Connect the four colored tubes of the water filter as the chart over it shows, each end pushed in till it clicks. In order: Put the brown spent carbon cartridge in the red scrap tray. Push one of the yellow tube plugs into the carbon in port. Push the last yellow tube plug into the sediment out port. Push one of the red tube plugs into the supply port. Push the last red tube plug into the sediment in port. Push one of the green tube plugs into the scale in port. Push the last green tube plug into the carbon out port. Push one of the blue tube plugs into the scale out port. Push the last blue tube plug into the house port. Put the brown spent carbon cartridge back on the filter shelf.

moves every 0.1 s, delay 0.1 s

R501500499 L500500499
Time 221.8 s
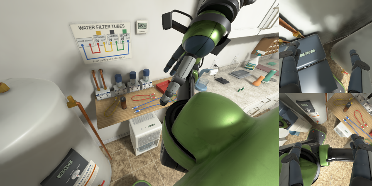C541 R518538304466594509531502595126t500425646i512574647m488574647e559556363 L337647197448585505507499600126t500575645i512426647m488426647e425660191 E456540

R501499499
R501498499
R500496498e499496500 L501500499e503497501
R500494498 Le505495501
R501492498e499492500 Le507493502
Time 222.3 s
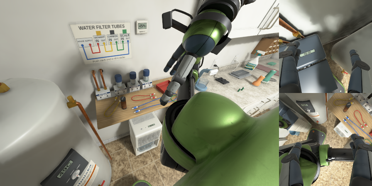C541 R518538304466594509532502595126t500425646i512574647m488574647e559556363 L337648197448585505507499600126t500575645i512426647m488426647e425660191 E456540

R501490499e499491500 Le508492502
R501488499e499489500 Le509491502
R501486499e499487500 Le510489503
R501485499e499485500 Le511488503
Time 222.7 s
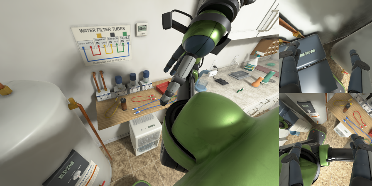C541 R518538304466594509531502595126t500425646i512574647m488574647e559556363 L337652197448585505507499600126t500575645i512426647m488426647e428661192 E456540

R501483498e499483500 Le512486503
R500481498e499482500 Le513484503
R500480498e499480500 Le514482504
R500478499e499479501 Le514481504
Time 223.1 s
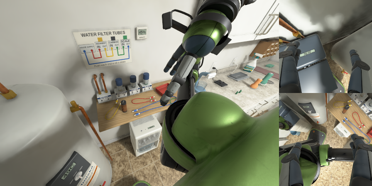C541 R518538304466594509532502595126t500425646i512574647m488574647e559556363 L337658197448585505507499600126t500575645i512426647m488426647e432662193 E456540

R501477499e499478500 L500501499e514480504
R501476499e499476500 Le514479504
R501474498e499475500 Le514477504
R501473498e499474500 Le514476504
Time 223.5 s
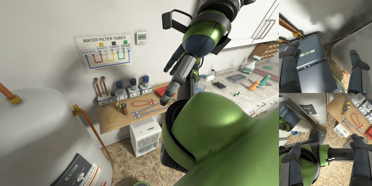C541 R518538304466594509531502595126t500425646i512574647m488574647e559556363 L337667197448585505507499600126t500575645i512426647m488426647e437663194 E456540

R501473498e499473500 Le513476503
R500472499e499473500 Le512476503
R500472499e499473500 Le511476503
R500471499e499472500 Le511476503
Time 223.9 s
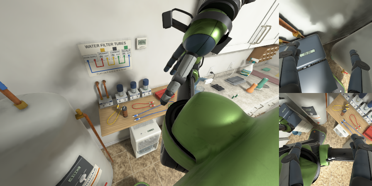C541 R518537304466594509532502595126t500425646i512574647m488574647e558555363 L337676197448585505507499600126t500575645i512426647m488426647e441664195 E456540

R501471498e499472500 Le510476503
R501472498e499473500 Le509476502
R501474498e499474500 Le508476502
R500476498e499476500 Le508476502
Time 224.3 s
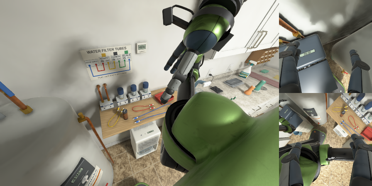C541 R518536304466594509531502595126t500425646i512574647m488574647e559554363 L337684197448585505507499600126t500575645i512426647m488426647e444664196 E456540

R500475499e499476500 Le507475502
R500475499e499476501 Le507475502
R501474499e499475500 Le506475502
R501475498e500475500 Le505475501
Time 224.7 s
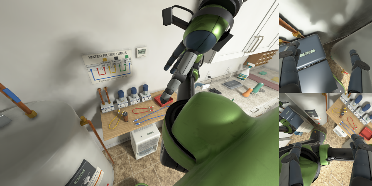C541 R518537304466594509531502595126t500425646i512574647m488574647e558555363 L337693197448585505507499600126t500575645i512426647m488426647e447664197 E456540

R501475498e500475500 Le505475501
R500475498e499476500 L501499499e504475501
R500476498e499476501 Le503475501
R500477498e499477501 Le503475501
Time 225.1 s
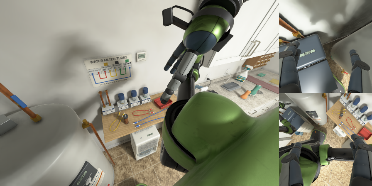C541 R518537304466594509532502595126t500425646i512574647m488574647e558555363 L337702197448585505507499600126t500575645i512426647m488426647e448664197 E456540

R501479498e500479501 Le502475500
R501480498e500480501 Le501476500
R501481498e500482501 Le501479500
R500483498e499483501 Le500482500
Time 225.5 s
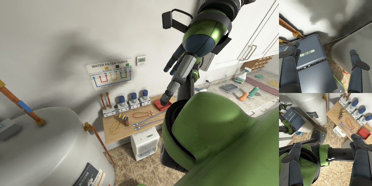C541 R518538304466594509531502595126t500425646i512574647m488574647e559556363 L337710197448585505507499600126t500575645i512426647m488426647e449664197 E456540

R500485498e499486500 Le500485500
R500487498e499487500 Le500487500
R501488498 L500499499
R501490499e499491500 Le499491500
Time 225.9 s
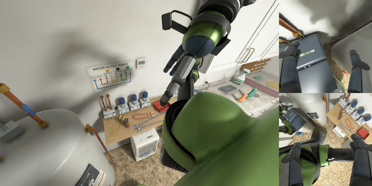C541 R518538304466594509531502595126t500425646i512574647m488574647e559556363 L337715197448585505507499600126t500575645i512426647m488426647e449664197 E456540

R501492499
hold
R500497498
R500498498
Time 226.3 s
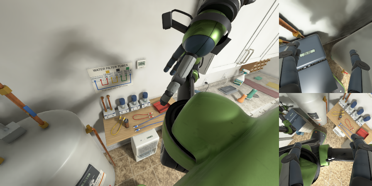C541 R518538304466594509531502595126t500425646i512574647m488574647e558556363 L337716197448585505507499600126t500575645i512426647m488426647e449664197 E456540

hold
hold
hold
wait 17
R493505508495500505500t500506500i500494500m500494500 L509507509498501496500t500493500i500507500m500507500
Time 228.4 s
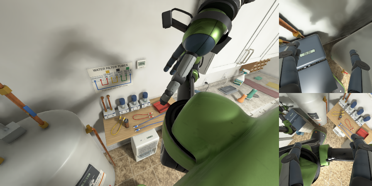C541 R518538304466594509531502595126t500425646i512574647m488574647e558556363 L337716197448585505507499600126t500575645i512426647m488426647e449664197 E456540

R484512518490501510500t500512500i500488500m500488500 L519515520495502491500t500488500i500512500m500512500
R471522530482502515500 L531523530492503487500t500488500i500512500m500512500
R461529537476503518500t500511499i500490499m500490499 L538526534489504484500t500489500i500511500m500511500
R451535537471505519500t500511500i500489500m500489500 L546528534485504483500t500489500i500511500m500511500
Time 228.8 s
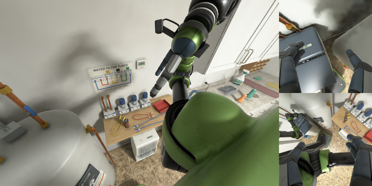C541 R509544313453588493531524592107t500437646i512561647m488561647e548578367 L346723205460591499510506599106t500562646i512439647m488439647e452664198 E456540

R444538532468506519500t500511500i500489500m500489500 L554528533482504482500t500489500i500511500m500511500
R439539523467507517500t500512500i500488500m500488500 L564527528477504483500t500489500i500511500m500511500
R436538515466507515500t500511499i500489499m500489499 L572524522472503485500t500489499i500511498m500511498
R432535507465508513500t500507500i500495500m500495500 L575516513467502490500t500489495i500511494m500511494
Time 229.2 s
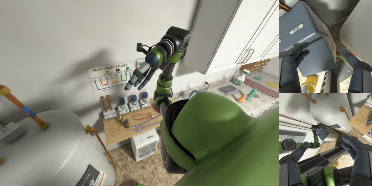C541 R489557322435567465528564572079t500451645i512548647m488548647e530616355 L368733215478594474518530594080t500549646i512452647m488452647e461663195 E456540

R429533502465509512500t500502500i500498500m500498500 L572508505465502496500t500489490i500512489m500512489
R427530499465511510500t500507500i500494500m500494500 L563498497466502505500t500487485i500513486m500513486
R427527497465512509500t500502499i500497499m500497499 L553490492469503512500t500489488i500511489m500511489
R428523494465513508500 L542482490474503520500t500495497i500499500m500499500
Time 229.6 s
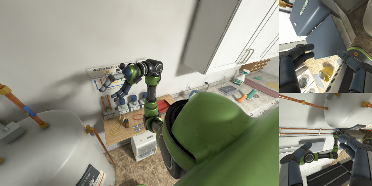C541 R463567323423539450524591535068t500458645i512542646m488542646e516643332 L391733215475575439519566573048t500534632i512469633m488469633e468661183 E456540

R430521492464514508500 L534475490479504525500t500495499i500503499m500502499
R435521491465515507500 L526470493486506531500t500499498i500501498m500501498
R441522490465515506500 L521466496492509534500i500503496
R449525489465514505500 L516464501500512535500t500500498i500502498m500502498
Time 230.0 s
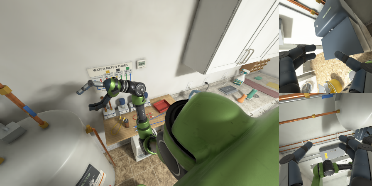C541 R439574321413511452518598490069t500456644i512543646m488543646e513658305 L401723212449548428497582557043t500530630i512471631m488470631e464658167 E456540

R457528487465513504500 L513462506507514533500t500496499i500502499m500502499
R466534484464512503500 L514459511513518527500t500489496i500507498m500507498
R475540480463511502500 L516459513514521517500t500498500i500502500m500502500
R487546476464509501500 L516469508504520501500
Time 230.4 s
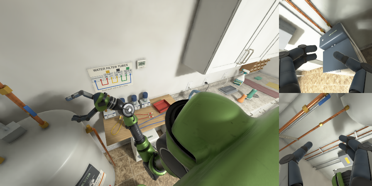C541 R425585317407489465510584447070t500456644i512543646m488543646e524664281 L405709216422534447484571569032t500524627i512475630m488475630e448652152 E456540

R496547475466507500500 L515481501493516488500
R503538480474505499500 L511492499489511485500
R506526488483503499500 L507497499491507488500
R506517493489502499500 L504499501495505493500
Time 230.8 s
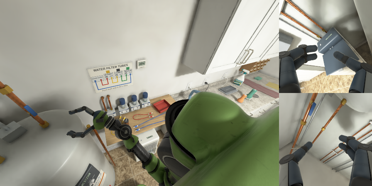C541 R424598310405479477506562422070t500456644i512543646m488543646e541663268 L409704217420541457504577564037t500528629i512473631m488473630e445649147 E456540

R504514495491501499500 L502500501496504495500
R503513495492501499500 L501500500496503495500
R504513494492501499500 L501500499496503495500
R504514494492501499500 L502500499496503495500
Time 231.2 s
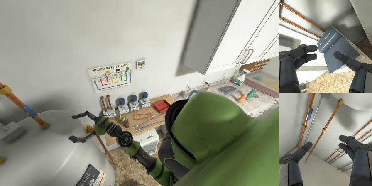C541 R426603308405478480505553416070t500456644i512543646m488543646e547662264 L410704217420544458512579560037t500528629i512473631m488473630e447648146 E456540

R505513493492501499500 L502500499496504495500
R506512493492501500500 L502500499497504495500
R509518493489502499500 L502500500495506494500
R517534490482504497500 L503500501492512489500
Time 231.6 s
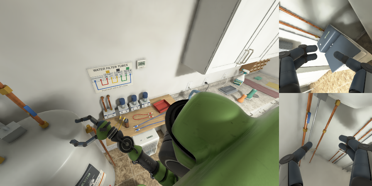C541 R427608306404476484504544410070t500456644i512543646m488543646e554660263 L410705217421547460520581555037t500528629i512473631m488473630e449648145 E456540

R525549488476507495500 L504499502489518486500
R531557490473511492500 L505498503489523485500
R534559496475514490500 L505497503490526486500
R533560502478516486500 L505496503490529488500
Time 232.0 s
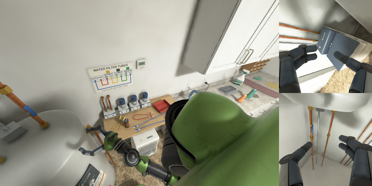C541 R437626303402481502495516401070t500456644i512543646m488543646e573652265 L411704218421556473545581536037t500528629i512473631m488473630e455645142 E456540

R531562506481517483500 L504495503490531491500
R528561506484517480500 L504494502490533493500
R527562505487516476500 L504493501490535496500
R528565501488515471500 L505492499489535498500
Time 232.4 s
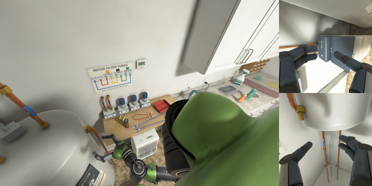C541 R447648305403505523477498403070t500456644i512543646m488543646e583647275 L413702219421561497561579505037t500528629i512473631m488473630e461640137 E456540

R530565497489514468500 L507491497488536500500
R530560492490511468500 L508490495487536501500
R527551490492508471500 L508490494487536502500
R523540489494505475500 L508490493488534502500
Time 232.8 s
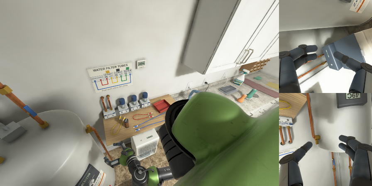C541 R458670303416542533462498407070t500456644i512543646m488543646e583647286 L415699219425562522555577467037t500528629i512473631m488473630e461633129 E456540

R517528490495503481500 L507491492489530503500
R510515493 L506493493491524502500
L505495495493517502500
hold
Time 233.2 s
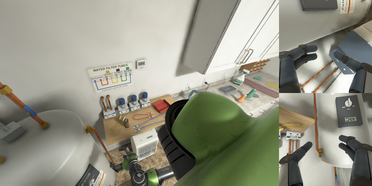C541 R463678301425557533460500408070t500456644i512543646m488543646e581647290 L418697217433564537538573444037t500528629i512473631m488473630e462626124 E456540

R499500501 L501499499
hold
hold
hold
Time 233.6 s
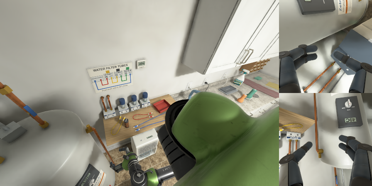C541 R463678301425557533460500409070t500456644i512543646m488543646e581647290 L418696216434564538536572441037t500528629i512473631m488473630e460625123 E456540

B501499499
B506494495
B514485489
B522476483
B529469477
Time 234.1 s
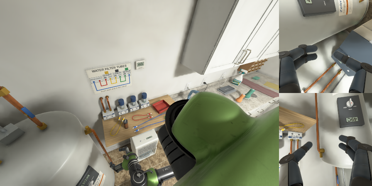C540 R463678302425557534460501409070t500456644i512543646m488543646e581648294 L418697218434564539536573442037t500528629i512473631m488473630e460626129 E456540

B535462472
B540456469
B543453466
B544452465
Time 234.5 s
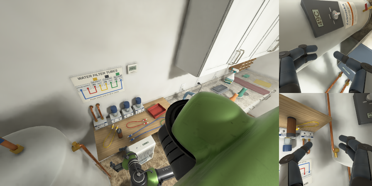C541 R463678301425557533459500409070t500456644i512543646m488543646e582647292 L418696217434564538536573442037t500528629i512473631m488473630e459626128 E456540

B544452465
B542453466
B540456468
B535461471
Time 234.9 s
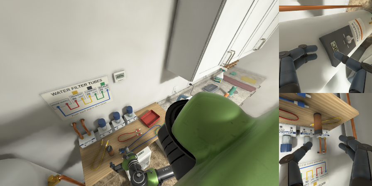C541 R463678301425557533460500408070t500456644i512543646m488543646e582647291 L418696216434564538536572441037t500528629i512473631m488473630e460625126 E456540

B530468476
B523476482
B515484488
B507493494
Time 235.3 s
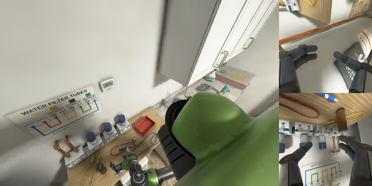C541 R463678300425557533460499408070t500456644i512543646m488543646e581647288 L418696215433564538536572441037t500528629i512473631m488473630e460625121 E456540

hold
hold
hold
hold
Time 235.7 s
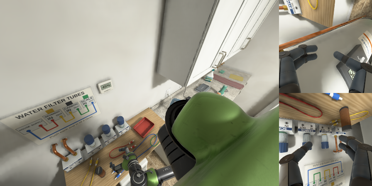C541 R463678301425557533460500408070t500456644i512543646m488543646e581648290 L418696216434564538536573442037t500528629i512473631m488473630e460626124 E456540

hold
E501500
E514500
E541501
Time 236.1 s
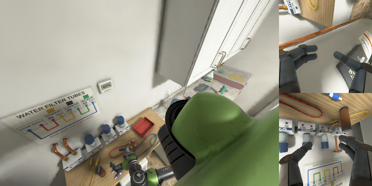C541 R463678301425557533459500409070t500456644i512543646m488543646e581647289 L418696216434564538536572441037t500528629i512473631m488473630e460625123 E456540

E574502
E601503
E613503
E605503
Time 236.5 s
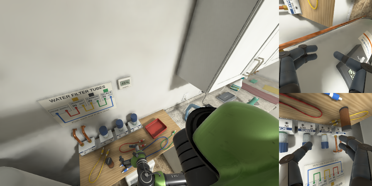C541 R487678308439557555433500426070t500456644i512543646m488543646e596647261 L419696242449564557516573433037t500528629i512473631m488473630e430625140 E474541

E579502
hold
hold
hold
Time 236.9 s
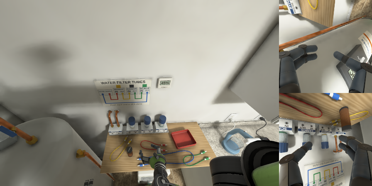C542 R514678308460557572413500451070t500456644i512543646m488543646e601647228 L427696267470564570494573431037t500528629i512473631m488473630e405625167 E492541

hold
hold
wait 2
R492505499499499502500
R483511498497497504500
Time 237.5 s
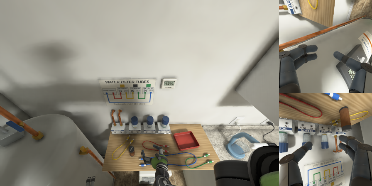C542 R514678307460557572412499452070t500456644i512543646m488543646e601647227 L428696268471564571493573431037t500528629i512473631m488473630e404625168 E493541

R471519497494494508500
R463524497492492510500
R457526496495495506500
R456527495500499499500
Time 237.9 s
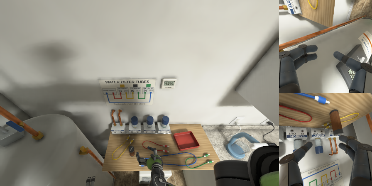C542 R502686306450557565416488446070t500456644i512543646m488543646e596651230 L428696268471564571493573431037t500528629i512473631m488473630e404625168 E493541

R461523494504503493500
R470518496506505490500
R482510497505504493500
hold
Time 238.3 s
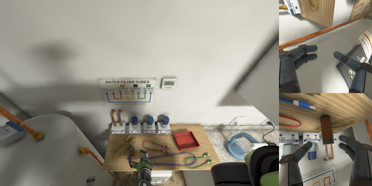C542 R491693305458557570414499450070t500456644i512543646m488543646e584658240 L428696267471564571493572431037t500528629i512473631m488473630e405625168 E493541

hold
R501500500
hold
R500501501t500503494i500496494m500496494
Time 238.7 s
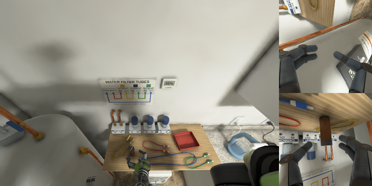C542 R490693305459557571413500450070t500456644i512543646m488543646e583658241 L428696268471564571493573432037t500528629i512473631m488473630e405625168 E493541

R497504505t500505493i500495493m500495493
R494508510i500496493m500496493
R491513517t500503500i500499500m500499500
R488516521t500508498i500495499m500495499
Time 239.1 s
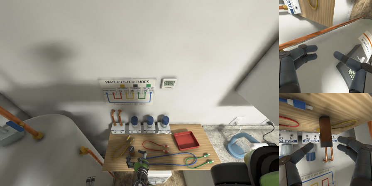C542 R489695308459557571413500450059t500461638i512537639m488537639e581659240 L428696268471564571493573431037t500528629i512473631m488473630e405625168 E493541

R488518522t500502499i500498499m500498499
R488517520t500506498i500495498m500495498
R490514517t500507497i500494498m500494498
R493510513t500497499i500503499m500503499
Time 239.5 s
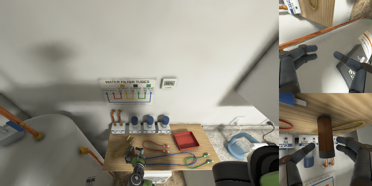C542 R484701315459557571413499450048t500468637i512533638m488533638e574661239 L428696268471564571493573431037t500528629i512473631m488473630e405625168 E493541

R497506508
hold
R500501501
Ri500501500m500501500
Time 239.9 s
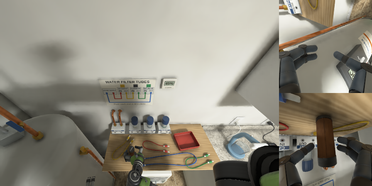C542 R483703317459557571413500450057t500463636i512537637m488537637e572661239 L428696268471564571493573431037t500528629i512473631m488473630e405625168 E493541

hold
Rt500504494i500496494m500496494
Rt500511493i500488493m500488493
Rt500511494i500488494m500488494
Rt500500499i500500499m500500499
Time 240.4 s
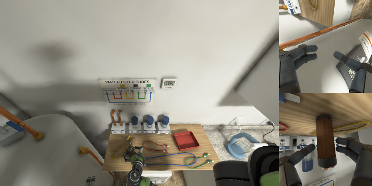C542 R483703317459557571413500450040t500471630i512528631m488528631e572661239 L428696268471564571493573431037t500528629i512473631m488473630e405625168 E493541

Rt500509495i500493497m500493497
Rt500515492i500489496m500490496
R501498500t500521488i500484493m500484493
R502492500t500516492m500488496
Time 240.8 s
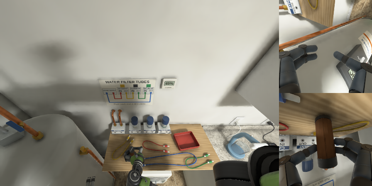C542 R483703317459557571413500450033t500476627i512527630m488524629e572661239 L428696268471564571493573431037t500528629i512473631m488473630e405625168 E493541

R505484501t500514494i500485495 L501500501499501501500
R515477503498503499500t500511496i500486496m500491497 L505500506496504503500
R526472506496507499500t500507498i500490497m500494498 L510501512492508505500
R541472509494512499500t500509497i500489496m500493497 L516503521488514508500
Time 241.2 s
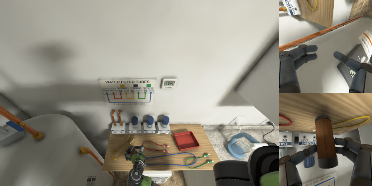C542 R488696318461559571412499453033t500475628i512526630m488524630e574661238 L429696269472566569488569429037t500528629i512473631m488473630e406628170 E493541

R552474512493516499500t500510496 L521504528485520509500
R560478514492518498500t500511495i500488495m500492497 L526505534485527510500
R563483514492519498500t500511496i500489496 L528506538486532509500
R565488514493520498500m500493498 L530507540490535508500
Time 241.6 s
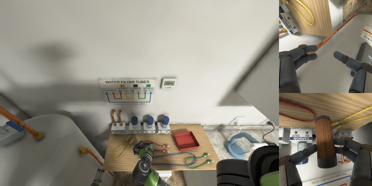C542 R507688322476566571404497471033t500475628i512526630m488523630e576659231 L438698280484575564459554426037t500528629i512473631m488473630e415642180 E493541

R565491514495521498500 L530507540494537508500
R565494514496521498500 L530507540498537509500
R565496515497522497500 L530507540501537511500
R566499515498522497500t500509496i500490496 L531507541502536514500
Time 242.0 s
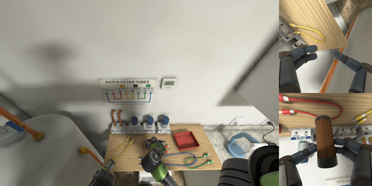C542 R530686327495571570400498495033t500475628i512526630m488524630e572658223 L448701294504578563426544450037t500528629i512473631m488473630e420651191 E493541

R566500515499522497500m500494497 L532507541503535517500
R566500515501521497500t500509497 L531507540501534519500
R566501515502521497500 L531506539499532521500
R566502515503522497500m500494498 L530505538495531523500
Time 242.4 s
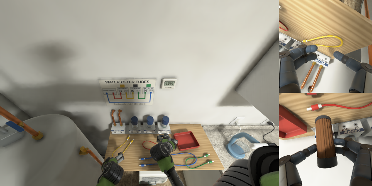C542 R554686332515571569402500520033t500474629i512526630m488523630e564659219 L460704308513579560404526487037t500528629i512473631m488473630e423657204 E493541

R566503515503522497500 L529505537492530523500
R566503515504521496500 L528505536488529522500
R565506515505521496500 L527505535485528521500
R562513514507520496500 L526504533482528519500
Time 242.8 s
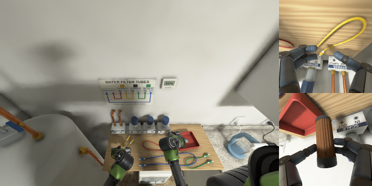C542 R577687337534567566410502544033t500474629i512526630m488523630e555661223 L470706321509589545402500521037t500528629i512473631m488473630e433662221 E493541

R556521512508519496500 L524504532481529516500
R541530509507517496500 L522503530480528513500
R526534505506514497500 L520503528481526510500
R511530502505510498500 L517502523484522507500
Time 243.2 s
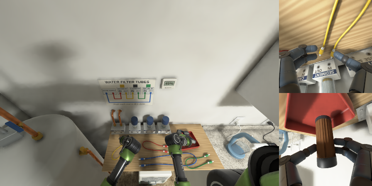C542 R593696340550561562421501562033t500474629i512526630m488523630e551662230 L478708331504598520416492553037t500528629i512473631m488473630e445663238 E493541

R504522500504507498500 L513502517488517503500
R500512499 L507500509493511501500
hold
hold
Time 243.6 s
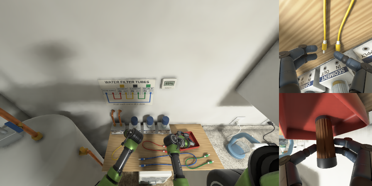C542 R595702340555557561426500567033t500474629i512526630m488523630e552663232 L481708335503600508426497567037t500528629i512473631m488473630e449663245 E493541

R499501498 L500499499
hold
Rt500507497i500493498m500496499 L500500500
Rt500502499i500498499m500499499
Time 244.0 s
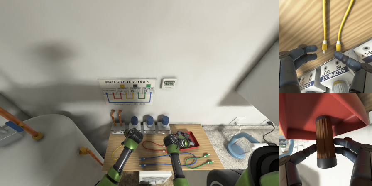C542 R595702341555557561426500567033t500474629i512526630m488523630e552663232 L481708336503600509426497567037t500528629i512473631m488473630e449663245 E493541

Rt500499500i500501500m500501500
Rt500498500i500502500m500502500
Rt500497500i500503500m500503500
Rt500496500i500504500m500504500
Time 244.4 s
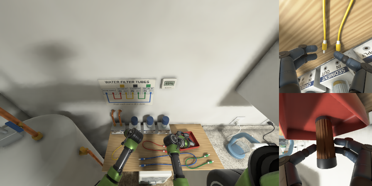C542 R595702340555558561426500567038t500472629i512528630m488526630e552663232 L481708336503600509426497567037t500528629i512473631m488473630e449663245 E493541

Rt500487510i500512511m500513510
Rt500489510i500510510
Rt500492508
hold
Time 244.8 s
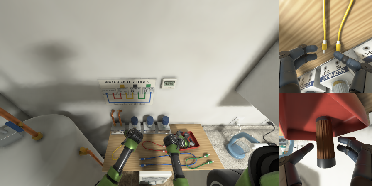C542 R595702340554558561425500567062t500460638i512539640m488538639e552663232 L481708336503600509426497567037t500528629i512473631m488473630e449663245 E493541

Rm500501501
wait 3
R499499498
R496496495
R491491490
R486485482
R482480475501499501500
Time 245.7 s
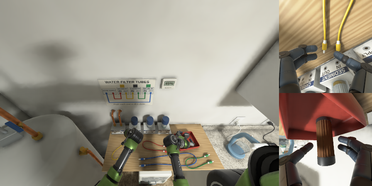C542 R593701338554558561425500567063t500460639i512539640m488539640e552662229 L481708336503600509426497567037t500528629i512473631m488473630e449663245 E493541

R482478470504496506500
R484478466508491512500
R486478459509489515500
R487478452509488513500
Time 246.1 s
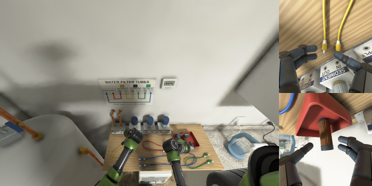C542 R587694328545559567422490562063t500460639i512539640m488539640e554657212 L481708336503600509426497567037t500528629i512473631m488473630e449663245 E493541

R489481450504493505500
R492485452499497497500
R495489461498500494500
R499492469499500496500
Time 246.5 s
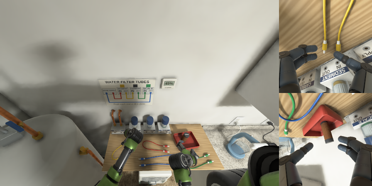C542 R583687312537558573418484555062t500460639i512539640m488539640e558648195 L481708336503600509426497567037t500528629i512473631m488473630e449663246 E493541

R500496481500499498500
hold
hold
hold
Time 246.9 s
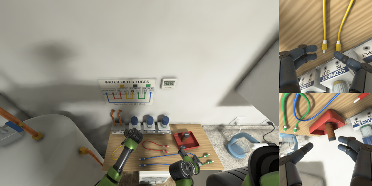C542 R583686306537558573417486554062t500460639i512539640m488539640e560644190 L481708336503600509426497567037t500528629i512473631m488473630e449663246 E493541

hold
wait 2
R499500498
hold
hold
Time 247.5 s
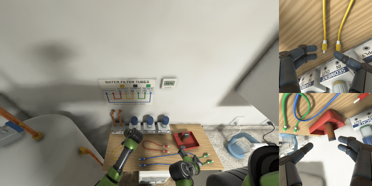C542 R583686306538558573417486554062t500460639i512539640m488539640e561644190 L481708336503600509426497567037t500528629i512473631m488473630e449663246 E493541

hold
L500506498t500496500i500504500m500504500
L499512497500499500500t500495500i500505500m500505500
R500499499 L499518496t500495500i500505500
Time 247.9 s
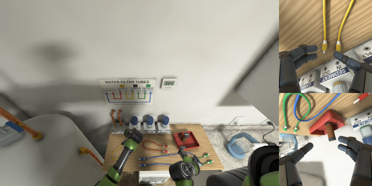C542 R583686306538558573417486554062t500460639i512539640m488539640e561644190 L481710336503600509426497567032t500525629i512476631m488476630e449663245 E493541

L499520496t500498500i500501500m500501500
L499520496500499500500t500494497i500504498m500504498
L499517497t500498500i500501500m500501500
L499513498t500496498i500504499m500504499
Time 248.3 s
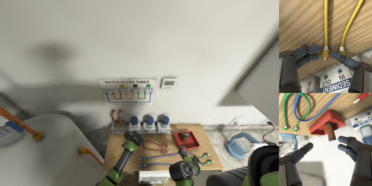C542 R583686306538558573417486554062t500460639i512539640m488539640e561644189 L481717335503600508425497566024t500520628i512479630m488479630e448663244 E493541

L500510499t500502502i500500501m500500501
L500506499t500502501
Li500498502
hold
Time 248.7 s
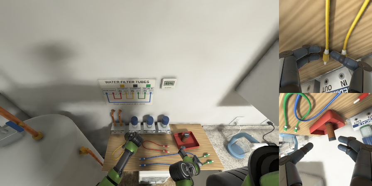C542 R583686306538557573417486554062t500460639i512539640m488539640e561644190 L481719335503600509425496566023t500520628i512481629m488479630e448663245 E493541

Lt500503502i500497503
Li500496503
Lt500498502i500501502m500504500
Lt500497501i500503502m500505500
hold
Lt500496500i500504501m500505500
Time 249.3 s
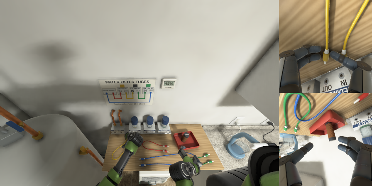C542 R583686306538557573417486554062t500460639i512539640m488539640e561644190 L481719335503600509425496566018t500518629i512483630m488483630e448663245 E493541

Lt500496501i500504501m500505500
Lt500496501i500504501m500505500
L499504499t500496501i500504501m500505500
Lt500502501i500504501m500499500
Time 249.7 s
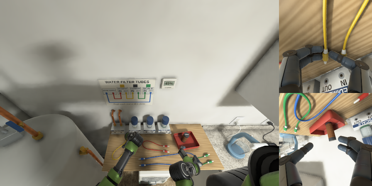C542 R583686306538557573417486554062t500460639i512539640m488539640e561644190 L481719335503600509425496566011t500515629i512487630m488487631e448663245 E493541

Li500504501
Lt500497499i500501500m500504498
Lt500489494i500505497m500510495
Lt500482488i500510494m500515492
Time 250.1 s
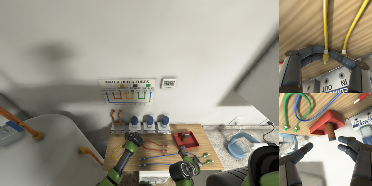C542 R583686306538557573417486554062t500460639i512539640m488539640e560644190 L481719335503600509425496566009t500514628i512489629m488488630e448663245 E493541

L499503499t500482487i500512493m500515491
L499496499t500484489m500515492
L501489498501499499500
L508480495503497497500
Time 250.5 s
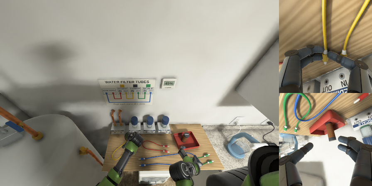C542 R583686305538558573417486554062t500460639i512539640m488539640e561644189 L481718334503600509424497565006t500512626i512489629m488488630e448663244 E493541

L517474491506493494500
L527475485511487489500
L536478483515482485500
L545483487513478483500
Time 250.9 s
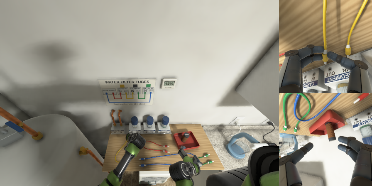C542 R583686305538558573417486554062t500460639i512539640m488539640e561644189 L490710331512597521416499554006t500512626i512489629m488488630e447663240 E493541

L553487497507476483500
L554495513495475487500
L549503526485476491500
L537510532479479495500
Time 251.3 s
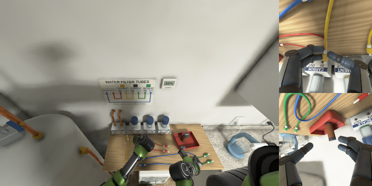C542 R583686306538557573417486554062t500460639i512539640m488539640e561644190 L508707334520594526405513527006t500512626i512489629m488488630e457661251 E493541

L524515529478483497500
L512516521482488498500
L504515513487491498500
L499509506493494498500
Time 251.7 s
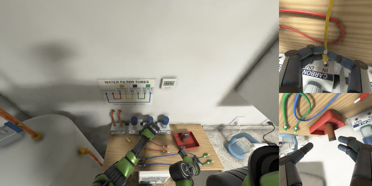C542 R583686305538558573417486554062t500460639i512539640m488539640e560644189 L514713341520598507402520507006t500512626i512489629m488488630e467653267 E493541

L498504501
hold
hold
hold
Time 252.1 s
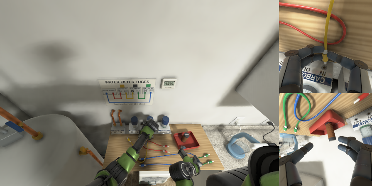C542 R583686305538558573417486554062t500460639i512539640m488539640e561644189 L515714342521598505402521503006t500512626i512489629m488488630e468652269 E493541

hold
hold
hold
L498499498
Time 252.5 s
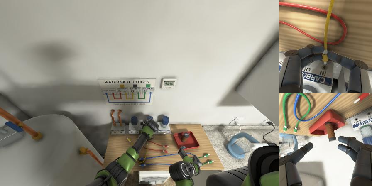C542 R583686305538558573417486554062t500460639i512539640m488539640e560644189 L514714342521598505402521503006t500512626i512489629m488488630e468652269 E493541

hold
hold
hold
L500499502502503500500
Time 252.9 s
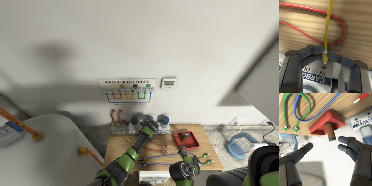C542 R583686305538558573417486554062t500460639i512539640m488539640e560644189 L514714342521598506402521503006t500512626i512489629m488488630e468653269 E493541

L500499505503505500500
L500499507
L499499507
L499499507
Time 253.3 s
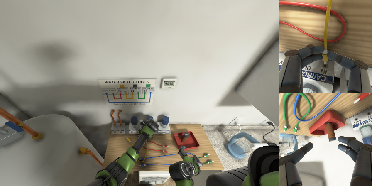C542 R583686305538558573417486554062t500460639i512539640m488539640e560644189 L514714344521598507402520508006t500512626i512489629m488488630e468652269 E493541

L499499508
L500499509
L499499510
L499499511
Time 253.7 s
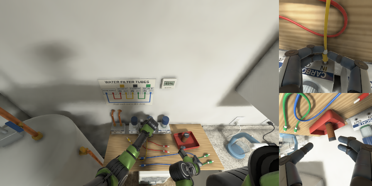C542 R583686305538558573417486554062t500460639i512539640m488539640e560644189 L514714347521598507402520508006t500512626i512489629m488488631e469651272 E493541

L499498514501500500500
L499499516
L499499517
L499498516
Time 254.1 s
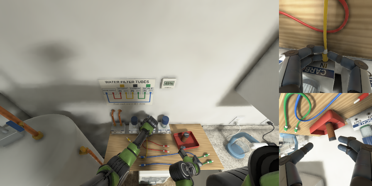C542 R583686306538557573417486554062t500460639i512539640m488539640e560644191 L514714351521598507402520509006t500512626i512489629m488488631e471649276 E493541

L499498512
L499498507
L499498502
L499499498
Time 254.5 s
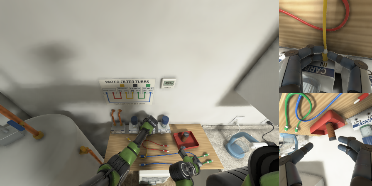C542 R583686306538557573417486554062t500460639i512539640m488539640e560644191 L514714351521598508402520508006t500512626i512489629m488488631e470649276 E493541

L499499496
L499499496
hold
hold
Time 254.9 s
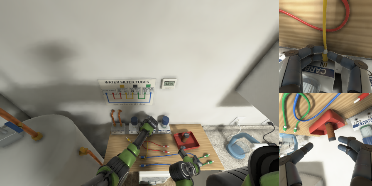C542 R583686305538558573417486554062t500460639i512539640m488539640e560644189 L514714349521597508402520508006t500512626i512489629m488488631e470650273 E493541

Rt500504494i500496494m500496494 L499499498t500486491m500515491
Rt500512491i500488491m500488491 L499499500t500492495i500506496m500508494
Rt500507498i500495499m500496499 Lt500505501i500494500m500495498
Rt500502497i500499497m500499497 L499497499t500515503i500486501m500487500
Rt500501497i500498497m500499497 L497489494t500517503i500484501m500485500
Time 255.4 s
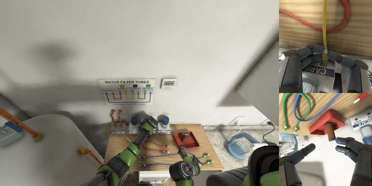C542 R583686305538558573417486554047t500468633i512532635m488532635e560644189 L514714350521598507402520508010t500514627i512487629m488486630e470650274 E493541

Rt500501496i500498495m500498495 L494481488502500499500t500514502m500487501
Rt500502497i500497497m500497497 L487479479510497496500t500506501i500494501m500494501
R497499499t500503499i500497499m500497499 L479481471519494493500t500501500m500498500
R488501501497497499500t500506498i500496499m500496499 L472486465527491490500
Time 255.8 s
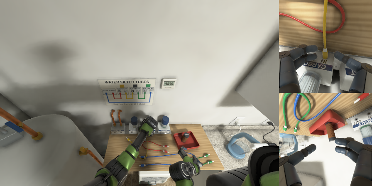C542 R583686305537558573417486554044t500469630i512530631m488530631e560644189 L512708345523596514403522508039t500529629i512473631m488472631e463656263 E493541

R477503504494494497500t500512495i500491497m500491497 L468489462532490487500t500499500m500501500
R464507510491488497500t500503499i500498499m500498499 L463493460534489484500
R453509515491483497500t500497502i500501501m500501501 L459496458534489483500
R444512518494477499500t500494503 L454496454529489483500
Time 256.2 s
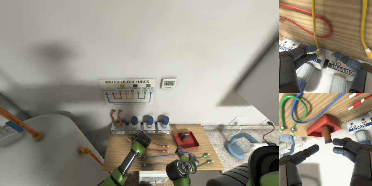C542 R574688308532562571412492547030t500477627i512524629m488524629e571647197 L501705334533580551406535507038t500528629i512473631m488473631e442664234 E493541

R438513519498473502500m500502501 L450496450522490485500
R436515519502470505500 L447495448511489490500
R435514519505469507500 L447495447501489496500
R435515519507469506500 L447495449492488502500
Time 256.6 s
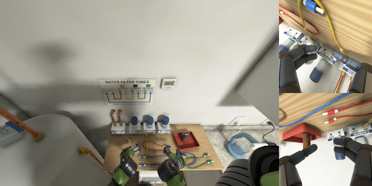C542 R553693315507564577402491517038t500472629i512527631m488527631e581649206 L484703318536560571412547504038t500528629i512473631m488473631e421658210 E493541

R435515520507470504500 L449495450486488506500
R435515520504472500500 L451495453484488507500
R434515521500473496500 L455496456486488506500
R434514522494475490500 L462497464490490504500
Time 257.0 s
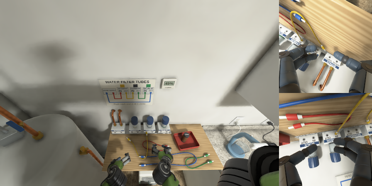C542 R529698323478559578402488482038t500472629i512527631m488527631e582653215 L466701300522572566410541485038t500528629i512473631m488473631e413652200 E493541

R434513522489476485500 L470498472495493502500
R435511522484478481500 L482499483498496500500
R438510521480478478500
R442510520477479478500 L498500498
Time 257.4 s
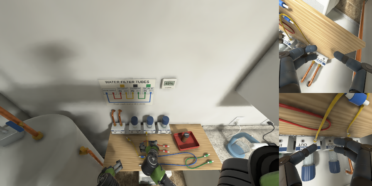C542 R506703330470573561410501456038t500472629i512527631m488527631e568661232 L456701291515577563411538475038t500528629i512473631m488473631e410648193 E493541

R446510519476479480500
R450509518476479483500
R454507516477480486500
R461505513481482491500
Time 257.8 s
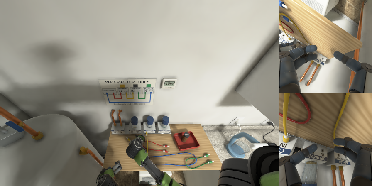C542 R487707336478593531425505434038t500472629i512527631m488527631e547663251 L456701291515577562411538475038t500528629i512473631m488473631e410648193 E493541

R469504510485485495500
R482503506491491498500
hold
R499500500499499500500
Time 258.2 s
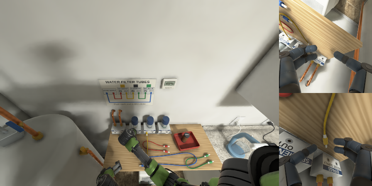C542 R478709339482598511437497422038t500472629i512527631m488527631e539662259 L456701291515577562411538475038t500528629i512473631m488473631e410648193 E493541

hold
hold
R501499499
hold
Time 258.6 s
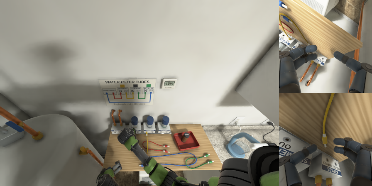C542 R477709339481598511437497422038t500472629i512527631m488527631e538662260 L456701291515577562411538475038t500528629i512473631m488473631e410648193 E493541

hold
R502499499 L502500499
hold
hold
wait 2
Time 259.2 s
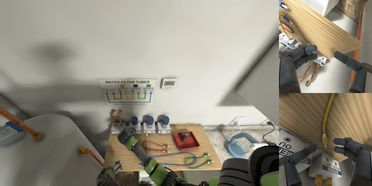C542 R477709339481598511437497422038t500472629i512527631m488527631e538662259 L456701291515577562411538475038t500528629i512473631m488473631e410648193 E493541

R501506499t500505500i500495500m500495500
R501512499
R501517498t500505500i500495500m500495500
R501519498t500502499i500498499m500498499 L501499499
R500518498t500506497i500495498m500496498
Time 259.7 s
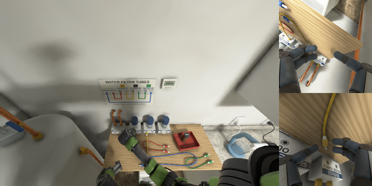C542 R477713339482598511437497422028t500477629i512522631m488522631e539662259 L456701291515577562411538475038t500528629i512473631m488473631e410648193 E493541

R500516498t500502499i500498499m500499499
R500512499t500504499i500497500m500497500
R501509499t500498502i500501501m500501501
hold
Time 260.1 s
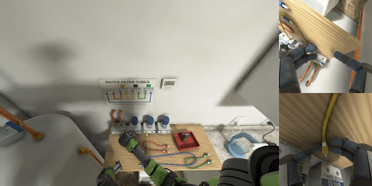C542 R477718339481598511437497422022t500481627i512519629m488520629e539662259 L456701291515577562411538475038t500528629i512473631m488473631e410648193 E493541

Rt500497503i500502502m500501501
Rt500496503i500503503
hold
Rt500495503i500504503
R501506499t500501503i500499502m500496500
R501507499t500502502i500497502m500495500
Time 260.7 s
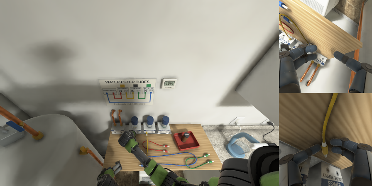C542 R477718340482598511437497422022t500481628i512519629m488520631e538662260 L456701291515577562411538475038t500528629i512473631m488473631e410648194 E493541

R501508499t500503502m500495500
R501509499t500503501i500496501m500495500
Rt500503501i500496501m500495500
Rt500503501m500495500
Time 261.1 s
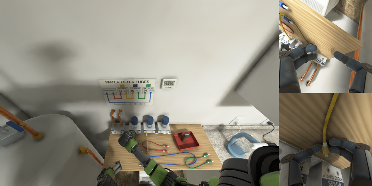C542 R477718340482598512437498422014t500484628i512516629m488514631e538662260 L456701291515577562411538475038t500528629i512473631m488473631e410648194 E493541

Rt500503502i500497502m500495500
Rt500498502i500497502m500500499
Ri500497502
Ri500497502m500501499
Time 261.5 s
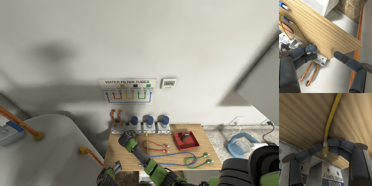C542 R477718340482598512437497422011t500485628i512512629m488513631e538662260 L456701291515577562411538475038t500528629i512473631m488473631e410648194 E493541

Ri500497502
Ri500497502
Rt500498502i500502502
R502505499t500505498i500497499m500495498
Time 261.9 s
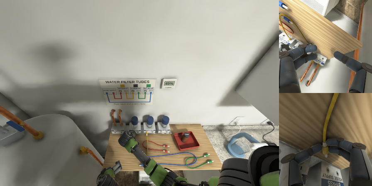C542 R477718340482598512437497422011t500484628i512510629m488514630e538662260 L456701291515577563411538475038t500528629i512473631m488473631e410648194 E493541

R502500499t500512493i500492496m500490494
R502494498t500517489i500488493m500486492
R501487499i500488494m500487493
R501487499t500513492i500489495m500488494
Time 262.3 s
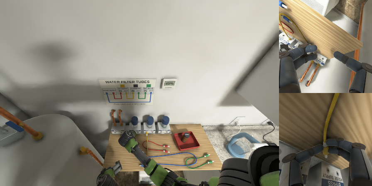C542 R477717339482598511437497422006t500488626i512509628m488512629e539662259 L456701291515577562411538475038t500528629i512473631m488473631e410648193 E493541

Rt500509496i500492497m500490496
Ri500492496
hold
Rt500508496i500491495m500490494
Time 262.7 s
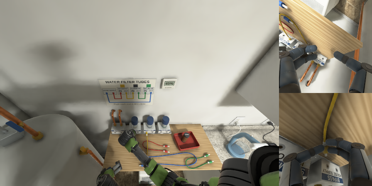C542 R477715339481598511437497422004t500489626i512509630m488511630e539662259 L456701291515577562411538475038t500528629i512473631m488473631e410648193 E493541

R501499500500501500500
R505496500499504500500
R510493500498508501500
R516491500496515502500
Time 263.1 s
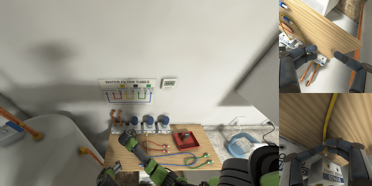C542 R479714339482598511434496425004t500489626i512508630m488511630e539662259 L456701291515577562411538475038t500528629i512473631m488473631e410648193 E493541

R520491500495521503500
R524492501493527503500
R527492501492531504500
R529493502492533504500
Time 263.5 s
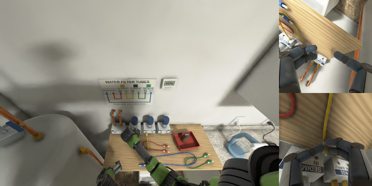C542 R486711340480598509416488448004t500489626i512508630m488511630e539662261 L456701291515577562411538475038t500528629i512473631m488473631e410648193 E493541

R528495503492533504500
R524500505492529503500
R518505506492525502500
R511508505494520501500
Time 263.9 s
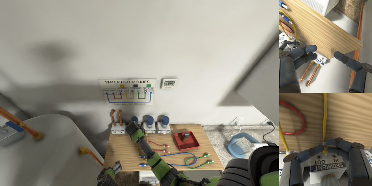C542 R494711341479597507403480483004t500489626i512509630m488511630e539661264 L456701291515577562411538475038t500528629i512473631m488473631e410648193 E493541

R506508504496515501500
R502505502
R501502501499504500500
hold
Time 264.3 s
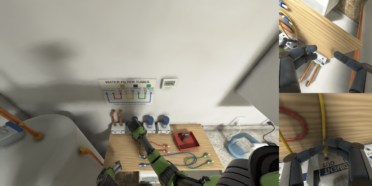C542 R496713342479598506402479497004t500489626i512509630m488511630e538660266 L456701291515577562411538475038t500528629i512473631m488473631e410648193 E493541

hold
R501500499
hold
R500500502499499500500
R499499505
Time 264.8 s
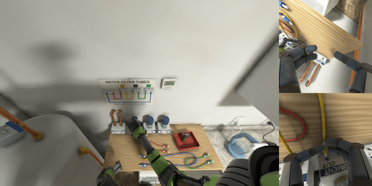C542 R496713343479598506402479497004t500489626i512509630m488511630e538660267 L456701291515577562411538475038t500528629i512473631m488473631e410648193 E493541

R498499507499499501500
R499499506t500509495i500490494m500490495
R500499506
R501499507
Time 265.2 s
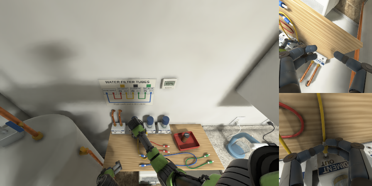C542 R495713345478598505402479496004t500489626i512508631m488511631e537659269 L456701291515577562411538475038t500528629i512473631m488473631e410648193 E493541

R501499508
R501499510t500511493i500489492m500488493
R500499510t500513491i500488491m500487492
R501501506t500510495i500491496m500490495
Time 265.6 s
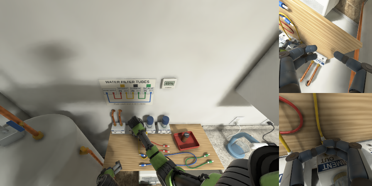C542 R495713348478598505402479496000t500496622i512502626m488503626e536659272 L456701291515577562411538475038t500528629i512473631m488473631e410648193 E493541

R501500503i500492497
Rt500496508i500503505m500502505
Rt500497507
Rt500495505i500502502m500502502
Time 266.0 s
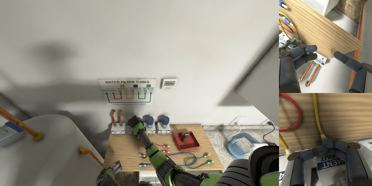C542 R495713349478598505402479496000t500495627i512503630m488503630e536658272 L456701291515577562411538475038t500528629i512473631m488473631e410648193 E493541

Rt500505497i500494497m500494497
Rt500503498i500495498m500495497
R501497500t500501499i500499499m500498499
R501491499t500491502i500510501m500510501
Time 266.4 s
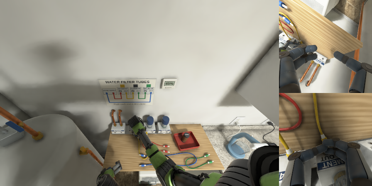C542 R495713349478598505402479496000t500495627i512502630m488502630e536658272 L456701291515577562411538475038t500528629i512473631m488473631e410648193 E493541

R501487499t500484502i500519501m500519501
R501485498t500481502i500523501m500523501
R500487499t500483501
Rm500510500
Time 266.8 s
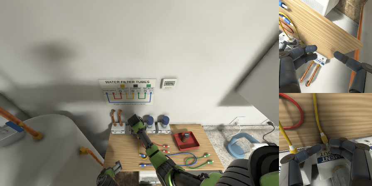C542 R495709349478598505402479496028t500477629i512523631m488523631e536658272 L456701291515577562411538475038t500528629i512473631m488473631e410648193 E493541

hold
R501499499i500502500
Rm500501500
hold
R501499499
hold
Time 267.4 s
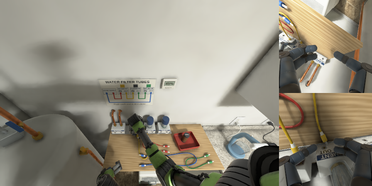C542 R495708349478598505402479496038t500472629i512527631m488527631e536658272 L456701291515577562411538475038t500528629i512473631m488473631e410648193 E493541

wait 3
R501499500
hold
hold
R500502498502497498500t500505500i500495500m500495500
R500504497503494496500
R500507495505492494500i500495500m500495500
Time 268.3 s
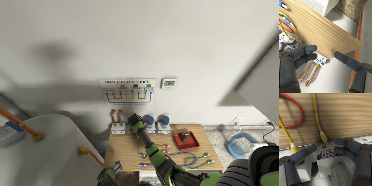C542 R495708349479598506402480494035t500474629i512525631m488525631e535658272 L456701291515577562411538475038t500528629i512473631m488473631e410648193 E493541

R500508494506490493500i500498499m500498499
R499510494507488493500t500506497i500495498m500496498
R500511494507487492500t500501500i500499500m500499500
R500510495507488492500t500504498i500497499m500497499
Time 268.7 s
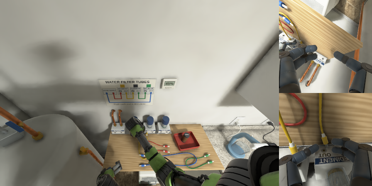C542 R495711348487599510402489481025t500479628i512520630m488521629e536660268 L456701291515577562411538475038t500528629i512473631m488473631e410648193 E493541

R500510495506490493500t500498502i500501501m500501501
R500512496505493495500
R500514497503495497500
R501514498
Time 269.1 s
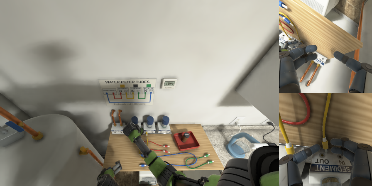C542 R495715347493599516405498470025t500478629i512520630m488521630e536660265 L456701291515577562411538475038t500528629i512473631m488473631e410648193 E493541

R501511499
hold
hold
Rt500500501
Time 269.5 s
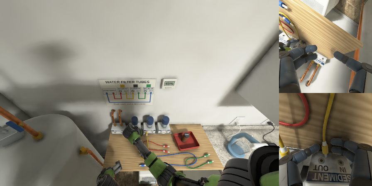C542 R495718347494598516405499468026t500478629i512521630m488521630e536660265 L456701291515577562411538475038t500528629i512473631m488473631e410648193 E493541

R501504499
hold
R501504498t500503501i500497501m500496500
R501504497t500504501i500496501
R502504496m500495501
Rt500504501i500496501m500495501
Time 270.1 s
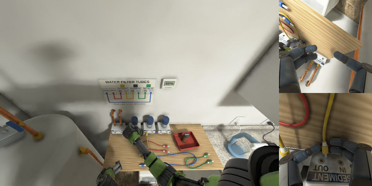C542 R495718346494598516405500468019t500481629i512518630m488518630e536660265 L456701291515577562411538475038t500528629i512473631m488473631e410648193 E493541

Rt500504501i500496501m500495500
Rt500504501i500496501m500494500
Rt500504501i500496501m500494500
Rt500499501i500496501m500500499
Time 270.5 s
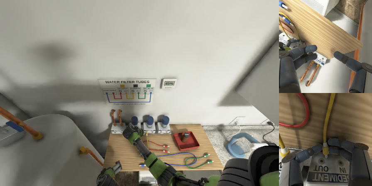C542 R495718346494598516405500468011t500485629i512513630m488513632e537661265 L456701291515577562411538475038t500528629i512473631m488473631e410648193 E493541

Ri500496501m500500499
Ri500495500
hold
Rt500503499i500499500m500497499
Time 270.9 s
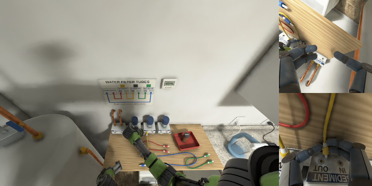C542 R495718346494598516405499468010t500484629i512509630m488514631e537661265 L456701291515577562411538475038t500528629i512473631m488473631e410648193 E493541

Rt500510494i500494496m500491495
R502501496499501501500t500517489i500489493m500486492
R502497494498503502500t500517488i500488493m500485491
R502493493496507505500
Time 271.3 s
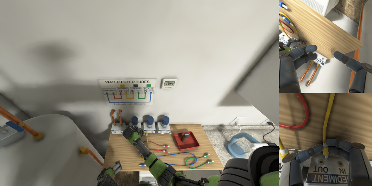C542 R495718345493599515405498469006t500488626i512509629m488512630e537661264 L456701291515577562411538475038t500528629i512473631m488473631e410648193 E493541

R502491494494511508500t500514492m500487493
R501491495492514510500t500510495i500491495m500490494
R501492495491514510500
R501493496492513509500i500491495m500489494
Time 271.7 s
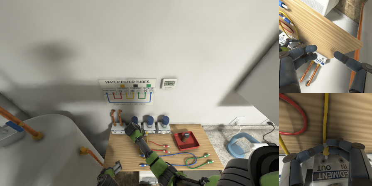C542 R495715343485598509402486484006t500488626i512509630m488513631e538660266 L456701291515577562411538475038t500528629i512473631m488473631e410648193 E493541

R501495496494510507500
R501497497
R501498498498502502500
hold
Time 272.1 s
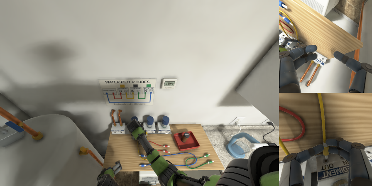C542 R495714342479598505402480493006t500488626i512509630m488513631e538660267 L456701291515577562411538475038t500528629i512473631m488473631e410648193 E493541

hold
hold
hold
hold
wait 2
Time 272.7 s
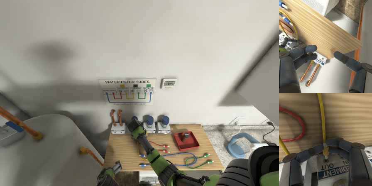C542 R495714342479598505402479493006t500488626i512509630m488513631e538660267 L456701291515577562411538475038t500528629i512473631m488473631e410648193 E493541

hold
hold
hold
hold
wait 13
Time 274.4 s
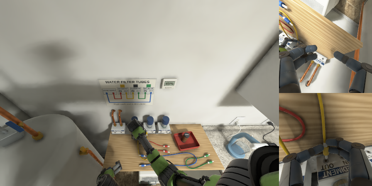C542 R495714342479598505402479493006t500488626i512509630m488513631e538660267 L456701291515577562411538475038t500528629i512473631m488473631e410648193 E493541

R501501502500502500500
R502502504
R502501506500502500500
R501500505
R500499506
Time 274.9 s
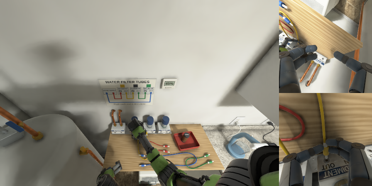C542 R495715344479598505402479495006t500488626i512509630m488513631e537660268 L456701291515577562411538475038t500528629i512473631m488473631e410648193 E493541

R500499506
R501499505
hold
hold
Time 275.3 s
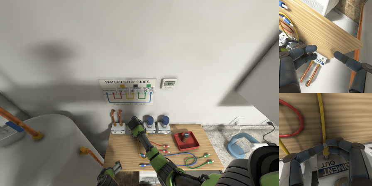C542 R495715346479598505402479496006t500488626i512509630m488513631e537659270 L456701291515577562411538475038t500528629i512473631m488473631e410648193 E493541

Rt500511494i500490495
Rt500513493i500489494m500487493
Rt500510495i500491495m500489494
R500499501
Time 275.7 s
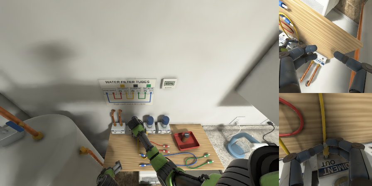C542 R495715346479598505402479496006t500488627i512509630m488513631e537659270 L456701291515577562411538475038t500528629i512473631m488473631e410648193 E493541

R500497504t500512493i500489494m500487493
R500496508t500514491i500488493m500486492
R501497513t500515490i500486492m500485491
R501498516
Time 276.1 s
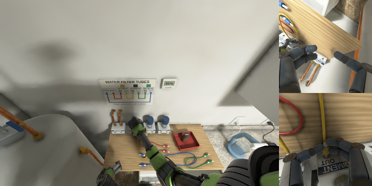C542 R495714348479598505402479496006t500488627i512509630m488512631e536659272 L456701291515577562411538475038t500528629i512473631m488473631e410648194 E493541

R501498518
R500498520m500484491
R500499518
R500501511
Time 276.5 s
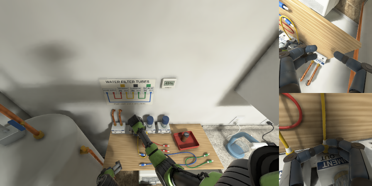C541 R495714352479598504402480496004t500489625i512509630m488512630e535658276 L456701292515576563411538475038t500528629i512473631m488473631e410648195 E493541

R500501506
R500501500
R500501496
R501502495
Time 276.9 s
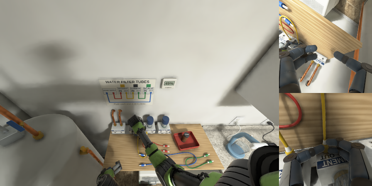C542 R495713350479598505402479496004t500489626i512509630m488512631e535658273 L456701291515577562411538475038t500528629i512473631m488473631e410648193 E493541

R501502495
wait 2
Rt500513492i500487492m500486492
Rt500506497i500494495m500493495
Rt500497502i500504499m500502499
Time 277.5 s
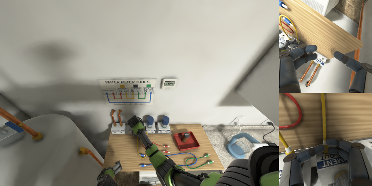C542 R495713349479598505402479496004t500489626i512509630m488512631e535658272 L456701291515577562411538475038t500528629i512473631m488473631e410648193 E493541

Rt500492504i500509500m500506500
Rt500491504i500509500m500507500
Rt500491504i500507501m500506500
Rt500496501i500503500m500503500
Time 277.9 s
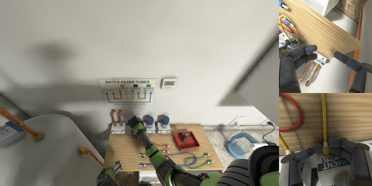C542 R495714349479598505402479496020t500481629i512518630m488518630e536658272 L456701291515577562411538475038t500528629i512473631m488473631e410648193 E493541

Rt500499500m500501500
Rt500501499m500499500
Rt500501500i500499501
R500499498501500500500t500501500
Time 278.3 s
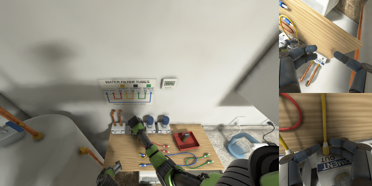C542 R495714349479598505402479496022t500480629i512519630m488518630e536658272 L456701291515577562411538475038t500528629i512473631m488473631e410648193 E493541

R500499498503500500500
R500499497504500500500
hold
hold
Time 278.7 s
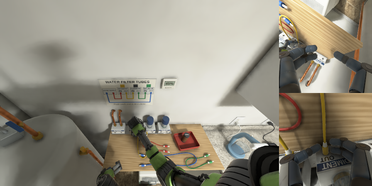C542 R495714349479597508402480495020t500481629i512518631m488518630e536659270 L456701291515577562411538475038t500528629i512473631m488473631e410648193 E493541

hold
Rt500502500i500497499m500498500
Rt500505500i500494499m500495500
hold
Rt500505500i500495500m500495500
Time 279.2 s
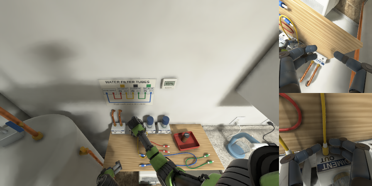C542 R495714349479597508402480495015t500483629i512514630m488516630e536659270 L456701291515577562411538475038t500528629i512473631m488473631e410648193 E493541

Rt500500499i500496500m500495500
Rt500499499i500496500m500500501
Rt500499500i500495500m500501500
Rt500502499i500499499m500498499
Rt500510495i500495497m500492496
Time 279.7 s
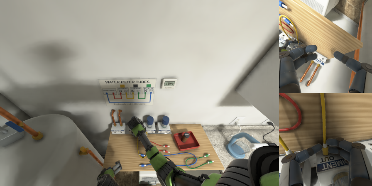C542 R495714349479597508402480495011t500483630i512509631m488513631e536659270 L456701291515577562411538475038t500528629i512473631m488473631e410648193 E493541

Rt500513492i500493495m500490495
Rt500513492i500492495m500490495
R500499503t500513492i500491495m500490495
R500499507
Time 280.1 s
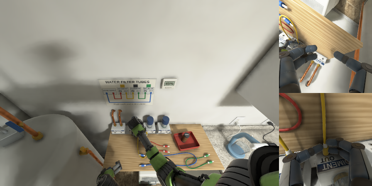C542 R495714349479597508402480495007t500486628i512509630m488512630e536659270 L456701291515577562411538475038t500528629i512473631m488473631e410648193 E493541

R500499512t500513492i500490495m500489494
R500499515t500514491i500489494m500488494
R500499515t500516489i500487492m500486492
hold
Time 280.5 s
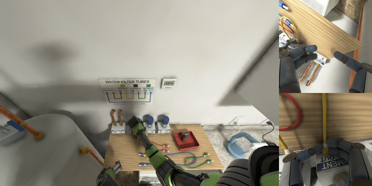C542 R495714351480598508402480495007t500487627i512510630m488512630e535658274 L456701292515576563411538475038t500528629i512473631m488473631e410648195 E493541

R500499509t500516489
R501499504
R501499500
R500499497
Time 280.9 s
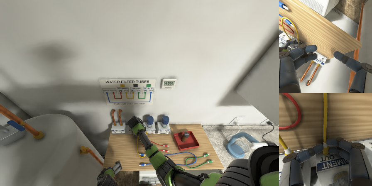C542 R495714350479597509402480495007t500487627i512510630m488512630e536659272 L456701291515577563411538475038t500528629i512473631m488473631e410648194 E493541

R500499497
hold
hold
hold
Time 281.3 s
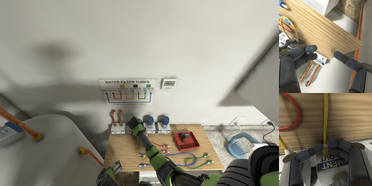C542 R495714349479597509402480495007t500487627i512509630m488512630e536659270 L456701291515577562411538475038t500528629i512473631m488473631e410648193 E493541

hold
Rt500515490i500488493m500487493
R501499499t500506496i500498497m500496497
Rt500492501i500511500m500509500
R501498498t500485502i500514500m500514500
R503490495t500484502i500517501m500516500
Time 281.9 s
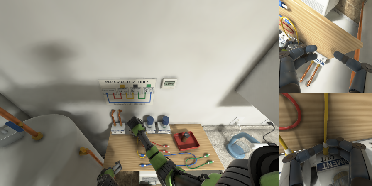C542 R495714349479597508402480495013t500484627i512514629m488515630e536659271 L456701291515577562411538475038t500528629i512473631m488473631e410648193 E493541

R509481491501501500500m500510501
R523473487504505499500t500496501i500506501
R538472484508509498500
R553475481511513496500t500501500
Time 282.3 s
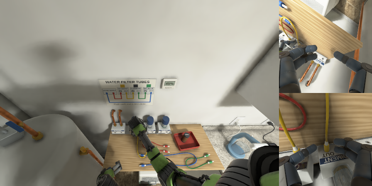C542 R500707346480597512402480497039t500471629i512527630m488527631e540661265 L456701291515577562411538475038t500528629i512473631m488473631e410648193 E493541

R563479481513515495500 L503499499500501501500
R568482481513516494500 L510500502499505503500
R570484482512517493500 L520501506498510507500
R570486483511519492500 L533502512498517510500
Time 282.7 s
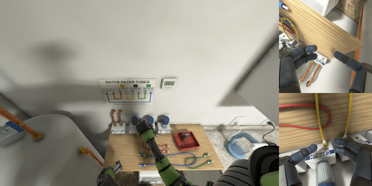C542 R521700341489595529402485512039t500472629i512528631m488527631e550664250 L458701291516577561410537478038t500528629i512473631m488473631e410650197 E493541

R570486484510520492500 L543503517498523512500
R569487484509522492500 L552504521500529512500
R569486484509523493500 L558505522503533511500
R570486483508525493500 L561505522506536509500
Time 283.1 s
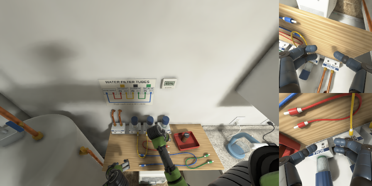C542 R545695335506591540407491534039t500472629i512528631m488527631e555663238 L473702297522581555403523504038t500528629i512473631m488473631e415656210 E493541

R570486483508526494500 L562505522509536508500
R569486483509527495500 L562505522511536508500
R569487484509529496500 L562505522513535509500
R569486485510530497500 L562505523512534512500
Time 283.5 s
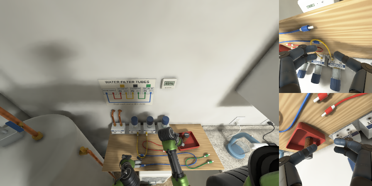C542 R570690329524586545421491560039t500472629i512528631m488527631e553663232 L495704305536578551412510547038t500528629i512473631m488473631e422660219 E493541

R570487485510531498500 L561505523510533515500
R570486484511531499500 L560504523507533517500
R570487484511531500500 L558503522503532519500
R570486484514528500500 L556503521499531520500
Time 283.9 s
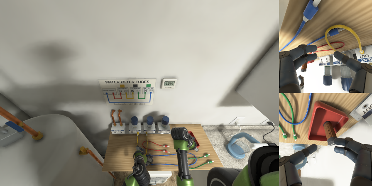C542 R594685324541580543447483583039t500472629i512528631m488527631e549663233 L517706313541580543438489578038t500528629i512473631m488473631e435663229 E493541

R570486484516525499500 L553502521495531521500
R570486484518522497500 L551502520491530520500
R569487484519519496500 L548502519488530519500
R566487484519517496500 L544502518486529516500
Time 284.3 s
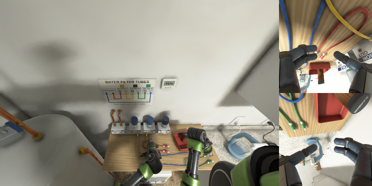C542 R619680318554572544473466590039t500472629i512528631m488527631e547663237 L535708320531592524474484595038t500528629i512473631m488473631e454662242 E493541

R561488485519515497500 L540501516486527513500
R550489487516513498500 L533500513489523509500
R538492490513510498500 L525499510492518506500
R523494494 L514499505495511503500
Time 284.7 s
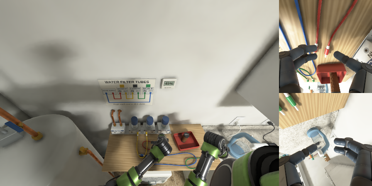C542 R639676313564561547487448585039t500472629i512528631m488527631e547663241 L549709325520598501507498600038t500528629i512473631m488473631e469657255 E493541

R510496496
hold
L499499499
hold
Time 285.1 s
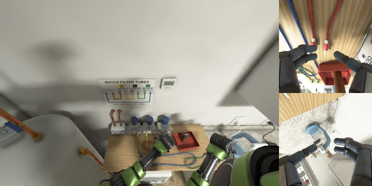C542 R643675312566558548489445583039t500472629i512528631m488527631e548663242 L551709326518598496513502599038t500528629i512473631m488473631e471656257 E493541

hold
hold
R499500499
R498500499
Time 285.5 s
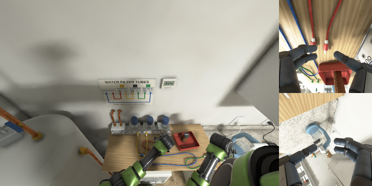C542 R644675312567558547489445583039t500472629i512528631m488527631e548663242 L551709326518598496513502599038t500528629i512473631m488473631e471656257 E493541

hold
R498499499
hold
hold
L499503499496500500500t500496500i500505500m500504500
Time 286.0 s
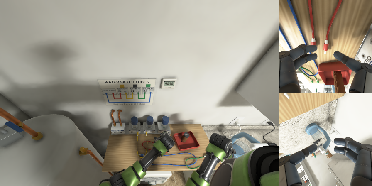C542 R643676313567558547489445583039t500472629i512528631m488527631e548663242 L551709326518598496513501599038t500528629i512473631m488473631e471656257 E493541

L499507500492500501500t500495500m500505500
L498511501488500502500i500505500m500505500
L498513501486500502500t500495500i500505500m500505500
L498515500489499501500t500498499i500502499m500502499
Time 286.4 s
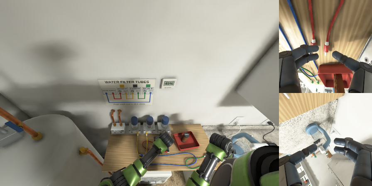C542 R643676313567558547489445583039t500472629i512528631m488527631e548663242 L551712326517598486513512598029t500523629i512477631m488478631e474653261 E493541

L498515500492499501500t500493497i500506498m500505498
L498514498t500499499i500502499m500501499
L499511498499500500500t500495498i500504499m500504499
L499507498t500501501i500500501m500500501
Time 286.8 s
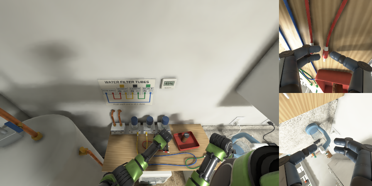C542 R643676312567558547489445583039t500472629i512528631m488527631e548663242 L551717326516596477512521597020t500519627i512482630m488481629e476651264 E493541

Lt500501502i500499501
Lt500503503
Lt500504504
hold
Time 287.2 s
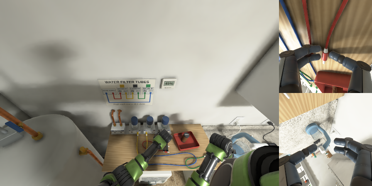C542 R643676313567558547489445583039t500472629i512528631m488527631e548663242 L551718326516596478512520597019t500517628i512481630m488482630e476652264 E493541

Lt500499503i500504500m500504500
Lt500497502i500505500
Lm500505500
Lt500496501i500505500m500505500
Lt500496501i500505500m500505500
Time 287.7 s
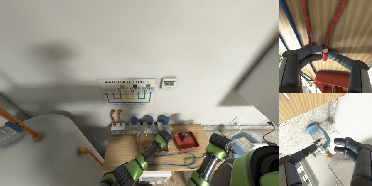C542 R643676313567558547489445583039t500472629i512528631m488527631e548663242 L551718326516596478512520597010t500513628i512486630m488486631e476651264 E493541

L498502497t500502501i500505500m500499500
Lt500501501i500500499m500501500
Lt500497498i500503498m500504498
hold
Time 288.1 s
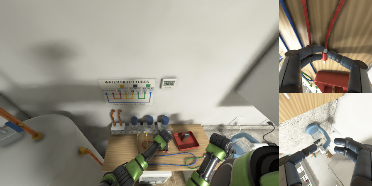C542 R643676313567558547489445583039t500472629i512528631m488527631e548663242 L551718326516596478512520597009t500513629i512488630m488486631e476651264 E493541

L498498498t500495498m500505498
L498493498i500503499
L499487498t500495498i500504499m500505498
L499484499t500497499i500502499m500503498
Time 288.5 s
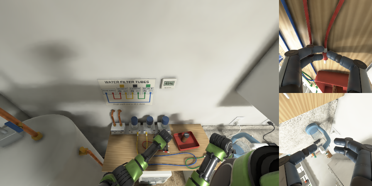C542 R643676312567558547489445583039t500472629i512528631m488527631e548663242 L551716326516596478512521597004t500510627i512490630m488488630e475652263 E493541

L499487499i500501500m500503499
Lt500499500i500501500m500502500
Lt500500503i500502502m500501502
Lt500498502i500503501m500503501
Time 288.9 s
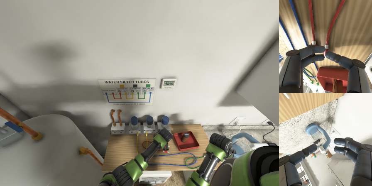C542 R643676312567558547489445583039t500472629i512528631m488527631e548663242 L551713326516596478512521597000t500508627i512492630m488492630e475652264 E493541

Lt500498502i500504501m500504501
Lt500498499i500502499m500502499
Lt500491494i500508496m500507496
Lt500485488i500512492m500512492
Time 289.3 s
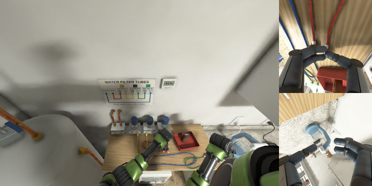C542 R643676312567558547489445583039t500472629i512528631m488527631e548663242 L551713326516596478512521597000t500505628i512495630m488495629e475652264 E493541

Lt500484487i500513491m500513492
L499499499502500500500t500489491i500509494m500509495
L499498498505500499500t500502499i500497499m500497499
L499497498508500499500t500517504i500486503m500486503
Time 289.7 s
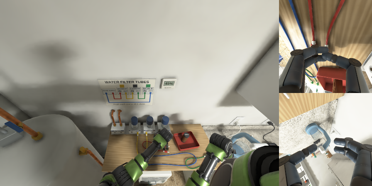C542 R643676312567558547489445583039t500472629i512528631m488527631e548663242 L551713326516597480512518598000t500501624i512498628m488498628e475652263 E493541

L500496497510501498500t500519504i500485502m500482503
L499496497511501498500t500518504i500484503
L499496498511501498500t500511502i500489501m500490501
L499497498509500499500t500505501i500494501
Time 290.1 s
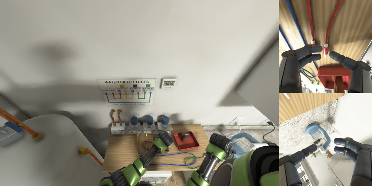C542 R643676312567558547489445583039t500472629i512528631m488527631e548663242 L551712326518598492513506599023t500521629i512481631m488481631e472655258 E493541

Li500498500m500498500
hold
hold
hold
hold
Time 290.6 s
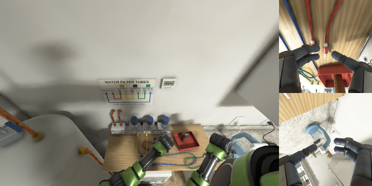C542 R643676313567558547489445583039t500472629i512528631m488527631e548663242 L551712326518598496513501599026t500522629i512479631m488479631e471656257 E493541

hold
hold
L498499499
hold
L498499499
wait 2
L500502500501498500500
L501505501501495501500
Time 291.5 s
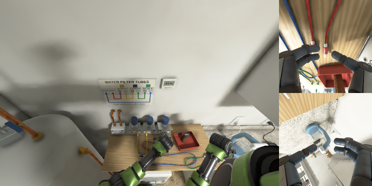C542 R643676313567558547489445583039t500472629i512528631m488527631e548663242 L551711326518598496513501599026t500522629i512479631m488479631e471656256 E493541

L501508502501494501500
L501509501501495501500
L500510500
L500508500
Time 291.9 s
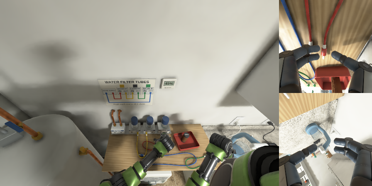C542 R643676313567558547489445583039t500472629i512528631m488527631e548663242 L551715327517598498507501600026t500522629i512479631m488479631e472655257 E493541

L500505502
L500501506
L500500508
L500500509
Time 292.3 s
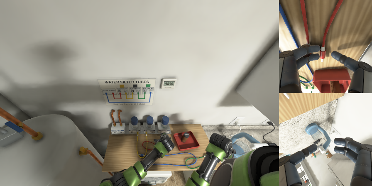C542 R643676313567558547489445583039t500472629i512528631m488527631e548663242 L551716328517599498507500600026t500522629i512479631m488479631e473654258 E493541

L499500509
L499500507
L499499502
L499500497
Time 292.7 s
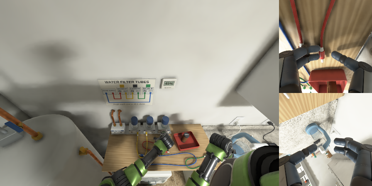C542 R643676312567558547489445583039t500472629i512528631m488527631e548663242 L551717331517599498507500600026t500522629i512479631m488479631e474654260 E493541

L499502495
L499504496
L499505498
L499505499
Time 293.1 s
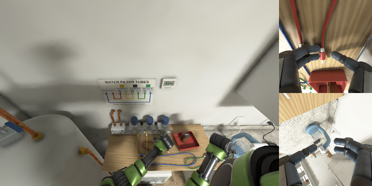C542 R643676313567558547489445583039t500472629i512528631m488527631e548663242 L551718331517599499507500600026t500522629i512479631m488479631e474654260 E493541

hold
L499502499
Lt500500501
hold
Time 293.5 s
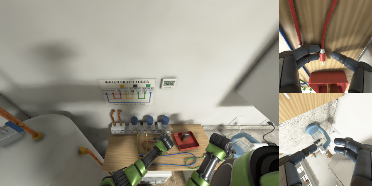C542 R643676313567558547489445583039t500472629i512528631m488527631e548663242 L552718331517599499507500600026t500522629i512479630m488479631e474654260 E493541

Li500499501
hold
Li500499502
Lt500500501m500501500
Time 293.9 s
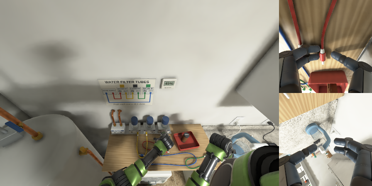C542 R643676313567558547489445583039t500472629i512528631m488527631e548663242 L552718331517599499507500600026t500522629i512479630m488479631e474654260 E493541

L499503497t500496501i500504501m500505500
L499503496
L498504495t500495500i500505500m500505500
Lt500495500i500505500m500505500
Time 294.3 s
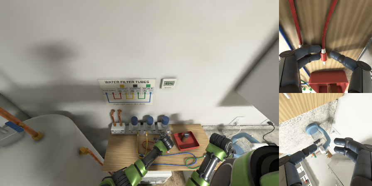C542 R643676313567558547489445583039t500472629i512528631m488527631e548663242 L552718331517599499507500600018t500518629i512483630m488483631e474654260 E493541

Lt500495500m500505500
Li500504501m500505500
Lt500496501i500504501m500505500
Lt500501501i500504501m500500499
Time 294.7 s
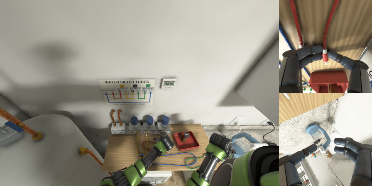C542 R643676313567558547489445583039t500472629i512528631m488527631e548663242 L552718330517599499507500600010t500514629i512487630m488487631e474654259 E493541

Lt500496498i500502499m500504498
Lt500489493i500508496m500510495
Lt500482488i500512493m500515492
Lt500482487i500513493m500515491
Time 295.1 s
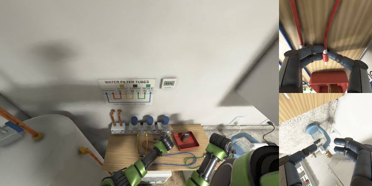C542 R643676313567558547489445583039t500472629i512528631m488527631e548663242 L551719330517599499507500600007t500512628i512488629m488488630e474654259 E493541

L498500499t500483488
L498496499
L498490499
L499484499t500486491i500511494m500514492
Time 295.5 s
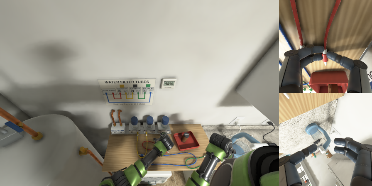C542 R643676313567558547489445583039t500472629i512528631m488527631e548663242 L551717330517599499507500600006t500511627i512488629m488488630e473654259 E493541

L499485498t500489494i500509496m500511495
L499490498m500511494
hold
hold
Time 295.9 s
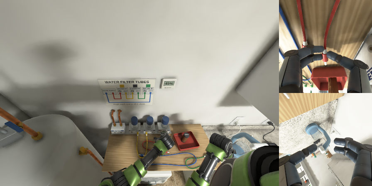C542 R643675313567558547489445583039t500472629i512528631m488527631e548663242 L551714330517599499507500600006t500511627i512488630m488488631e473654259 E493541

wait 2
L499498499
L499489499
L499476499
L498460498
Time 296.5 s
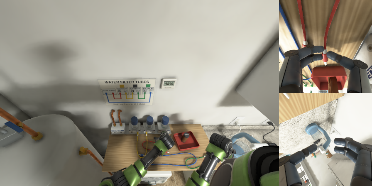C542 R643676312567558547489445583039t500472629i512528631m488527631e548663242 L551712330517598499507500600006t500511627i512488630m488488631e473654259 E493541

L498448497
L497438496
L496432495t500487492i500511494m500513493
L495429495t500486490i500512493m500514492
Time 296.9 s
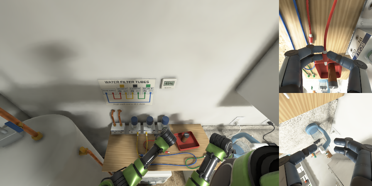C542 R643676313567558547489445583039t500472629i512528631m488527631e548663242 L551694329517598499507500600006t500511627i512488630m488488631e474654259 E493541

L496428494499499501500t500484489i500513492m500516491
L499427492498497501500
L500428489498494502500
L490432487497491502500
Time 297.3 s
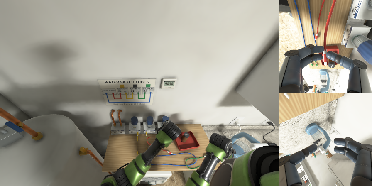C542 R643676313567558547489445583039t500472629i512528631m488527631e548663242 L550669327517599498504501600005t500510627i512489630m488488631e479650263 E493541

L475440487497488502500
L455456488496486502500
L440473491497484503500
L430488494497483503500
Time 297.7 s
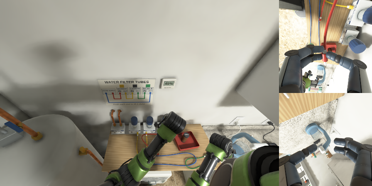C542 R643676313566558547489445583039t500472629i512528631m488527631e547663242 L540650323516599498490504599005t500510626i512489630m488487632e480649265 E493541

L427495497498483502500
L426498499501484501500
L427499500503486501500
L427499500505486501500
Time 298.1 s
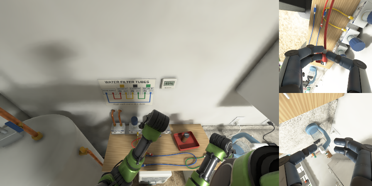C542 R643676312567558547489445583039t500472629i512528631m488527631e548663242 L516648323515599500471504596004t500509626i512489630m488487632e469655262 E493541

L427499501505486502500
L426500502504485502500
L427503504502483503500
L430513506499481503500
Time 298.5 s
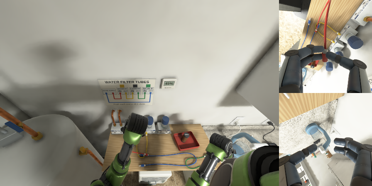C542 R643676313566558548489445583039t500472629i512528631m488527631e548663242 L491647324513599508455499589004t500509626i512488630m488487632e458659258 E493541

L436525509495479503500
L448541513492476502500
L462554516491475502500
L476563517494475502500
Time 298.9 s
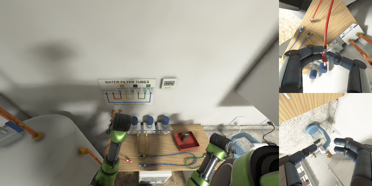C542 R644675313566558548489445583039t500472629i512528631m488527631e548663242 L470657328510599504434503575004t500509626i512489630m488487632e451661255 E493541

L485567516497477502500
L489569515500478502500
L489569514501477503500
L488569514502476503500
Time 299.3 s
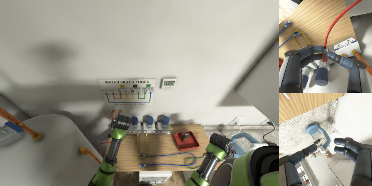C542 R644676312566558547489445583039t500472629i512528631m488527631e548663242 L464681334507600502415505553004t500509625i512489630m488487632e448662250 E493541

L487568513502476503500
L486562511501478502500
L486554509501480502500
L488541508501484502500
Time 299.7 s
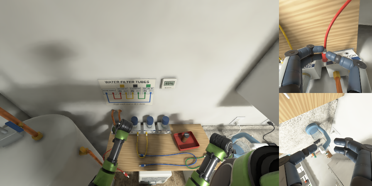C542 R644676313567558547489445583039t500472629i512528631m488527631e548663242 L460704339503600504404502527004t500509626i512489630m488487632e448662251 E493541

L490529506501488502500
L494516504
Lt500488493i500512493m500516490
Lt500491496i500509495m500513493
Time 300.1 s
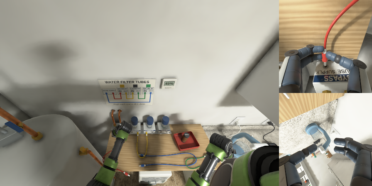C542 R644676312567558547489445583039t500472629i512528631m488527631e548663242 L457714341500600505401499514004t500509626i512489630m488487632e448661254 E493541

hold
Lm500513492
hold
hold
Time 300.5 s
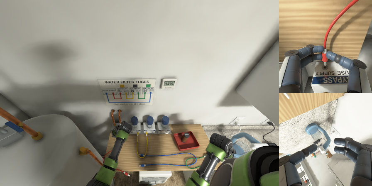C542 R644676312567558547489445583039t500472629i512528631m488527631e548663242 L457714341500600505401499514005t500509626i512488630m488487632e448661254 E493541

hold
hold
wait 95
L501501502500497499500
L502503505500495499500
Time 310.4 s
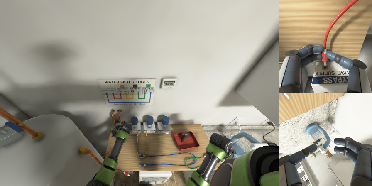C542 R644676312567558547489445583039t500472629i512528631m488527631e548663242 L457714342500600505401500513005t500510626i512488630m488487632e448661254 E493541

L502502507
L501501508
L500499508
L499499507
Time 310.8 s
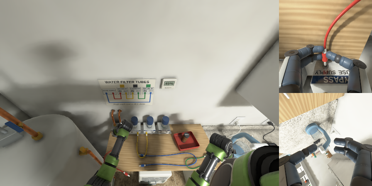C542 R644676312567558547489445583039t500472629i512528631m488527631e548663242 L458715344501600505400500510005t500510626i512488630m488487632e449660257 E493541

L499499505
L499499503501500500500
Lt500489493i500511493m500515491
Lt500487491i500513492m500516490
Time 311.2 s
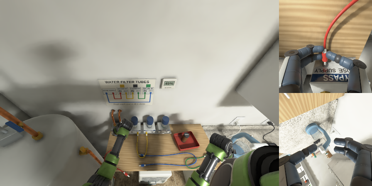C542 R644675313567558548489445583039t500472629i512528631m488527631e548663243 L458715346501600505400500510005t500509626i512488631m488487632e449660259 E493541

Lt500486490i500514491m500517489
hold
L500499498
L500499493
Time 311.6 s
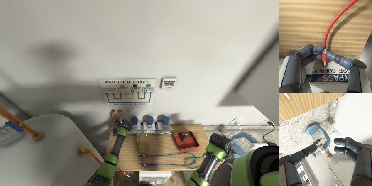C542 R644676313567558547489445583039t500472629i512528631m488527631e548663243 L457715346501600506400500510004t500509626i512488630m488487632e449660258 E493541

L500499489
L499500486t500489494i500511494m500515491
L499500489t500491495i500510494m500513492
hold
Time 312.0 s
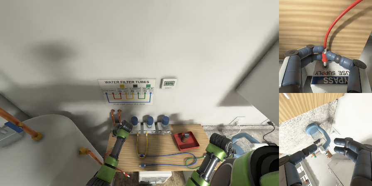C542 R644676312567558547489445583039t500472629i512528631m488527631e548663242 L457715342501600506400500510004t500509626i512489630m488487632e449661254 E493541

hold
hold
hold
hold
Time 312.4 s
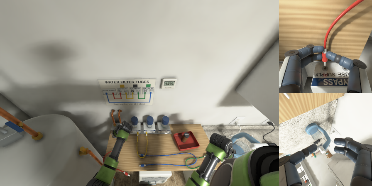C542 R644676312567558547489445583039t500472629i512528631m488527631e548663242 L458715342501600506400500510004t500509626i512489630m488487632e449661254 E493541

hold
L500499501500499500500
L500499504500499501500
L500500506
L499500507
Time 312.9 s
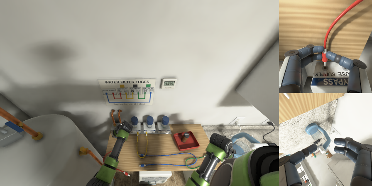C542 R644675313567558547489445583039t500472629i512528631m488527631e548663242 L458715343500600505400499509004t500509626i512489630m488487632e449660256 E493541

L499500507
L499499507
L499498505
hold
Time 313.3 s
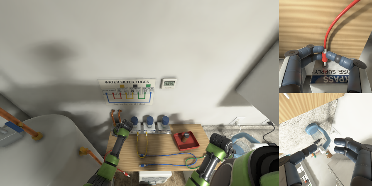C542 R644676312567558547489445583039t500472629i512528631m488527631e548663242 L458715345500600505400499509004t500509626i512488631m488487632e450660258 E493541

Lt500489493i500511493m500515491
Lt500487492i500513492m500516490
Lt500486491i500514492m500517489
Li500514491
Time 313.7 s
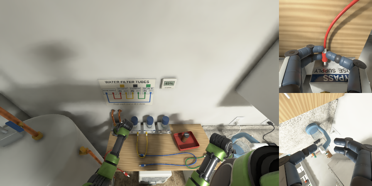C542 R644676313567558547489445583039t500472629i512528631m488527631e548663243 L457715346500600505400499509004t500509626i512488631m488487632e450660259 E493541

L500499498
L500500494
L500500489
L500500486t500489493i500511493m500515491
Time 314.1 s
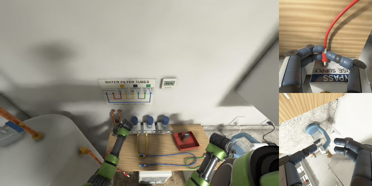C542 R644676313567558547489445583039t500472629i512528631m488527631e548663242 L458715345500600506400499509004t500509626i512489631m488487632e449660257 E493541

L500499489t500491495i500510494m500513492
hold
L499499497
hold
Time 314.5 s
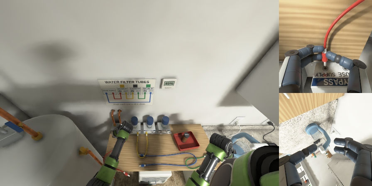C542 R644675312567558548489445583039t500472629i512528631m488527631e548663242 L458715342500600506400499509004t500509626i512489631m488487632e449661255 E493541

hold
L499499501497500500500
L499498503495500500500
L499497504494500500500
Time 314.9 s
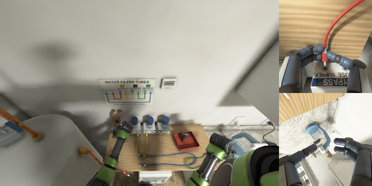C542 R644676312567558547489445583039t500472629i512528631m488527631e548663242 L457715342500600504400499509004t500509626i512489631m488487632e449660256 E493541

L499498504494500500500
L499498505
L499499505497500500500
L500499506
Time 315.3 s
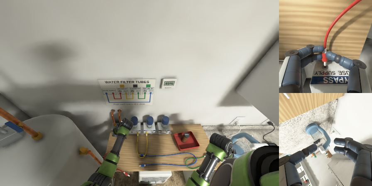C542 R644676312567558547489445583039t500472629i512528631m488527631e548663242 L457715343500600498400500509004t500509626i512489631m488487632e450659261 E493541

L500499506
L499499505
L499498504t500490494m500514491
Lt500488493i500512493m500516491
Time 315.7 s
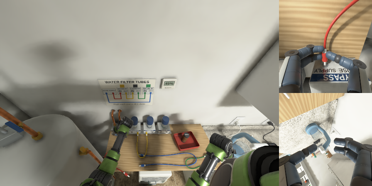C542 R644675313567558548489445583039t500472629i512528631m488527631e548663242 L457715346499600496400500509004t500509626i512488631m488487632e451658263 E493541

Lt500487491i500513491m500517489
L500499503t500486491i500514491
Lm500518489
hold
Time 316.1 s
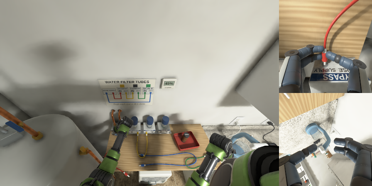C542 R644675313567558548489445583039t500472629i512528631m488527631e548663243 L457715346499600496400500509004t500509626i512488631m488487632e451658264 E493541

hold
L500499504
L499498506500500499500
L499498507
L500497508
L500498508500500500500
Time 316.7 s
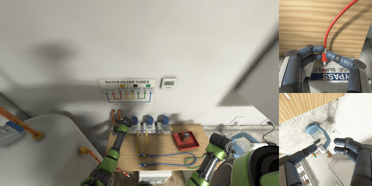C542 R644675313567558548489445583039t500472629i512528631m488527631e548664243 L457715347500600496400501509004t500509626i512489631m488487632e451658265 E493541

L500498509
hold
hold
hold
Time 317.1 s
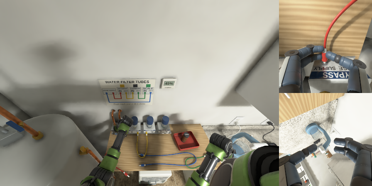C542 R644675313567558548489445583039t500472629i512528631m488527631e548664243 L457714348500600495400500509004t500509626i512488631m488487632e451658266 E493541

L500500511502499500500
L500500516503499500500
L500500519
L500500521
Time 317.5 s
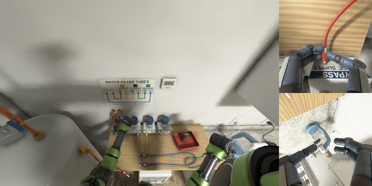C541 R644675313567557548489444582039t500472629i512528631m488527631e548664244 L457715349500600496400500508004t500509626i512488631m488487632e451657268 E493541

L500500520502500499500
hold
L499501512
L500501508
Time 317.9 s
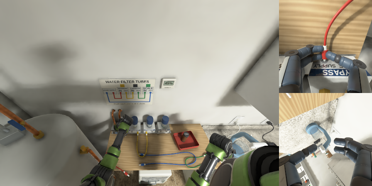C541 R643675314567557548489444582039t500472629i512528631m488527631e548664245 L457714351500600497400500508004t500509626i512488631m488487632e451657270 E493541

L500501504
L500501502
L500501502
L500501502
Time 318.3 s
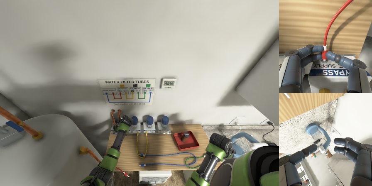C542 R644675313567558548489445583039t500472629i512528631m488527631e548663243 L457714349500600498400501508004t500509626i512488631m488487632e451658266 E493541

hold
hold
Lt500493496i500508496m500510495
Lt500500499i500501500m500501500
Lt500502500i500499500m500499500
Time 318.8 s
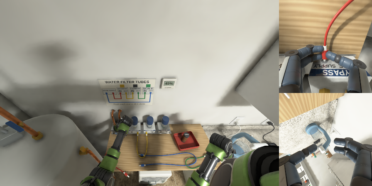C542 R643675313567558548489445583039t500472629i512528631m488527631e548664243 L457714349500600498400501508006t500510626i512488631m488486633e451658266 E493541

Lt500503500i500497500m500497499
Lt500504501i500495500m500496499
Lt500506502i500494500m500495499
Lt500508503i500495500m500496499
Lt500508504m500499499
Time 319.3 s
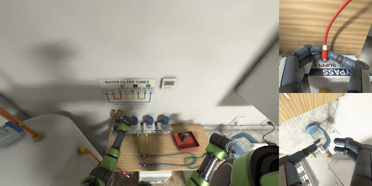C542 R644676313567558547489445583039t500472629i512528631m488527631e548663242 L457715349500600498400501508017t500516627i512482631m488481632e451657265 E493541

Lt500504502i500499500
Lt500500501i500501500
L500499496503499500500t500499500
L501498491509496500500
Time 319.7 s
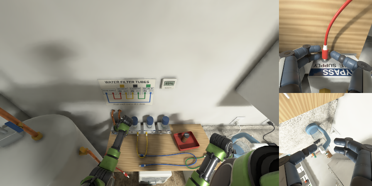C542 R644675312567558547489445583039t500472629i512528631m488527631e548663242 L457714349500600499400501508021t500519629i512482631m488481631e451658265 E493541

L501498490511496500500
L500498492508497500500
hold
hold
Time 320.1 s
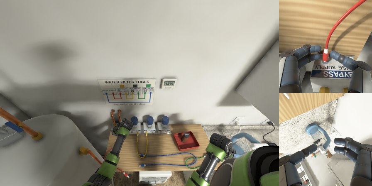C542 R644675312567558548489445583039t500472629i512528631m488527631e548663242 L458714347500600509400500504021t500519629i512482631m488481631e450660259 E493541

hold
hold
hold
L499500499505501500500t500495500i500505500m500506499
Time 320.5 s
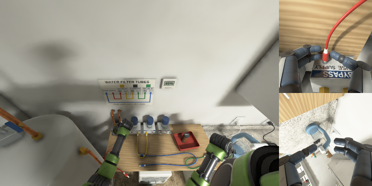C542 R644676312567558547489445583039t500472629i512528631m488527631e548663242 L458714346500600508400500504021t500519629i512482631m488481631e450660258 E493541

L499502500509502500500
L499502500t500495500i500505500
Li500505500m500505500
Lt500501500i500505500m500500501
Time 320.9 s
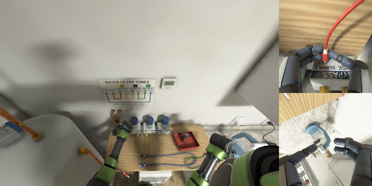C542 R644675313567558548489445583039t500472629i512528631m488527631e548663242 L458715347500599516400499506011t500515630i512487631m488486631e449661255 E493541

Li500505500
Lt500496498i500502498m500503498
Lt500488493i500506495m500509495
Lt500482488i500511492m500514492
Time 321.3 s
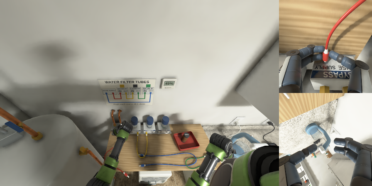C542 R644676313567558547489445583039t500472629i512528631m488527631e548663242 L458715347500599516400499506009t500514629i512490630m488487630e449661255 E493541

Lt500481487i500513492m500514492
Lt500483488
hold
Lm500514492
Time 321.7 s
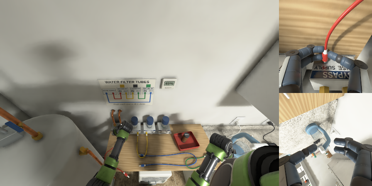C542 R644675312567558547489445583039t500472629i512528631m488527631e548663242 L458715347500599516400500506007t500513628i512490630m488488630e449661255 E493541

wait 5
L500499500
hold
hold
L500498500497500500500
L500498500493500500500
L500498501493500500500
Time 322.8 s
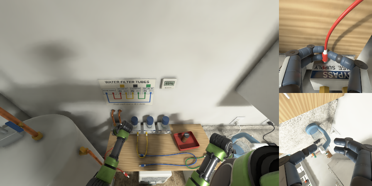C542 R644675313567558547489445583039t500472629i512528631m488527631e548663242 L458715347500599514400500506007t500512628i512489630m488488630e449660257 E493541

L500499502
L500499507
L500499511
L500498515
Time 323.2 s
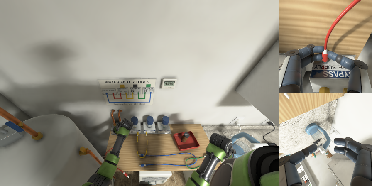C542 R644675313567558548489445583039t500472629i512528631m488527631e548663242 L458715348500600509400500506007t500512627i512489630m488488630e450659260 E493541

L500498517
L500499515
L500498512
L500498508
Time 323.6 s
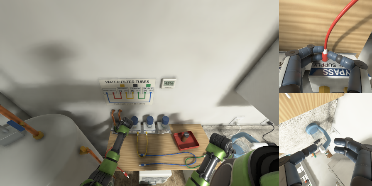C542 R644675313567557548489445582039t500472629i512528631m488527631e548664244 L458715351500600509400500506007t500512627i512489630m488487630e450659264 E493541

L500498503
L500498499
L501499497
L501498497
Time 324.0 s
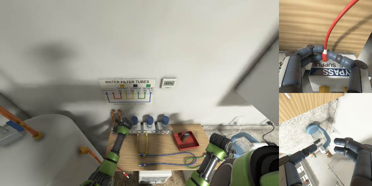C542 R644675313567558548489445583039t500472629i512528631m488527631e548663243 L458715350500600510400500506007t500512627i512489630m488488630e450659261 E493541

hold
hold
hold
hold
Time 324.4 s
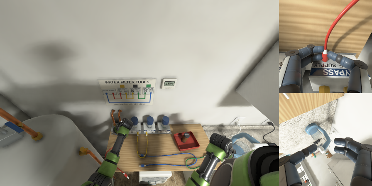C542 R644675312567558547489445583039t500472629i512528631m488527631e548663242 L458714349501600509400500506007t500512627i512489630m488488630e450659260 E493541

L500499499
L500499500t500491494i500507495m500508495
Lt500505500i500494499m500495499
L501497499t500515502i500486500m500487500
L501490494t500516503i500484501m500485501
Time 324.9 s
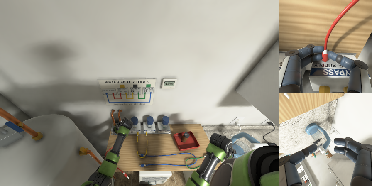C542 R644675312567558547489445583039t500472629i512528631m488527631e548663242 L458714349501600509400500506011t500514627i512487629m488486630e450659260 E493541

L501483488501502500500t500514502m500488501
L502482479504509500500t500505501
L503485472508517500500m500498500
L505490465512525501500
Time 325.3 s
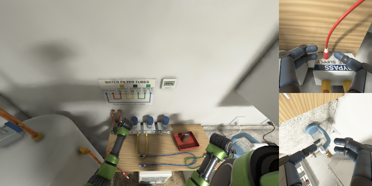C542 R644676312567558547489445583039t500472629i512528631m488527631e548663242 L459709345501599512401500512039t500529630i512473630m488473631e448661251 E493541

L506493462515530502500
L507496460516532504500
L508499460515533505500
L508501460514534506500
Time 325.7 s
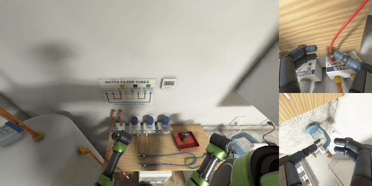C542 R644675313567558548489445583039t500472629i512528631m488527631e548663242 L461707333505596528411492545039t500528630i512473631m488472631e439663228 E493541

L508502459512534507500
L509503458510535508500
L509503458508535510500
L509503458506535510500
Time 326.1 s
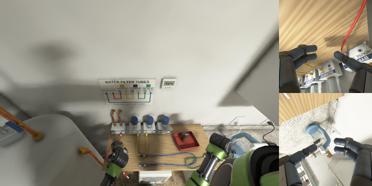C542 R644676313567558547489445583039t500472629i512528631m488527631e548663243 L464708319510592537438476575039t500528630i512473631m488472631e427659207 E493541

L509503458504535511500
L509504459503535512500
L510503459502535512500
L510503459503535512500
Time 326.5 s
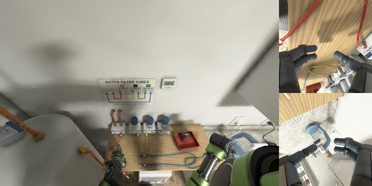C542 R644675313567558548489445583039t500472629i512528631m488527631e548663243 L468709305512592537479466592039t500528630i512473631m488472631e416652196 E493541

L509503460504534512500
L509504462505532512500
L508503465506529512500
L507502471506524510500
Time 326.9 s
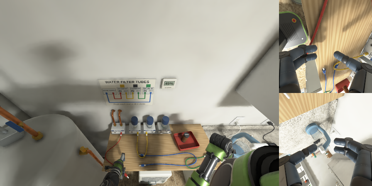C542 R644675313567558548489445583039t500472629i512528631m488527631e548663243 L471710291513592537522461590039t500528630i512473631m488472631e404645192 E493541

L505502477505518507500
L503501486503510504500
L502501493501505502500
L501500498
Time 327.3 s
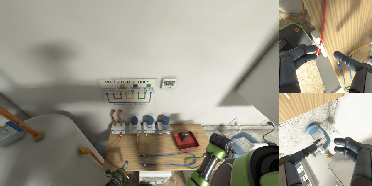C542 R644675313567558548489445583039t500472629i512528631m488527631e548663243 L473711284512591539542459581039t500528630i512473631m488472631e396641194 E493541

hold
hold
L500508498503500499500t500496500i500504500m500504500
L500517498507500499500t500495500i500505500m500505500
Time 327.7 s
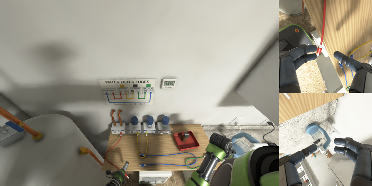C542 R644675313567558548489445583039t500472629i512528631m488527631e548663243 L473711284513591539543460581039t500528630i512473631m488472631e396641194 E493541

L501523498508501499500m500505500
L502522500506501499500t500495498i500503499m500503499
L502518500t500499500i500501500m500502500
L501514500m500501500
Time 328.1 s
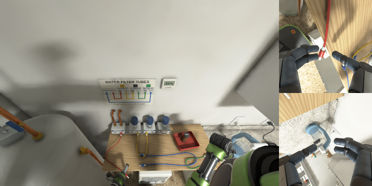C542 R644675313567558547489445583039t500472629i512528631m488527631e549664243 L473718284514588546543453577028t500522629i512478630m488477630e393643201 E493541

L500509500501500500500
hold
hold
L500500499
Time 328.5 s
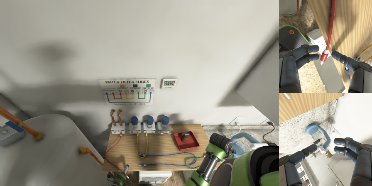C542 R644675313567558548489445583039t500472629i512528631m488527631e548664243 L473721284514587547543452576028t500523629i512478630m488478630e393643201 E493541

hold
hold
L501501500500501496500t500496500i500504500m500504500
L502503500500503492500t500495500i500505500m500505500
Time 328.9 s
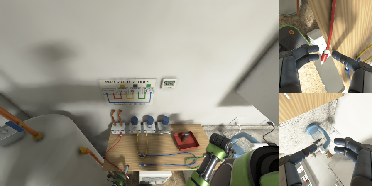C542 R644675313567558547489445583039t500472629i512528631m488527631e548663243 L473721284514587547543452576028t500523629i512478630m488478630e393643201 E493541

L502503499t500495500m500505500
L501503498499502496500t500498500i500505500m500505500
Lt500501500i500505500m500505500
Lt500501500i500505500m500505500
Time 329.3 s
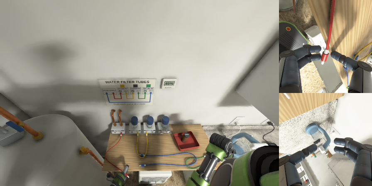C542 R644675313567558548489445583039t500472629i512528631m488527631e548664243 L474721284522586547541449575020t500521630i512483630m488484631e397642195 E493541

Lt500499500i500505500m500505500
Lt500500501i500505500m500505500
Li500505500m500505500
Li500505500m500505500
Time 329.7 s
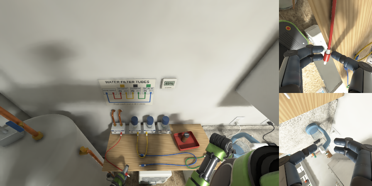C542 R644675313567558548489445583039t500472629i512528631m488527631e548664243 L474721284522586546541449575015t500522629i512489630m488489631e397642194 E493541

Li500505500m500505500
Li500505500m500500499
L501498500t500496498i500501499m500502498
L501492500
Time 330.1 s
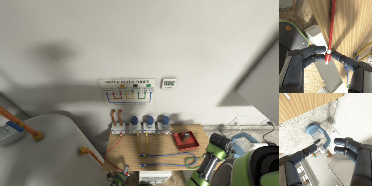C542 R644675313567558548489445583039t500472629i512528631m488527631e548664243 L474721284522586546541449575012t500522630i512494631m488492631e397642194 E493541

L501484500t500495498i500500499m500504499
L500479499i500502499m500504499
L500484499t500496499
Li500503498m500505497
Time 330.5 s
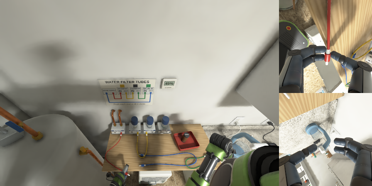C542 R644675313567558547489445583039t500472629i512528631m488527631e548663243 L474716284522586546541449575010t500520629i512494630m488492631e396641193 E493541

Lt500495498i500503498
L500499500t500494498i500504498m500506497
Lt500493497
hold
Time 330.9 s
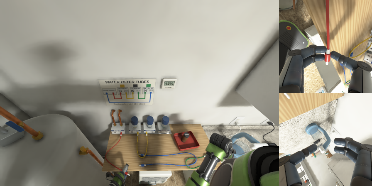C542 R644675313567558548489445583039t500472629i512528631m488527631e548664243 L474715284522586546541449575009t500519629i512494630m488492630e396641193 E493541

Lt500492496i500505497m500507496
L500495500
L500486502
L501477507499496497500t500491496i500506497m500508496
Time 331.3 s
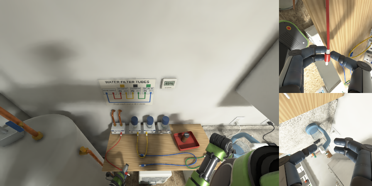C542 R644675313567558548489445583039t500472629i512528631m488527631e548664243 L474714284522586546542449575008t500519628i512494630m488492631e396640192 E493541

L502473513496489492500
L503473521495482487500t500490494i500507496m500509495
L504475528494476482500
L505479533496472479500
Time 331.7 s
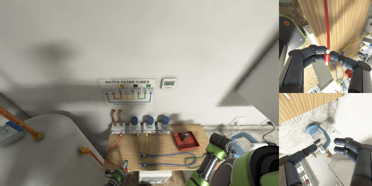C542 R644675313567558548489445583039t500472629i512528631m488527631e548663243 L475705289525586545525449582008t500518628i512494630m488492631e401642190 E493541

L506483536497469478500t500489494i500508495m500511494
L506488539498468479500
L507492540499468479500
L507496541498468479500t500488493i500509495
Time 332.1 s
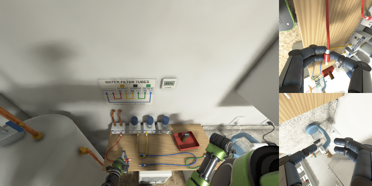C542 R644675313567558548489445583039t500472629i512528631m488527631e548664243 L477699302529581552480452586008t500518628i512494630m488493630e408649197 E493541

L508498542496468480500
L507500542492468481500t500487492i500510494m500512493
L507502541488469481500
L507505539483471483500
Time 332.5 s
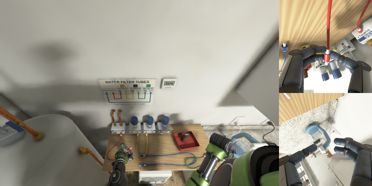C542 R644675313567558547489445583039t500472629i512528631m488527631e548664243 L480699317527577558439468572007t500518628i512494630m488492630e421658209 E493541

L506507537479473484500t500486491i500511493m500513492
L506509535475475486500
L505512532473476488500
L504514529471477489500t500485491i500512493m500515492
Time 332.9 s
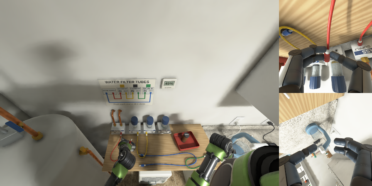C542 R644675313567558547489445583039t500472629i512528631m488527631e548663243 L482702330526585545415498552007t500517627i512494630m488492630e437663226 E493541

L503516526470478491500
L502517522471480493500t500484490i500513492m500515491
L501517517473481494500
L500515513478484496500
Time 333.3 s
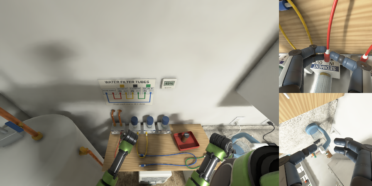C542 R643676313567558547489445583039t500472629i512528631m488527631e548663242 L483709338527594520405522524007t500517627i512494630m488493631e448662248 E493541

L499513509483487497500
L499509505489491499500
hold
hold
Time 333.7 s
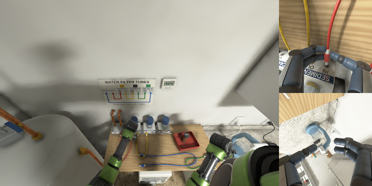C542 R644676312567558547489445583039t500472629i512528631m488527631e548663242 L483713341528596506404528505007t500517627i512494630m488493631e452660257 E493541

hold
hold
L499500502498501500500
L499501505496501500500
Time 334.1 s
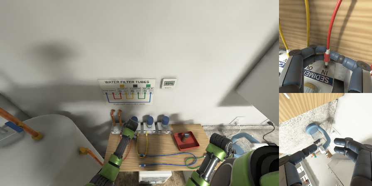C542 R644676312567558547489445583039t500472629i512528631m488527631e548663242 L483713341528596505404528504007t500517627i512494630m488493631e452660258 E493541

L499501507
L500501507
L500500507
L499499507
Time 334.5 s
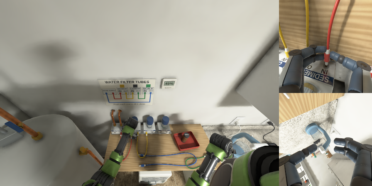C542 R644676312567558547489445583039t500472629i512528631m488527631e548663242 L483714344528596501404528504007t500517627i512494630m488493631e453658262 E493541

L499498508
L499499509
L499500512
L499499514
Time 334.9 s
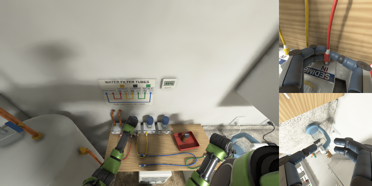C542 R644676312567558547489445583039t500472629i512528631m488527631e548663242 L483714347528596501404528504007t500517627i512494630m488493631e454657265 E493541

L499498516
L499498517
L499498515
hold
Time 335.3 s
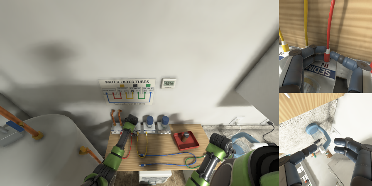C542 R643675313567558548489445583039t500472629i512528631m488527631e548664243 L483714351527596501404527504007t500517627i512494630m488492631e455656270 E493541

L499498507
L499498502
L499498499
L499498496
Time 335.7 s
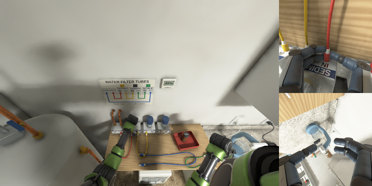C542 R643675313566558548489445583039t500472629i512528631m488527631e548664243 L483714350528596502404527504007t500517627i512494630m488492631e454656268 E493541

L499498496
hold
hold
R497502496497499503500 L499498498i500512492
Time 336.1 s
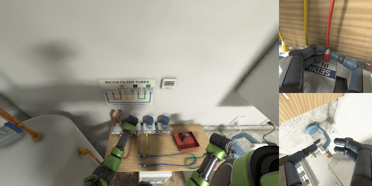C542 R644676312567558547489445583039t500472629i512528631m488527631e548663242 L483714349528596502404528504007t500517627i512494630m488493631e454657266 E493541

R495507494492498506500 L499499499t500490494i500505495m500507494
R492514492487496509500 L499499500t500501500i500490500m500492499
R490520490484494511500 L499497499t500510502i500484500m500484499
R486527487483492508500 L498489495t500512503i500484501
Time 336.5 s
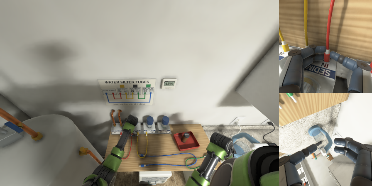C542 R642679311560567543490453588039t500472629i512528631m488527631e550664244 L483714349528596501404528504011t500518627i512491629m488489630e454657266 E493541

R483533484485490504500 L497482490501500500500t500511502i500484501m500484500
R483532484489491500500 L494479484508497500500t500505501i500491501m500492501
R485525486493492498500 L491480479517494500500t500501500
R490514491 L489483475526492499500t500499500
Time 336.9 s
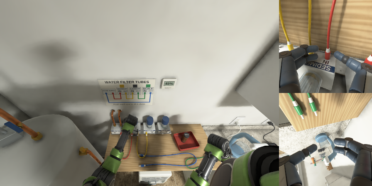C542 R636690306553577537482467593039t500472629i512528631m488527631e546663239 L482708346527596507404527503038t500529630i512474630m488473630e452659258 E493541

L488485474532491498500
R499501498 L486486474535490497500
L485487473535490496500
L482486468535489494500
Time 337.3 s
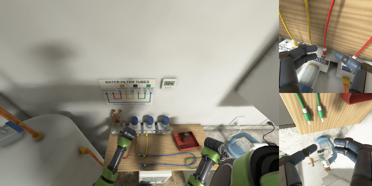C542 R635693305553577537479469593039t500472629i512528631m488527631e545663239 L478703339526586544404528503038t500528629i512473631m488473631e442664233 E493541

L478485462533489493500
R499499499 L472482454526488492500
L468479449516489493500
L465477446504489495500
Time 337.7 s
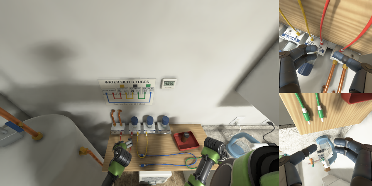C542 R635693305553577537479469593039t500472629i512528631m488527631e545663239 L470697326524562574406535501038t500528629i512473631m488473631e426659209 E493541

L464477447496489496500
L467479450495489497500
L470481454498489497500
L475485461503491498500
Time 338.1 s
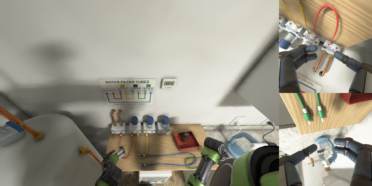C542 R635693305553577537479469593039t500472629i512528631m488527631e545663239 L458689308517563576409539488038t500528629i512473631m488473631e416651195 E493541

L480489470506493498500
L488493481506496498500
hold
L499499498
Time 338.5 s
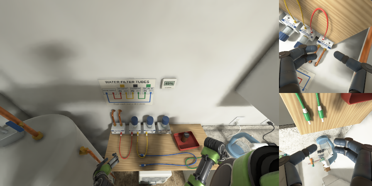C542 R635693305553577537479469593039t500472629i512528631m488527631e545663239 L451685299512558581411543483038t500528629i512473631m488473631e406644190 E493541

hold
hold
hold
hold
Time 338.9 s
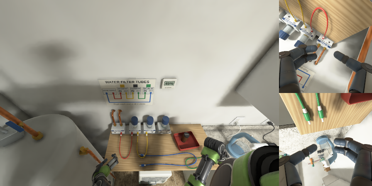C542 R635693305553577537479469593039t500472629i512528631m488527631e545663239 L451685299512557581411543483038t500528629i512473631m488473631e406644189 E493541

R496507496497498501500
R492515493493495502500
R487526489491492501500
R485531487489490501500
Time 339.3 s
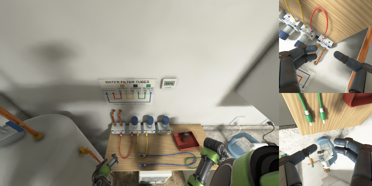C542 R633696304550579535476473593039t500472629i512528631m488527631e544663237 L451685299512557581411543483038t500528629i512473631m488473631e406644189 E493541

R487528488485491507500
R491521491481493516500
R495514495478495521500
R497510498479497523500
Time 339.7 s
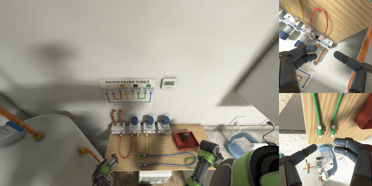C542 R629706300538589524469488594039t500472629i512528631m488527631e547663241 L451685299513557581411543483038t500528629i512473631m488473631e407644190 E493541

R498507499482498520500
R499505499487498516500
R499502499492499509500
hold
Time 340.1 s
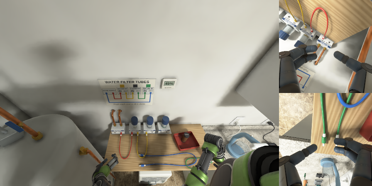C542 R627709299516599506467500594039t500472629i512528631m488527631e555663249 L451685298512557581411543483038t500528629i512473631m488473631e406644189 E493541

R499499499499500501500
hold
R500500499
hold
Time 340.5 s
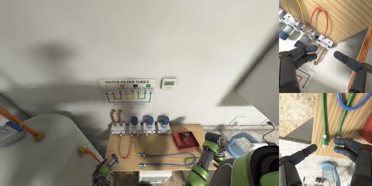C542 R627709299514599504467501594039t500472629i512528631m488527631e556663250 L451685299512557581411543483038t500528629i512473631m488473631e406644189 E493541

hold
R500500499
R500500499
hold
R500500499
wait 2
R500508499499500501500t500505500i500495500m500495500
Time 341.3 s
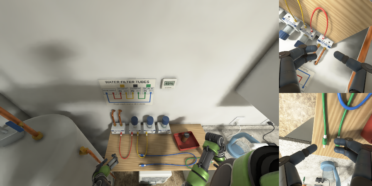C542 R627709299514599504467501594039t500472629i512528631m488527631e555663250 L451685299512557581411543483038t500528629i512473631m488473631e406644189 E493541

R500516500498500502500
R500522500498500502500t500505500i500495500m500495500
R500522500t500502499i500498499m500498499
R499519500499499501500t500506497i500495498m500495498
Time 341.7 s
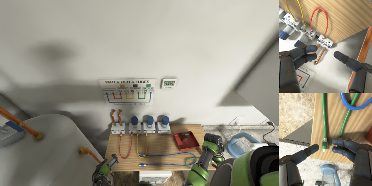C542 R627715299512599502467502594029t500477629i512523631m488523631e556663251 L451685299512557581411543483038t500528629i512473631m488473631e406644189 E493541

R499514499t500502499i500499499m500499499
R498510499t500504498i500497499m500498500
Rt500498502i500501501m500503504
hold
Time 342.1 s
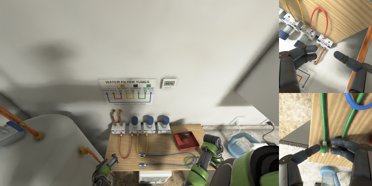C542 R628717300512599504466501594022t500480627i512520629m488518627e557663252 L452685299513557581411543483038t500528629i512473631m488473631e407644190 E493541

Ri500501501m500504506
Rm500505506
Rm500505506
Rm500506506
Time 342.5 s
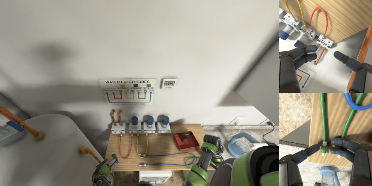C542 R628717300512599504466500594025t500478629i512521630m488518628e557663251 L451685299513557581411543483038t500528629i512473631m488473631e407644190 E493541

Rm500506506
Rm500506506
R500505499m500507506
R500500499m500507506
R501498497
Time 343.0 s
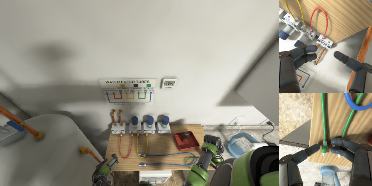C542 R628717299512599504466500594025t500478629i512521630m488520631e557664251 L451685299513557581411543483038t500528629i512473631m488473631e407644190 E493541

R502499494m500506504
R503501492
R503502490
R503502490m500501499
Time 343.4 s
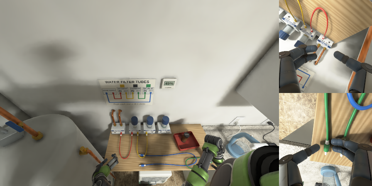C542 R628716297511599502466501594028t500478629i512521630m488525635e556663250 L451685299512557581411543483038t500528629i512473631m488473631e406644189 E493541

R502502491m500499498
R501502495m500497497
R500501501m500496497
R499502504
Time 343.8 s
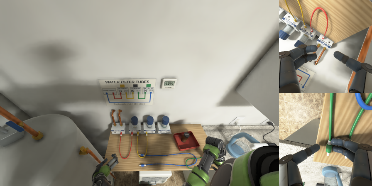C542 R629717294511599502466502594028t500478629i512521630m488524633e555663250 L451685299512557581411543483038t500528629i512473631m488473631e406644189 E493541

R499504503
R499505501
R499505500m500499499
R500504499
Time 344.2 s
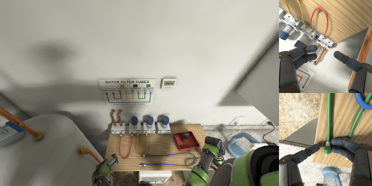C542 R629718295511599501466502594026t500478629i512521630m488522631e556663250 L451685299512557581411543483038t500528629i512473631m488473631e406644189 E493541

R500504499i500500501
hold
hold
R498504499t500504500i500496501m500495500
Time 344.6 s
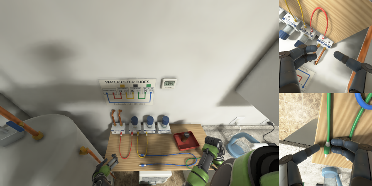C542 R629718296511599501466502594026t500478629i512521630m488521630e556663250 L451685299513557581411543483038t500528629i512473631m488473631e406644189 E493541

R496504499
Rt500504501i500496501
Rt500504501i500496501m500495500
Rt500504501i500496501m500495500
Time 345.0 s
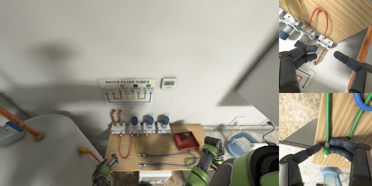C542 R628718296511599501466503594018t500482629i512517629m488516630e555664250 L451685299512557581411543483038t500528629i512473631m488473631e406644189 E493541

Rt500504501i500496501m500495500
Rt500504501i500496501m500495500
Rt500499501i500496501m500498500
Rt500503499i500498500m500497499
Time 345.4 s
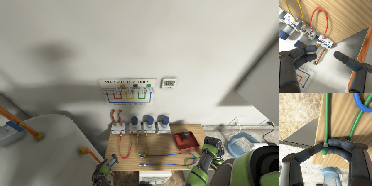C542 R628718296511599501466503594010t500485629i512513630m488512631e555664250 L451685299512557581411543483038t500528629i512473631m488473631e406644189 E493541

Rt500510494i500493496m500492495
Rt500517489i500488493m500487492
R500502499t500518488i500487493m500486492
R500498499m500486492
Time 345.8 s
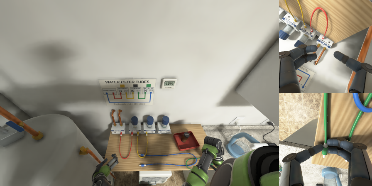C542 R628719296511599501466502594007t500487627i512511628m488511630e555663250 L451685299512557581411543483038t500528629i512473631m488473631e406644189 E493541

R500494499
R500488499t500514491i500489495m500487493
R500484499t500511494i500491496m500490495
R499487499
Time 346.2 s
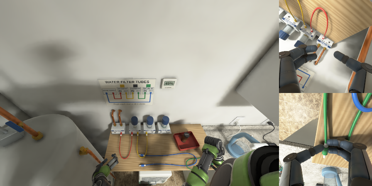C542 R628716295511599502466502594007t500488627i512512629m488511630e555663249 L451685299512557581411543483038t500528629i512473631m488473631e406644189 E493541

hold
Rm500489494
hold
hold
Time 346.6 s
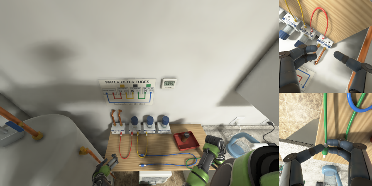C542 R628714295511599502466502594007t500488627i512512630m488511631e555664249 L451685299512557581411543483038t500528629i512473631m488473631e406644189 E493541

R500489500
R500478501
R498463503502497498500
R496453505503493495500
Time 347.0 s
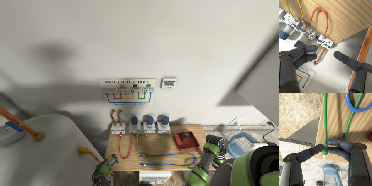C542 R627709296511599502466502594007t500488627i512512630m488511631e555663250 L451685299512557581411543483038t500528629i512473631m488473631e406644189 E493541

R494443508504488492500
R492437510503484491500t500513492i500489494m500488493
R491435513501480491500t500514490i500488493m500486492
R490434515498477491500t500516489i500487492m500485491
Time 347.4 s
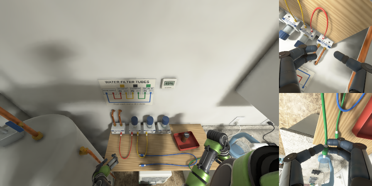C542 R626689299520598508453502588007t500488627i512512630m488511631e553664248 L451685299512557581411543483038t500528629i512473631m488473631e406644189 E493541

R488435517494474493500
R483437518492472494500
R473443520491471494500
R463450522491470494500
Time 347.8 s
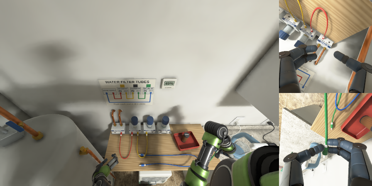C542 R621667305526596509428513568006t500489627i512512630m488512631e555663253 L451685299512557581411543483038t500528629i512473631m488473631e406644189 E493541

R452462522492470495500
R444473522493470496500
R438484520495471497500
R435492518496471498500
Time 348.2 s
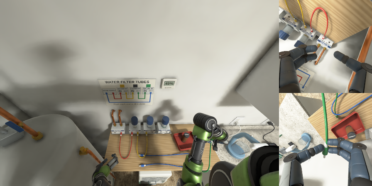C542 R604654313529595509410524537006t500489627i512512630m488512631e554663253 L451685299512557581411543483038t500528629i512473631m488473631e406644189 E493541

R434496515497472499500
R433499512498472499500
R433501508499473500500
R432503505499473500500
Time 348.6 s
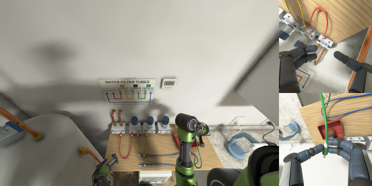C542 R581652319528595515404528504006t500489627i512512630m488512631e552664248 L451685299512557581411543483038t500528629i512473631m488473631e406644189 E493541

R432504502499473501500
R432505500499474501500
R436506499500476502500
R442506498500479503500
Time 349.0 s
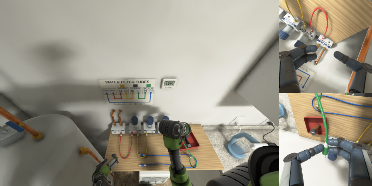C542 R557653320523595522408528473006t500489627i512512630m488512631e553664245 L451685299512557581411543483038t500528629i512473631m488473631e406644189 E493541

R453506498500483503500
R464505499500487503500
R478503499500492502500
hold
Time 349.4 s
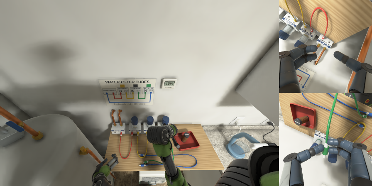C542 R541655320516595526414526456006t500489627i512512630m488512631e553664244 L451685299512557581411543483038t500528629i512473631m488473631e406644189 E493541

Rt500512493i500489494m500487493
Rt500510494i500491495m500489494
hold
hold
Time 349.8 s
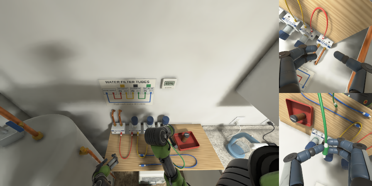C542 R539655320515595526415526454006t500489627i512512630m488512631e553664244 L451685299512557581411543483038t500528629i512473631m488473631e406644189 E493541

hold
hold
hold
hold
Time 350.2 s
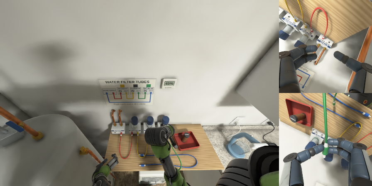C542 R539655320514595526415526454007t500489627i512512630m488512631e553664244 L451685299512557581411543483038t500528629i512473631m488473631e406644189 E493541

hold
hold
hold
hold
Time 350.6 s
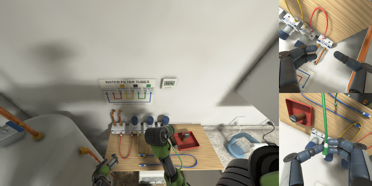C542 R539655320514595526415526454007t500489627i512512630m488512631e553664244 L451685299512557581411543483038t500528629i512473631m488473631e406644189 E493541

hold
hold
hold
hold
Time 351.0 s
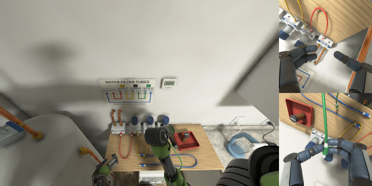C542 R539655320515595526415526454007t500489627i512512630m488512631e553664244 L451685299512557581411543483038t500528629i512473631m488473631e406644189 E493541

hold
hold
hold
hold
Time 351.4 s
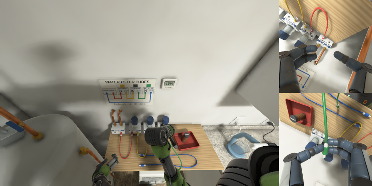C542 R539655320515595526415526454007t500489627i512512630m488512631e553664244 L451685299512557581411543483038t500528629i512473631m488473631e406644189 E493541

hold
hold
hold
hold
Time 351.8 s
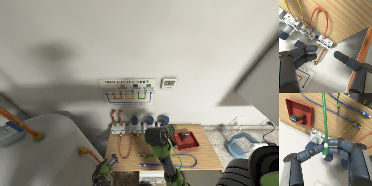C542 R539655320515595526415526454007t500489627i512512630m488512631e553664244 L451685299512557581411543483038t500528629i512473631m488473631e406644189 E493541

hold
hold
hold
hold
hold
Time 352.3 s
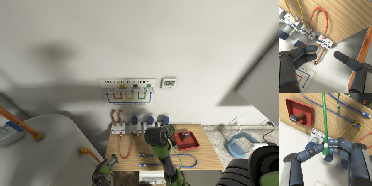C542 R539655320515595526415526454007t500489627i512512630m488512631e553664244 L451685299512557581411543483038t500528629i512473631m488473631e406644189 E493541

hold
hold
hold
hold
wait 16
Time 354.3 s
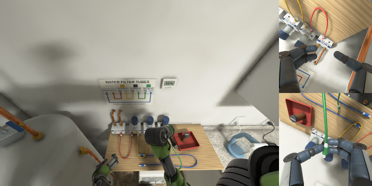C542 R539655320515595526415526454007t500489627i512512630m488512631e553664244 L451685299512557581411543483038t500528629i512473631m488473631e406644189 E493541

hold
hold
hold
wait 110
R505509503505499503500
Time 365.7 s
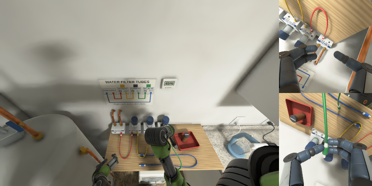C542 R539655320515595526415526454007t500489627i512512630m488512631e553664244 L451685299512557581411543483038t500528629i512473631m488473631e406644189 E493541

R511521506510499506500
R517535509516500510500
R520545511521502513500t500511493i500490494m500488493
R519555514525505515500t500513492i500488493m500487492
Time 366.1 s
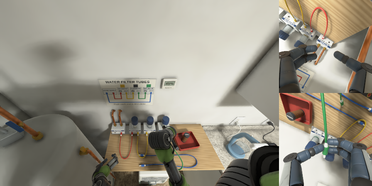C542 R543663323508592538413525457006t500489627i512512630m488512631e562661228 L451685299513557581411543483038t500528629i512473631m488473631e407644189 E493541

R516562516524506514500t500514490i500487492m500485491
R510566519510508510500t500515490i500486492
R505567523494509505500
R500565527479511501500
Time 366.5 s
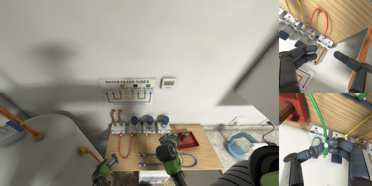C542 R548684330499583556407520469006t500489626i512512630m488512631e564658217 L451685299512557581411543483038t500528629i512473631m488473631e406644190 E493541

R498563529470511499500
R498554527468510499500
R498545523470508499500
R499532516476506499500
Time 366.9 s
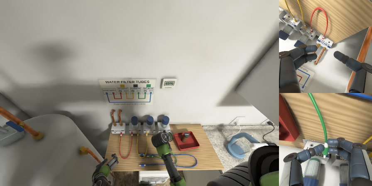C542 R548706338505597526404511476006t500489626i512512630m488512631e554663240 L451685298512557581411543483038t500528629i512473631m488473631e407644189 E493541

R500522511483505500500
R500512506490503500500
Rt500513492i500488493
Rt500510495i500490495m500488494
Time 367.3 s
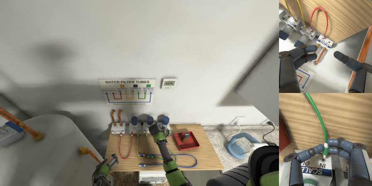C542 R548714342506600506402507479006t500489626i512512630m488512631e550663252 L451685299512557581411543483038t500528629i512473631m488473631e406644189 E493541

R501499499m500489494
hold
Rm500488493
hold
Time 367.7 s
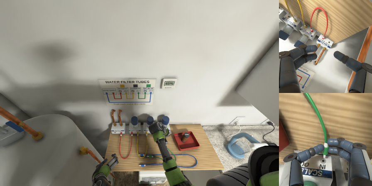C542 R548714342506600505402507479006t500489627i512512630m488512631e550663252 L451685299512557581411543483038t500528629i512473631m488473631e406644189 E493541

hold
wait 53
R501500500500500497500
R501500502499501494500
R501500503498501492500
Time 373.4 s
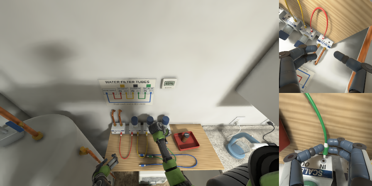C542 R548714342509600505403509479006t500489627i512512630m488512631e550663253 L451685299512557581411543483038t500528629i512473631m488473631e406644189 E493541

R501499504498501492500
R500499506
R500499507
R501499508
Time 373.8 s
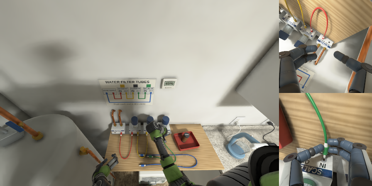C542 R548714344516599503403516480006t500489627i512512630m488512631e549663257 L451685299512557581411543483038t500528629i512473631m488473631e406644189 E493541

R501499508
R501500509
R500500510
R500500512
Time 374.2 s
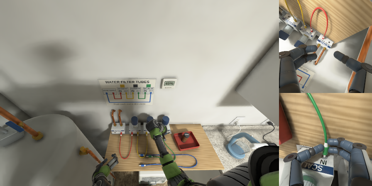C542 R548714347516599503403516480007t500489627i512512631m488512631e548663260 L451685299512557581411543483038t500528629i512473631m488473631e406644189 E493541

R500499516t500512492i500488493m500487492
R500500517t500514491i500487492m500485491
R500500519t500515489i500486491m500484490
R500500518t500515490
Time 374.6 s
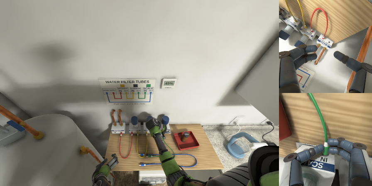C542 R548714352516599503403516480006t500489626i512512630m488512631e547662265 L451685299512557581411543484038t500528629i512473631m488473631e406644191 E493541

R500500513
R500500508
R500500503
R500501499
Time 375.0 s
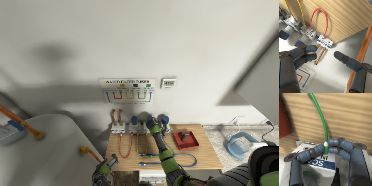C542 R548714352516599503403516481005t500490626i512513630m488512631e547662265 L451685299512557581411543484038t500528629i512473631m488473631e407644190 E493541

R500501497
R500501497
hold
hold
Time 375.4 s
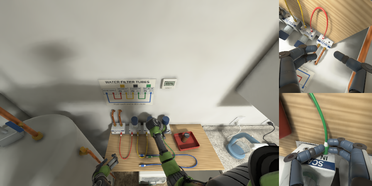C542 R548714350516599503403516480005t500490626i512513630m488512631e547662261 L451685298512557581411543483038t500528629i512473631m488473631e406644189 E493541

R500501499t500513492i500486492m500485491
R500501500t500507496i500492495m500491494
Rt500493502i500505499m500505498
R500499499t500483503i500513500m500513499
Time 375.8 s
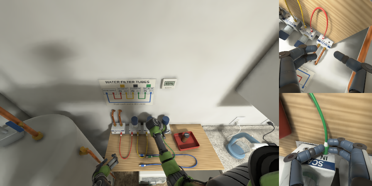C542 R548714350516599503403516480007t500489626i512513630m488512631e547662262 L451685299512557581411543483038t500528629i512473631m488473631e406644189 E493541

R499492494t500482504i500515500m500515500
R497483488501498500500t500484503i500512501m500513501
R493481480504491503500t500494501i500506500m500506500
R489484474507482506500t500499500i500501500m500502500
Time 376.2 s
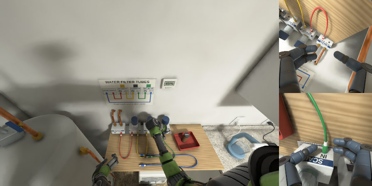C542 R547710347515599505404516477040t500470630i512527630m488527630e548663257 L451685298512557581411543483038t500528629i512473631m488473631e406644188 E493541

R486490470512474507500
R484493468515470507500
R482496466517468505500t500501500
R480499466517467504500
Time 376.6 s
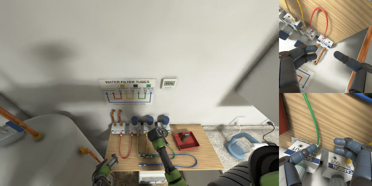C542 R541707337503597523415515449039t500471629i512527630m488527630e556663235 L451685299513557581411543483038t500528629i512473631m488473631e406644189 E493541

R479501465514465500500
R477502465510464497500
R477503465502464495500
R476504466495464494500
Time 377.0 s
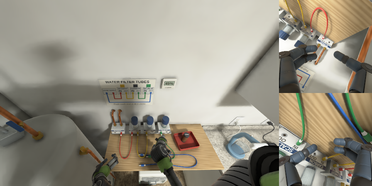C542 R533707325492594534444524421038t500472629i512527630m488527630e568657217 L451685299513557581411543483038t500528629i512473631m488473631e406644189 E493541

R477503469489465494500
R478503471486466495500
R480503474484468497500
R482502476484471499500
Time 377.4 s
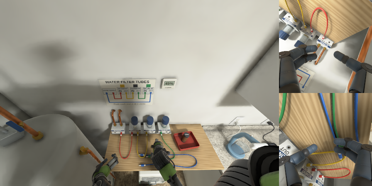C542 R525708314489598516483513402038t500472629i512527630m488527630e571656213 L451685299512557581411543483038t500528629i512473631m488473631e406644189 E493541

R485501480487476501500
R488501484491481502500
R493501490495488502500
hold
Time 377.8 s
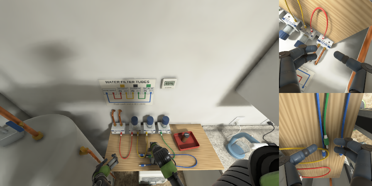C542 R520709308486599500507501400038t500472629i512527630m488527630e569656213 L451685299512557581411543483038t500528629i512473631m488473631e406644189 E493541

hold
hold
hold
R501508500502499501500t500505500i500495500m500495500
R501515500504498502500
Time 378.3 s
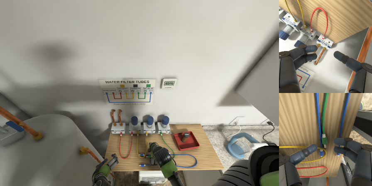C542 R520709308485599499509501400038t500472629i512527630m488527630e569656213 L451685299512557581411543483038t500528629i512473631m488473631e406644189 E493541

R502521500504498502500t500505500
R502521501503499502500t500505500i500495500m500495500
R502518501t500502499i500498500m500499500
R501514501t500507496i500495498m500495498
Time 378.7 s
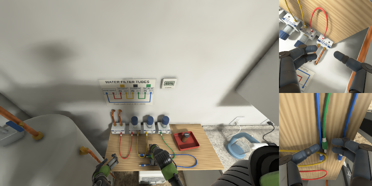C542 R520716308483598503511505401026t500478629i512521630m488521630e569655211 L451685299512557581411543483038t500528629i512473631m488473631e406644189 E493541

Rt500502500i500499500m500499500
Rt500505498i500496499m500496499
Rt500505499i500496500m500496499
hold
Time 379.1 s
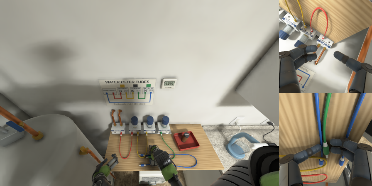C542 R520718308483598503511505401019t500483628i512518629m488518629e568655211 L451685299512557581411543483038t500528629i512473631m488473631e406644189 E493541

Rt500502500m500498500
Rt500494503i500504503m500503502
Rt500492504i500505503
R501501500t500492503i500506503
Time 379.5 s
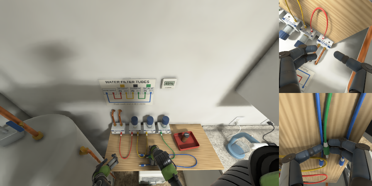C542 R520718308483598503511505401016t500483628i512515629m488517630e568655211 L451685299512557581411543483038t500528629i512473631m488473631e406644189 E493541

Rt500503501i500498502m500496500
R501504499m500495500
R501505499
Rt500505500i500496501m500501500
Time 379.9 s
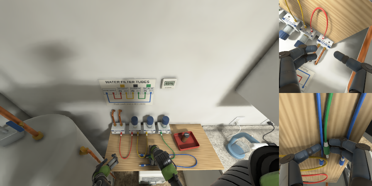C542 R520718309483598504511506401016t500482630i512515629m488516631e568655211 L451685299512557581411543483038t500528629i512473631m488473631e406644190 E493541

Rt500506500m500501500
Ri500501501
R500506499t500506499
Rt500505497i500497500m500496498
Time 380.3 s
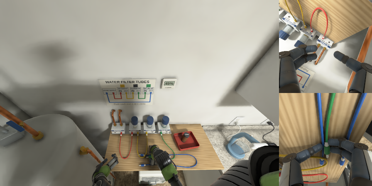C542 R520718309483598504511506401014t500485630i512514630m488518631e568655211 L451685299512557581411543483038t500528629i512473631m488473631e406644189 E493541

Rt500511492i500491497m500490495
Rt500517487i500486494m500484492
Rt500518487i500486494m500484492
R501504500m500487494
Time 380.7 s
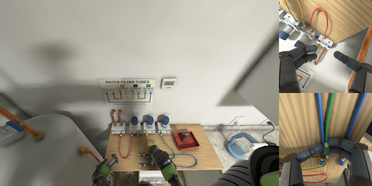C542 R520719309483598504511506401007t500488627i512511627m488514629e569655212 L451685299512557581411543483038t500528629i512473631m488473631e406644190 E493541

R501502500
R501499500
R501495500i500489496
R501489500
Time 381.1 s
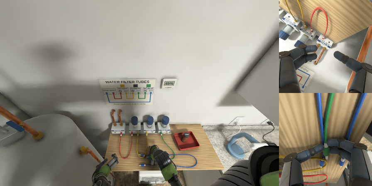C542 R520718308483598503511505401007t500489627i512511628m488514629e569655211 L451685299512557581411543483038t500528629i512473631m488473631e406644189 E493541

R500484500t500514491i500490496m500489495
R500487500t500510494i500492497m500491496
hold
Rm500490495
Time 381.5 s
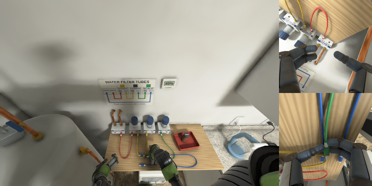C542 R520714308483598504511505401007t500489627i512512629m488514630e568655211 L451685299512557581411543483038t500528629i512473631m488473631e406644189 E493541

hold
hold
hold
R500498500
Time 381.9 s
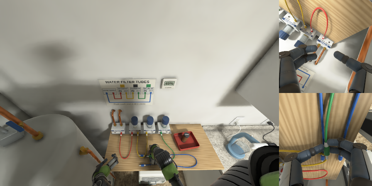C542 R520714308483598503511505401007t500489627i512512629m488515630e568655211 L451685299512557581411543483038t500528629i512473631m488473631e406644189 E493541

R501490501
R501481504501501500500
R503479510502509501500
R504483515505518501500
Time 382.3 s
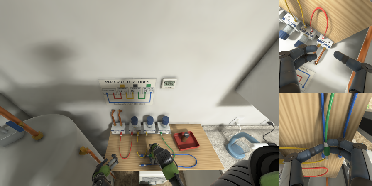C542 R521709310482598505508506401007t500489627i512512629m488515630e568655211 L451685299512557581411543483038t500528629i512473631m488473631e406644189 E493541

R505489520508527502500
R506494522511531503500t500511493i500491495m500489494
R506497524512534505500t500513492i500489495m500488494
R506499525512535506500t500515490i500488493m500486492
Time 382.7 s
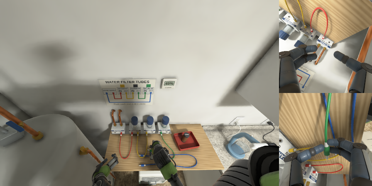C542 R523706317484596521473516405007t500489627i512512629m488514630e571656214 L451685299512557581411543483038t500528629i512473631m488473631e406644189 E493541

R506501526509535508500i500487493
R506503527505535509500
R506504528499535509500t500514491i500488494m500487493
R506505528494535510500t500511493i500491495m500489494
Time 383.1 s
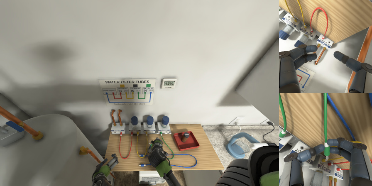C542 R525707327486593535435518426007t500490627i512512629m488515630e567659222 L451685299512557581411543483038t500528629i512473631m488473631e406644189 E493541

R506506527488534509500t500513492i500489495m500488494
R505507526484532509500t500514490i500488493m500486492
R505508524481531508500t500515490i500487493
R504510522480529507500m500485492
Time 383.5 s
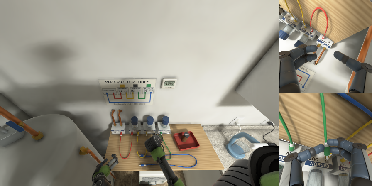C542 R527710336487596524410499457007t500490627i512512629m488515630e556663237 L451685299512557581411543483038t500528629i512473631m488473631e406644189 E493541

R503512518481527505500
R502512515483523504500
R501511510487519502500t500514491i500488494m500486493
R501508506491514501500m500486492
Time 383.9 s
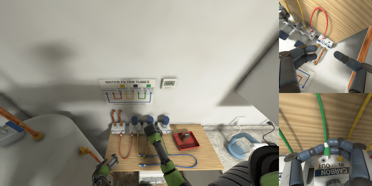C542 R528714341486599508402487486007t500490627i512512629m488515631e549663253 L451685298512557581411543483038t500528629i512473631m488473631e406644189 E493541

R501505502495509500500t500511493i500490495m500489494
R501502500498504500500t500510494i500491495
hold
Ri500491496
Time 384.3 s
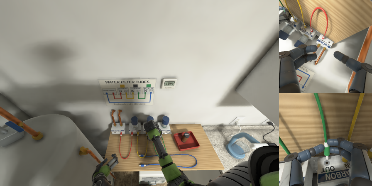C542 R528716342486599505401487495007t500489627i512512629m488515631e548663257 L451685299512557581411543483038t500528629i512473631m488473631e406644189 E493541

hold
hold
hold
R501499500498499503500
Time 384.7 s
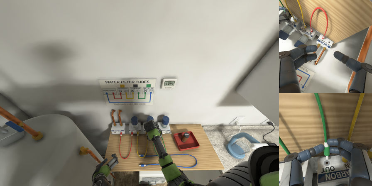C542 R528716342486599505401487495007t500489627i512512630m488515631e548663257 L451685299512557581411543483038t500528629i512473631m488473631e406644189 E493541

R501498502496499506500
R501498503494499508500
R501498503493499509500
R501498503493499509500
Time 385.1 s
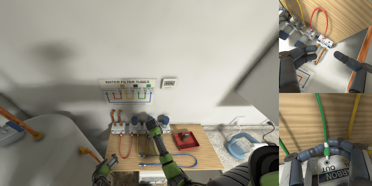C542 R528715343478598498403478494007t500489627i512512630m488515631e548662260 L451685299512557581411543483038t500528629i512473631m488473631e406644189 E493541

R501497503493499508500
R502498504
R501498505498500503500
R500499506
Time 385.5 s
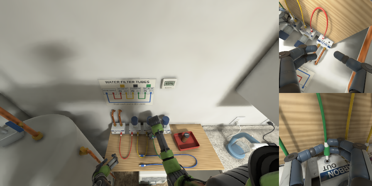C542 R528715344471595492404471495007t500489627i512512630m488515631e548662264 L451685298512557581411543483038t500528629i512473631m488473631e406644189 E493541

R500499507
R500499507
R501498506
hold
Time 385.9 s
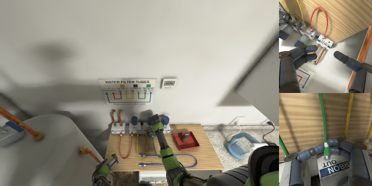C542 R528715347471595492405470495007t500489627i512512630m488515631e547661266 L451685299512557581411543483038t500528629i512473631m488473631e406644189 E493541

R500499502t500512492i500489494m500488493
Rt500514491i500488493m500486493
Rt500515489i500486492m500485491
hold
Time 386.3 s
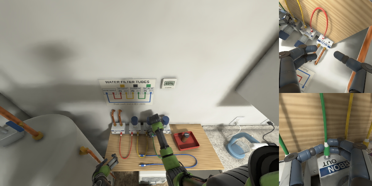C542 R528714347471595492405470495007t500490627i512512630m488514631e547661267 L451685299512557581411543483038t500528629i512473631m488473631e406644189 E493541

Rt500514490i500488493m500486492
Rt500511494i500491495m500489494
Rt500508496i500493496m500491495
R500499501502501498500t500506497i500494497m500493496
R500499501504501497500t500505498i500495498m500494497
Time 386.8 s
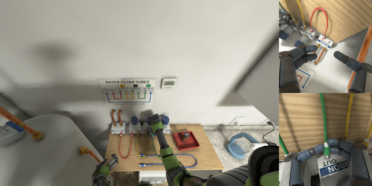C542 R528714347471595492405470495007t500489627i512512630m488515631e547661267 L451685299512557581411543483038t500528629i512473631m488473631e406644189 E493541

R500499501506502496500t500505498
R500499501506502497500t500504498i500496498m500495497
R501499502506502497500t500504498
R500499502506502497500m500495498
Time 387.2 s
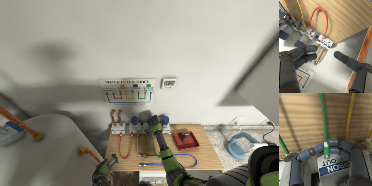C542 R528714347475597499403475496008t500488628i512512630m488515631e547662264 L451685299512557581411543483038t500528629i512473631m488473631e406644189 E493541

R500499502505502497500t500504499i500497499m500496498
R500499503
hold
Rt500504498
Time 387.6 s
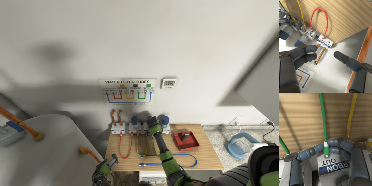C542 R528715348478597504403478496009t500488629i512512630m488515631e547662263 L451685299512557581411543483038t500528629i512473631m488473631e406644189 E493541

hold
hold
R501498501
R501497500499501500500
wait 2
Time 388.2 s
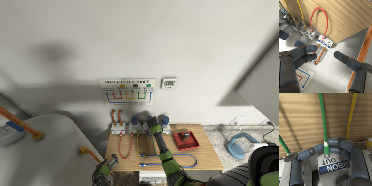C542 R528714348478597503403478497009t500488629i512512630m488515631e547662263 L451685299512557581411543483038t500528629i512473631m488473631e406644189 E493541

R500498501
hold
hold
Rt500508495i500494497m500492496
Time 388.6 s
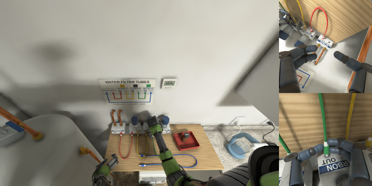C542 R528714348478597503403478498009t500488629i512512630m488515631e547662263 L451685299512557581411543483038t500528629i512473631m488473631e406644189 E493541

Rt500514490i500489494m500487493
R501499501499500502500t500518487i500486492m500484491
R501499501498499505500
R501499501497499506500
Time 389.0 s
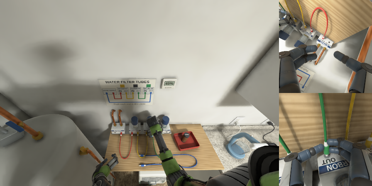C542 R528714347477597502403477498006t500489628i512511630m488514631e547662263 L451685299512557581411543483038t500528629i512473631m488473631e406644189 E493541

R501499502497499506500
R500499504
R500499507499500502500
R500499510499500501500
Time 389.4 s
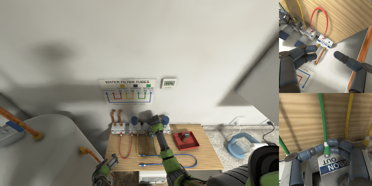C542 R528714348471596499404471497006t500490628i512511630m488514631e547662265 L451685299512557581411543483038t500528629i512473631m488473631e406644189 E493541

R500499513
R500498516
R500499518
R500499516
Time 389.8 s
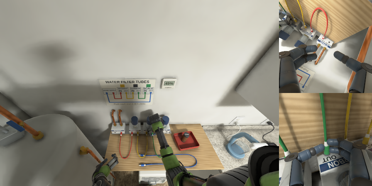C542 R528714351470595497405470498006t500490627i512512630m488514631e547661269 L451685299512557581411543484038t500528629i512473631m488473631e406644190 E493541

R500499514
R500499509
R500499504
R500499501
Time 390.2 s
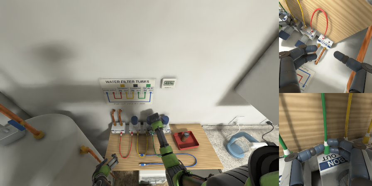C541 R528714352470595498405470497006t500490627i512512630m488514631e547661270 L451685299512557581411543484038t500528629i512473631m488473631e406644191 E493541

R500499499
R500499498
hold
hold
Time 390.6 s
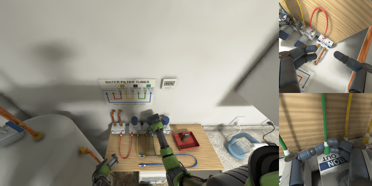C542 R528714350470595498405470498006t500490627i512511630m488514631e547661266 L451685299512557581411543483038t500528629i512473631m488473631e406644189 E493541

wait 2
R500500498t500515490i500487493m500486492
Rt500511493i500490495m500489494
hold
Rt500512492m500488493
Rt500514491i500488494m500487493
Rt500515489i500487492m500485491
Rt500516488
Rt500510493i500492495m500490494
R500499499t500497499i500502499m500500498
Rt500488502i500510501m500507500
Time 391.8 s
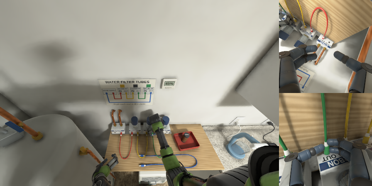C542 R528714350470595498405470498007t500489627i512512630m488514631e547661266 L451685298512557581411543483038t500528629i512473631m488473631e406644189 E493541

R500498498t500487502i500511501m500508500
R501491494t500488502i500510501m500508500
R500484489501499500500t500495501i500504500m500504500
R499482483506494498500t500499501i500501500m500501500
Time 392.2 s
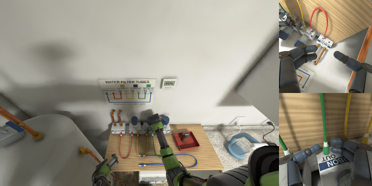C542 R528712349470595498405470498029t500476629i512522630m488522631e547662265 L451685298513557581411543483038t500528629i512473631m488473631e406644189 E493541

R497486479512488495500
R496491476518482492500t500501500
R495493475522479489500
R495495474524477488500
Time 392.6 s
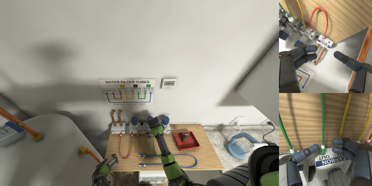C542 R527708342476597508405478479029t500476630i512522630m488522631e550664250 L451685298513557581411543483038t500528629i512473631m488473631e406644189 E493541

R495497473524476488500
R495499472522474489500
R495501472519472489500
R495502471513469489500
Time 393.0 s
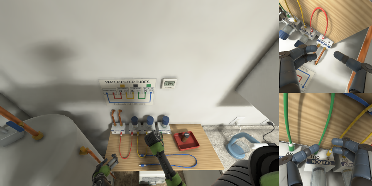C542 R525707334485595529414502449029t500477629i512522630m488522631e561662231 L451685299513557581411543483038t500528629i512473631m488473631e406644189 E493541

R494502470508467490500
R494502470502467491500
R494503471496467491500
R495503473492467491500
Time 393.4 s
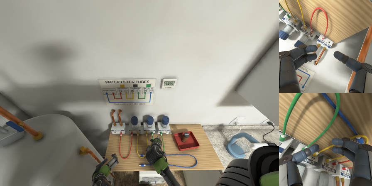C542 R523708323485594531441517421029t500477629i512522630m488522631e570658220 L451685299512557581411543483038t500528629i512473631m488473631e406644189 E493541

R495503475489468491500
R495502477488470492500
R495502479488473492500
R496502482491477493500
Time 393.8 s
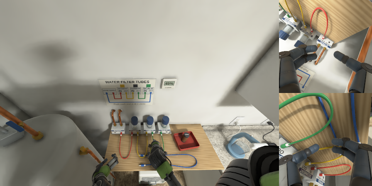C542 R521709314487598513477510403029t500477629i512522630m488522631e570657218 L451685299512557581411543483038t500528629i512473631m488473631e406644189 E493541

R496501486494482495500
hold
R499500496498495499500
hold
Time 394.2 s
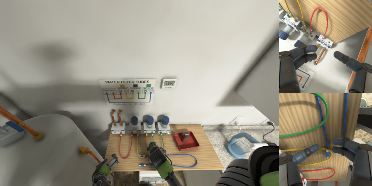C542 R519709310491600504497504400029t500477629i512522630m488522631e571657217 L451685299512557581411543483038t500528629i512473631m488473631e406644189 E493541

hold
hold
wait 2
R501508499500498500500t500505500i500495500m500495500
R501515499500495500500
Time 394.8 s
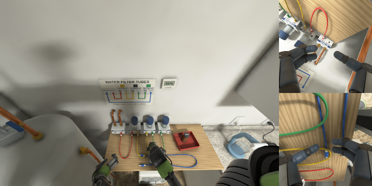C542 R519709310491600503498503400029t500477629i512522630m488522631e570657217 L451685299512557581411543483038t500528629i512473631m488473631e406644189 E493541

R501521499t500505500i500495500m500495500
R500520500501497500500t500502499i500499499m500498499
R500517499t500506497i500496498m500496498
R500513499t500502500i500499500m500499500
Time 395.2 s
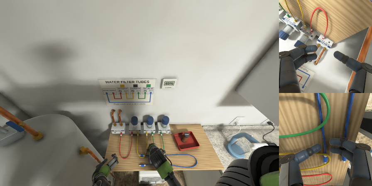C542 R519716309492600503502503400018t500482629i512517630m488517630e570657217 L451685299512557581411543483038t500528629i512473631m488473631e406644189 E493541

R501508500t500504498i500497499m500497499
Rt500498501i500501501m500501501
Rt500498501i500500501m500500501
Ri500501502
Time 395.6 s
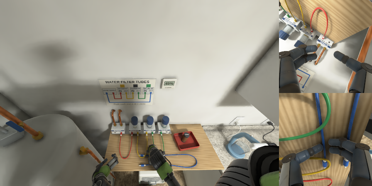C542 R520719309492600504502504400015t500484628i512515629m488516631e570657217 L451685299512557581411543483038t500528629i512473631m488473631e406644189 E493541

hold
Rt500502501i500498502m500496500
R500501500t500504501i500496501m500495500
Rm500495500
Rt500504501i500496501m500495500
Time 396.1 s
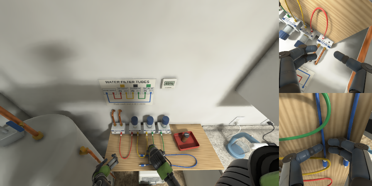C542 R520718309492600504502504400009t500487629i512513630m488512631e570657217 L451685299512557581411543483038t500528629i512473631m488473631e406644189 E493541

Rt500504500i500496500m500495500
Rt500504500i500495500m500495500
Rt500505500i500495500m500495500
Ri500495500m500495499
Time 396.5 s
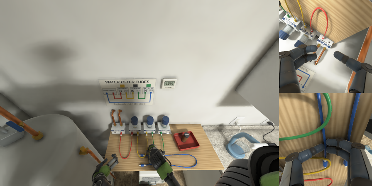C542 R519718310492600504503504400002t500489630i512509631m488508631e570657217 L451685299512557581411543483038t500528629i512473631m488473631e406644189 E493541

Rt500499500i500495500m500494499
Rt500500499i500494500m500498499
Ri500494499m500499499
Ri500494500
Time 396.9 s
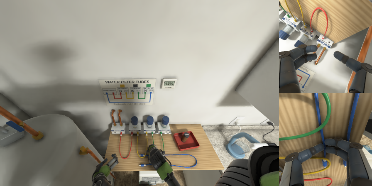C542 R520718310492600504502504400001t500488630i512506631m488507632e571657217 L451685299512557581411543483038t500528629i512473631m488473631e406644190 E493541

Ri500499499m500498499
Rt500504498i500498498m500496498
Ri500497498m500495498
R501500500t500504498i500497498
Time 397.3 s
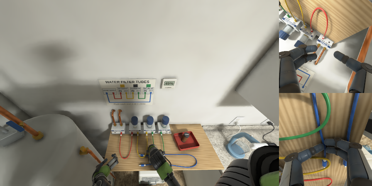C542 R519718309492600504502504400001t500488629i512506631m488506631e571657217 L451685299512557581411543483038t500528629i512473631m488473631e406644189 E493541

R501498499
R502497496
R504496492
R507496486500502500500
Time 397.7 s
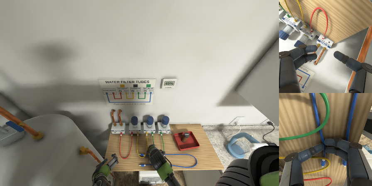C542 R520718308492600504502504400001t500488630i512506631m488506631e571656216 L451685299512557581411543483038t500528629i512473631m488473631e406644189 E493541

R509496482500505500500
R512496480500507500500
R515496482500507500500
R519496487500508500500
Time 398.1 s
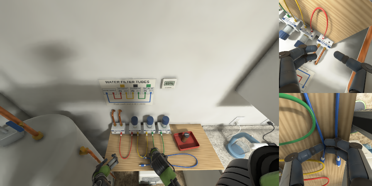C542 R524716302492600504496504400001t500488630i512506631m488506631e576653211 L451685299512557581411543483038t500528629i512473631m488473631e406644189 E493541

R522497493499508500500
R523497499500508500500
R522498503500507500500
R519499504500506500500
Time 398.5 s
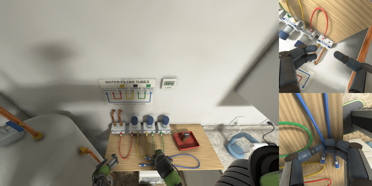C542 R531715301492600505486504401001t500488630i512506631m488506631e574651205 L451685299512557581411543483038t500528629i512473631m488473631e406644189 E493541

R516499504500505500500
R510500503
hold
hold
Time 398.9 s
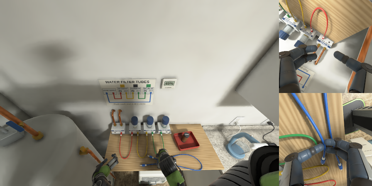C542 R535715302492600505482504402001t500488630i512506631m488506631e571651203 L451685299512557581411543483038t500528629i512473631m488473631e406644189 E493541

hold
hold
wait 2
R500499501
hold
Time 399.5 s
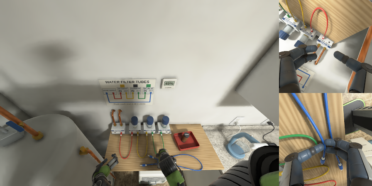C542 R536715302492600505482504402001t500488630i512506631m488506631e571651203 L451685299512557581411543483038t500528629i512473631m488473631e406644189 E493541

hold
hold
Rm500497498
Rt500500499i500502500m500502499
Rt500492500i500512500m500512500
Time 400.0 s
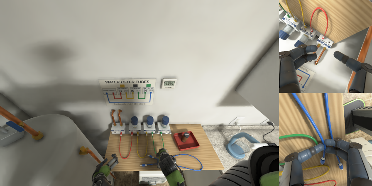C542 R535715302492600505482504402001t500488630i512506631m488506631e571651203 L451685299512557581411543483038t500528629i512473631m488473631e406644189 E493541

Rt500486500i500518500m500518500
Ri500517500m500517500
hold
hold
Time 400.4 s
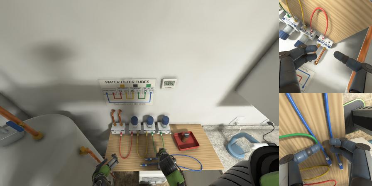C542 R535715302492600505482504402029t500476630i512522631m488522631e571651203 L451685299512557581411543483038t500528629i512473631m488473631e406644189 E493541

Rm500501500
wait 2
R500499500
R499491500500501500500
R496483502500503500500
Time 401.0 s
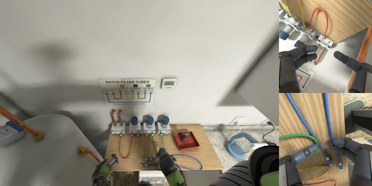C542 R535715302492600505482504402034t500474630i512525631m488525631e571651203 L451685299512557581411543483038t500528629i512473631m488473631e406644189 E493541

R483483507500507500500
R470488512500510500500
R465494514500511500500
R468497513500510500500
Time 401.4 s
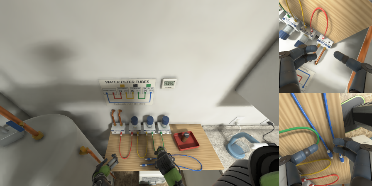C542 R529710305493600506474504404034t500474630i512525631m488525631e574655213 L451685299512557581411543483038t500528629i512473631m488473631e406644190 E493541

R479499508
R489499504500503500500
hold
R500500499
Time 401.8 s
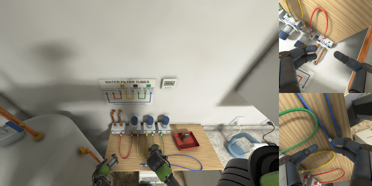C542 R522709307493600507467504406034t500474630i512525631m488525631e573657219 L451685299512557581411543483038t500528629i512473631m488473631e406644189 E493541

hold
Rt500504500i500496500m500496500
R499503498500496500500t500504499i500497499m500497499
R497505496500493500500t500503500i500497500m500497500
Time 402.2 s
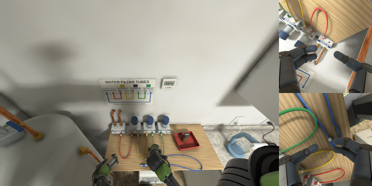C542 R522709307493600507467504406031t500476630i512524631m488523631e573657219 L451685299512557581411543483038t500528629i512473631m488473631e406644189 E493541

R495508494500489500500t500504498i500496499m500496499
R495509493500487500500t500508496i500493498m500493498
R495511493500486500500t500500501i500499500m500499500
R496512494500486500500t500498502m500502501
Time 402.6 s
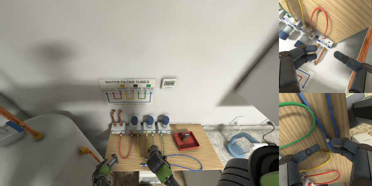C542 R520712305493600506479504402020t500482627i512518630m488518630e575656218 L451685299512557581411543483038t500528629i512473631m488473631e406644189 E493541

R497514496500490501500m500503501
R498515497
R498514498t500499500
R499511499500499500500
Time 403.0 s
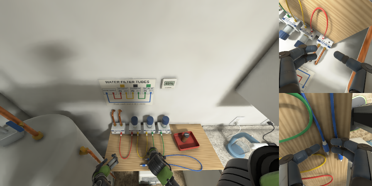C542 R519717304492600505490504401025t500479630i512520630m488521631e576655217 L451685299512557581411543483038t500528629i512473631m488473631e406644189 E493541

hold
Ri500501501m500501500
Ri500501502
hold
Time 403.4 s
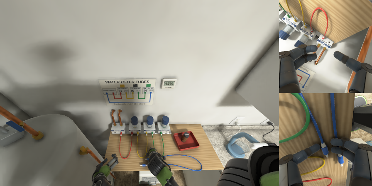C542 R519718304492600504491504400025t500478630i512520629m488520630e576656217 L451685299512557581411543483038t500528629i512473631m488473631e406644190 E493541

Ri500502503
Rt500504500i500498503m500497501
Rt500505500i500497502m500496501
Rt500505500
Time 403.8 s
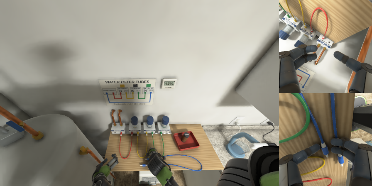C542 R519718304492600504491503400023t500480629i512520629m488520630e576656217 L451685299512557581411543483038t500528629i512473631m488473631e406644190 E493541

R500504501t500505500i500502501m500495500
Rt500505500i500502501m500495500
Rt500505500m500495500
Rt500501500m500495500
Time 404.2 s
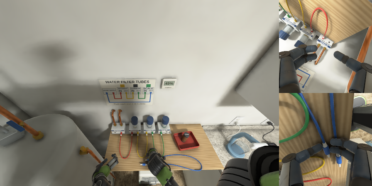C542 R519718304492600504491503400016t500486629i512520629m488516631e576656217 L451685299512557581411543483038t500528629i512473631m488473631e406644190 E493541

Rt500503498i500498501m500496498
Rt500510493i500492498m500490495
Rt500517488i500487496m500486492
R501502501t500516488i500487495m500485492
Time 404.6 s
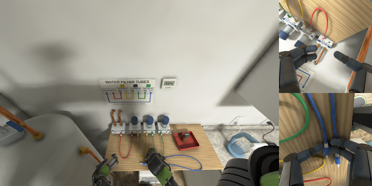C542 R519718304492600504491503400009t500490627i512518628m488514630e576656217 L451685299512557581411543483038t500528629i512473631m488473631e406644190 E493541

R502495501t500513491m500485492
R504488500501502500500i500489496
R510481496504508502500
R518477492507515504500m500484491
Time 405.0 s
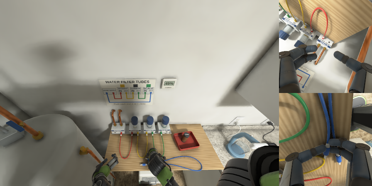C542 R520716303492600505490504401005t500493624i512515628m488515631e577655215 L451685299512557581411543483038t500528629i512473631m488473631e406644189 E493541

R527477488513522506500t500509496i500492497m500486493
R533479489518526508500t500508496i500493497m500487493
R536481495522528509500t500510494i500491496m500486492
R537482502523528510500t500512492i500489495m500484491
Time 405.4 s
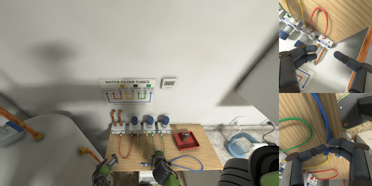C542 R529708300488596523464517409005t500493625i512515629m488515631e589647207 L451685299513557581411543484038t500528629i512473631m488473631e406644189 E493541

R536484509524528510500t500513491i500489494m500483490
R535485514524528510500
R535488521521530509500i500489494
R535490527516531509500
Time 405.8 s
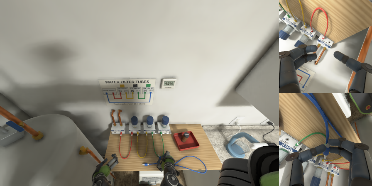C542 R541702304490584553433534434005t500493625i512514629m488514631e595641204 L451685299512557581411543483038t500528629i512473631m488473631e406644189 E493541

R532493534505531510500
R529496538494530510500
R524499542485530511500
R521502544481529511500
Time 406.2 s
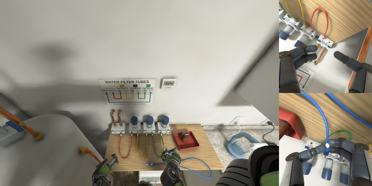C542 R553700316501581558410527465005t500493625i512514629m488514631e572650203 L451685299512557581411543483038t500528629i512473631m488473631e406644190 E493541

R517507547478528510500
R515513549476525508500
R510520548474518505500
R506526544474510502500
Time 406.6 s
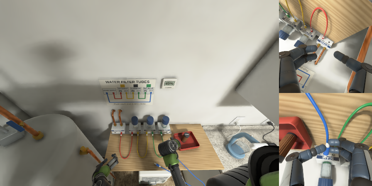C542 R560704331506594534401510491005t500493625i512514629m488515631e555662231 L451685299512557581411543483038t500528629i512473631m488473631e406644189 E493541

R502526534477504500500
R500522523482501500500
R500513512490500500500
R500506504t500512493i500490495m500484491
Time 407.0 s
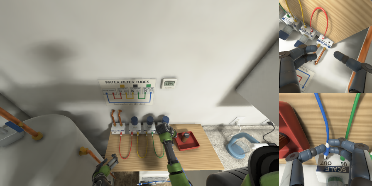C542 R560713341506600507400507495005t500493625i512514629m488515631e551663252 L451685298512557581411543483038t500528629i512473631m488473631e406644189 E493541

R500501500499500500500t500510494i500491496m500485492
Rt500508496i500493497m500487493
hold
hold
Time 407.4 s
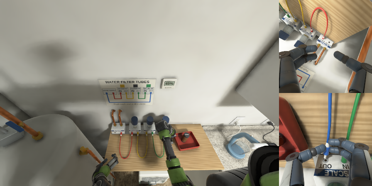C542 R560714342506600505400507495005t500493626i512515629m488515632e551663253 L451685299512557581411543483038t500528629i512473631m488473631e406644189 E493541

hold
hold
hold
Rt500510494i500493496m500487493
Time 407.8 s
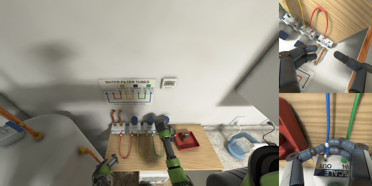C542 R560714342506600505400507495005t500492627i512514630m488514631e551663253 L451685299512557581411543483038t500528629i512473631m488473631e406644189 E493541

hold
hold
Rt500511493i500492495m500486493
hold
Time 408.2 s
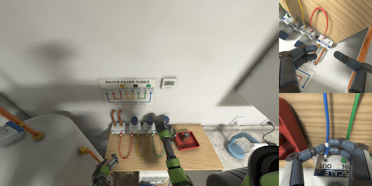C542 R560714342506600505400507495005t500492627i512514630m488514631e551663253 L451685299512557581411543483038t500528629i512473631m488473631e406644189 E493541

hold
Rt500512492i500491495m500485492
hold
Rt500513492i500490495
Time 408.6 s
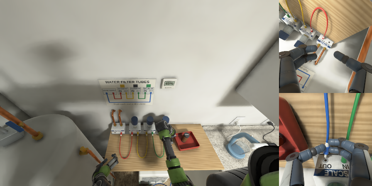C542 R560714342506600505400507495005t500492627i512514630m488514631e551663253 L451685299512557581411543483038t500528629i512473631m488473631e406644189 E493541

Rt500513491i500490494m500484491
hold
Rt500514491i500489494
Rt500514490
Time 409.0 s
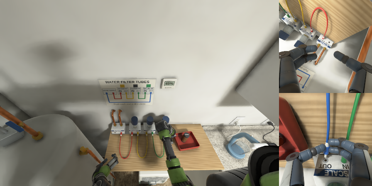C542 R560714342506600505400507495005t500492627i512514630m488514631e551663253 L451685299512557581411543483038t500528629i512473631m488473631e406644189 E493541

Rm500483491
Rt500515489i500488493m500483490
hold
hold
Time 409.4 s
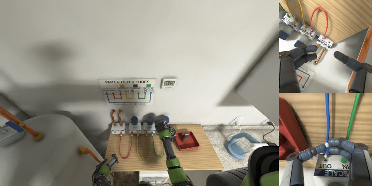C542 R560714342506600505400507495005t500492627i512514630m488514631e551663253 L451685299512557581411543483038t500528629i512473631m488473631e406644189 E493541

hold
hold
hold
hold
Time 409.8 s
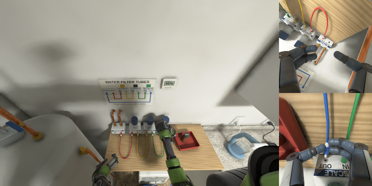C542 R560714342506600505400507495005t500492627i512514630m488514631e551663253 L451685299512557581411543483038t500528629i512473631m488473631e406644189 E493541

hold
hold
hold
hold
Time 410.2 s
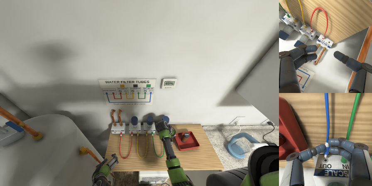C542 R560714342506600505400507495005t500492627i512514630m488514631e551663253 L451685299512557581411543483038t500528629i512473631m488473631e406644189 E493541

hold
hold
hold
hold
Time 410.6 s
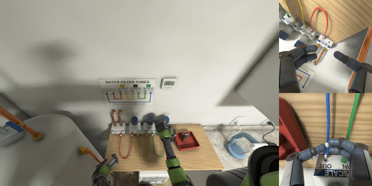C542 R560714342506600505400507495005t500492627i512514630m488514631e551663253 L451685299512557581411543483038t500528629i512473631m488473631e406644189 E493541

hold
hold
hold
hold
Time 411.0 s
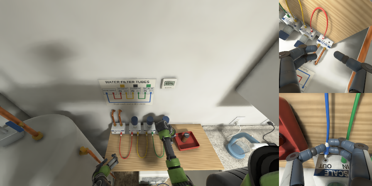C542 R560714342506600505400507495005t500492627i512514630m488514631e551663253 L451685299512557581411543483038t500528629i512473631m488473631e406644189 E493541

hold
hold
hold
hold
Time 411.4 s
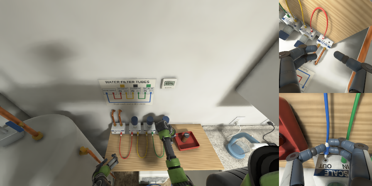C542 R560714342506600505400507495005t500492627i512514630m488514631e551663253 L451685299512557581411543483038t500528629i512473631m488473631e406644189 E493541

hold
hold
hold
hold
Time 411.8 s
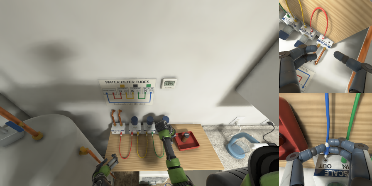C542 R560714342506600505400507495005t500492627i512514630m488514631e551663253 L451685299512557581411543483038t500528629i512473631m488473631e406644189 E493541

hold
hold
hold
hold
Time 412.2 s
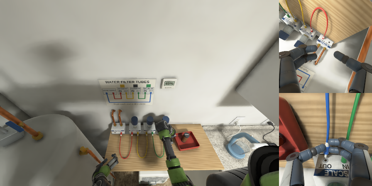C542 R560714342506600505400507495005t500492627i512514630m488514631e551663253 L451685299512557581411543483038t500528629i512473631m488473631e406644189 E493541

hold
hold
hold
hold
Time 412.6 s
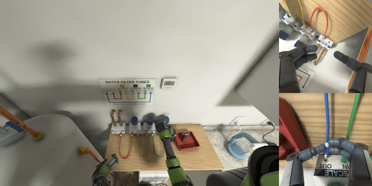C542 R560714342506600505400507495005t500492627i512514630m488514631e551663253 L451685299512557581411543483038t500528629i512473631m488473631e406644189 E493541

hold
hold
hold
hold
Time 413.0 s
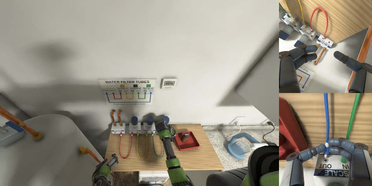C542 R560714342506600505400507495005t500492627i512514630m488514631e551663253 L451685299512557581411543483038t500528629i512473631m488473631e406644189 E493541

hold
hold
hold
hold
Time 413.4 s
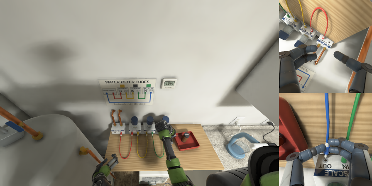C542 R560714342506600505400507495005t500492627i512514630m488514631e551663253 L451685299512557581411543483038t500528629i512473631m488473631e406644189 E493541

hold
hold
hold
hold
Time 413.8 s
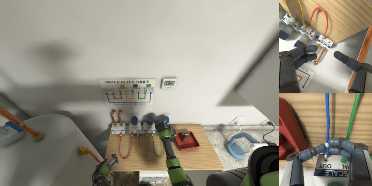C542 R560714342506600505400507495005t500492627i512514630m488514631e551663253 L451685299512557581411543483038t500528629i512473631m488473631e406644189 E493541

hold
hold
hold
hold
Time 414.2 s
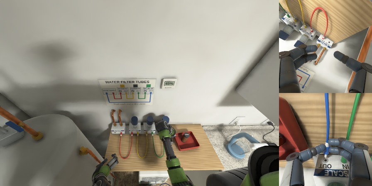C542 R560714342506600505400507495005t500492627i512514630m488514631e551663253 L451685299512557581411543483038t500528629i512473631m488473631e406644189 E493541

hold
hold
hold
hold
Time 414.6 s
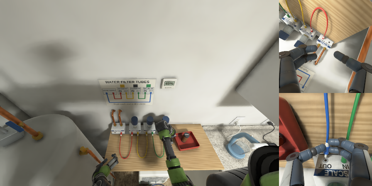C542 R560714342506600505400507495005t500492627i512514630m488514631e551663253 L451685299512557581411543483038t500528629i512473631m488473631e406644189 E493541

hold
hold
hold
hold
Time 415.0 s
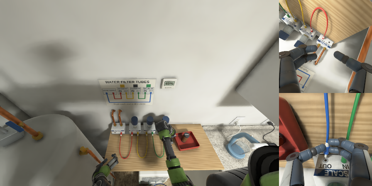C542 R560714342506600505400507495005t500492627i512514630m488514631e551663253 L451685299512557581411543483038t500528629i512473631m488473631e406644189 E493541

hold
hold
hold
hold
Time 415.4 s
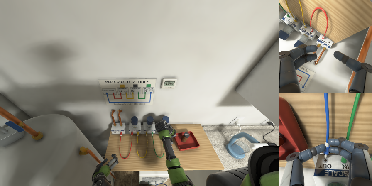C542 R560714342506600505400507495005t500492627i512514630m488514631e551663253 L451685299512557581411543483038t500528629i512473631m488473631e406644189 E493541

hold
hold
hold
hold
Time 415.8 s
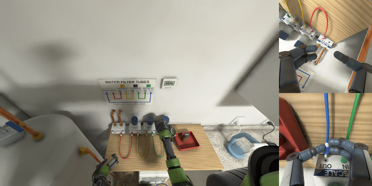C542 R560714342506600505400507495005t500492627i512514630m488514631e551663253 L451685299512557581411543483038t500528629i512473631m488473631e406644189 E493541

hold
hold
hold
hold
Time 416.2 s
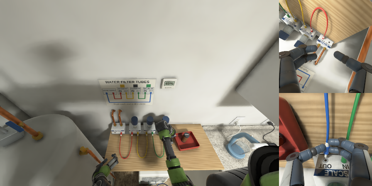C542 R560714342506600505400507495005t500492627i512514630m488514631e551663253 L451685299512557581411543483038t500528629i512473631m488473631e406644189 E493541

hold
hold
hold
hold
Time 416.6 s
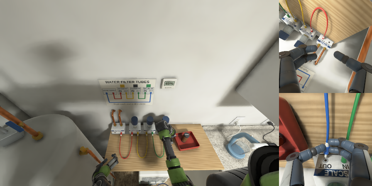C542 R560714342506600505400507495005t500493627i512514630m488514631e551663253 L451685299512557581411543483038t500528629i512473631m488473631e406644189 E493541

hold
hold
hold
hold
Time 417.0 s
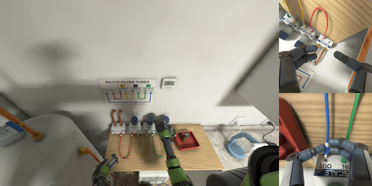C542 R560714342506600505400507495005t500493627i512514630m488514631e551663253 L451685299512557581411543483038t500528629i512473631m488473631e406644189 E493541

hold
hold
hold
hold
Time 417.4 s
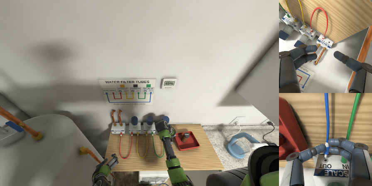C542 R560714342506600505400507495005t500493627i512514630m488514631e551663253 L451685299512557581411543483038t500528629i512473631m488473631e406644189 E493541

hold
hold
hold
hold
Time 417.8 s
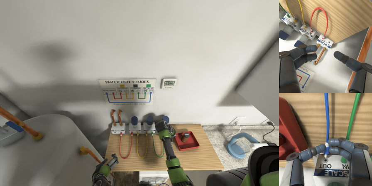C542 R560714342506600505400507495005t500493627i512514630m488514631e551663253 L451685299512557581411543483038t500528629i512473631m488473631e406644189 E493541

hold
hold
hold
hold
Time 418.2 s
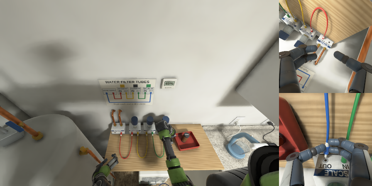C542 R560714342506600505400507495005t500493627i512514630m488514631e551663253 L451685299512557581411543483038t500528629i512473631m488473631e406644189 E493541

hold
hold
hold
hold
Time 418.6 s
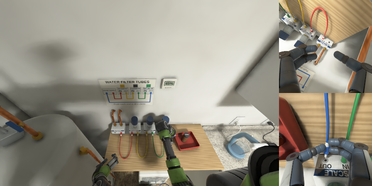C542 R560714342506600505400507495005t500493627i512514630m488514631e551663253 L451685299512557581411543483038t500528629i512473631m488473631e406644189 E493541

hold
hold
hold
hold
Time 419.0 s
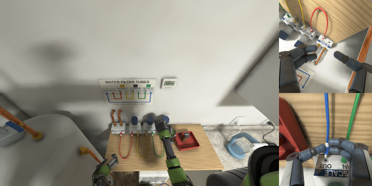C542 R560714342506600505400507495005t500493627i512514630m488514631e551663253 L451685299512557581411543483038t500528629i512473631m488473631e406644189 E493541

hold
hold
hold
hold
hold
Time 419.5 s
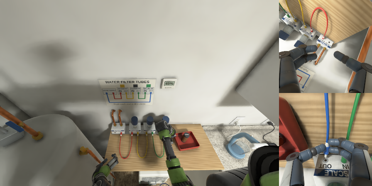C542 R560714342506600505400507495005t500493627i512514630m488514631e551663253 L451685299512557581411543483038t500528629i512473631m488473631e406644189 E493541

hold
hold
hold
hold
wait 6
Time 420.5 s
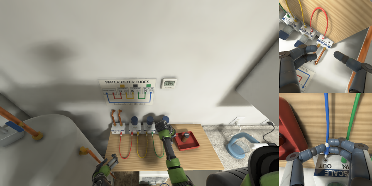C542 R560714342506600505400507495005t500493627i512514630m488514631e551663253 L451685299512557581411543483038t500528629i512473631m488473631e406644189 E493541

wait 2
R502500500500497504500
R503500500499494508500
R504500500499493510500
R504499500499492511500
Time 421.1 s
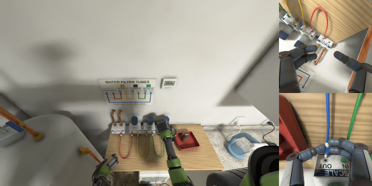C542 R561714342499600505401499490005t500493627i512514630m488514631e551663252 L451685299513557581411543483038t500528629i512473631m488473631e406644189 E493541

R504500500499492512500
R503499500499492511500
R502499500499495508500
hold
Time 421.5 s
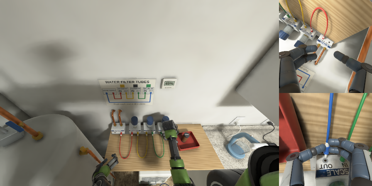C542 R561714343486599502403487481005t500493627i512514630m488514631e552663252 L451685299512557581411543483038t500528629i512473631m488473631e406644189 E493541

hold
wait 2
R501501502
R500502505
R500502507
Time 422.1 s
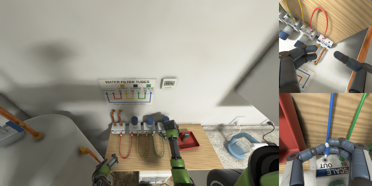C542 R561714343485599502403486481005t500493627i512514630m488514631e552663253 L451685299512557581411543483038t500528629i512473631m488473631e406644189 E493541

R500501507
R501501508
R501501508
R501500508
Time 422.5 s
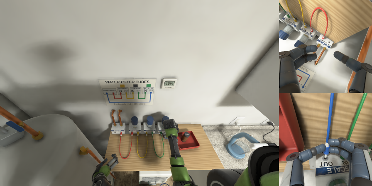C542 R561714346485599502403486481005t500493627i512514630m488514631e552663255 L451685299512557581411543483038t500528629i512473631m488473631e406644189 E493541

R500500508
R500501509
R500501508
hold
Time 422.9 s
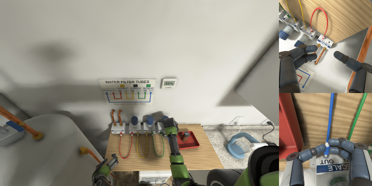C542 R561714348485599502403486481004t500493626i512514630m488514631e552663258 L451685299512557581411543483038t500528629i512473631m488473631e406644190 E493541

hold
hold
hold
hold
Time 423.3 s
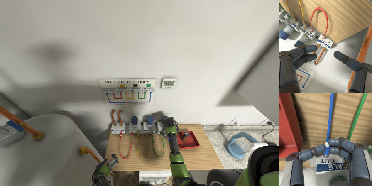C542 R561714349485599502403486481004t500493626i512514630m488514631e552663258 L451685299512557581411543483038t500528629i512473631m488473631e406644190 E493541

hold
R500501508
R500501513
R500500518
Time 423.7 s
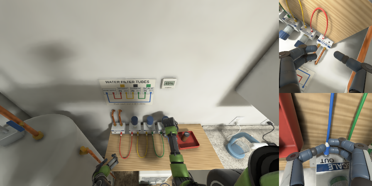C542 R561714349485599502403486481004t500493626i512514630m488514631e552663259 L451685299512557581411543484038t500528629i512473631m488473631e406644190 E493541

R500500522500500501500
R500501521
hold
R500501509
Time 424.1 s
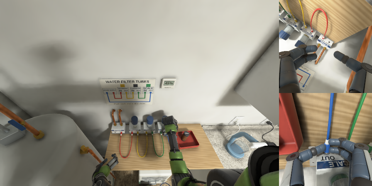C541 R561714353484599501403485481005t500493626i512515630m488514631e552662264 L451685300512557581411543484038t500528629i512473631m488473631e407645191 E493541

R500501503
R500501500
R500502497
hold
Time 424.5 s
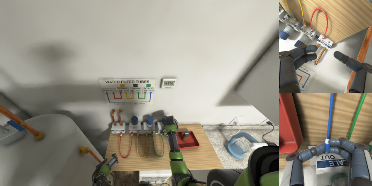C542 R561714351484599502403485481005t500493627i512515630m488514631e552663260 L451685299512557581411543483038t500528629i512473631m488473631e406644190 E493541

R499502498
hold
hold
Rt500508495i500493497m500491496
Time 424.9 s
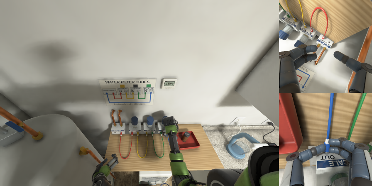C542 R561713350484599502403485481005t500493627i512515630m488514631e552663259 L451685299512557581411543483038t500528629i512473631m488473631e406644189 E493541

Rt500500499i500499500m500499500
Rt500498500i500501500m500501500
Rt500497500i500503500m500503500
Rt500496501i500505500m500504500
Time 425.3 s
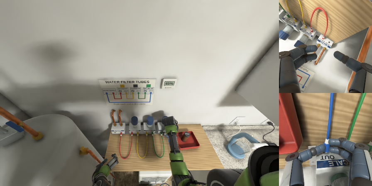C542 R561713350484599502403485481007t500491626i512516630m488515631e552663259 L451685299512557581411543483038t500528629i512473631m488473631e406644189 E493541

Rt500492502i500506501m500504500
Rt500490502m500503499
Rt500490502i500501500m500500499
Rt500492502i500497500
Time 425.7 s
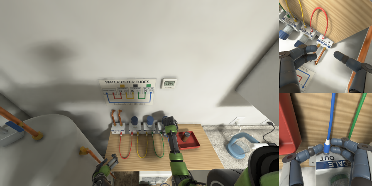C542 R561714350484599502403485481020t500483628i512521631m488519631e552663259 L451685299512557581411543483038t500528629i512473631m488473631e406644189 E493541

Rt500494502
R500500498501502500500
R499500496502506500500t500499502
R498500495503510500500
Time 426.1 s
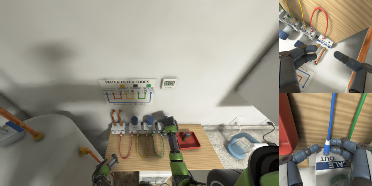C542 R561714350484599503403485482025t500476630i512518630m488518631e552663258 L451685299512557581411543483038t500528629i512473631m488473631e406644189 E493541

R498500494503512500500t500502501
R498500495503510500500t500504499
R499499497502506500500
hold
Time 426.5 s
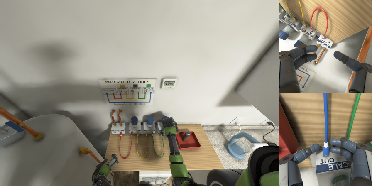C542 R560714348485599508401486494023t500479631i512518630m488518631e552663256 L451685299512557581411543483038t500528629i512473631m488473631e406644189 E493541

hold
R500500499
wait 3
R500499498
hold
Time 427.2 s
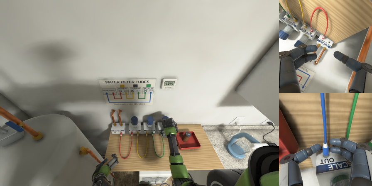C542 R560714348485599508401486495021t500480630i512518630m488518631e552663256 L451685299512557581411543483038t500528629i512473631m488473631e406644189 E493541

hold
hold
Rt500505499i500496500m500496500
Ri500495500m500495500
Rt500505500m500495500
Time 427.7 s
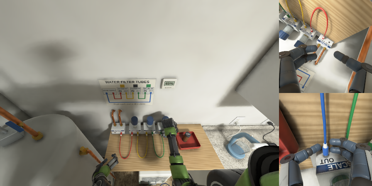C542 R560714348485599508401486495015t500483629i512515630m488516631e552663256 L451685299512557581411543483038t500528629i512473631m488473631e406644189 E493541

Rt500505500i500495500m500495500
Rt500499500i500495500m500495500
Rt500499500i500495500m500500499
Ri500495500m500500499
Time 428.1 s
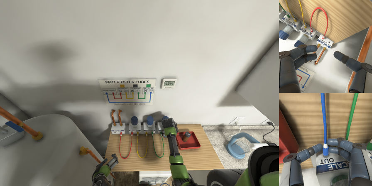C542 R560714348485599508401486495011t500484630i512511631m488513631e552663256 L451685299512557581411543483038t500528629i512473631m488473631e406644189 E493541

Ri500495500
Rt500503498i500498499m500497499
Rt500510494i500494496m500492497
Rt500516490i500490493m500488494
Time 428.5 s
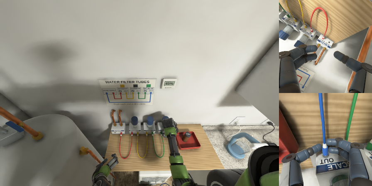C542 R560714348485599508401486495009t500485629i512509631m488512630e552663256 L451685299512557581411543483038t500528629i512473631m488473631e406644189 E493541

Rt500518488i500488492m500487493
R500500500m500487493
R500500506t500517488i500487492m500486492
R500499512
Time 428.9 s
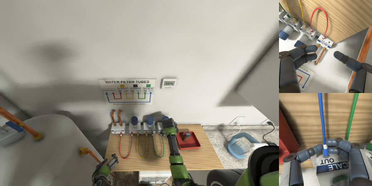C542 R560714348485599508401486495006t500487628i512508630m488512630e552663256 L451685299512557581411543483038t500528629i512473631m488473631e406644189 E493541

R500499518
R500498521
R500499519
R500499515
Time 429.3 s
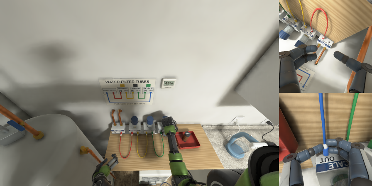C541 R560714352485599508401486495006t500487627i512509630m488512630e552663262 L451685299512557581411543484038t500528629i512473631m488473631e406644191 E493541

R500499510
R500499504
R500499501
R500499499
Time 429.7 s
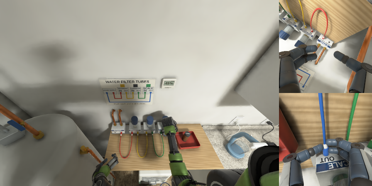C542 R560714350485599509401486495006t500487627i512509630m488512630e552663259 L451685299512557581411543483038t500528629i512473631m488473631e406644190 E493541

R500499499
hold
hold
hold
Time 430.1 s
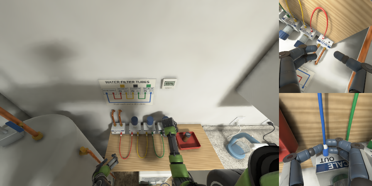C542 R560714349485599509401486495006t500487627i512508629m488512630e552663257 L451685299512557581411543483038t500528629i512473631m488473631e406644189 E493541

R500499498
R500499497
hold
hold
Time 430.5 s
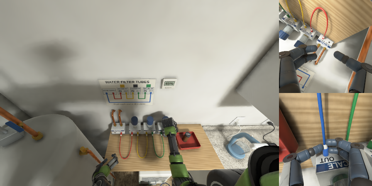C542 R560714349485599509401486495005t500487627i512508629m488512630e552663257 L451685298512557581411543483038t500528629i512473631m488473631e406644189 E493541

hold
E500502
E500519
E500548
E500577
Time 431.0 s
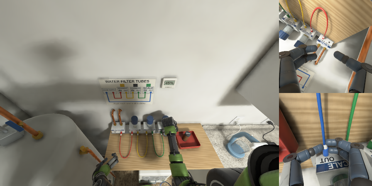C544 R560713349485599509401486495005t500488627i512507629m488512630e552662257 L451684299512557581411543483038t500528629i512473631m488473631e406643189 E493544

E500593
E500588
E500562
hold
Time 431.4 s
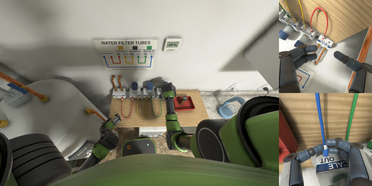C565 R560706354485599508401486495004t500488627i512507629m488512630e552655262 L451677303512557581411543483038t500528629i512473631m488473631e406636194 E493564

hold
hold
hold
hold
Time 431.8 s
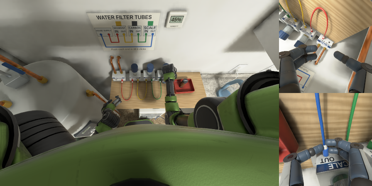C569 R560705355485599508401486495004t500488627i512507629m488512630e552654263 L451676305512557581411543483038t500528629i512473631m488473631e406635195 E493569

hold
E500499
E500485
E500459
E500432
E500420
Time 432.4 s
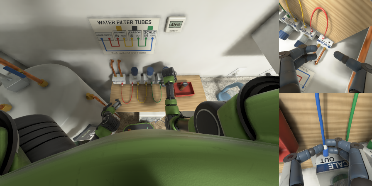C564 R560706354485599508401486495004t500488627i512507629m488512630e552655262 L451678303512557581411543483038t500528629i512473631m488473631e406636193 E493563

E500430
hold
hold
hold
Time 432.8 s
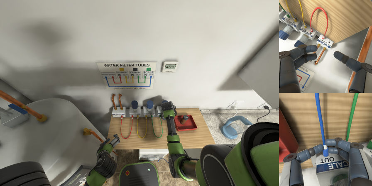C548 R560712350485599508401486495004t500488627i512507629m488512630e552660258 L451683300512557581411543483038t500528629i512473631m488473631e406642190 E493548

hold
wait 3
Rt500514491i500489494m500487493
R500500499t500506496i500497497m500494496
Rt500495501i500509501m500504500
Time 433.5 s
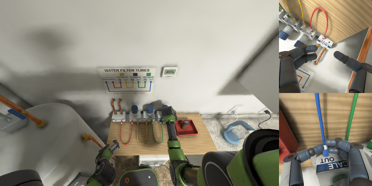C548 R560712350485599508401486495004t500488627i512507629m488512630e552661258 L451683299512557581411543483038t500528629i512473631m488473631e406642190 E493547

R500498499t500490503i500514502m500509501
R500490496t500489503i500514502m500510501
R501482492502500500500
R502477488508501497500t500497501i500504500m500503500
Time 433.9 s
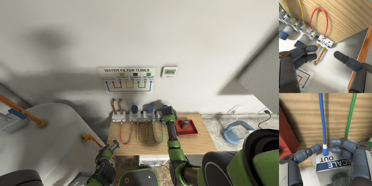C548 R560709349485598509401486495026t500478630i512521631m488521631e552661257 L451683299512557581411543483038t500528629i512473631m488473631e406642190 E493547

R504477484516502494500
R505480481525503491500t500501500i500499500
R506482479530503489500i500499500
R507483478533503488500
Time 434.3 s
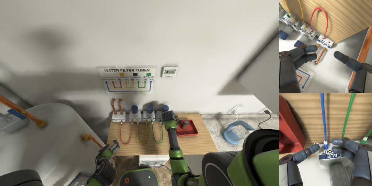C548 R562702344495594533400497495027t500478630i512521631m488522631e552661239 L451683299512557581411543483038t500528629i512473631m488473631e406642190 E493547

R507483478534503488500
R509483475535503489500
R512481472534503489500
R516477464528503489500
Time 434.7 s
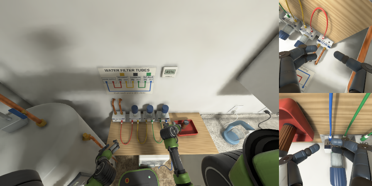C547 R565695336510573567401512502027t500478630i512521631m488522631e558655214 L451683300512557581411543483038t500528629i512473631m488473631e406642190 E493547

R521473456520504489500
R524469451507505489500
R526468450496507489500
R525469453492508489500
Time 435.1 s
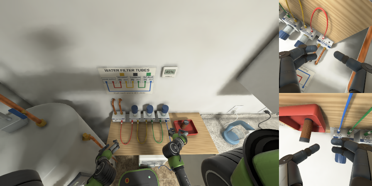C547 R573685321523561576403525509027t500478630i512521631m488522631e565646197 L451683300512557581411543483038t500528629i512473631m488473631e406642190 E493547

R523473458494508489500
R519479465500506490500
R515484473504504491500
R509491483505502494500
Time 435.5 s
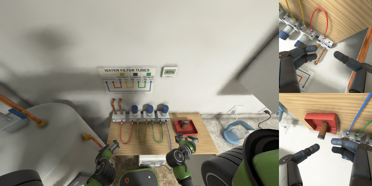C547 R580677307535560572408536515027t500478630i512521631m488522631e572638189 L451683300512557581411543483038t500528629i512473631m488473631e406642190 E493547

R505495492
hold
hold
hold
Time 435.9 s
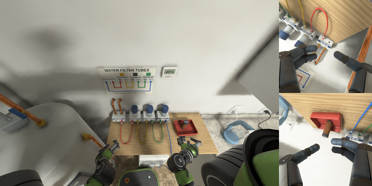C547 R581675305537557573409538517027t500478630i512521631m488522631e574636188 L451683300512557581411543483038t500528629i512473631m488473631e406642190 E493547

hold
hold
R500501501
R500501502
hold
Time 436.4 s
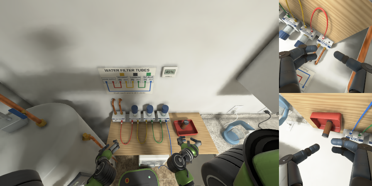C547 R581676305538557573409538517027t500478630i512521631m488522631e574637188 L451683300512557581411543483038t500528629i512473631m488473631e406642190 E493547

hold
hold
B499500499
B492498495
B480494487
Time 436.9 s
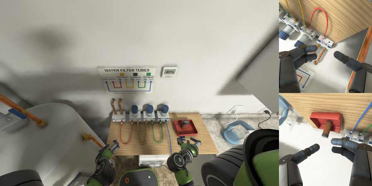C548 R581676305538557573409538517027t500478630i512521631m488522631e574637187 L451683300512557581411543483038t500528629i512473631m488473631e407642189 E493547

B465491477
B454488469
B446487465
B444486463
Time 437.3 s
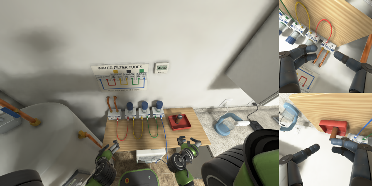C548 R582676304538557573409538517027t500478630i512521631m488522631e575636181 L451683298513557581411543483038t500528629i512473631m488473631e407642187 E493547

B446487465
B454489469
B465491476
B479494485
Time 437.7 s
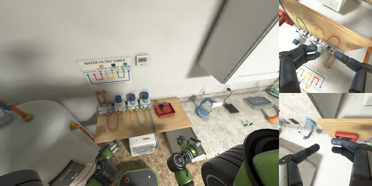C547 R581676307537557573409538517027t500478630i512521631m488522631e572637189 L451683301512557581411543484038t500528629i512473631m488473631e406642192 E493547

hold
hold
hold
hold
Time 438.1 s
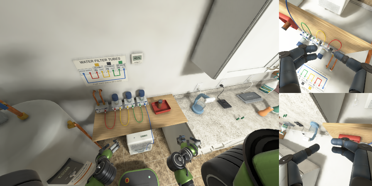C547 R581676306537557573409538517027t500478630i512521631m488522631e573637189 L451683300512557581411543483038t500528629i512473631m488473631e407642191 E493547

hold
hold
hold
hold
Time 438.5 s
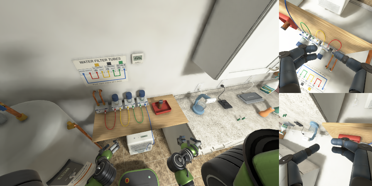C547 R581676306538557573409538517027t500478630i512521631m488522631e574637188 L451683300512557581411543483038t500528629i512473631m488473631e406642191 E493547

hold
hold
R500501501 L500501501
R500503500e500504500 L500503500e500504500
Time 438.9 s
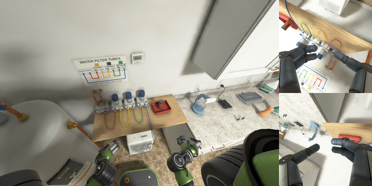C547 R581676305538557573409538517027t500478630i512521631m488522631e574637188 L451683300512557581411543483038t500528629i512473631m488473631e406642190 E493547

R500507499e500508500 L500507499e500508500
R500512500e500512500 L500511500e500512500
R500515500e500515500 L500515500e500515500
R500519501e500519500 L500519501e500519500
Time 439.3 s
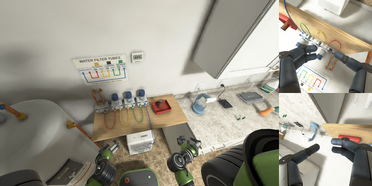C547 R581676306537557573409538517027t500478630i512521631m488522631e574638188 L451683300512557581411543483038t500528629i512473631m488473631e406643191 E493547

R500523501e500523500 L500523501e500523500
R500527501e500525500 L500527500e500525500
R500530500e500526500 L500530500e500526500
R500530500e500526500 L500531500e500526500
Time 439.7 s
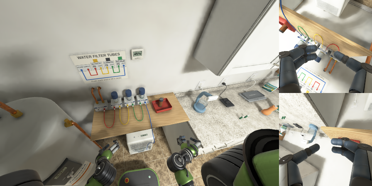C547 R581676306538557573409538517027t500478630i512521631m488522631e574638188 L451684300512557581411543483038t500528629i512473631m488473631e406643190 E493547

R500529500e500526500 L500529500e500526500
R500526500e500526500 L500526500e500526500
R500527500e500526500 L500526500e500526500
R500526500e500526500 L500526500e500526500
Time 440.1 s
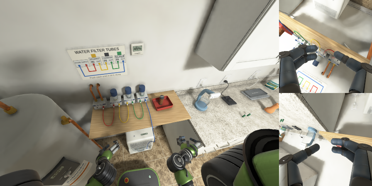C547 R581677306537557573409538517027t500478630i512521631m488522631e574638188 L451685300512557581411543483038t500528629i512473631m488473631e406643190 E493547

R500527500e499526500 L500527501e500526500
R500525501e499526500 L500525501e500526500
R500525501e499526500 L500525501e500526500
R500524501e500526500 L500524500e500526500
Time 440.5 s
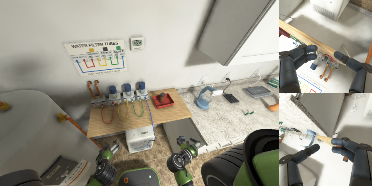C547 R581677306537557573409538517027t500478630i512521631m488522631e573638188 L451685300512557581411543483038t500528629i512473631m488473631e406643190 E493547

R500526500e500526500 L500526500e500526500
R500526500e500526500 L500525500e500526500
R500527500e500526500 L500527500e500526500
R500526500e500526500 L500526500e500526500
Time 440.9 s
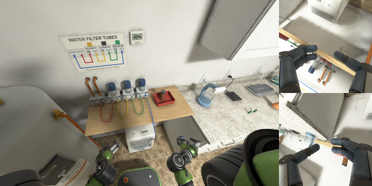C547 R581677306537557573409538517027t500478630i512521631m488522631e574638188 L451685300512557581411543483038t500528629i512473631m488473631e406643190 E493547

R500525500e500526500 L500526500e500526500
R500526500e500526500 L500526500e500526500
R500526500e500526500 L500526500e500526501
R500526500e500526500 L500525500e500526501
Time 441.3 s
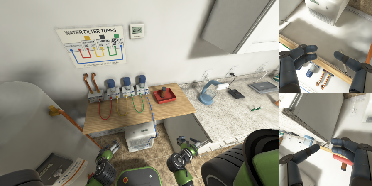C547 R581677306538557573409538517027t500478630i512521631m488522631e574638188 L451685300512557581411543483038t500528629i512473631m488473631e406643190 E493547

R500525500e500526500 L500525501e500526500
R500526500e499526500 L500526501e500526500
R500526500e499526500 L500526501e500526500
R500525501e499526500 L500525500e500526500
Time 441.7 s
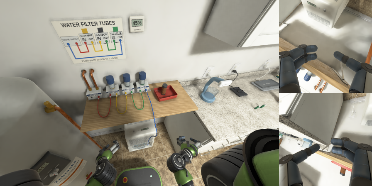C547 R581677305537557573409538517027t500478630i512521631m488522631e574638188 L451685300512557581411543483038t500528629i512473631m488473631e406643190 E493547

R500526501e499526500 L501526500e500526500
R500525500e500526500 L500525500e500526500
R500526500e500526500 L500526500e500526500
R500526500e500526500 L500526500e500526500
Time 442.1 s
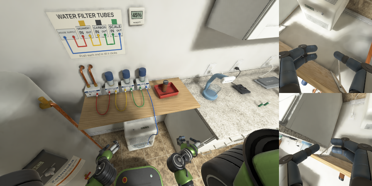C547 R581677306537557573409538517027t500478630i512521631m488522631e574638188 L451685300512557581411543483038t500528629i512473631m488473631e406643190 E493547

R500527500e500526500 L500526500e500526500
R500526500e500526500 L500526500e500526500
R500527500e500526500 L500527500e500526500
R500525500e499526500 L500526500e500526500
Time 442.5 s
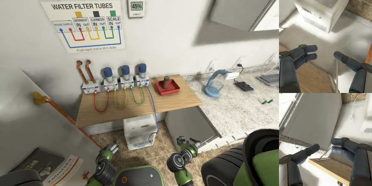C547 R581677306537557573409538517027t500478630i512521631m488522631e574638188 L451685300512557581411543483038t500528629i512473631m488473631e406643190 E493547

R500526500e499526500 L500526500e500526500
R500525501e499526500 L500525501e500526500
R500526500e500526500 L500525501e500526500
R500526500e500526500 L500526501e500526500
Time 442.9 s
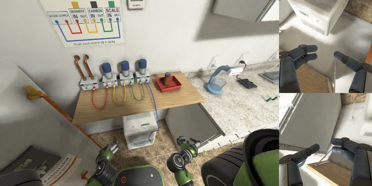C547 R581677306537557573409538517027t500478630i512521631m488522631e574638188 L451685300512557581411543483038t500528629i512473631m488473631e406643190 E493547

R500526500e500526500 L500526500e500526500
R500525500e500526500 L500525500e500526500
R500523500e500526500 L500522500e499526500
R500519500e500525499 L500519500e500526500
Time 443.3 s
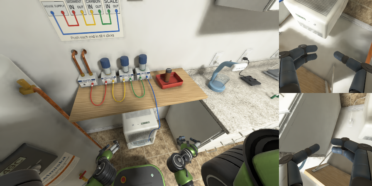C547 R581677305538557573409538517027t500478630i512521631m488522631e574638188 L451685300512557581411543483038t500528629i512473631m488473631e406643190 E493547

R500516500e500520499 L500516500e500521500
R500512501e499514500 L500512500e500514500
Re499508500 L500508500e500508500
R500504500
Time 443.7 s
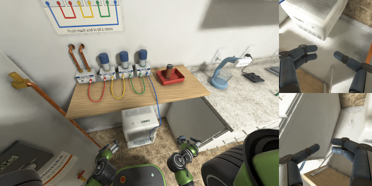C547 R581675306537557573409538517027t500478630i512521631m488522631e574637188 L451683300512557581411543483038t500528629i512473631m488473631e406642190 E493547

hold
R500501500
hold
hold
R500501500 L500501500
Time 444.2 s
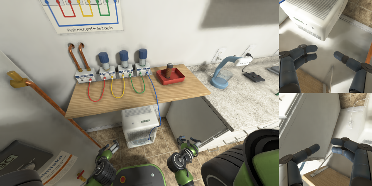C547 R581675306538557573409538517027t500478630i512521631m488522631e574637188 L451683300512557581411543483038t500528629i512473631m488473631e406642190 E493547

R500506500e500505500 L500506500e500505500
R500514500e500513500 L500513500e500513500
R500523500e499521500 L500522501e500521500
R500529501e499525501 L500530501e500525500
R500530500e499526501 L500531501e500526501
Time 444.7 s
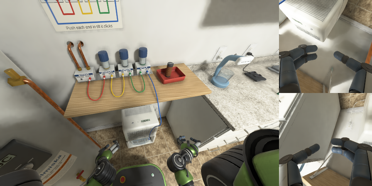C547 R581676305537557573409538517027t500478630i512521631m488522631e574638188 L451684300512557581411543483038t500528629i512473631m488473631e406643190 E493547

R500528500e500526500 L500528500e500526500
R500526500e500526500 L500526500e500526500
R500526500e500526500 L500525500e500526500
R500526500e499526500 L500526500e500526500
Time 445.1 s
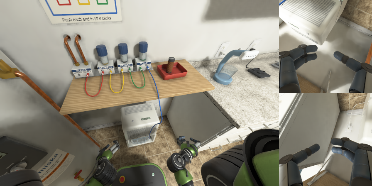C547 R581677306537557573409538517027t500478630i512521631m488522631e574638188 L451685300512557581411543483038t500528629i512473631m488473631e406643190 E493547

R500526500e499526500 L500526500e500526500
R500523500e500526500 L500523500e500526500
R500516500e500521499 L500516500e500522500
hold
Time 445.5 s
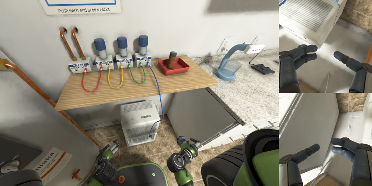C547 R581677305538557573409538517027t500478630i512521631m488522631e574638188 L451684300512557581411543483038t500528629i512473631m488473631e406643190 E493547

L500502500
hold
hold
hold
L506507500495502496500
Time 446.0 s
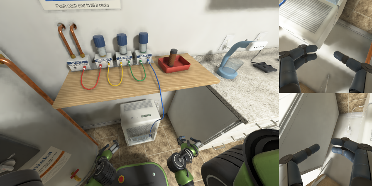C547 R581676305538557573409538517027t500478630i512521631m488522631e574637188 L451683300512557581411543483038t500528629i512473631m488473631e406642190 E493547

L512513500490504492500
L520521499484506486500
L525526498480507482500
L530529496477507477500
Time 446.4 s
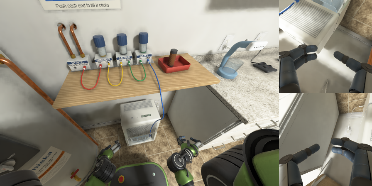C547 R581676305538557573409538517027t500478630i512521631m488522631e574637188 L456688299523565572415550481038t500528629i512473631m488473631e416645188 E493547

L533530495475507474500
L534529493475506471500
L534527492475504470500
L534525492476502468500
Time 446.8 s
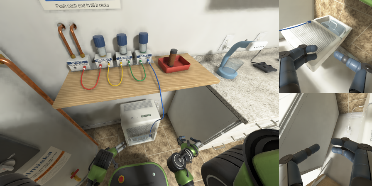C547 R581676305538557573409538517027t500478630i512521631m488522631e574637188 L468699296549572550432567470038t500528629i512473631m488473631e432651192 E493547

L534522493476500468500
L533520494477497467500
L531518495478495467500
L530516497479492467500
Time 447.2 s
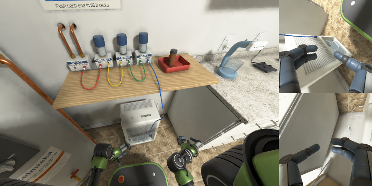C547 R581676305537557573409538517027t500478630i512521631m488522631e574637188 L480706294574559532461576449038t500528629i512473631m488473631e440655200 E493547

L530515499479490468500
L530514502479487469500
L529514506480484470500
L528514510481481471500
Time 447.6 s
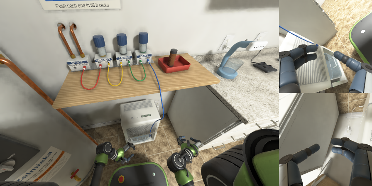C547 R581676305537557573409538517027t500478630i512521631m488522631e574637188 L491711294588535531498569428038t500528629i512473631m488473631e442657207 E493547

L527515513481479472500
L527515517481477474500
L526516520482476475500
L525517523482474477500
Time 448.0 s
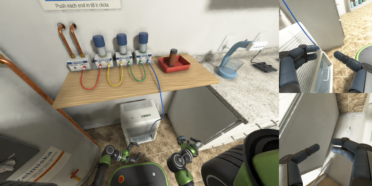C547 R581676305537557573409538517027t500478630i512521631m488522631e574637188 L501715299586514548537546419038t500528629i512473631m488473631e440659212 E493547

L524518525482473478500
L522519526482473481500
L520519525483474484500
L516517521485478488500
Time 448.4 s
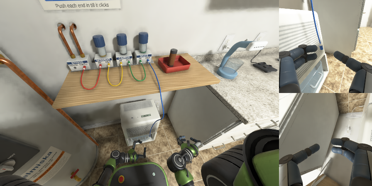C547 R581676305537557573409538517027t500478630i512521631m488522631e574637188 L509720309569506572570516431038t500528629i512473631m488473631e436660219 E493547

L512515516488483492500
L508510509492490495500
L504505503496495498500
hold
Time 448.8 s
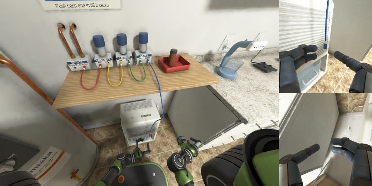C547 R581676305537557573409538517027t500478630i512521631m488522631e574637188 L512725315555510583583500444038t500528629i512473631m488473631e436661224 E493547

hold
L500500500
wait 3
L500500501
hold
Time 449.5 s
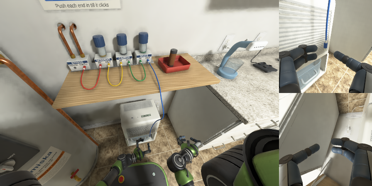C547 R581676305537557573409538517027t500478630i512521631m488522631e574637188 L513725315555511583583500445038t500528629i512473631m488473631e436661224 E493547

hold
hold
L504502505499500501500t500496500i500504500m500505500
L508503512499500502500t500497499i500502499m500502499
L513504519498500503500t500491496i500507498m500507498
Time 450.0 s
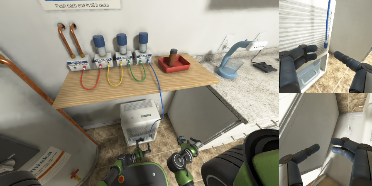C547 R581676305537557573409538517027t500478630i512521631m488522631e574637188 L513726316555511583583500445035t500527629i512475631m488475631e437661226 E493547

L515505522497500503500t500498499i500502499m500502499
L516505524t500493497i500506498m500506498
L515505523t500502502i500499501m500499501
L514504521t500497500i500502500m500503500
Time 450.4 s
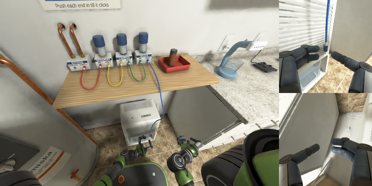C547 R581676305537557573409538517027t500478630i512521631m488522631e574637188 L518727324554515583583501445024t500521627i512479629m488479629e441661234 E493547

L512503518t500503503i500498502m500498502
L509503514i500499501m500499501
L507502510
L504501506
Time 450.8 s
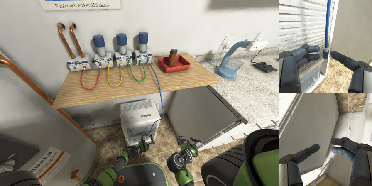C547 R581676305537557573409538517027t500478630i512521631m488522631e574637188 L522729330554515583583501445027t500522629i512478630m488479631e445661240 E493547

hold
hold
hold
Lt500495500i500504500m500504500
Li500505500m500505500
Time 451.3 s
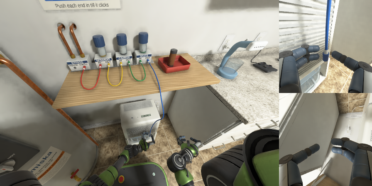C547 R581676305537557573409538517027t500478630i512521631m488522631e574637188 L523729331554515583583501445027t500522630i512479630m488479631e446661241 E493547

L499499499t500495500m500505500
Lt500495500i500505500m500505500
L500499500t500495500i500505500m500505500
L500499500t500495500i500505500m500505500
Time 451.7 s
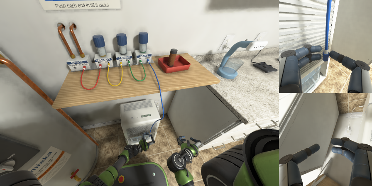C547 R581676305537557573409538517027t500478630i512521631m488522631e574637188 L523729331554515583583501445014t500516630i512485630m488485631e446661241 E493547

Lt500495500i500505500m500505500
Lt500500499i500505500m500500499
Lt500496497i500502499m500503498
Lt500489492i500507496m500509495
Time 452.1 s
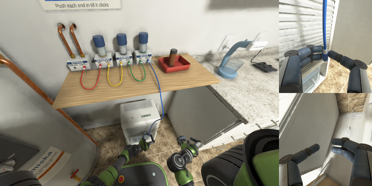C547 R581676305537557573409538517027t500478630i512521631m488522631e574637188 L523729331554515583583501445010t500514630i512488631m488486631e446661241 E493547

Lt500482488i500511493m500514493
Lt500482487i500513492m500515492
hold
Lt500485490
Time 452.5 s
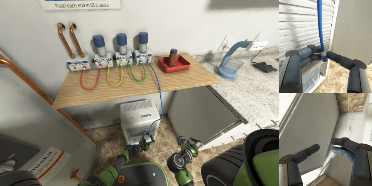C547 R581676305537557573409538517027t500478630i512521631m488522631e574637188 L523729331554515583583501445000t500501621i512496626m488495627e446661241 E493547

Lt500494499i500506498m500508497
Lt500493498i500507498m500508498
Lt500493497i500508497m500508497
Lt500491495i500509496m500509495
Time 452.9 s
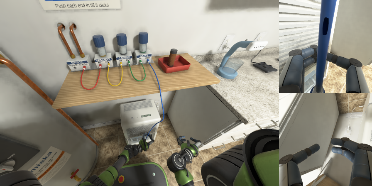C547 R581676305537557573409538517027t500478630i512521631m488522631e574637188 L523729331554515583583501445000t500500623i512497627m488497628e446661241 E493547

Li500509495m500510494
Lt500490494i500509495
Lt500492496i500508496m500509496
Lt500496498i500505498m500505498
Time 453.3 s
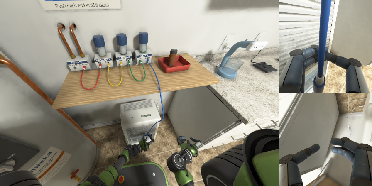C547 R581676305537557573409538517027t500478630i512521631m488522631e574637188 L523729331554515583583501445000t500500624i512497628m488497628e446661241 E493547

Lt500499500i500503499m500503499
Lt500502502i500500501m500500501
Lt500505504i500498502m500498502
Lt500504503i500498501m500498501
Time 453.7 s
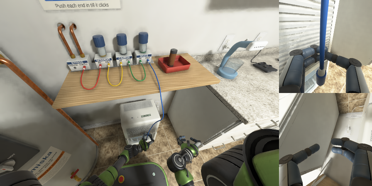C547 R581676305537557573409538517027t500478630i512521631m488522631e574637188 L523729331554515583583501445000t500502626i512496630m488496630e446661241 E493547

hold
hold
hold
hold
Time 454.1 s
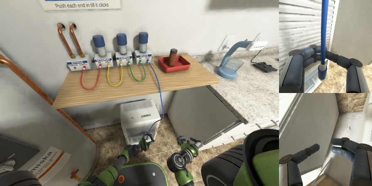C547 R581676305537557573409538517027t500478630i512521631m488522631e574637188 L523729331554515583583501445000t500504627i512494630m488495631e446661241 E493547

hold
Lt500500501i500501500m500501500
hold
Lm500501499
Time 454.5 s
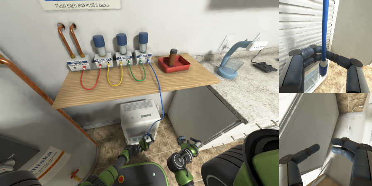C547 R581676305537557573409538517027t500478630i512521631m488522631e574637188 L523729331554515583583501445000t500504628i512495631m488495631e446661241 E493547

hold
Li500501499m500501499
hold
Li500502499m500502499
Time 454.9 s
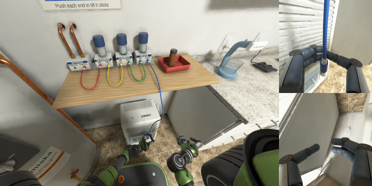C547 R581676305537557573409538517027t500478630i512521631m488522631e574637188 L523729331554515583583501445000t500504628i512495631m488495631e446661241 E493547

hold
hold
hold
hold
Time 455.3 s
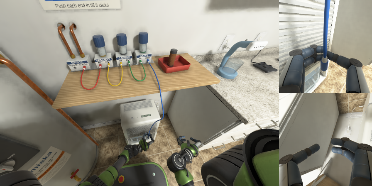C547 R581676305537557573409538517027t500478630i512521631m488522631e574637188 L523729331554515583583501445000t500504628i512495631m488495631e446661241 E493547

hold
hold
hold
hold
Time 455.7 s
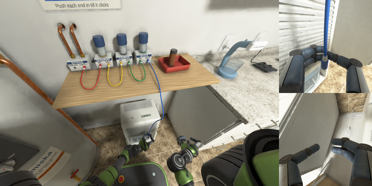C547 R581676305537557573409538517027t500478630i512521631m488522631e574637188 L523729331554515583583501445000t500504628i512495631m488495631e446661241 E493547

hold
hold
hold
hold
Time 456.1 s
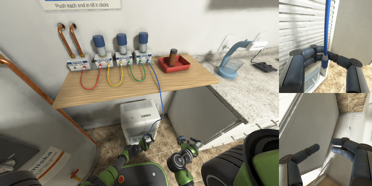C547 R581676305537557573409538517027t500478630i512521631m488522631e574637188 L523729331554515583583501445000t500504628i512495631m488495631e446661241 E493547

hold
hold
hold
hold
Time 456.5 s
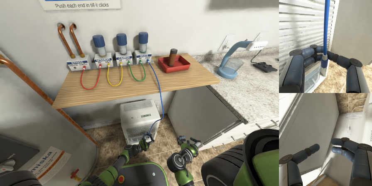C547 R581676305537557573409538517027t500478630i512521631m488522631e574637188 L523729331554515583583501445000t500504628i512495631m488495631e446661241 E493547

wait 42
Li500501499m500501499
Lt500505501i500496500m500497500
Lt500513501i500489500m500489500
Lt500516501i500487500m500487500
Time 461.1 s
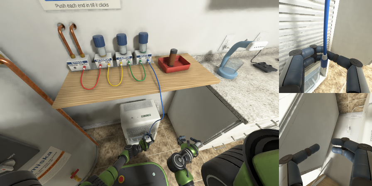C547 R581676305537557573409538517027t500478630i512521631m488522631e574637188 L523729331554515583583501445000t500508629i512492630m488493630e446661241 E493547

Lt500515500i500486500m500485500
Lt500509500m500490500
hold
hold
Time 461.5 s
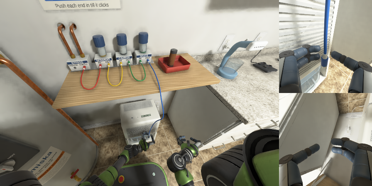C547 R581676305537557573409538517027t500478630i512521631m488522631e574637188 L523729331554515583583501445027t500523629i512479630m488479630e446661241 E493547

hold
hold
hold
hold
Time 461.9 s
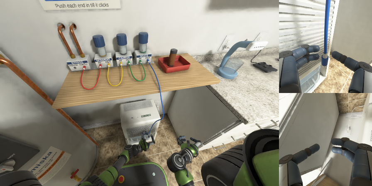C547 R581676305537557573409538517027t500478630i512521631m488522631e574637188 L523729331554515583583501445028t500523629i512478630m488478630e446661241 E493547

hold
L499499498503500499500
L498499497505500498500
L498499498
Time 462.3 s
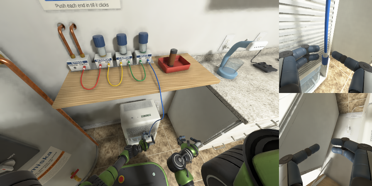C547 R581676305537557573409538517027t500478630i512521631m488522631e574637188 L523728331554512583583502445028t500523629i512478630m488478630e446661241 E493547

L498499499
hold
hold
hold
L498500497
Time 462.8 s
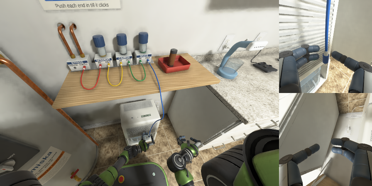C547 R581676305537557573409538517027t500478630i512521631m488522631e574637188 L522728330555511583583502445028t500523629i512478630m488478630e446661241 E493547

L496501495501500500500
L496501495
hold
hold
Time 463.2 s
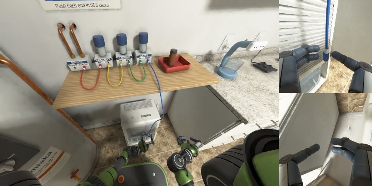C547 R581676305537557573409538517027t500478630i512521631m488522631e574637188 L521729329554510583583503445028t500523629i512478630m488478630e445661240 E493547

hold
Lt500496500i500504500m500504500
Li500505500m500505500
Lt500496500
Lt500496500i500505500m500505500
Lt500496500i500505500m500505500
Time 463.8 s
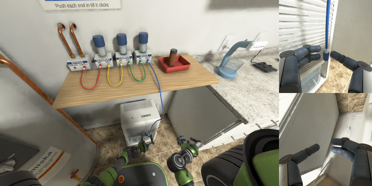C547 R581676305537557573409538517027t500478630i512521631m488522631e574637188 L521729329555510583583503445020t500519629i512483630m488482630e445661240 E493547

Lt500496500i500505500m500505500
Lt500496500i500505500m500505500
Lt500496500i500505500m500505500
Lt500501500i500502500m500500499
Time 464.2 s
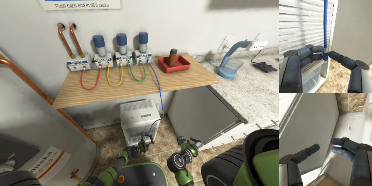C547 R581676305537557573409538517027t500478630i512521631m488522631e574637188 L521729329555510583583503445011t500515629i512488631m488487631e445661240 E493547

Lt500499499i500501499m500501499
Lt500496497i500502498m500503498
Lt500494497i500503498m500504498
hold
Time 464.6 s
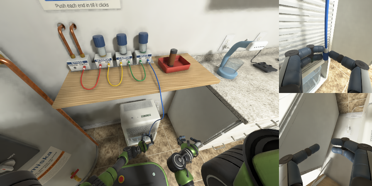C547 R581676305537557573409538517027t500478630i512521631m488522631e574637188 L521729329555510583583503445010t500515629i512489630m488487631e445661240 E493547

Lm500504498
Li500504498
hold
hold
Lt500491495i500507496m500508496
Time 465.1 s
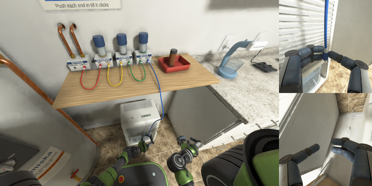C547 R581676305537557573409538517027t500478630i512521631m488522631e574637188 L521729329555510583583503445009t500514628i512489630m488488630e445661240 E493547

Lt500485490i500512493m500512493
Lt500483488i500514492m500514492
Lm500514492
hold
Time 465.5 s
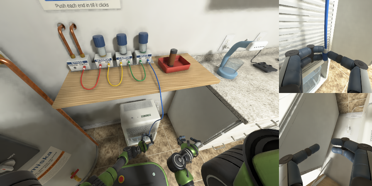C547 R581676305537557573409538517027t500478630i512521631m488522631e574637188 L521729329555510583583503445007t500512627i512489630m488488630e445661240 E493547

hold
hold
hold
hold
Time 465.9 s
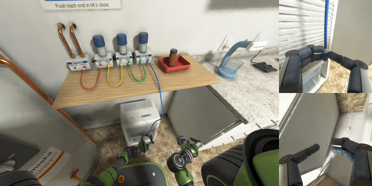C547 R581676305537557573409538517027t500478630i512521631m488522631e574637188 L521729329555510583583503445006t500512626i512489630m488488630e445661240 E493547

hold
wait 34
L496497493
L491494486
L485491479502503501500
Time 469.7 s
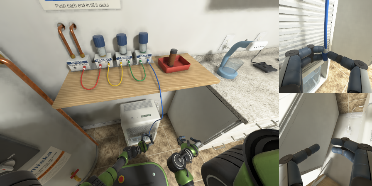C548 R581676305537557573409538517027t500478630i512521631m488522631e574637188 L521728328555510583583503445006t500512626i512489630m488488630e443661237 E493547

L482489477505506502500
L482489478511513504500
L483491480516519506500
L483492483519524509500
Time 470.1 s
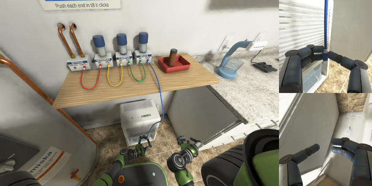C547 R581676305537557573409538517027t500478630i512521631m488522631e574637188 L515724320562505578577510438006t500512626i512489630m488488630e440661230 E493547

L482492483521527511500
L481491483521528513500
L480491483521527514500
L480491484521526515500
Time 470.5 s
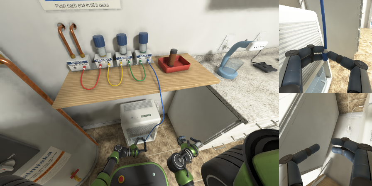C547 R581676305537557573409538517027t500478630i512521631m488522631e574637188 L509721313584499555552536423006t500512626i512489630m488488630e441661231 E493547

L480490484522526516500
L480489484522525518500
L480488484522524519500
L480487485522522520500
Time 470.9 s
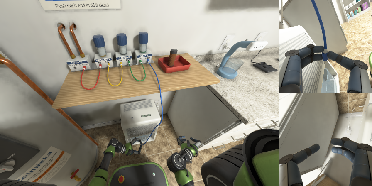C548 R581676305537557573409538517027t500478630i512521631m488522631e574637188 L503718307596506528518564425006t500512626i512489630m488488630e442661229 E493547

L480485486522521521500
L480483487523520523500
L480480488523518524500
L480478491524516525500
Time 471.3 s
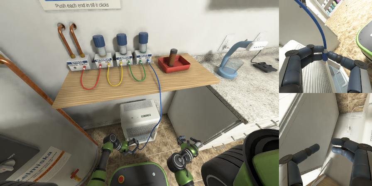C547 R581676305538557573409538517027t500478630i512521631m488522631e574637188 L495714301596527508482581445006t500512626i512489630m488488630e441661223 E493547

L481477493524514525500
L481475495524511526500
L482474497524509526500
L482474499525506527500
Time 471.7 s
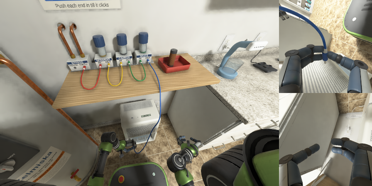C547 R581676305538557573409538517027t500478630i512521631m488522631e574637188 L488706299584554505449582474006t500512626i512489630m488488630e439659214 E493547

L483474501525503527500
L484473503526500526500
L486473504526498525500
L487474505525496524500
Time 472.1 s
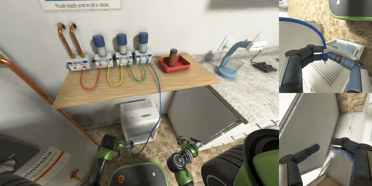C547 R581676305538557573409538517027t500478630i512521631m488522631e574637188 L482697300563574522424565499006t500512626i512489630m488488630e431656206 E493547

L488475506525494523500
L489478506522492519500
L491481506520492516500
L493485505516493512500
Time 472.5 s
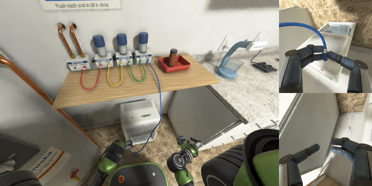C547 R581676305537557573409538517027t500478630i512521631m488522631e574637188 L477689302540578547409541508006t500512626i512489630m488488631e420654206 E493547

L495489504512495509500
L497494502507496505500
L498497501
hold
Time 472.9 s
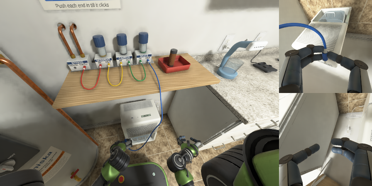C547 R581676305538557573409538517027t500478630i512521631m488522631e574637188 L475686304529574560405531508006t500512626i512489630m488488631e416654209 E493547

hold
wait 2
R500498500 L500499500
R500495500e500495500 L500496500e499495500
R500491500e500491500 L500491500e499491500
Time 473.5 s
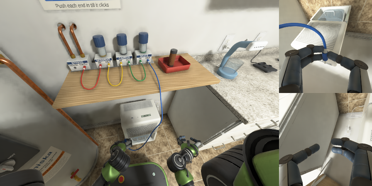C547 R581675305537557573409538517027t500478630i512521631m488522631e574637188 L475685304529574560405531507006t500512626i512489630m488488631e416654209 E493547

R500487500e500486500 L500487500e499486500
R500484500e500483500 L500484500e499483500
R500480500e500479500 L500480500e499479500
R500476500e500476500 L500476500e499476500
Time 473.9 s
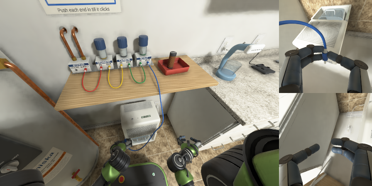C547 R581675305538557573409538517027t500478630i512521631m488522631e574637188 L475685304529574560405531507006t500512626i512489630m488488631e416654209 E493547

R500472500e500474500 L500472500e500474500
R500469500e500473500 L500469500e500474500
R500469500e501473499 L500468500e500474501
R500470500e501473500 L500470500e500474500
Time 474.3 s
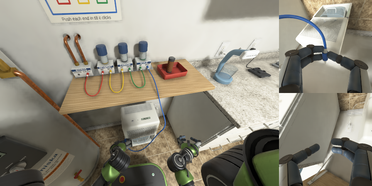C547 R581674305538557573409538517027t500478630i512521631m488522631e574637188 L475684304529574560405531507006t500512626i512489630m488488631e416654209 E493547

R500473500e500474500 L500473500e499474500
R500474500e500474500 L500475500e499474500
R500475500e500474500 L500475500e499474500
R500474500e500474500 L500474500e499474500
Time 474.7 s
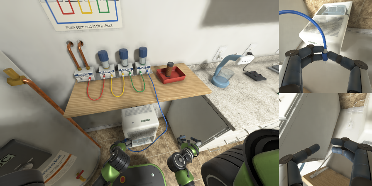C547 R581674305538557573409538517027t500478630i512521631m488522631e574637188 L475684304529574560405531507006t500512626i512489630m488488631e416654209 E493547

R500474500e500474500 L500473500e499474500
R500473500e500474500 L500473500e500474500
R500474500e500474500 L500474500e499474500
R500475500e500474500 L500475500e499474499
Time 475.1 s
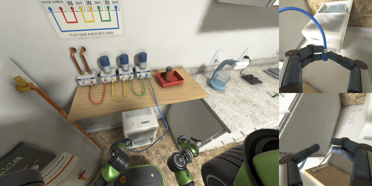C547 R581674305538557573409538517027t500478630i512521631m488522631e574637188 L475684304529574560405531507006t500512626i512489630m488488631e416654209 E493547

R500474500e501474500 L500474500e499474500
R500474500e501474500 L500474500e499474500
R500472500e501474500 L500473500e500474500
R500473500e500474500 L500474500e500474500
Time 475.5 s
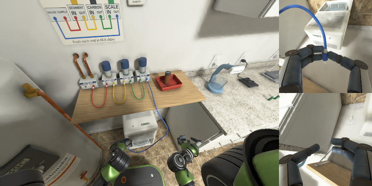C547 R581674305538557573409538517027t500478630i512521631m488522631e574637188 L475684304529574560405531507006t500512626i512489630m488488631e416654209 E493547

R500474500e500474500 L500474500e500474500
R500475500e500474500 L500475500e499474499
R500474500e500474500 L500474500e500474500
R500474500e500474500 L500474500e500474499
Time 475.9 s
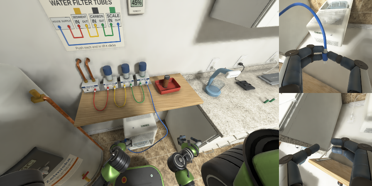C547 R581674305538557573409538517027t500478630i512521631m488522631e574637188 L475684304529574560405531507006t500512626i512489630m488488631e416654209 E493547

R500474500e500474500 L500474500e500474499
R500474500e501474500 L500473500e500474500
R500474500e501474500 L499474500e500474499
R500474500e501474500 L499474500e500474500
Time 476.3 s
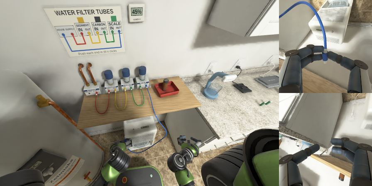C547 R581674305538557573409538517027t500478630i512521631m488522631e574637188 L475684304529574560405531507006t500512626i512489630m488488631e416654209 E493547

R500475500e500475500 L500475500e499474499
R500474500e500475500 L500474500e500474500
R500474500e500475500 L500474500e500474500
R500473500e500475500 L500474500e500474500
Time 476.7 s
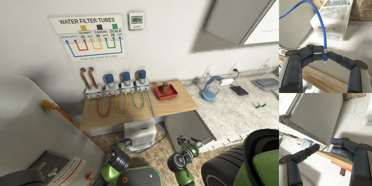C547 R581674305538557573409538517027t500478630i512521631m488522631e574637188 L475684304529574560405531507006t500512626i512489630m488488631e416654209 E493547

R500474500e500475500 L500474500e500474500
R500475500e500475500 L500475500e500474500
R499475500e501475500 L500474500e500474500
R499474500e501475500 L500474500e500474500
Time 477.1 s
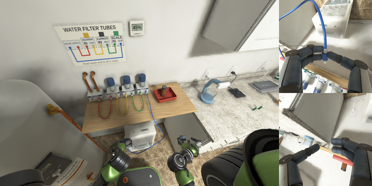C547 R581674305538557573409538517027t500478630i512521631m488522631e574637188 L475684304529574560405531507006t500512626i512489630m488488631e416654209 E493547

R500474500e500475500 L500475500e500474500
R500475500e499475500 L500475500e500474500
R500476500e500475500 L500476500e499474499
R500475500e500475500 L500475500e500474499
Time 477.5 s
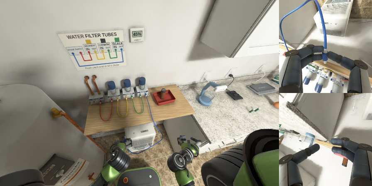C547 R581674305537557573409538517027t500478630i512521631m488522631e574637188 L475684304529574560405531507006t500512626i512489630m488488631e416654209 E493547

R500475500e500475500 L500476500e499474499
R500477500e500475501 L500477500e499474499
R500481500e500476501 L499481500e499475499
R500486500e500481501 L499485500e499480499
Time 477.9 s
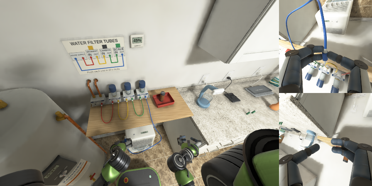C547 R581675305538557573409538517027t500478630i512521631m488522631e574637188 L475685304529574560405531507006t500512626i512489630m488488631e416654209 E493547

R500490500e500488501 L499490500e499487499
R500493500e500494500 L500493500e500493500
hold
hold
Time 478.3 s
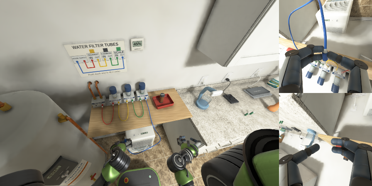C547 R581676305538557573409538517027t500478630i512521631m488522631e574637188 L475686304529574560405531507006t500512626i512489630m488488631e416654209 E493547

hold
L495495504
L489490509
L480485515
L474483519
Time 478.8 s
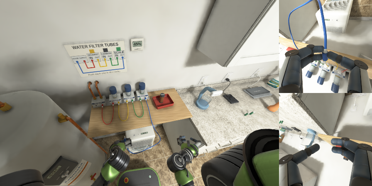C547 R581676305537557573409538517027t500478630i512521631m488522631e574637188 L473684306529574560405531507006t500512626i512489630m488488631e419654207 E493547

L466481523
L459481527500500501500
L454482530497500502500
L450485532492499503500
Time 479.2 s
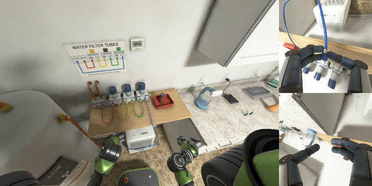C547 R581676305537557573409538517027t500478630i512521631m488522631e574637188 L461677314529575560405531508006t500512626i512489630m488488631e430656205 E493547

L449488533488498504500
L448491533486498505500
R499500501 L448493533486498506500
L448495533486498506500
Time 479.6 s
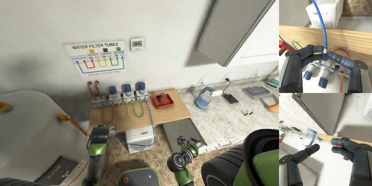C547 R581676305537557573409538517027t500478630i512521631m488522631e573637188 L443674325525583549404527502006t500511626i512489630m488488631e441661223 E493547

L449496534485498505500
L450498536485498505500
L452501538485498506500
L454504540485498506500
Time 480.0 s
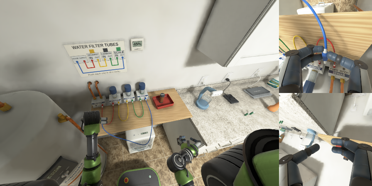C547 R581676305537557573409538517027t500478630i512521631m488522631e574637188 L425673337519592534402522496006t500511626i512489630m488488631e440661248 E493547

L457508542485498506500
L460511544486498505500
L465515544487498505500
L470517543488498505500
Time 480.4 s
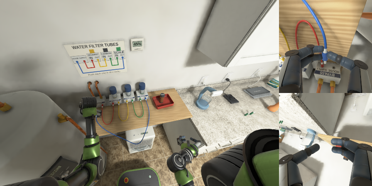C548 R581676305537557573409538517027t500478630i512521631m488522631e574637187 L410677352513598517401514491006t500511626i512489630m488488631e435654269 E493547

L477518537491499504500
L484518531494500503500
L490516522498500502500
L495513515
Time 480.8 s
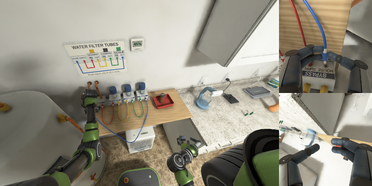C548 R581676305538557573409538517027t500478630i512521631m488522631e574637187 L402683364509599506401509489006t500511626i512489630m488488631e432648282 E493547

L498508508
hold
hold
hold
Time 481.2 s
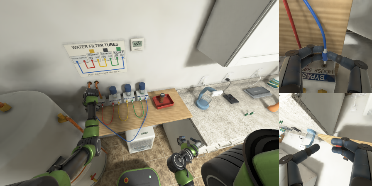C548 R581676305538557573409538517027t500478630i512521631m488522631e574637187 L401686368508600506401509489006t500511626i512489630m488488631e432647284 E493547

hold
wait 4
L500500502499500499500
L501500504498500499500
L500500506
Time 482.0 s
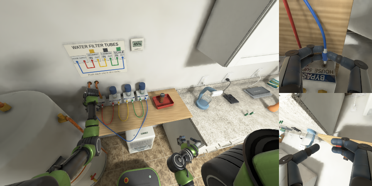C548 R581676305538557573409538517027t500478630i512521631m488522631e574637187 L401686368509599505401509488006t500511626i512489630m488488631e431646285 E493547

L500500506
L499499506
L499499507
L498499508
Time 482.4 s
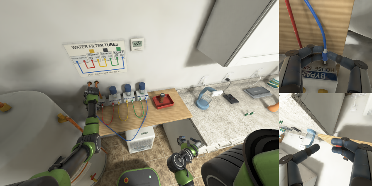C548 R581676305538557573409538517027t500478630i512521631m488522631e574637187 L401686371509600504401509488006t500511626i512489630m488488631e431644287 E493547

L498499510
L497499511
L497499513
L497499515
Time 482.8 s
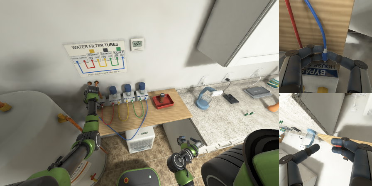C547 R581676305537557573409538517027t500478630i512521631m488522631e574637188 L400687374509600504401509488006t500511626i512489631m488487631e430642291 E493547

L497498516
L497498515
L497498511
L498498506
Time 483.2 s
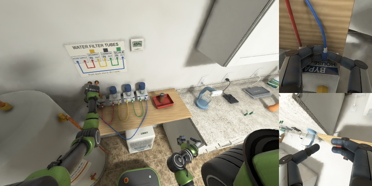C547 R581676306537557573409538517027t500478630i512521631m488522631e574637189 L400687377509600504401509488006t500511626i512488631m488487631e430640294 E493547

L499498501
L500498498
L501498496
L501498496
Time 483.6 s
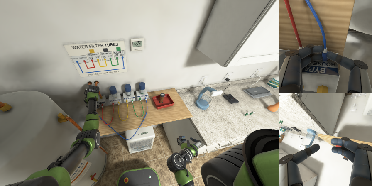C548 R581676305538557573409538517027t500478630i512521631m488522631e574637187 L400687375509600505401509488006t500511626i512489631m488487631e430642291 E493547

hold
hold
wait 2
R497498507501501501500t500496500i500504500m500503500 L500498498t500486491
R492497517502501503500t500488502i500513502m500512502 L500498499t500491495i500509494m500510494
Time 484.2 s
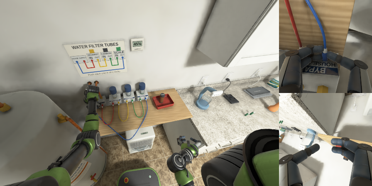C548 R581676305538557573409538517027t500478630i512521631m488522631e574637187 L400687375509600505401509488006t500511626i512489631m488487631e431642290 E493547

R486495530503501507500t500480513i500521513m500520513 Lt500502501i500498498m500499498
R482494540504500510500t500482514i500515513m500515513 L500496498t500510504i500491500m500492500
R478492549505499515500i500508509m500508509 L501489493t500512504i500490500m500491500
R475491555507498519500i500504504m500504504 L503481489502500501500t500511502i500491500m500491500
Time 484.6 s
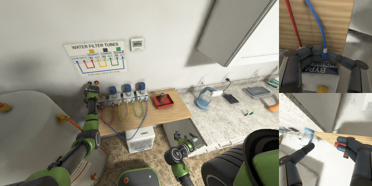C548 R576674316533558575406529519065t500458642i512540643m488540642e568646198 L400686375509600504401509488015t500516628i512484630m488484630e430642290 E493547

R474490558507497522500m500503502 L505478484509503504500t500505501i500496500m500496500
R474490558506497523500 L507480481519506509500t500501500
R474490558505498521500 L508483477526508513500t500499500
R474490558504500518500 L509485476531509516500
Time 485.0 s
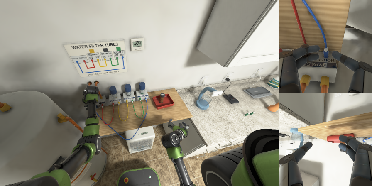C548 R567671337516558580402503518070t500456644i512543645m488543645e559656215 L402679370503598518400504493028t500524630i512478630m488478631e434651277 E493547

R473490559502502512500 L509485475533509518500
R473491559500505507500 L509486474533509519500
R471491560498508501500 L511486472532510520500
R471491559497511497500 L512485468530512522500
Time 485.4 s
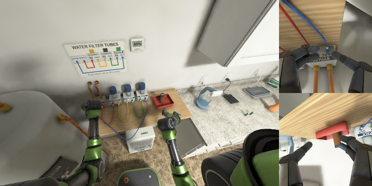C548 R558668358511558581403489521070t500456644i512543645m488543645e553661241 L404674363487583554401483502028t500523630i512478630m488478631e440660248 E493547

R472490555498512493500 L516481459525515524500
R475491549499512492500 L520476450517517525500
R479492540500510493500 L522472443504520524500
R484494530500507495500 L522471439493520523500
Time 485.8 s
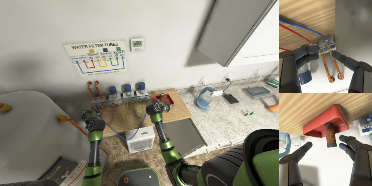C548 R549666377527558577406497535070t500456644i512543645m488543645e545659266 L409667348478561576411455510028t500523630i512478630m488478631e443660217 E493547

R491496518500504498500 L517473439489519524500
L511478443492516525500
L501487454498513522500
R501499499500500500500 L494496467502509518500
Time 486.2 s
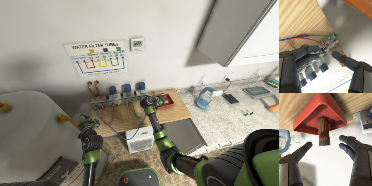C548 R546664384533557575408500540070t500456644i512543645m488543645e542657272 L414658328476562575432435533028t500523630i512478630m488478631e445652194 E493547

L494501481503506511500
L497502492
L499501498
hold
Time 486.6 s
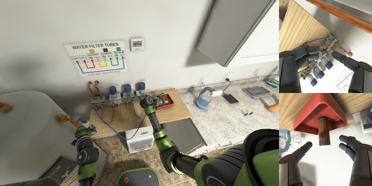C548 R546664384533557575408500540070t500456644i512543645m488543645e542657273 L412658323474557578443426536028t500523630i512478630m488478631e448649188 E493547

hold
hold
hold
R500499498
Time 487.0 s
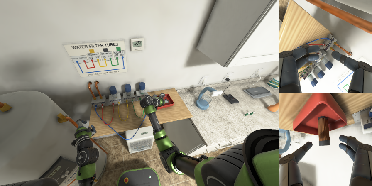C548 R546664384533557575408500540070t500456644i512543645m488543645e542657272 L412658322474557578443426536028t500523630i512478630m488478631e449649188 E493547

R501499497 L501500498
hold
hold
hold
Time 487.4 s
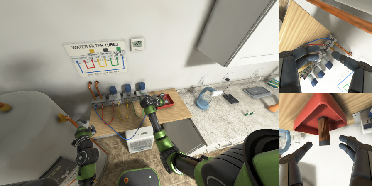C548 R546664384533557575408500540070t500456644i512543645m488543645e542657272 L412658322474557578443426536028t500523630i512478630m488478631e449649187 E493547

R500499499 L500499499
hold
R501501502t500505493i500495493m500495493
R504505506
R507510512i500495493m500495493
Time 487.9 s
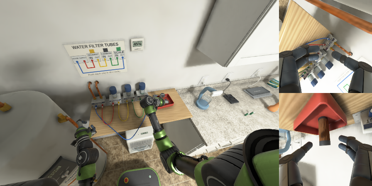C548 R546665385533557575408500540061t500460640i512538640m488538640e542657272 L412658322474557578443426536028t500523630i512478630m488478631e449649187 E493547

R509515518t500504499i500497499m500497499
R510517522t500501498i500500499m500499499
R510517522m500500499
R509515519
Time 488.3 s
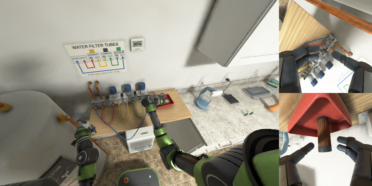C548 R550671392533557575408500540057t500463637i512537638m488536638e542656277 L412658322474557578443426536028t500523630i512478630m488478631e449649187 E493547

R507511515i500500499
R506508510
hold
hold
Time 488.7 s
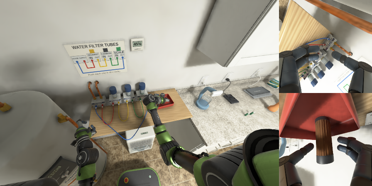C548 R552674396533557575408500540058t500462636i512537637m488537637e542655280 L412658322474557578443426536028t500523630i512478630m488478631e449649187 E493547

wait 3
R500500500
hold
R500499500
hold
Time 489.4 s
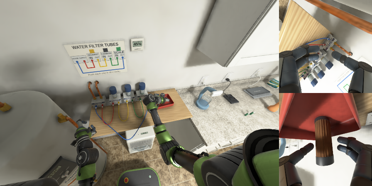C548 R552674397533557575408500540058t500462636i512537637m488537637e542655280 L412658322474557578443426536028t500523630i512478630m488478631e449649187 E493547

R500499499
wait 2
Rt500508494i500493494m500493494
Rt500512494i500488494m500488494
Rt500511494
Rt500499500i500502500m500502500
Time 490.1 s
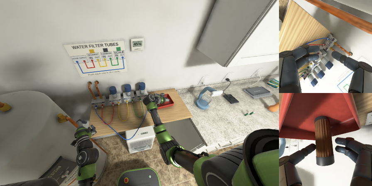C548 R552674397533557575408500540039t500472631i512527632m488527632e542655280 L412658322474557578443426536028t500523630i512478630m488478631e449649187 E493547

Rt500508496i500493497m500493497
Rt500513493i500490495m500489495
R500495499t500518490i500485494m500485494
R500487499t500514493i500489496m500489496
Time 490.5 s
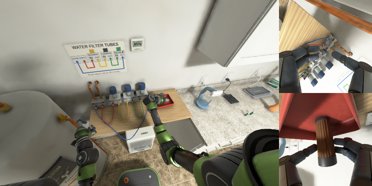C548 R552674397533557575408500540034t500475628i512526630m488526630e542655280 L412658322474557578443426536028t500523630i512478630m488478631e449649187 E493547

R497476497499498500500t500513494
R490466494497495500500t500512495
R478461488495490500500t500511495
R463464480493486500500m500490496
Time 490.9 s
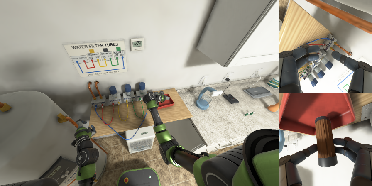C548 R548664395529560575406501535034t500475628i512526630m488526630e541655280 L412658322474557578443426536028t500523630i512478630m488478631e449649187 E493547

R451471474491483500500i500490497m500490497
R443480470491481501500
R439486469492480501500t500511496
R438492468493479501500
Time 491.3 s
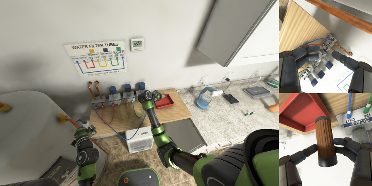C548 R529656386512568573401503514034t500475628i512526631m488526631e538656277 L412658322474557578443426536028t500523630i512478630m488478631e449649187 E493547

R438494468495479501500
R438497468496478502500
R438498468497478502500
R438499467497478502500t500510496i500491497m500492497
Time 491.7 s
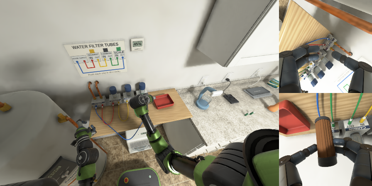C548 R507655375492571570401502488034t500474629i512525631m488525631e536657271 L412658322474557578443426536028t500523630i512478630m488478631e449649187 E493547

R438499467498478503500
R438500468500478503500
R439501468501479503500i500492497
R439503468502479504500
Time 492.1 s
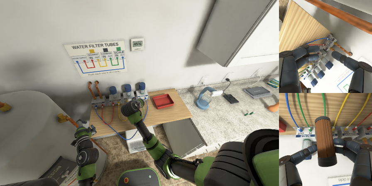C548 R484655364473572564407499462034t500474629i512525631m488525631e534658266 L412658322474557578443426536028t500523630i512478630m488478631e449649188 E493547

R439504468503479504500
R439507468505478505500
R441513469506479505500
R445522471506480505500
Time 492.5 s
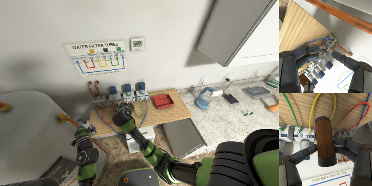C548 R462658353454567559420498440034t500474629i512525631m488525631e534658262 L412658322474557578443426536028t500523630i512478630m488478631e449649188 E493547

R455531475507481505500
R469538483507483505500
R484538490506487504500
R494531496504491504500
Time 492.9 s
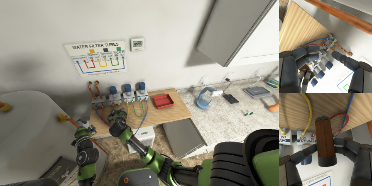C548 R448669347440560553434500425034t500474629i512525631m488525631e538660257 L412658322474557578443426536028t500523630i512478630m488478631e449649188 E493547

R500521498503494503500
R501511499
R501504499
hold
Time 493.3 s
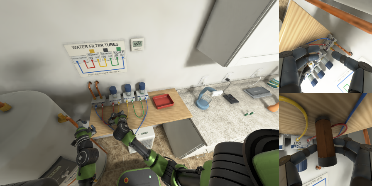C548 R448675346436557551438500422034t500474629i512525631m488525631e541660255 L412658322474557578443426536028t500523630i512478630m488478631e449649188 E493547

hold
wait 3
R502499500
hold
hold
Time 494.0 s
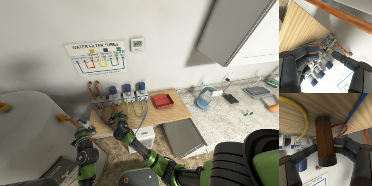C548 R448675347436557551438500422034t500474629i512525631m488525631e541661255 L412658322474557578443426536028t500523630i512478630m488478631e449649188 E493547

hold
Rt500508497i500493497m500493497
Rt500503499i500497499m500497499
Rt500499500i500501500m500501500
Rt500498500i500502500m500502500
Rt500497500i500503500m500503500
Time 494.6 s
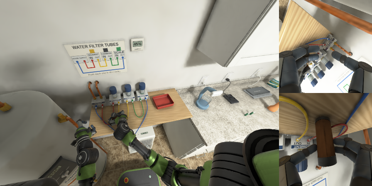C548 R448675347436557551438500422038t500472629i512527631m488527631e541661255 L412658322474557578443426536028t500523630i512478630m488478631e449649188 E493547

Rt500496500i500504500m500504500
Rt500489509i500511508m500511508
Rt500491509i500508508m500508508
Rt500492508i500507507m500507507
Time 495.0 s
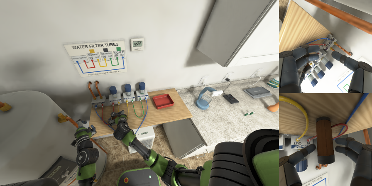C548 R448675347436557551438500422056t500463636i512536637m488536637e541661255 L412658322474557578443426536028t500523630i512478630m488478631e449649188 E493547

Ri500503503m500503503
hold
Ri500501501
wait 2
R501499499
R506495495
R512490491
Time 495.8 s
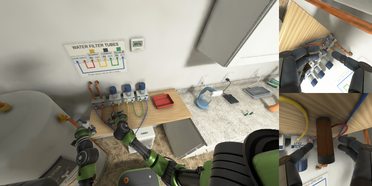C548 R448675346436557551438500422062t500460639i512539640m488539640e542661254 L412658322474557578443426536028t500523630i512478630m488478631e449649188 E493547

R522483484
R531477478501500499500
R542474471504502496500
R550473467508504493500
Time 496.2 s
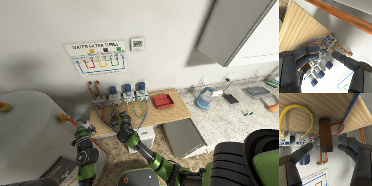C548 R458668340437557552437502422062t500460639i512539640m488539640e550661249 L412658322474557578443426536028t500523630i512478630m488478631e449649188 E493547

R556476466509504492500 L501499499
R560480468508504493500
R560484470506503494500
R557488473505502494500
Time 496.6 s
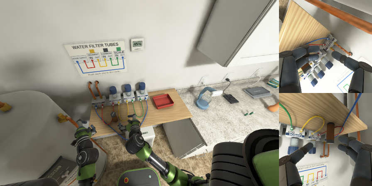C547 R478660329445557560434515426062t500460639i512539640m488539640e566660238 L412658322474557578443426536028t500523630i512478630m488478631e449649188 E493547

R548491478505502495500
R537494483504502496500
R522496490
R510498495
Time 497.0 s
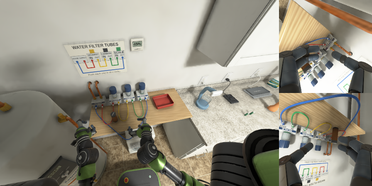C547 R492658322449557564434522428062t500460639i512539640m488539640e579656231 L412658322474557578443426536028t500523630i512478630m488478631e448649188 E493547

hold
hold
hold
hold
hold
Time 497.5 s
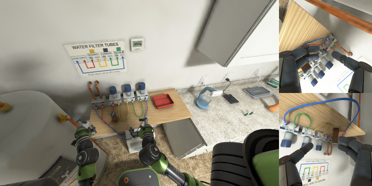C547 R493658322449557564434522428062t500460639i512539640m488539640e580656230 L412658322474557578443426536028t500523630i512478630m488478631e448649188 E493547

hold
R499501500
hold
hold
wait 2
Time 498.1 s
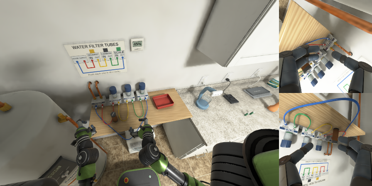C547 R493658322449557564434522428062t500460639i512539640m488539640e580656230 L412658322474557578443426536028t500523630i512478630m488478631e448649188 E493547

hold
hold
hold
hold
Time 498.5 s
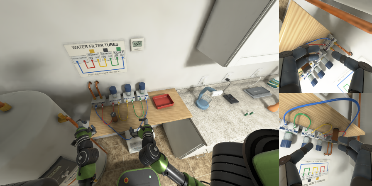C547 R493658322449557564434522428062t500460639i512539640m488539640e580656230 L412658322474557578443426536028t500523630i512478630m488478631e448649188 E493547

hold
hold
hold
hold
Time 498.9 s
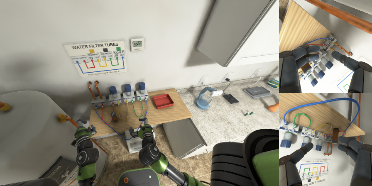C547 R493658322449557564434522428062t500460639i512539640m488539640e580656230 L412658322474557578443426536028t500523630i512478630m488478631e448649188 E493547

done
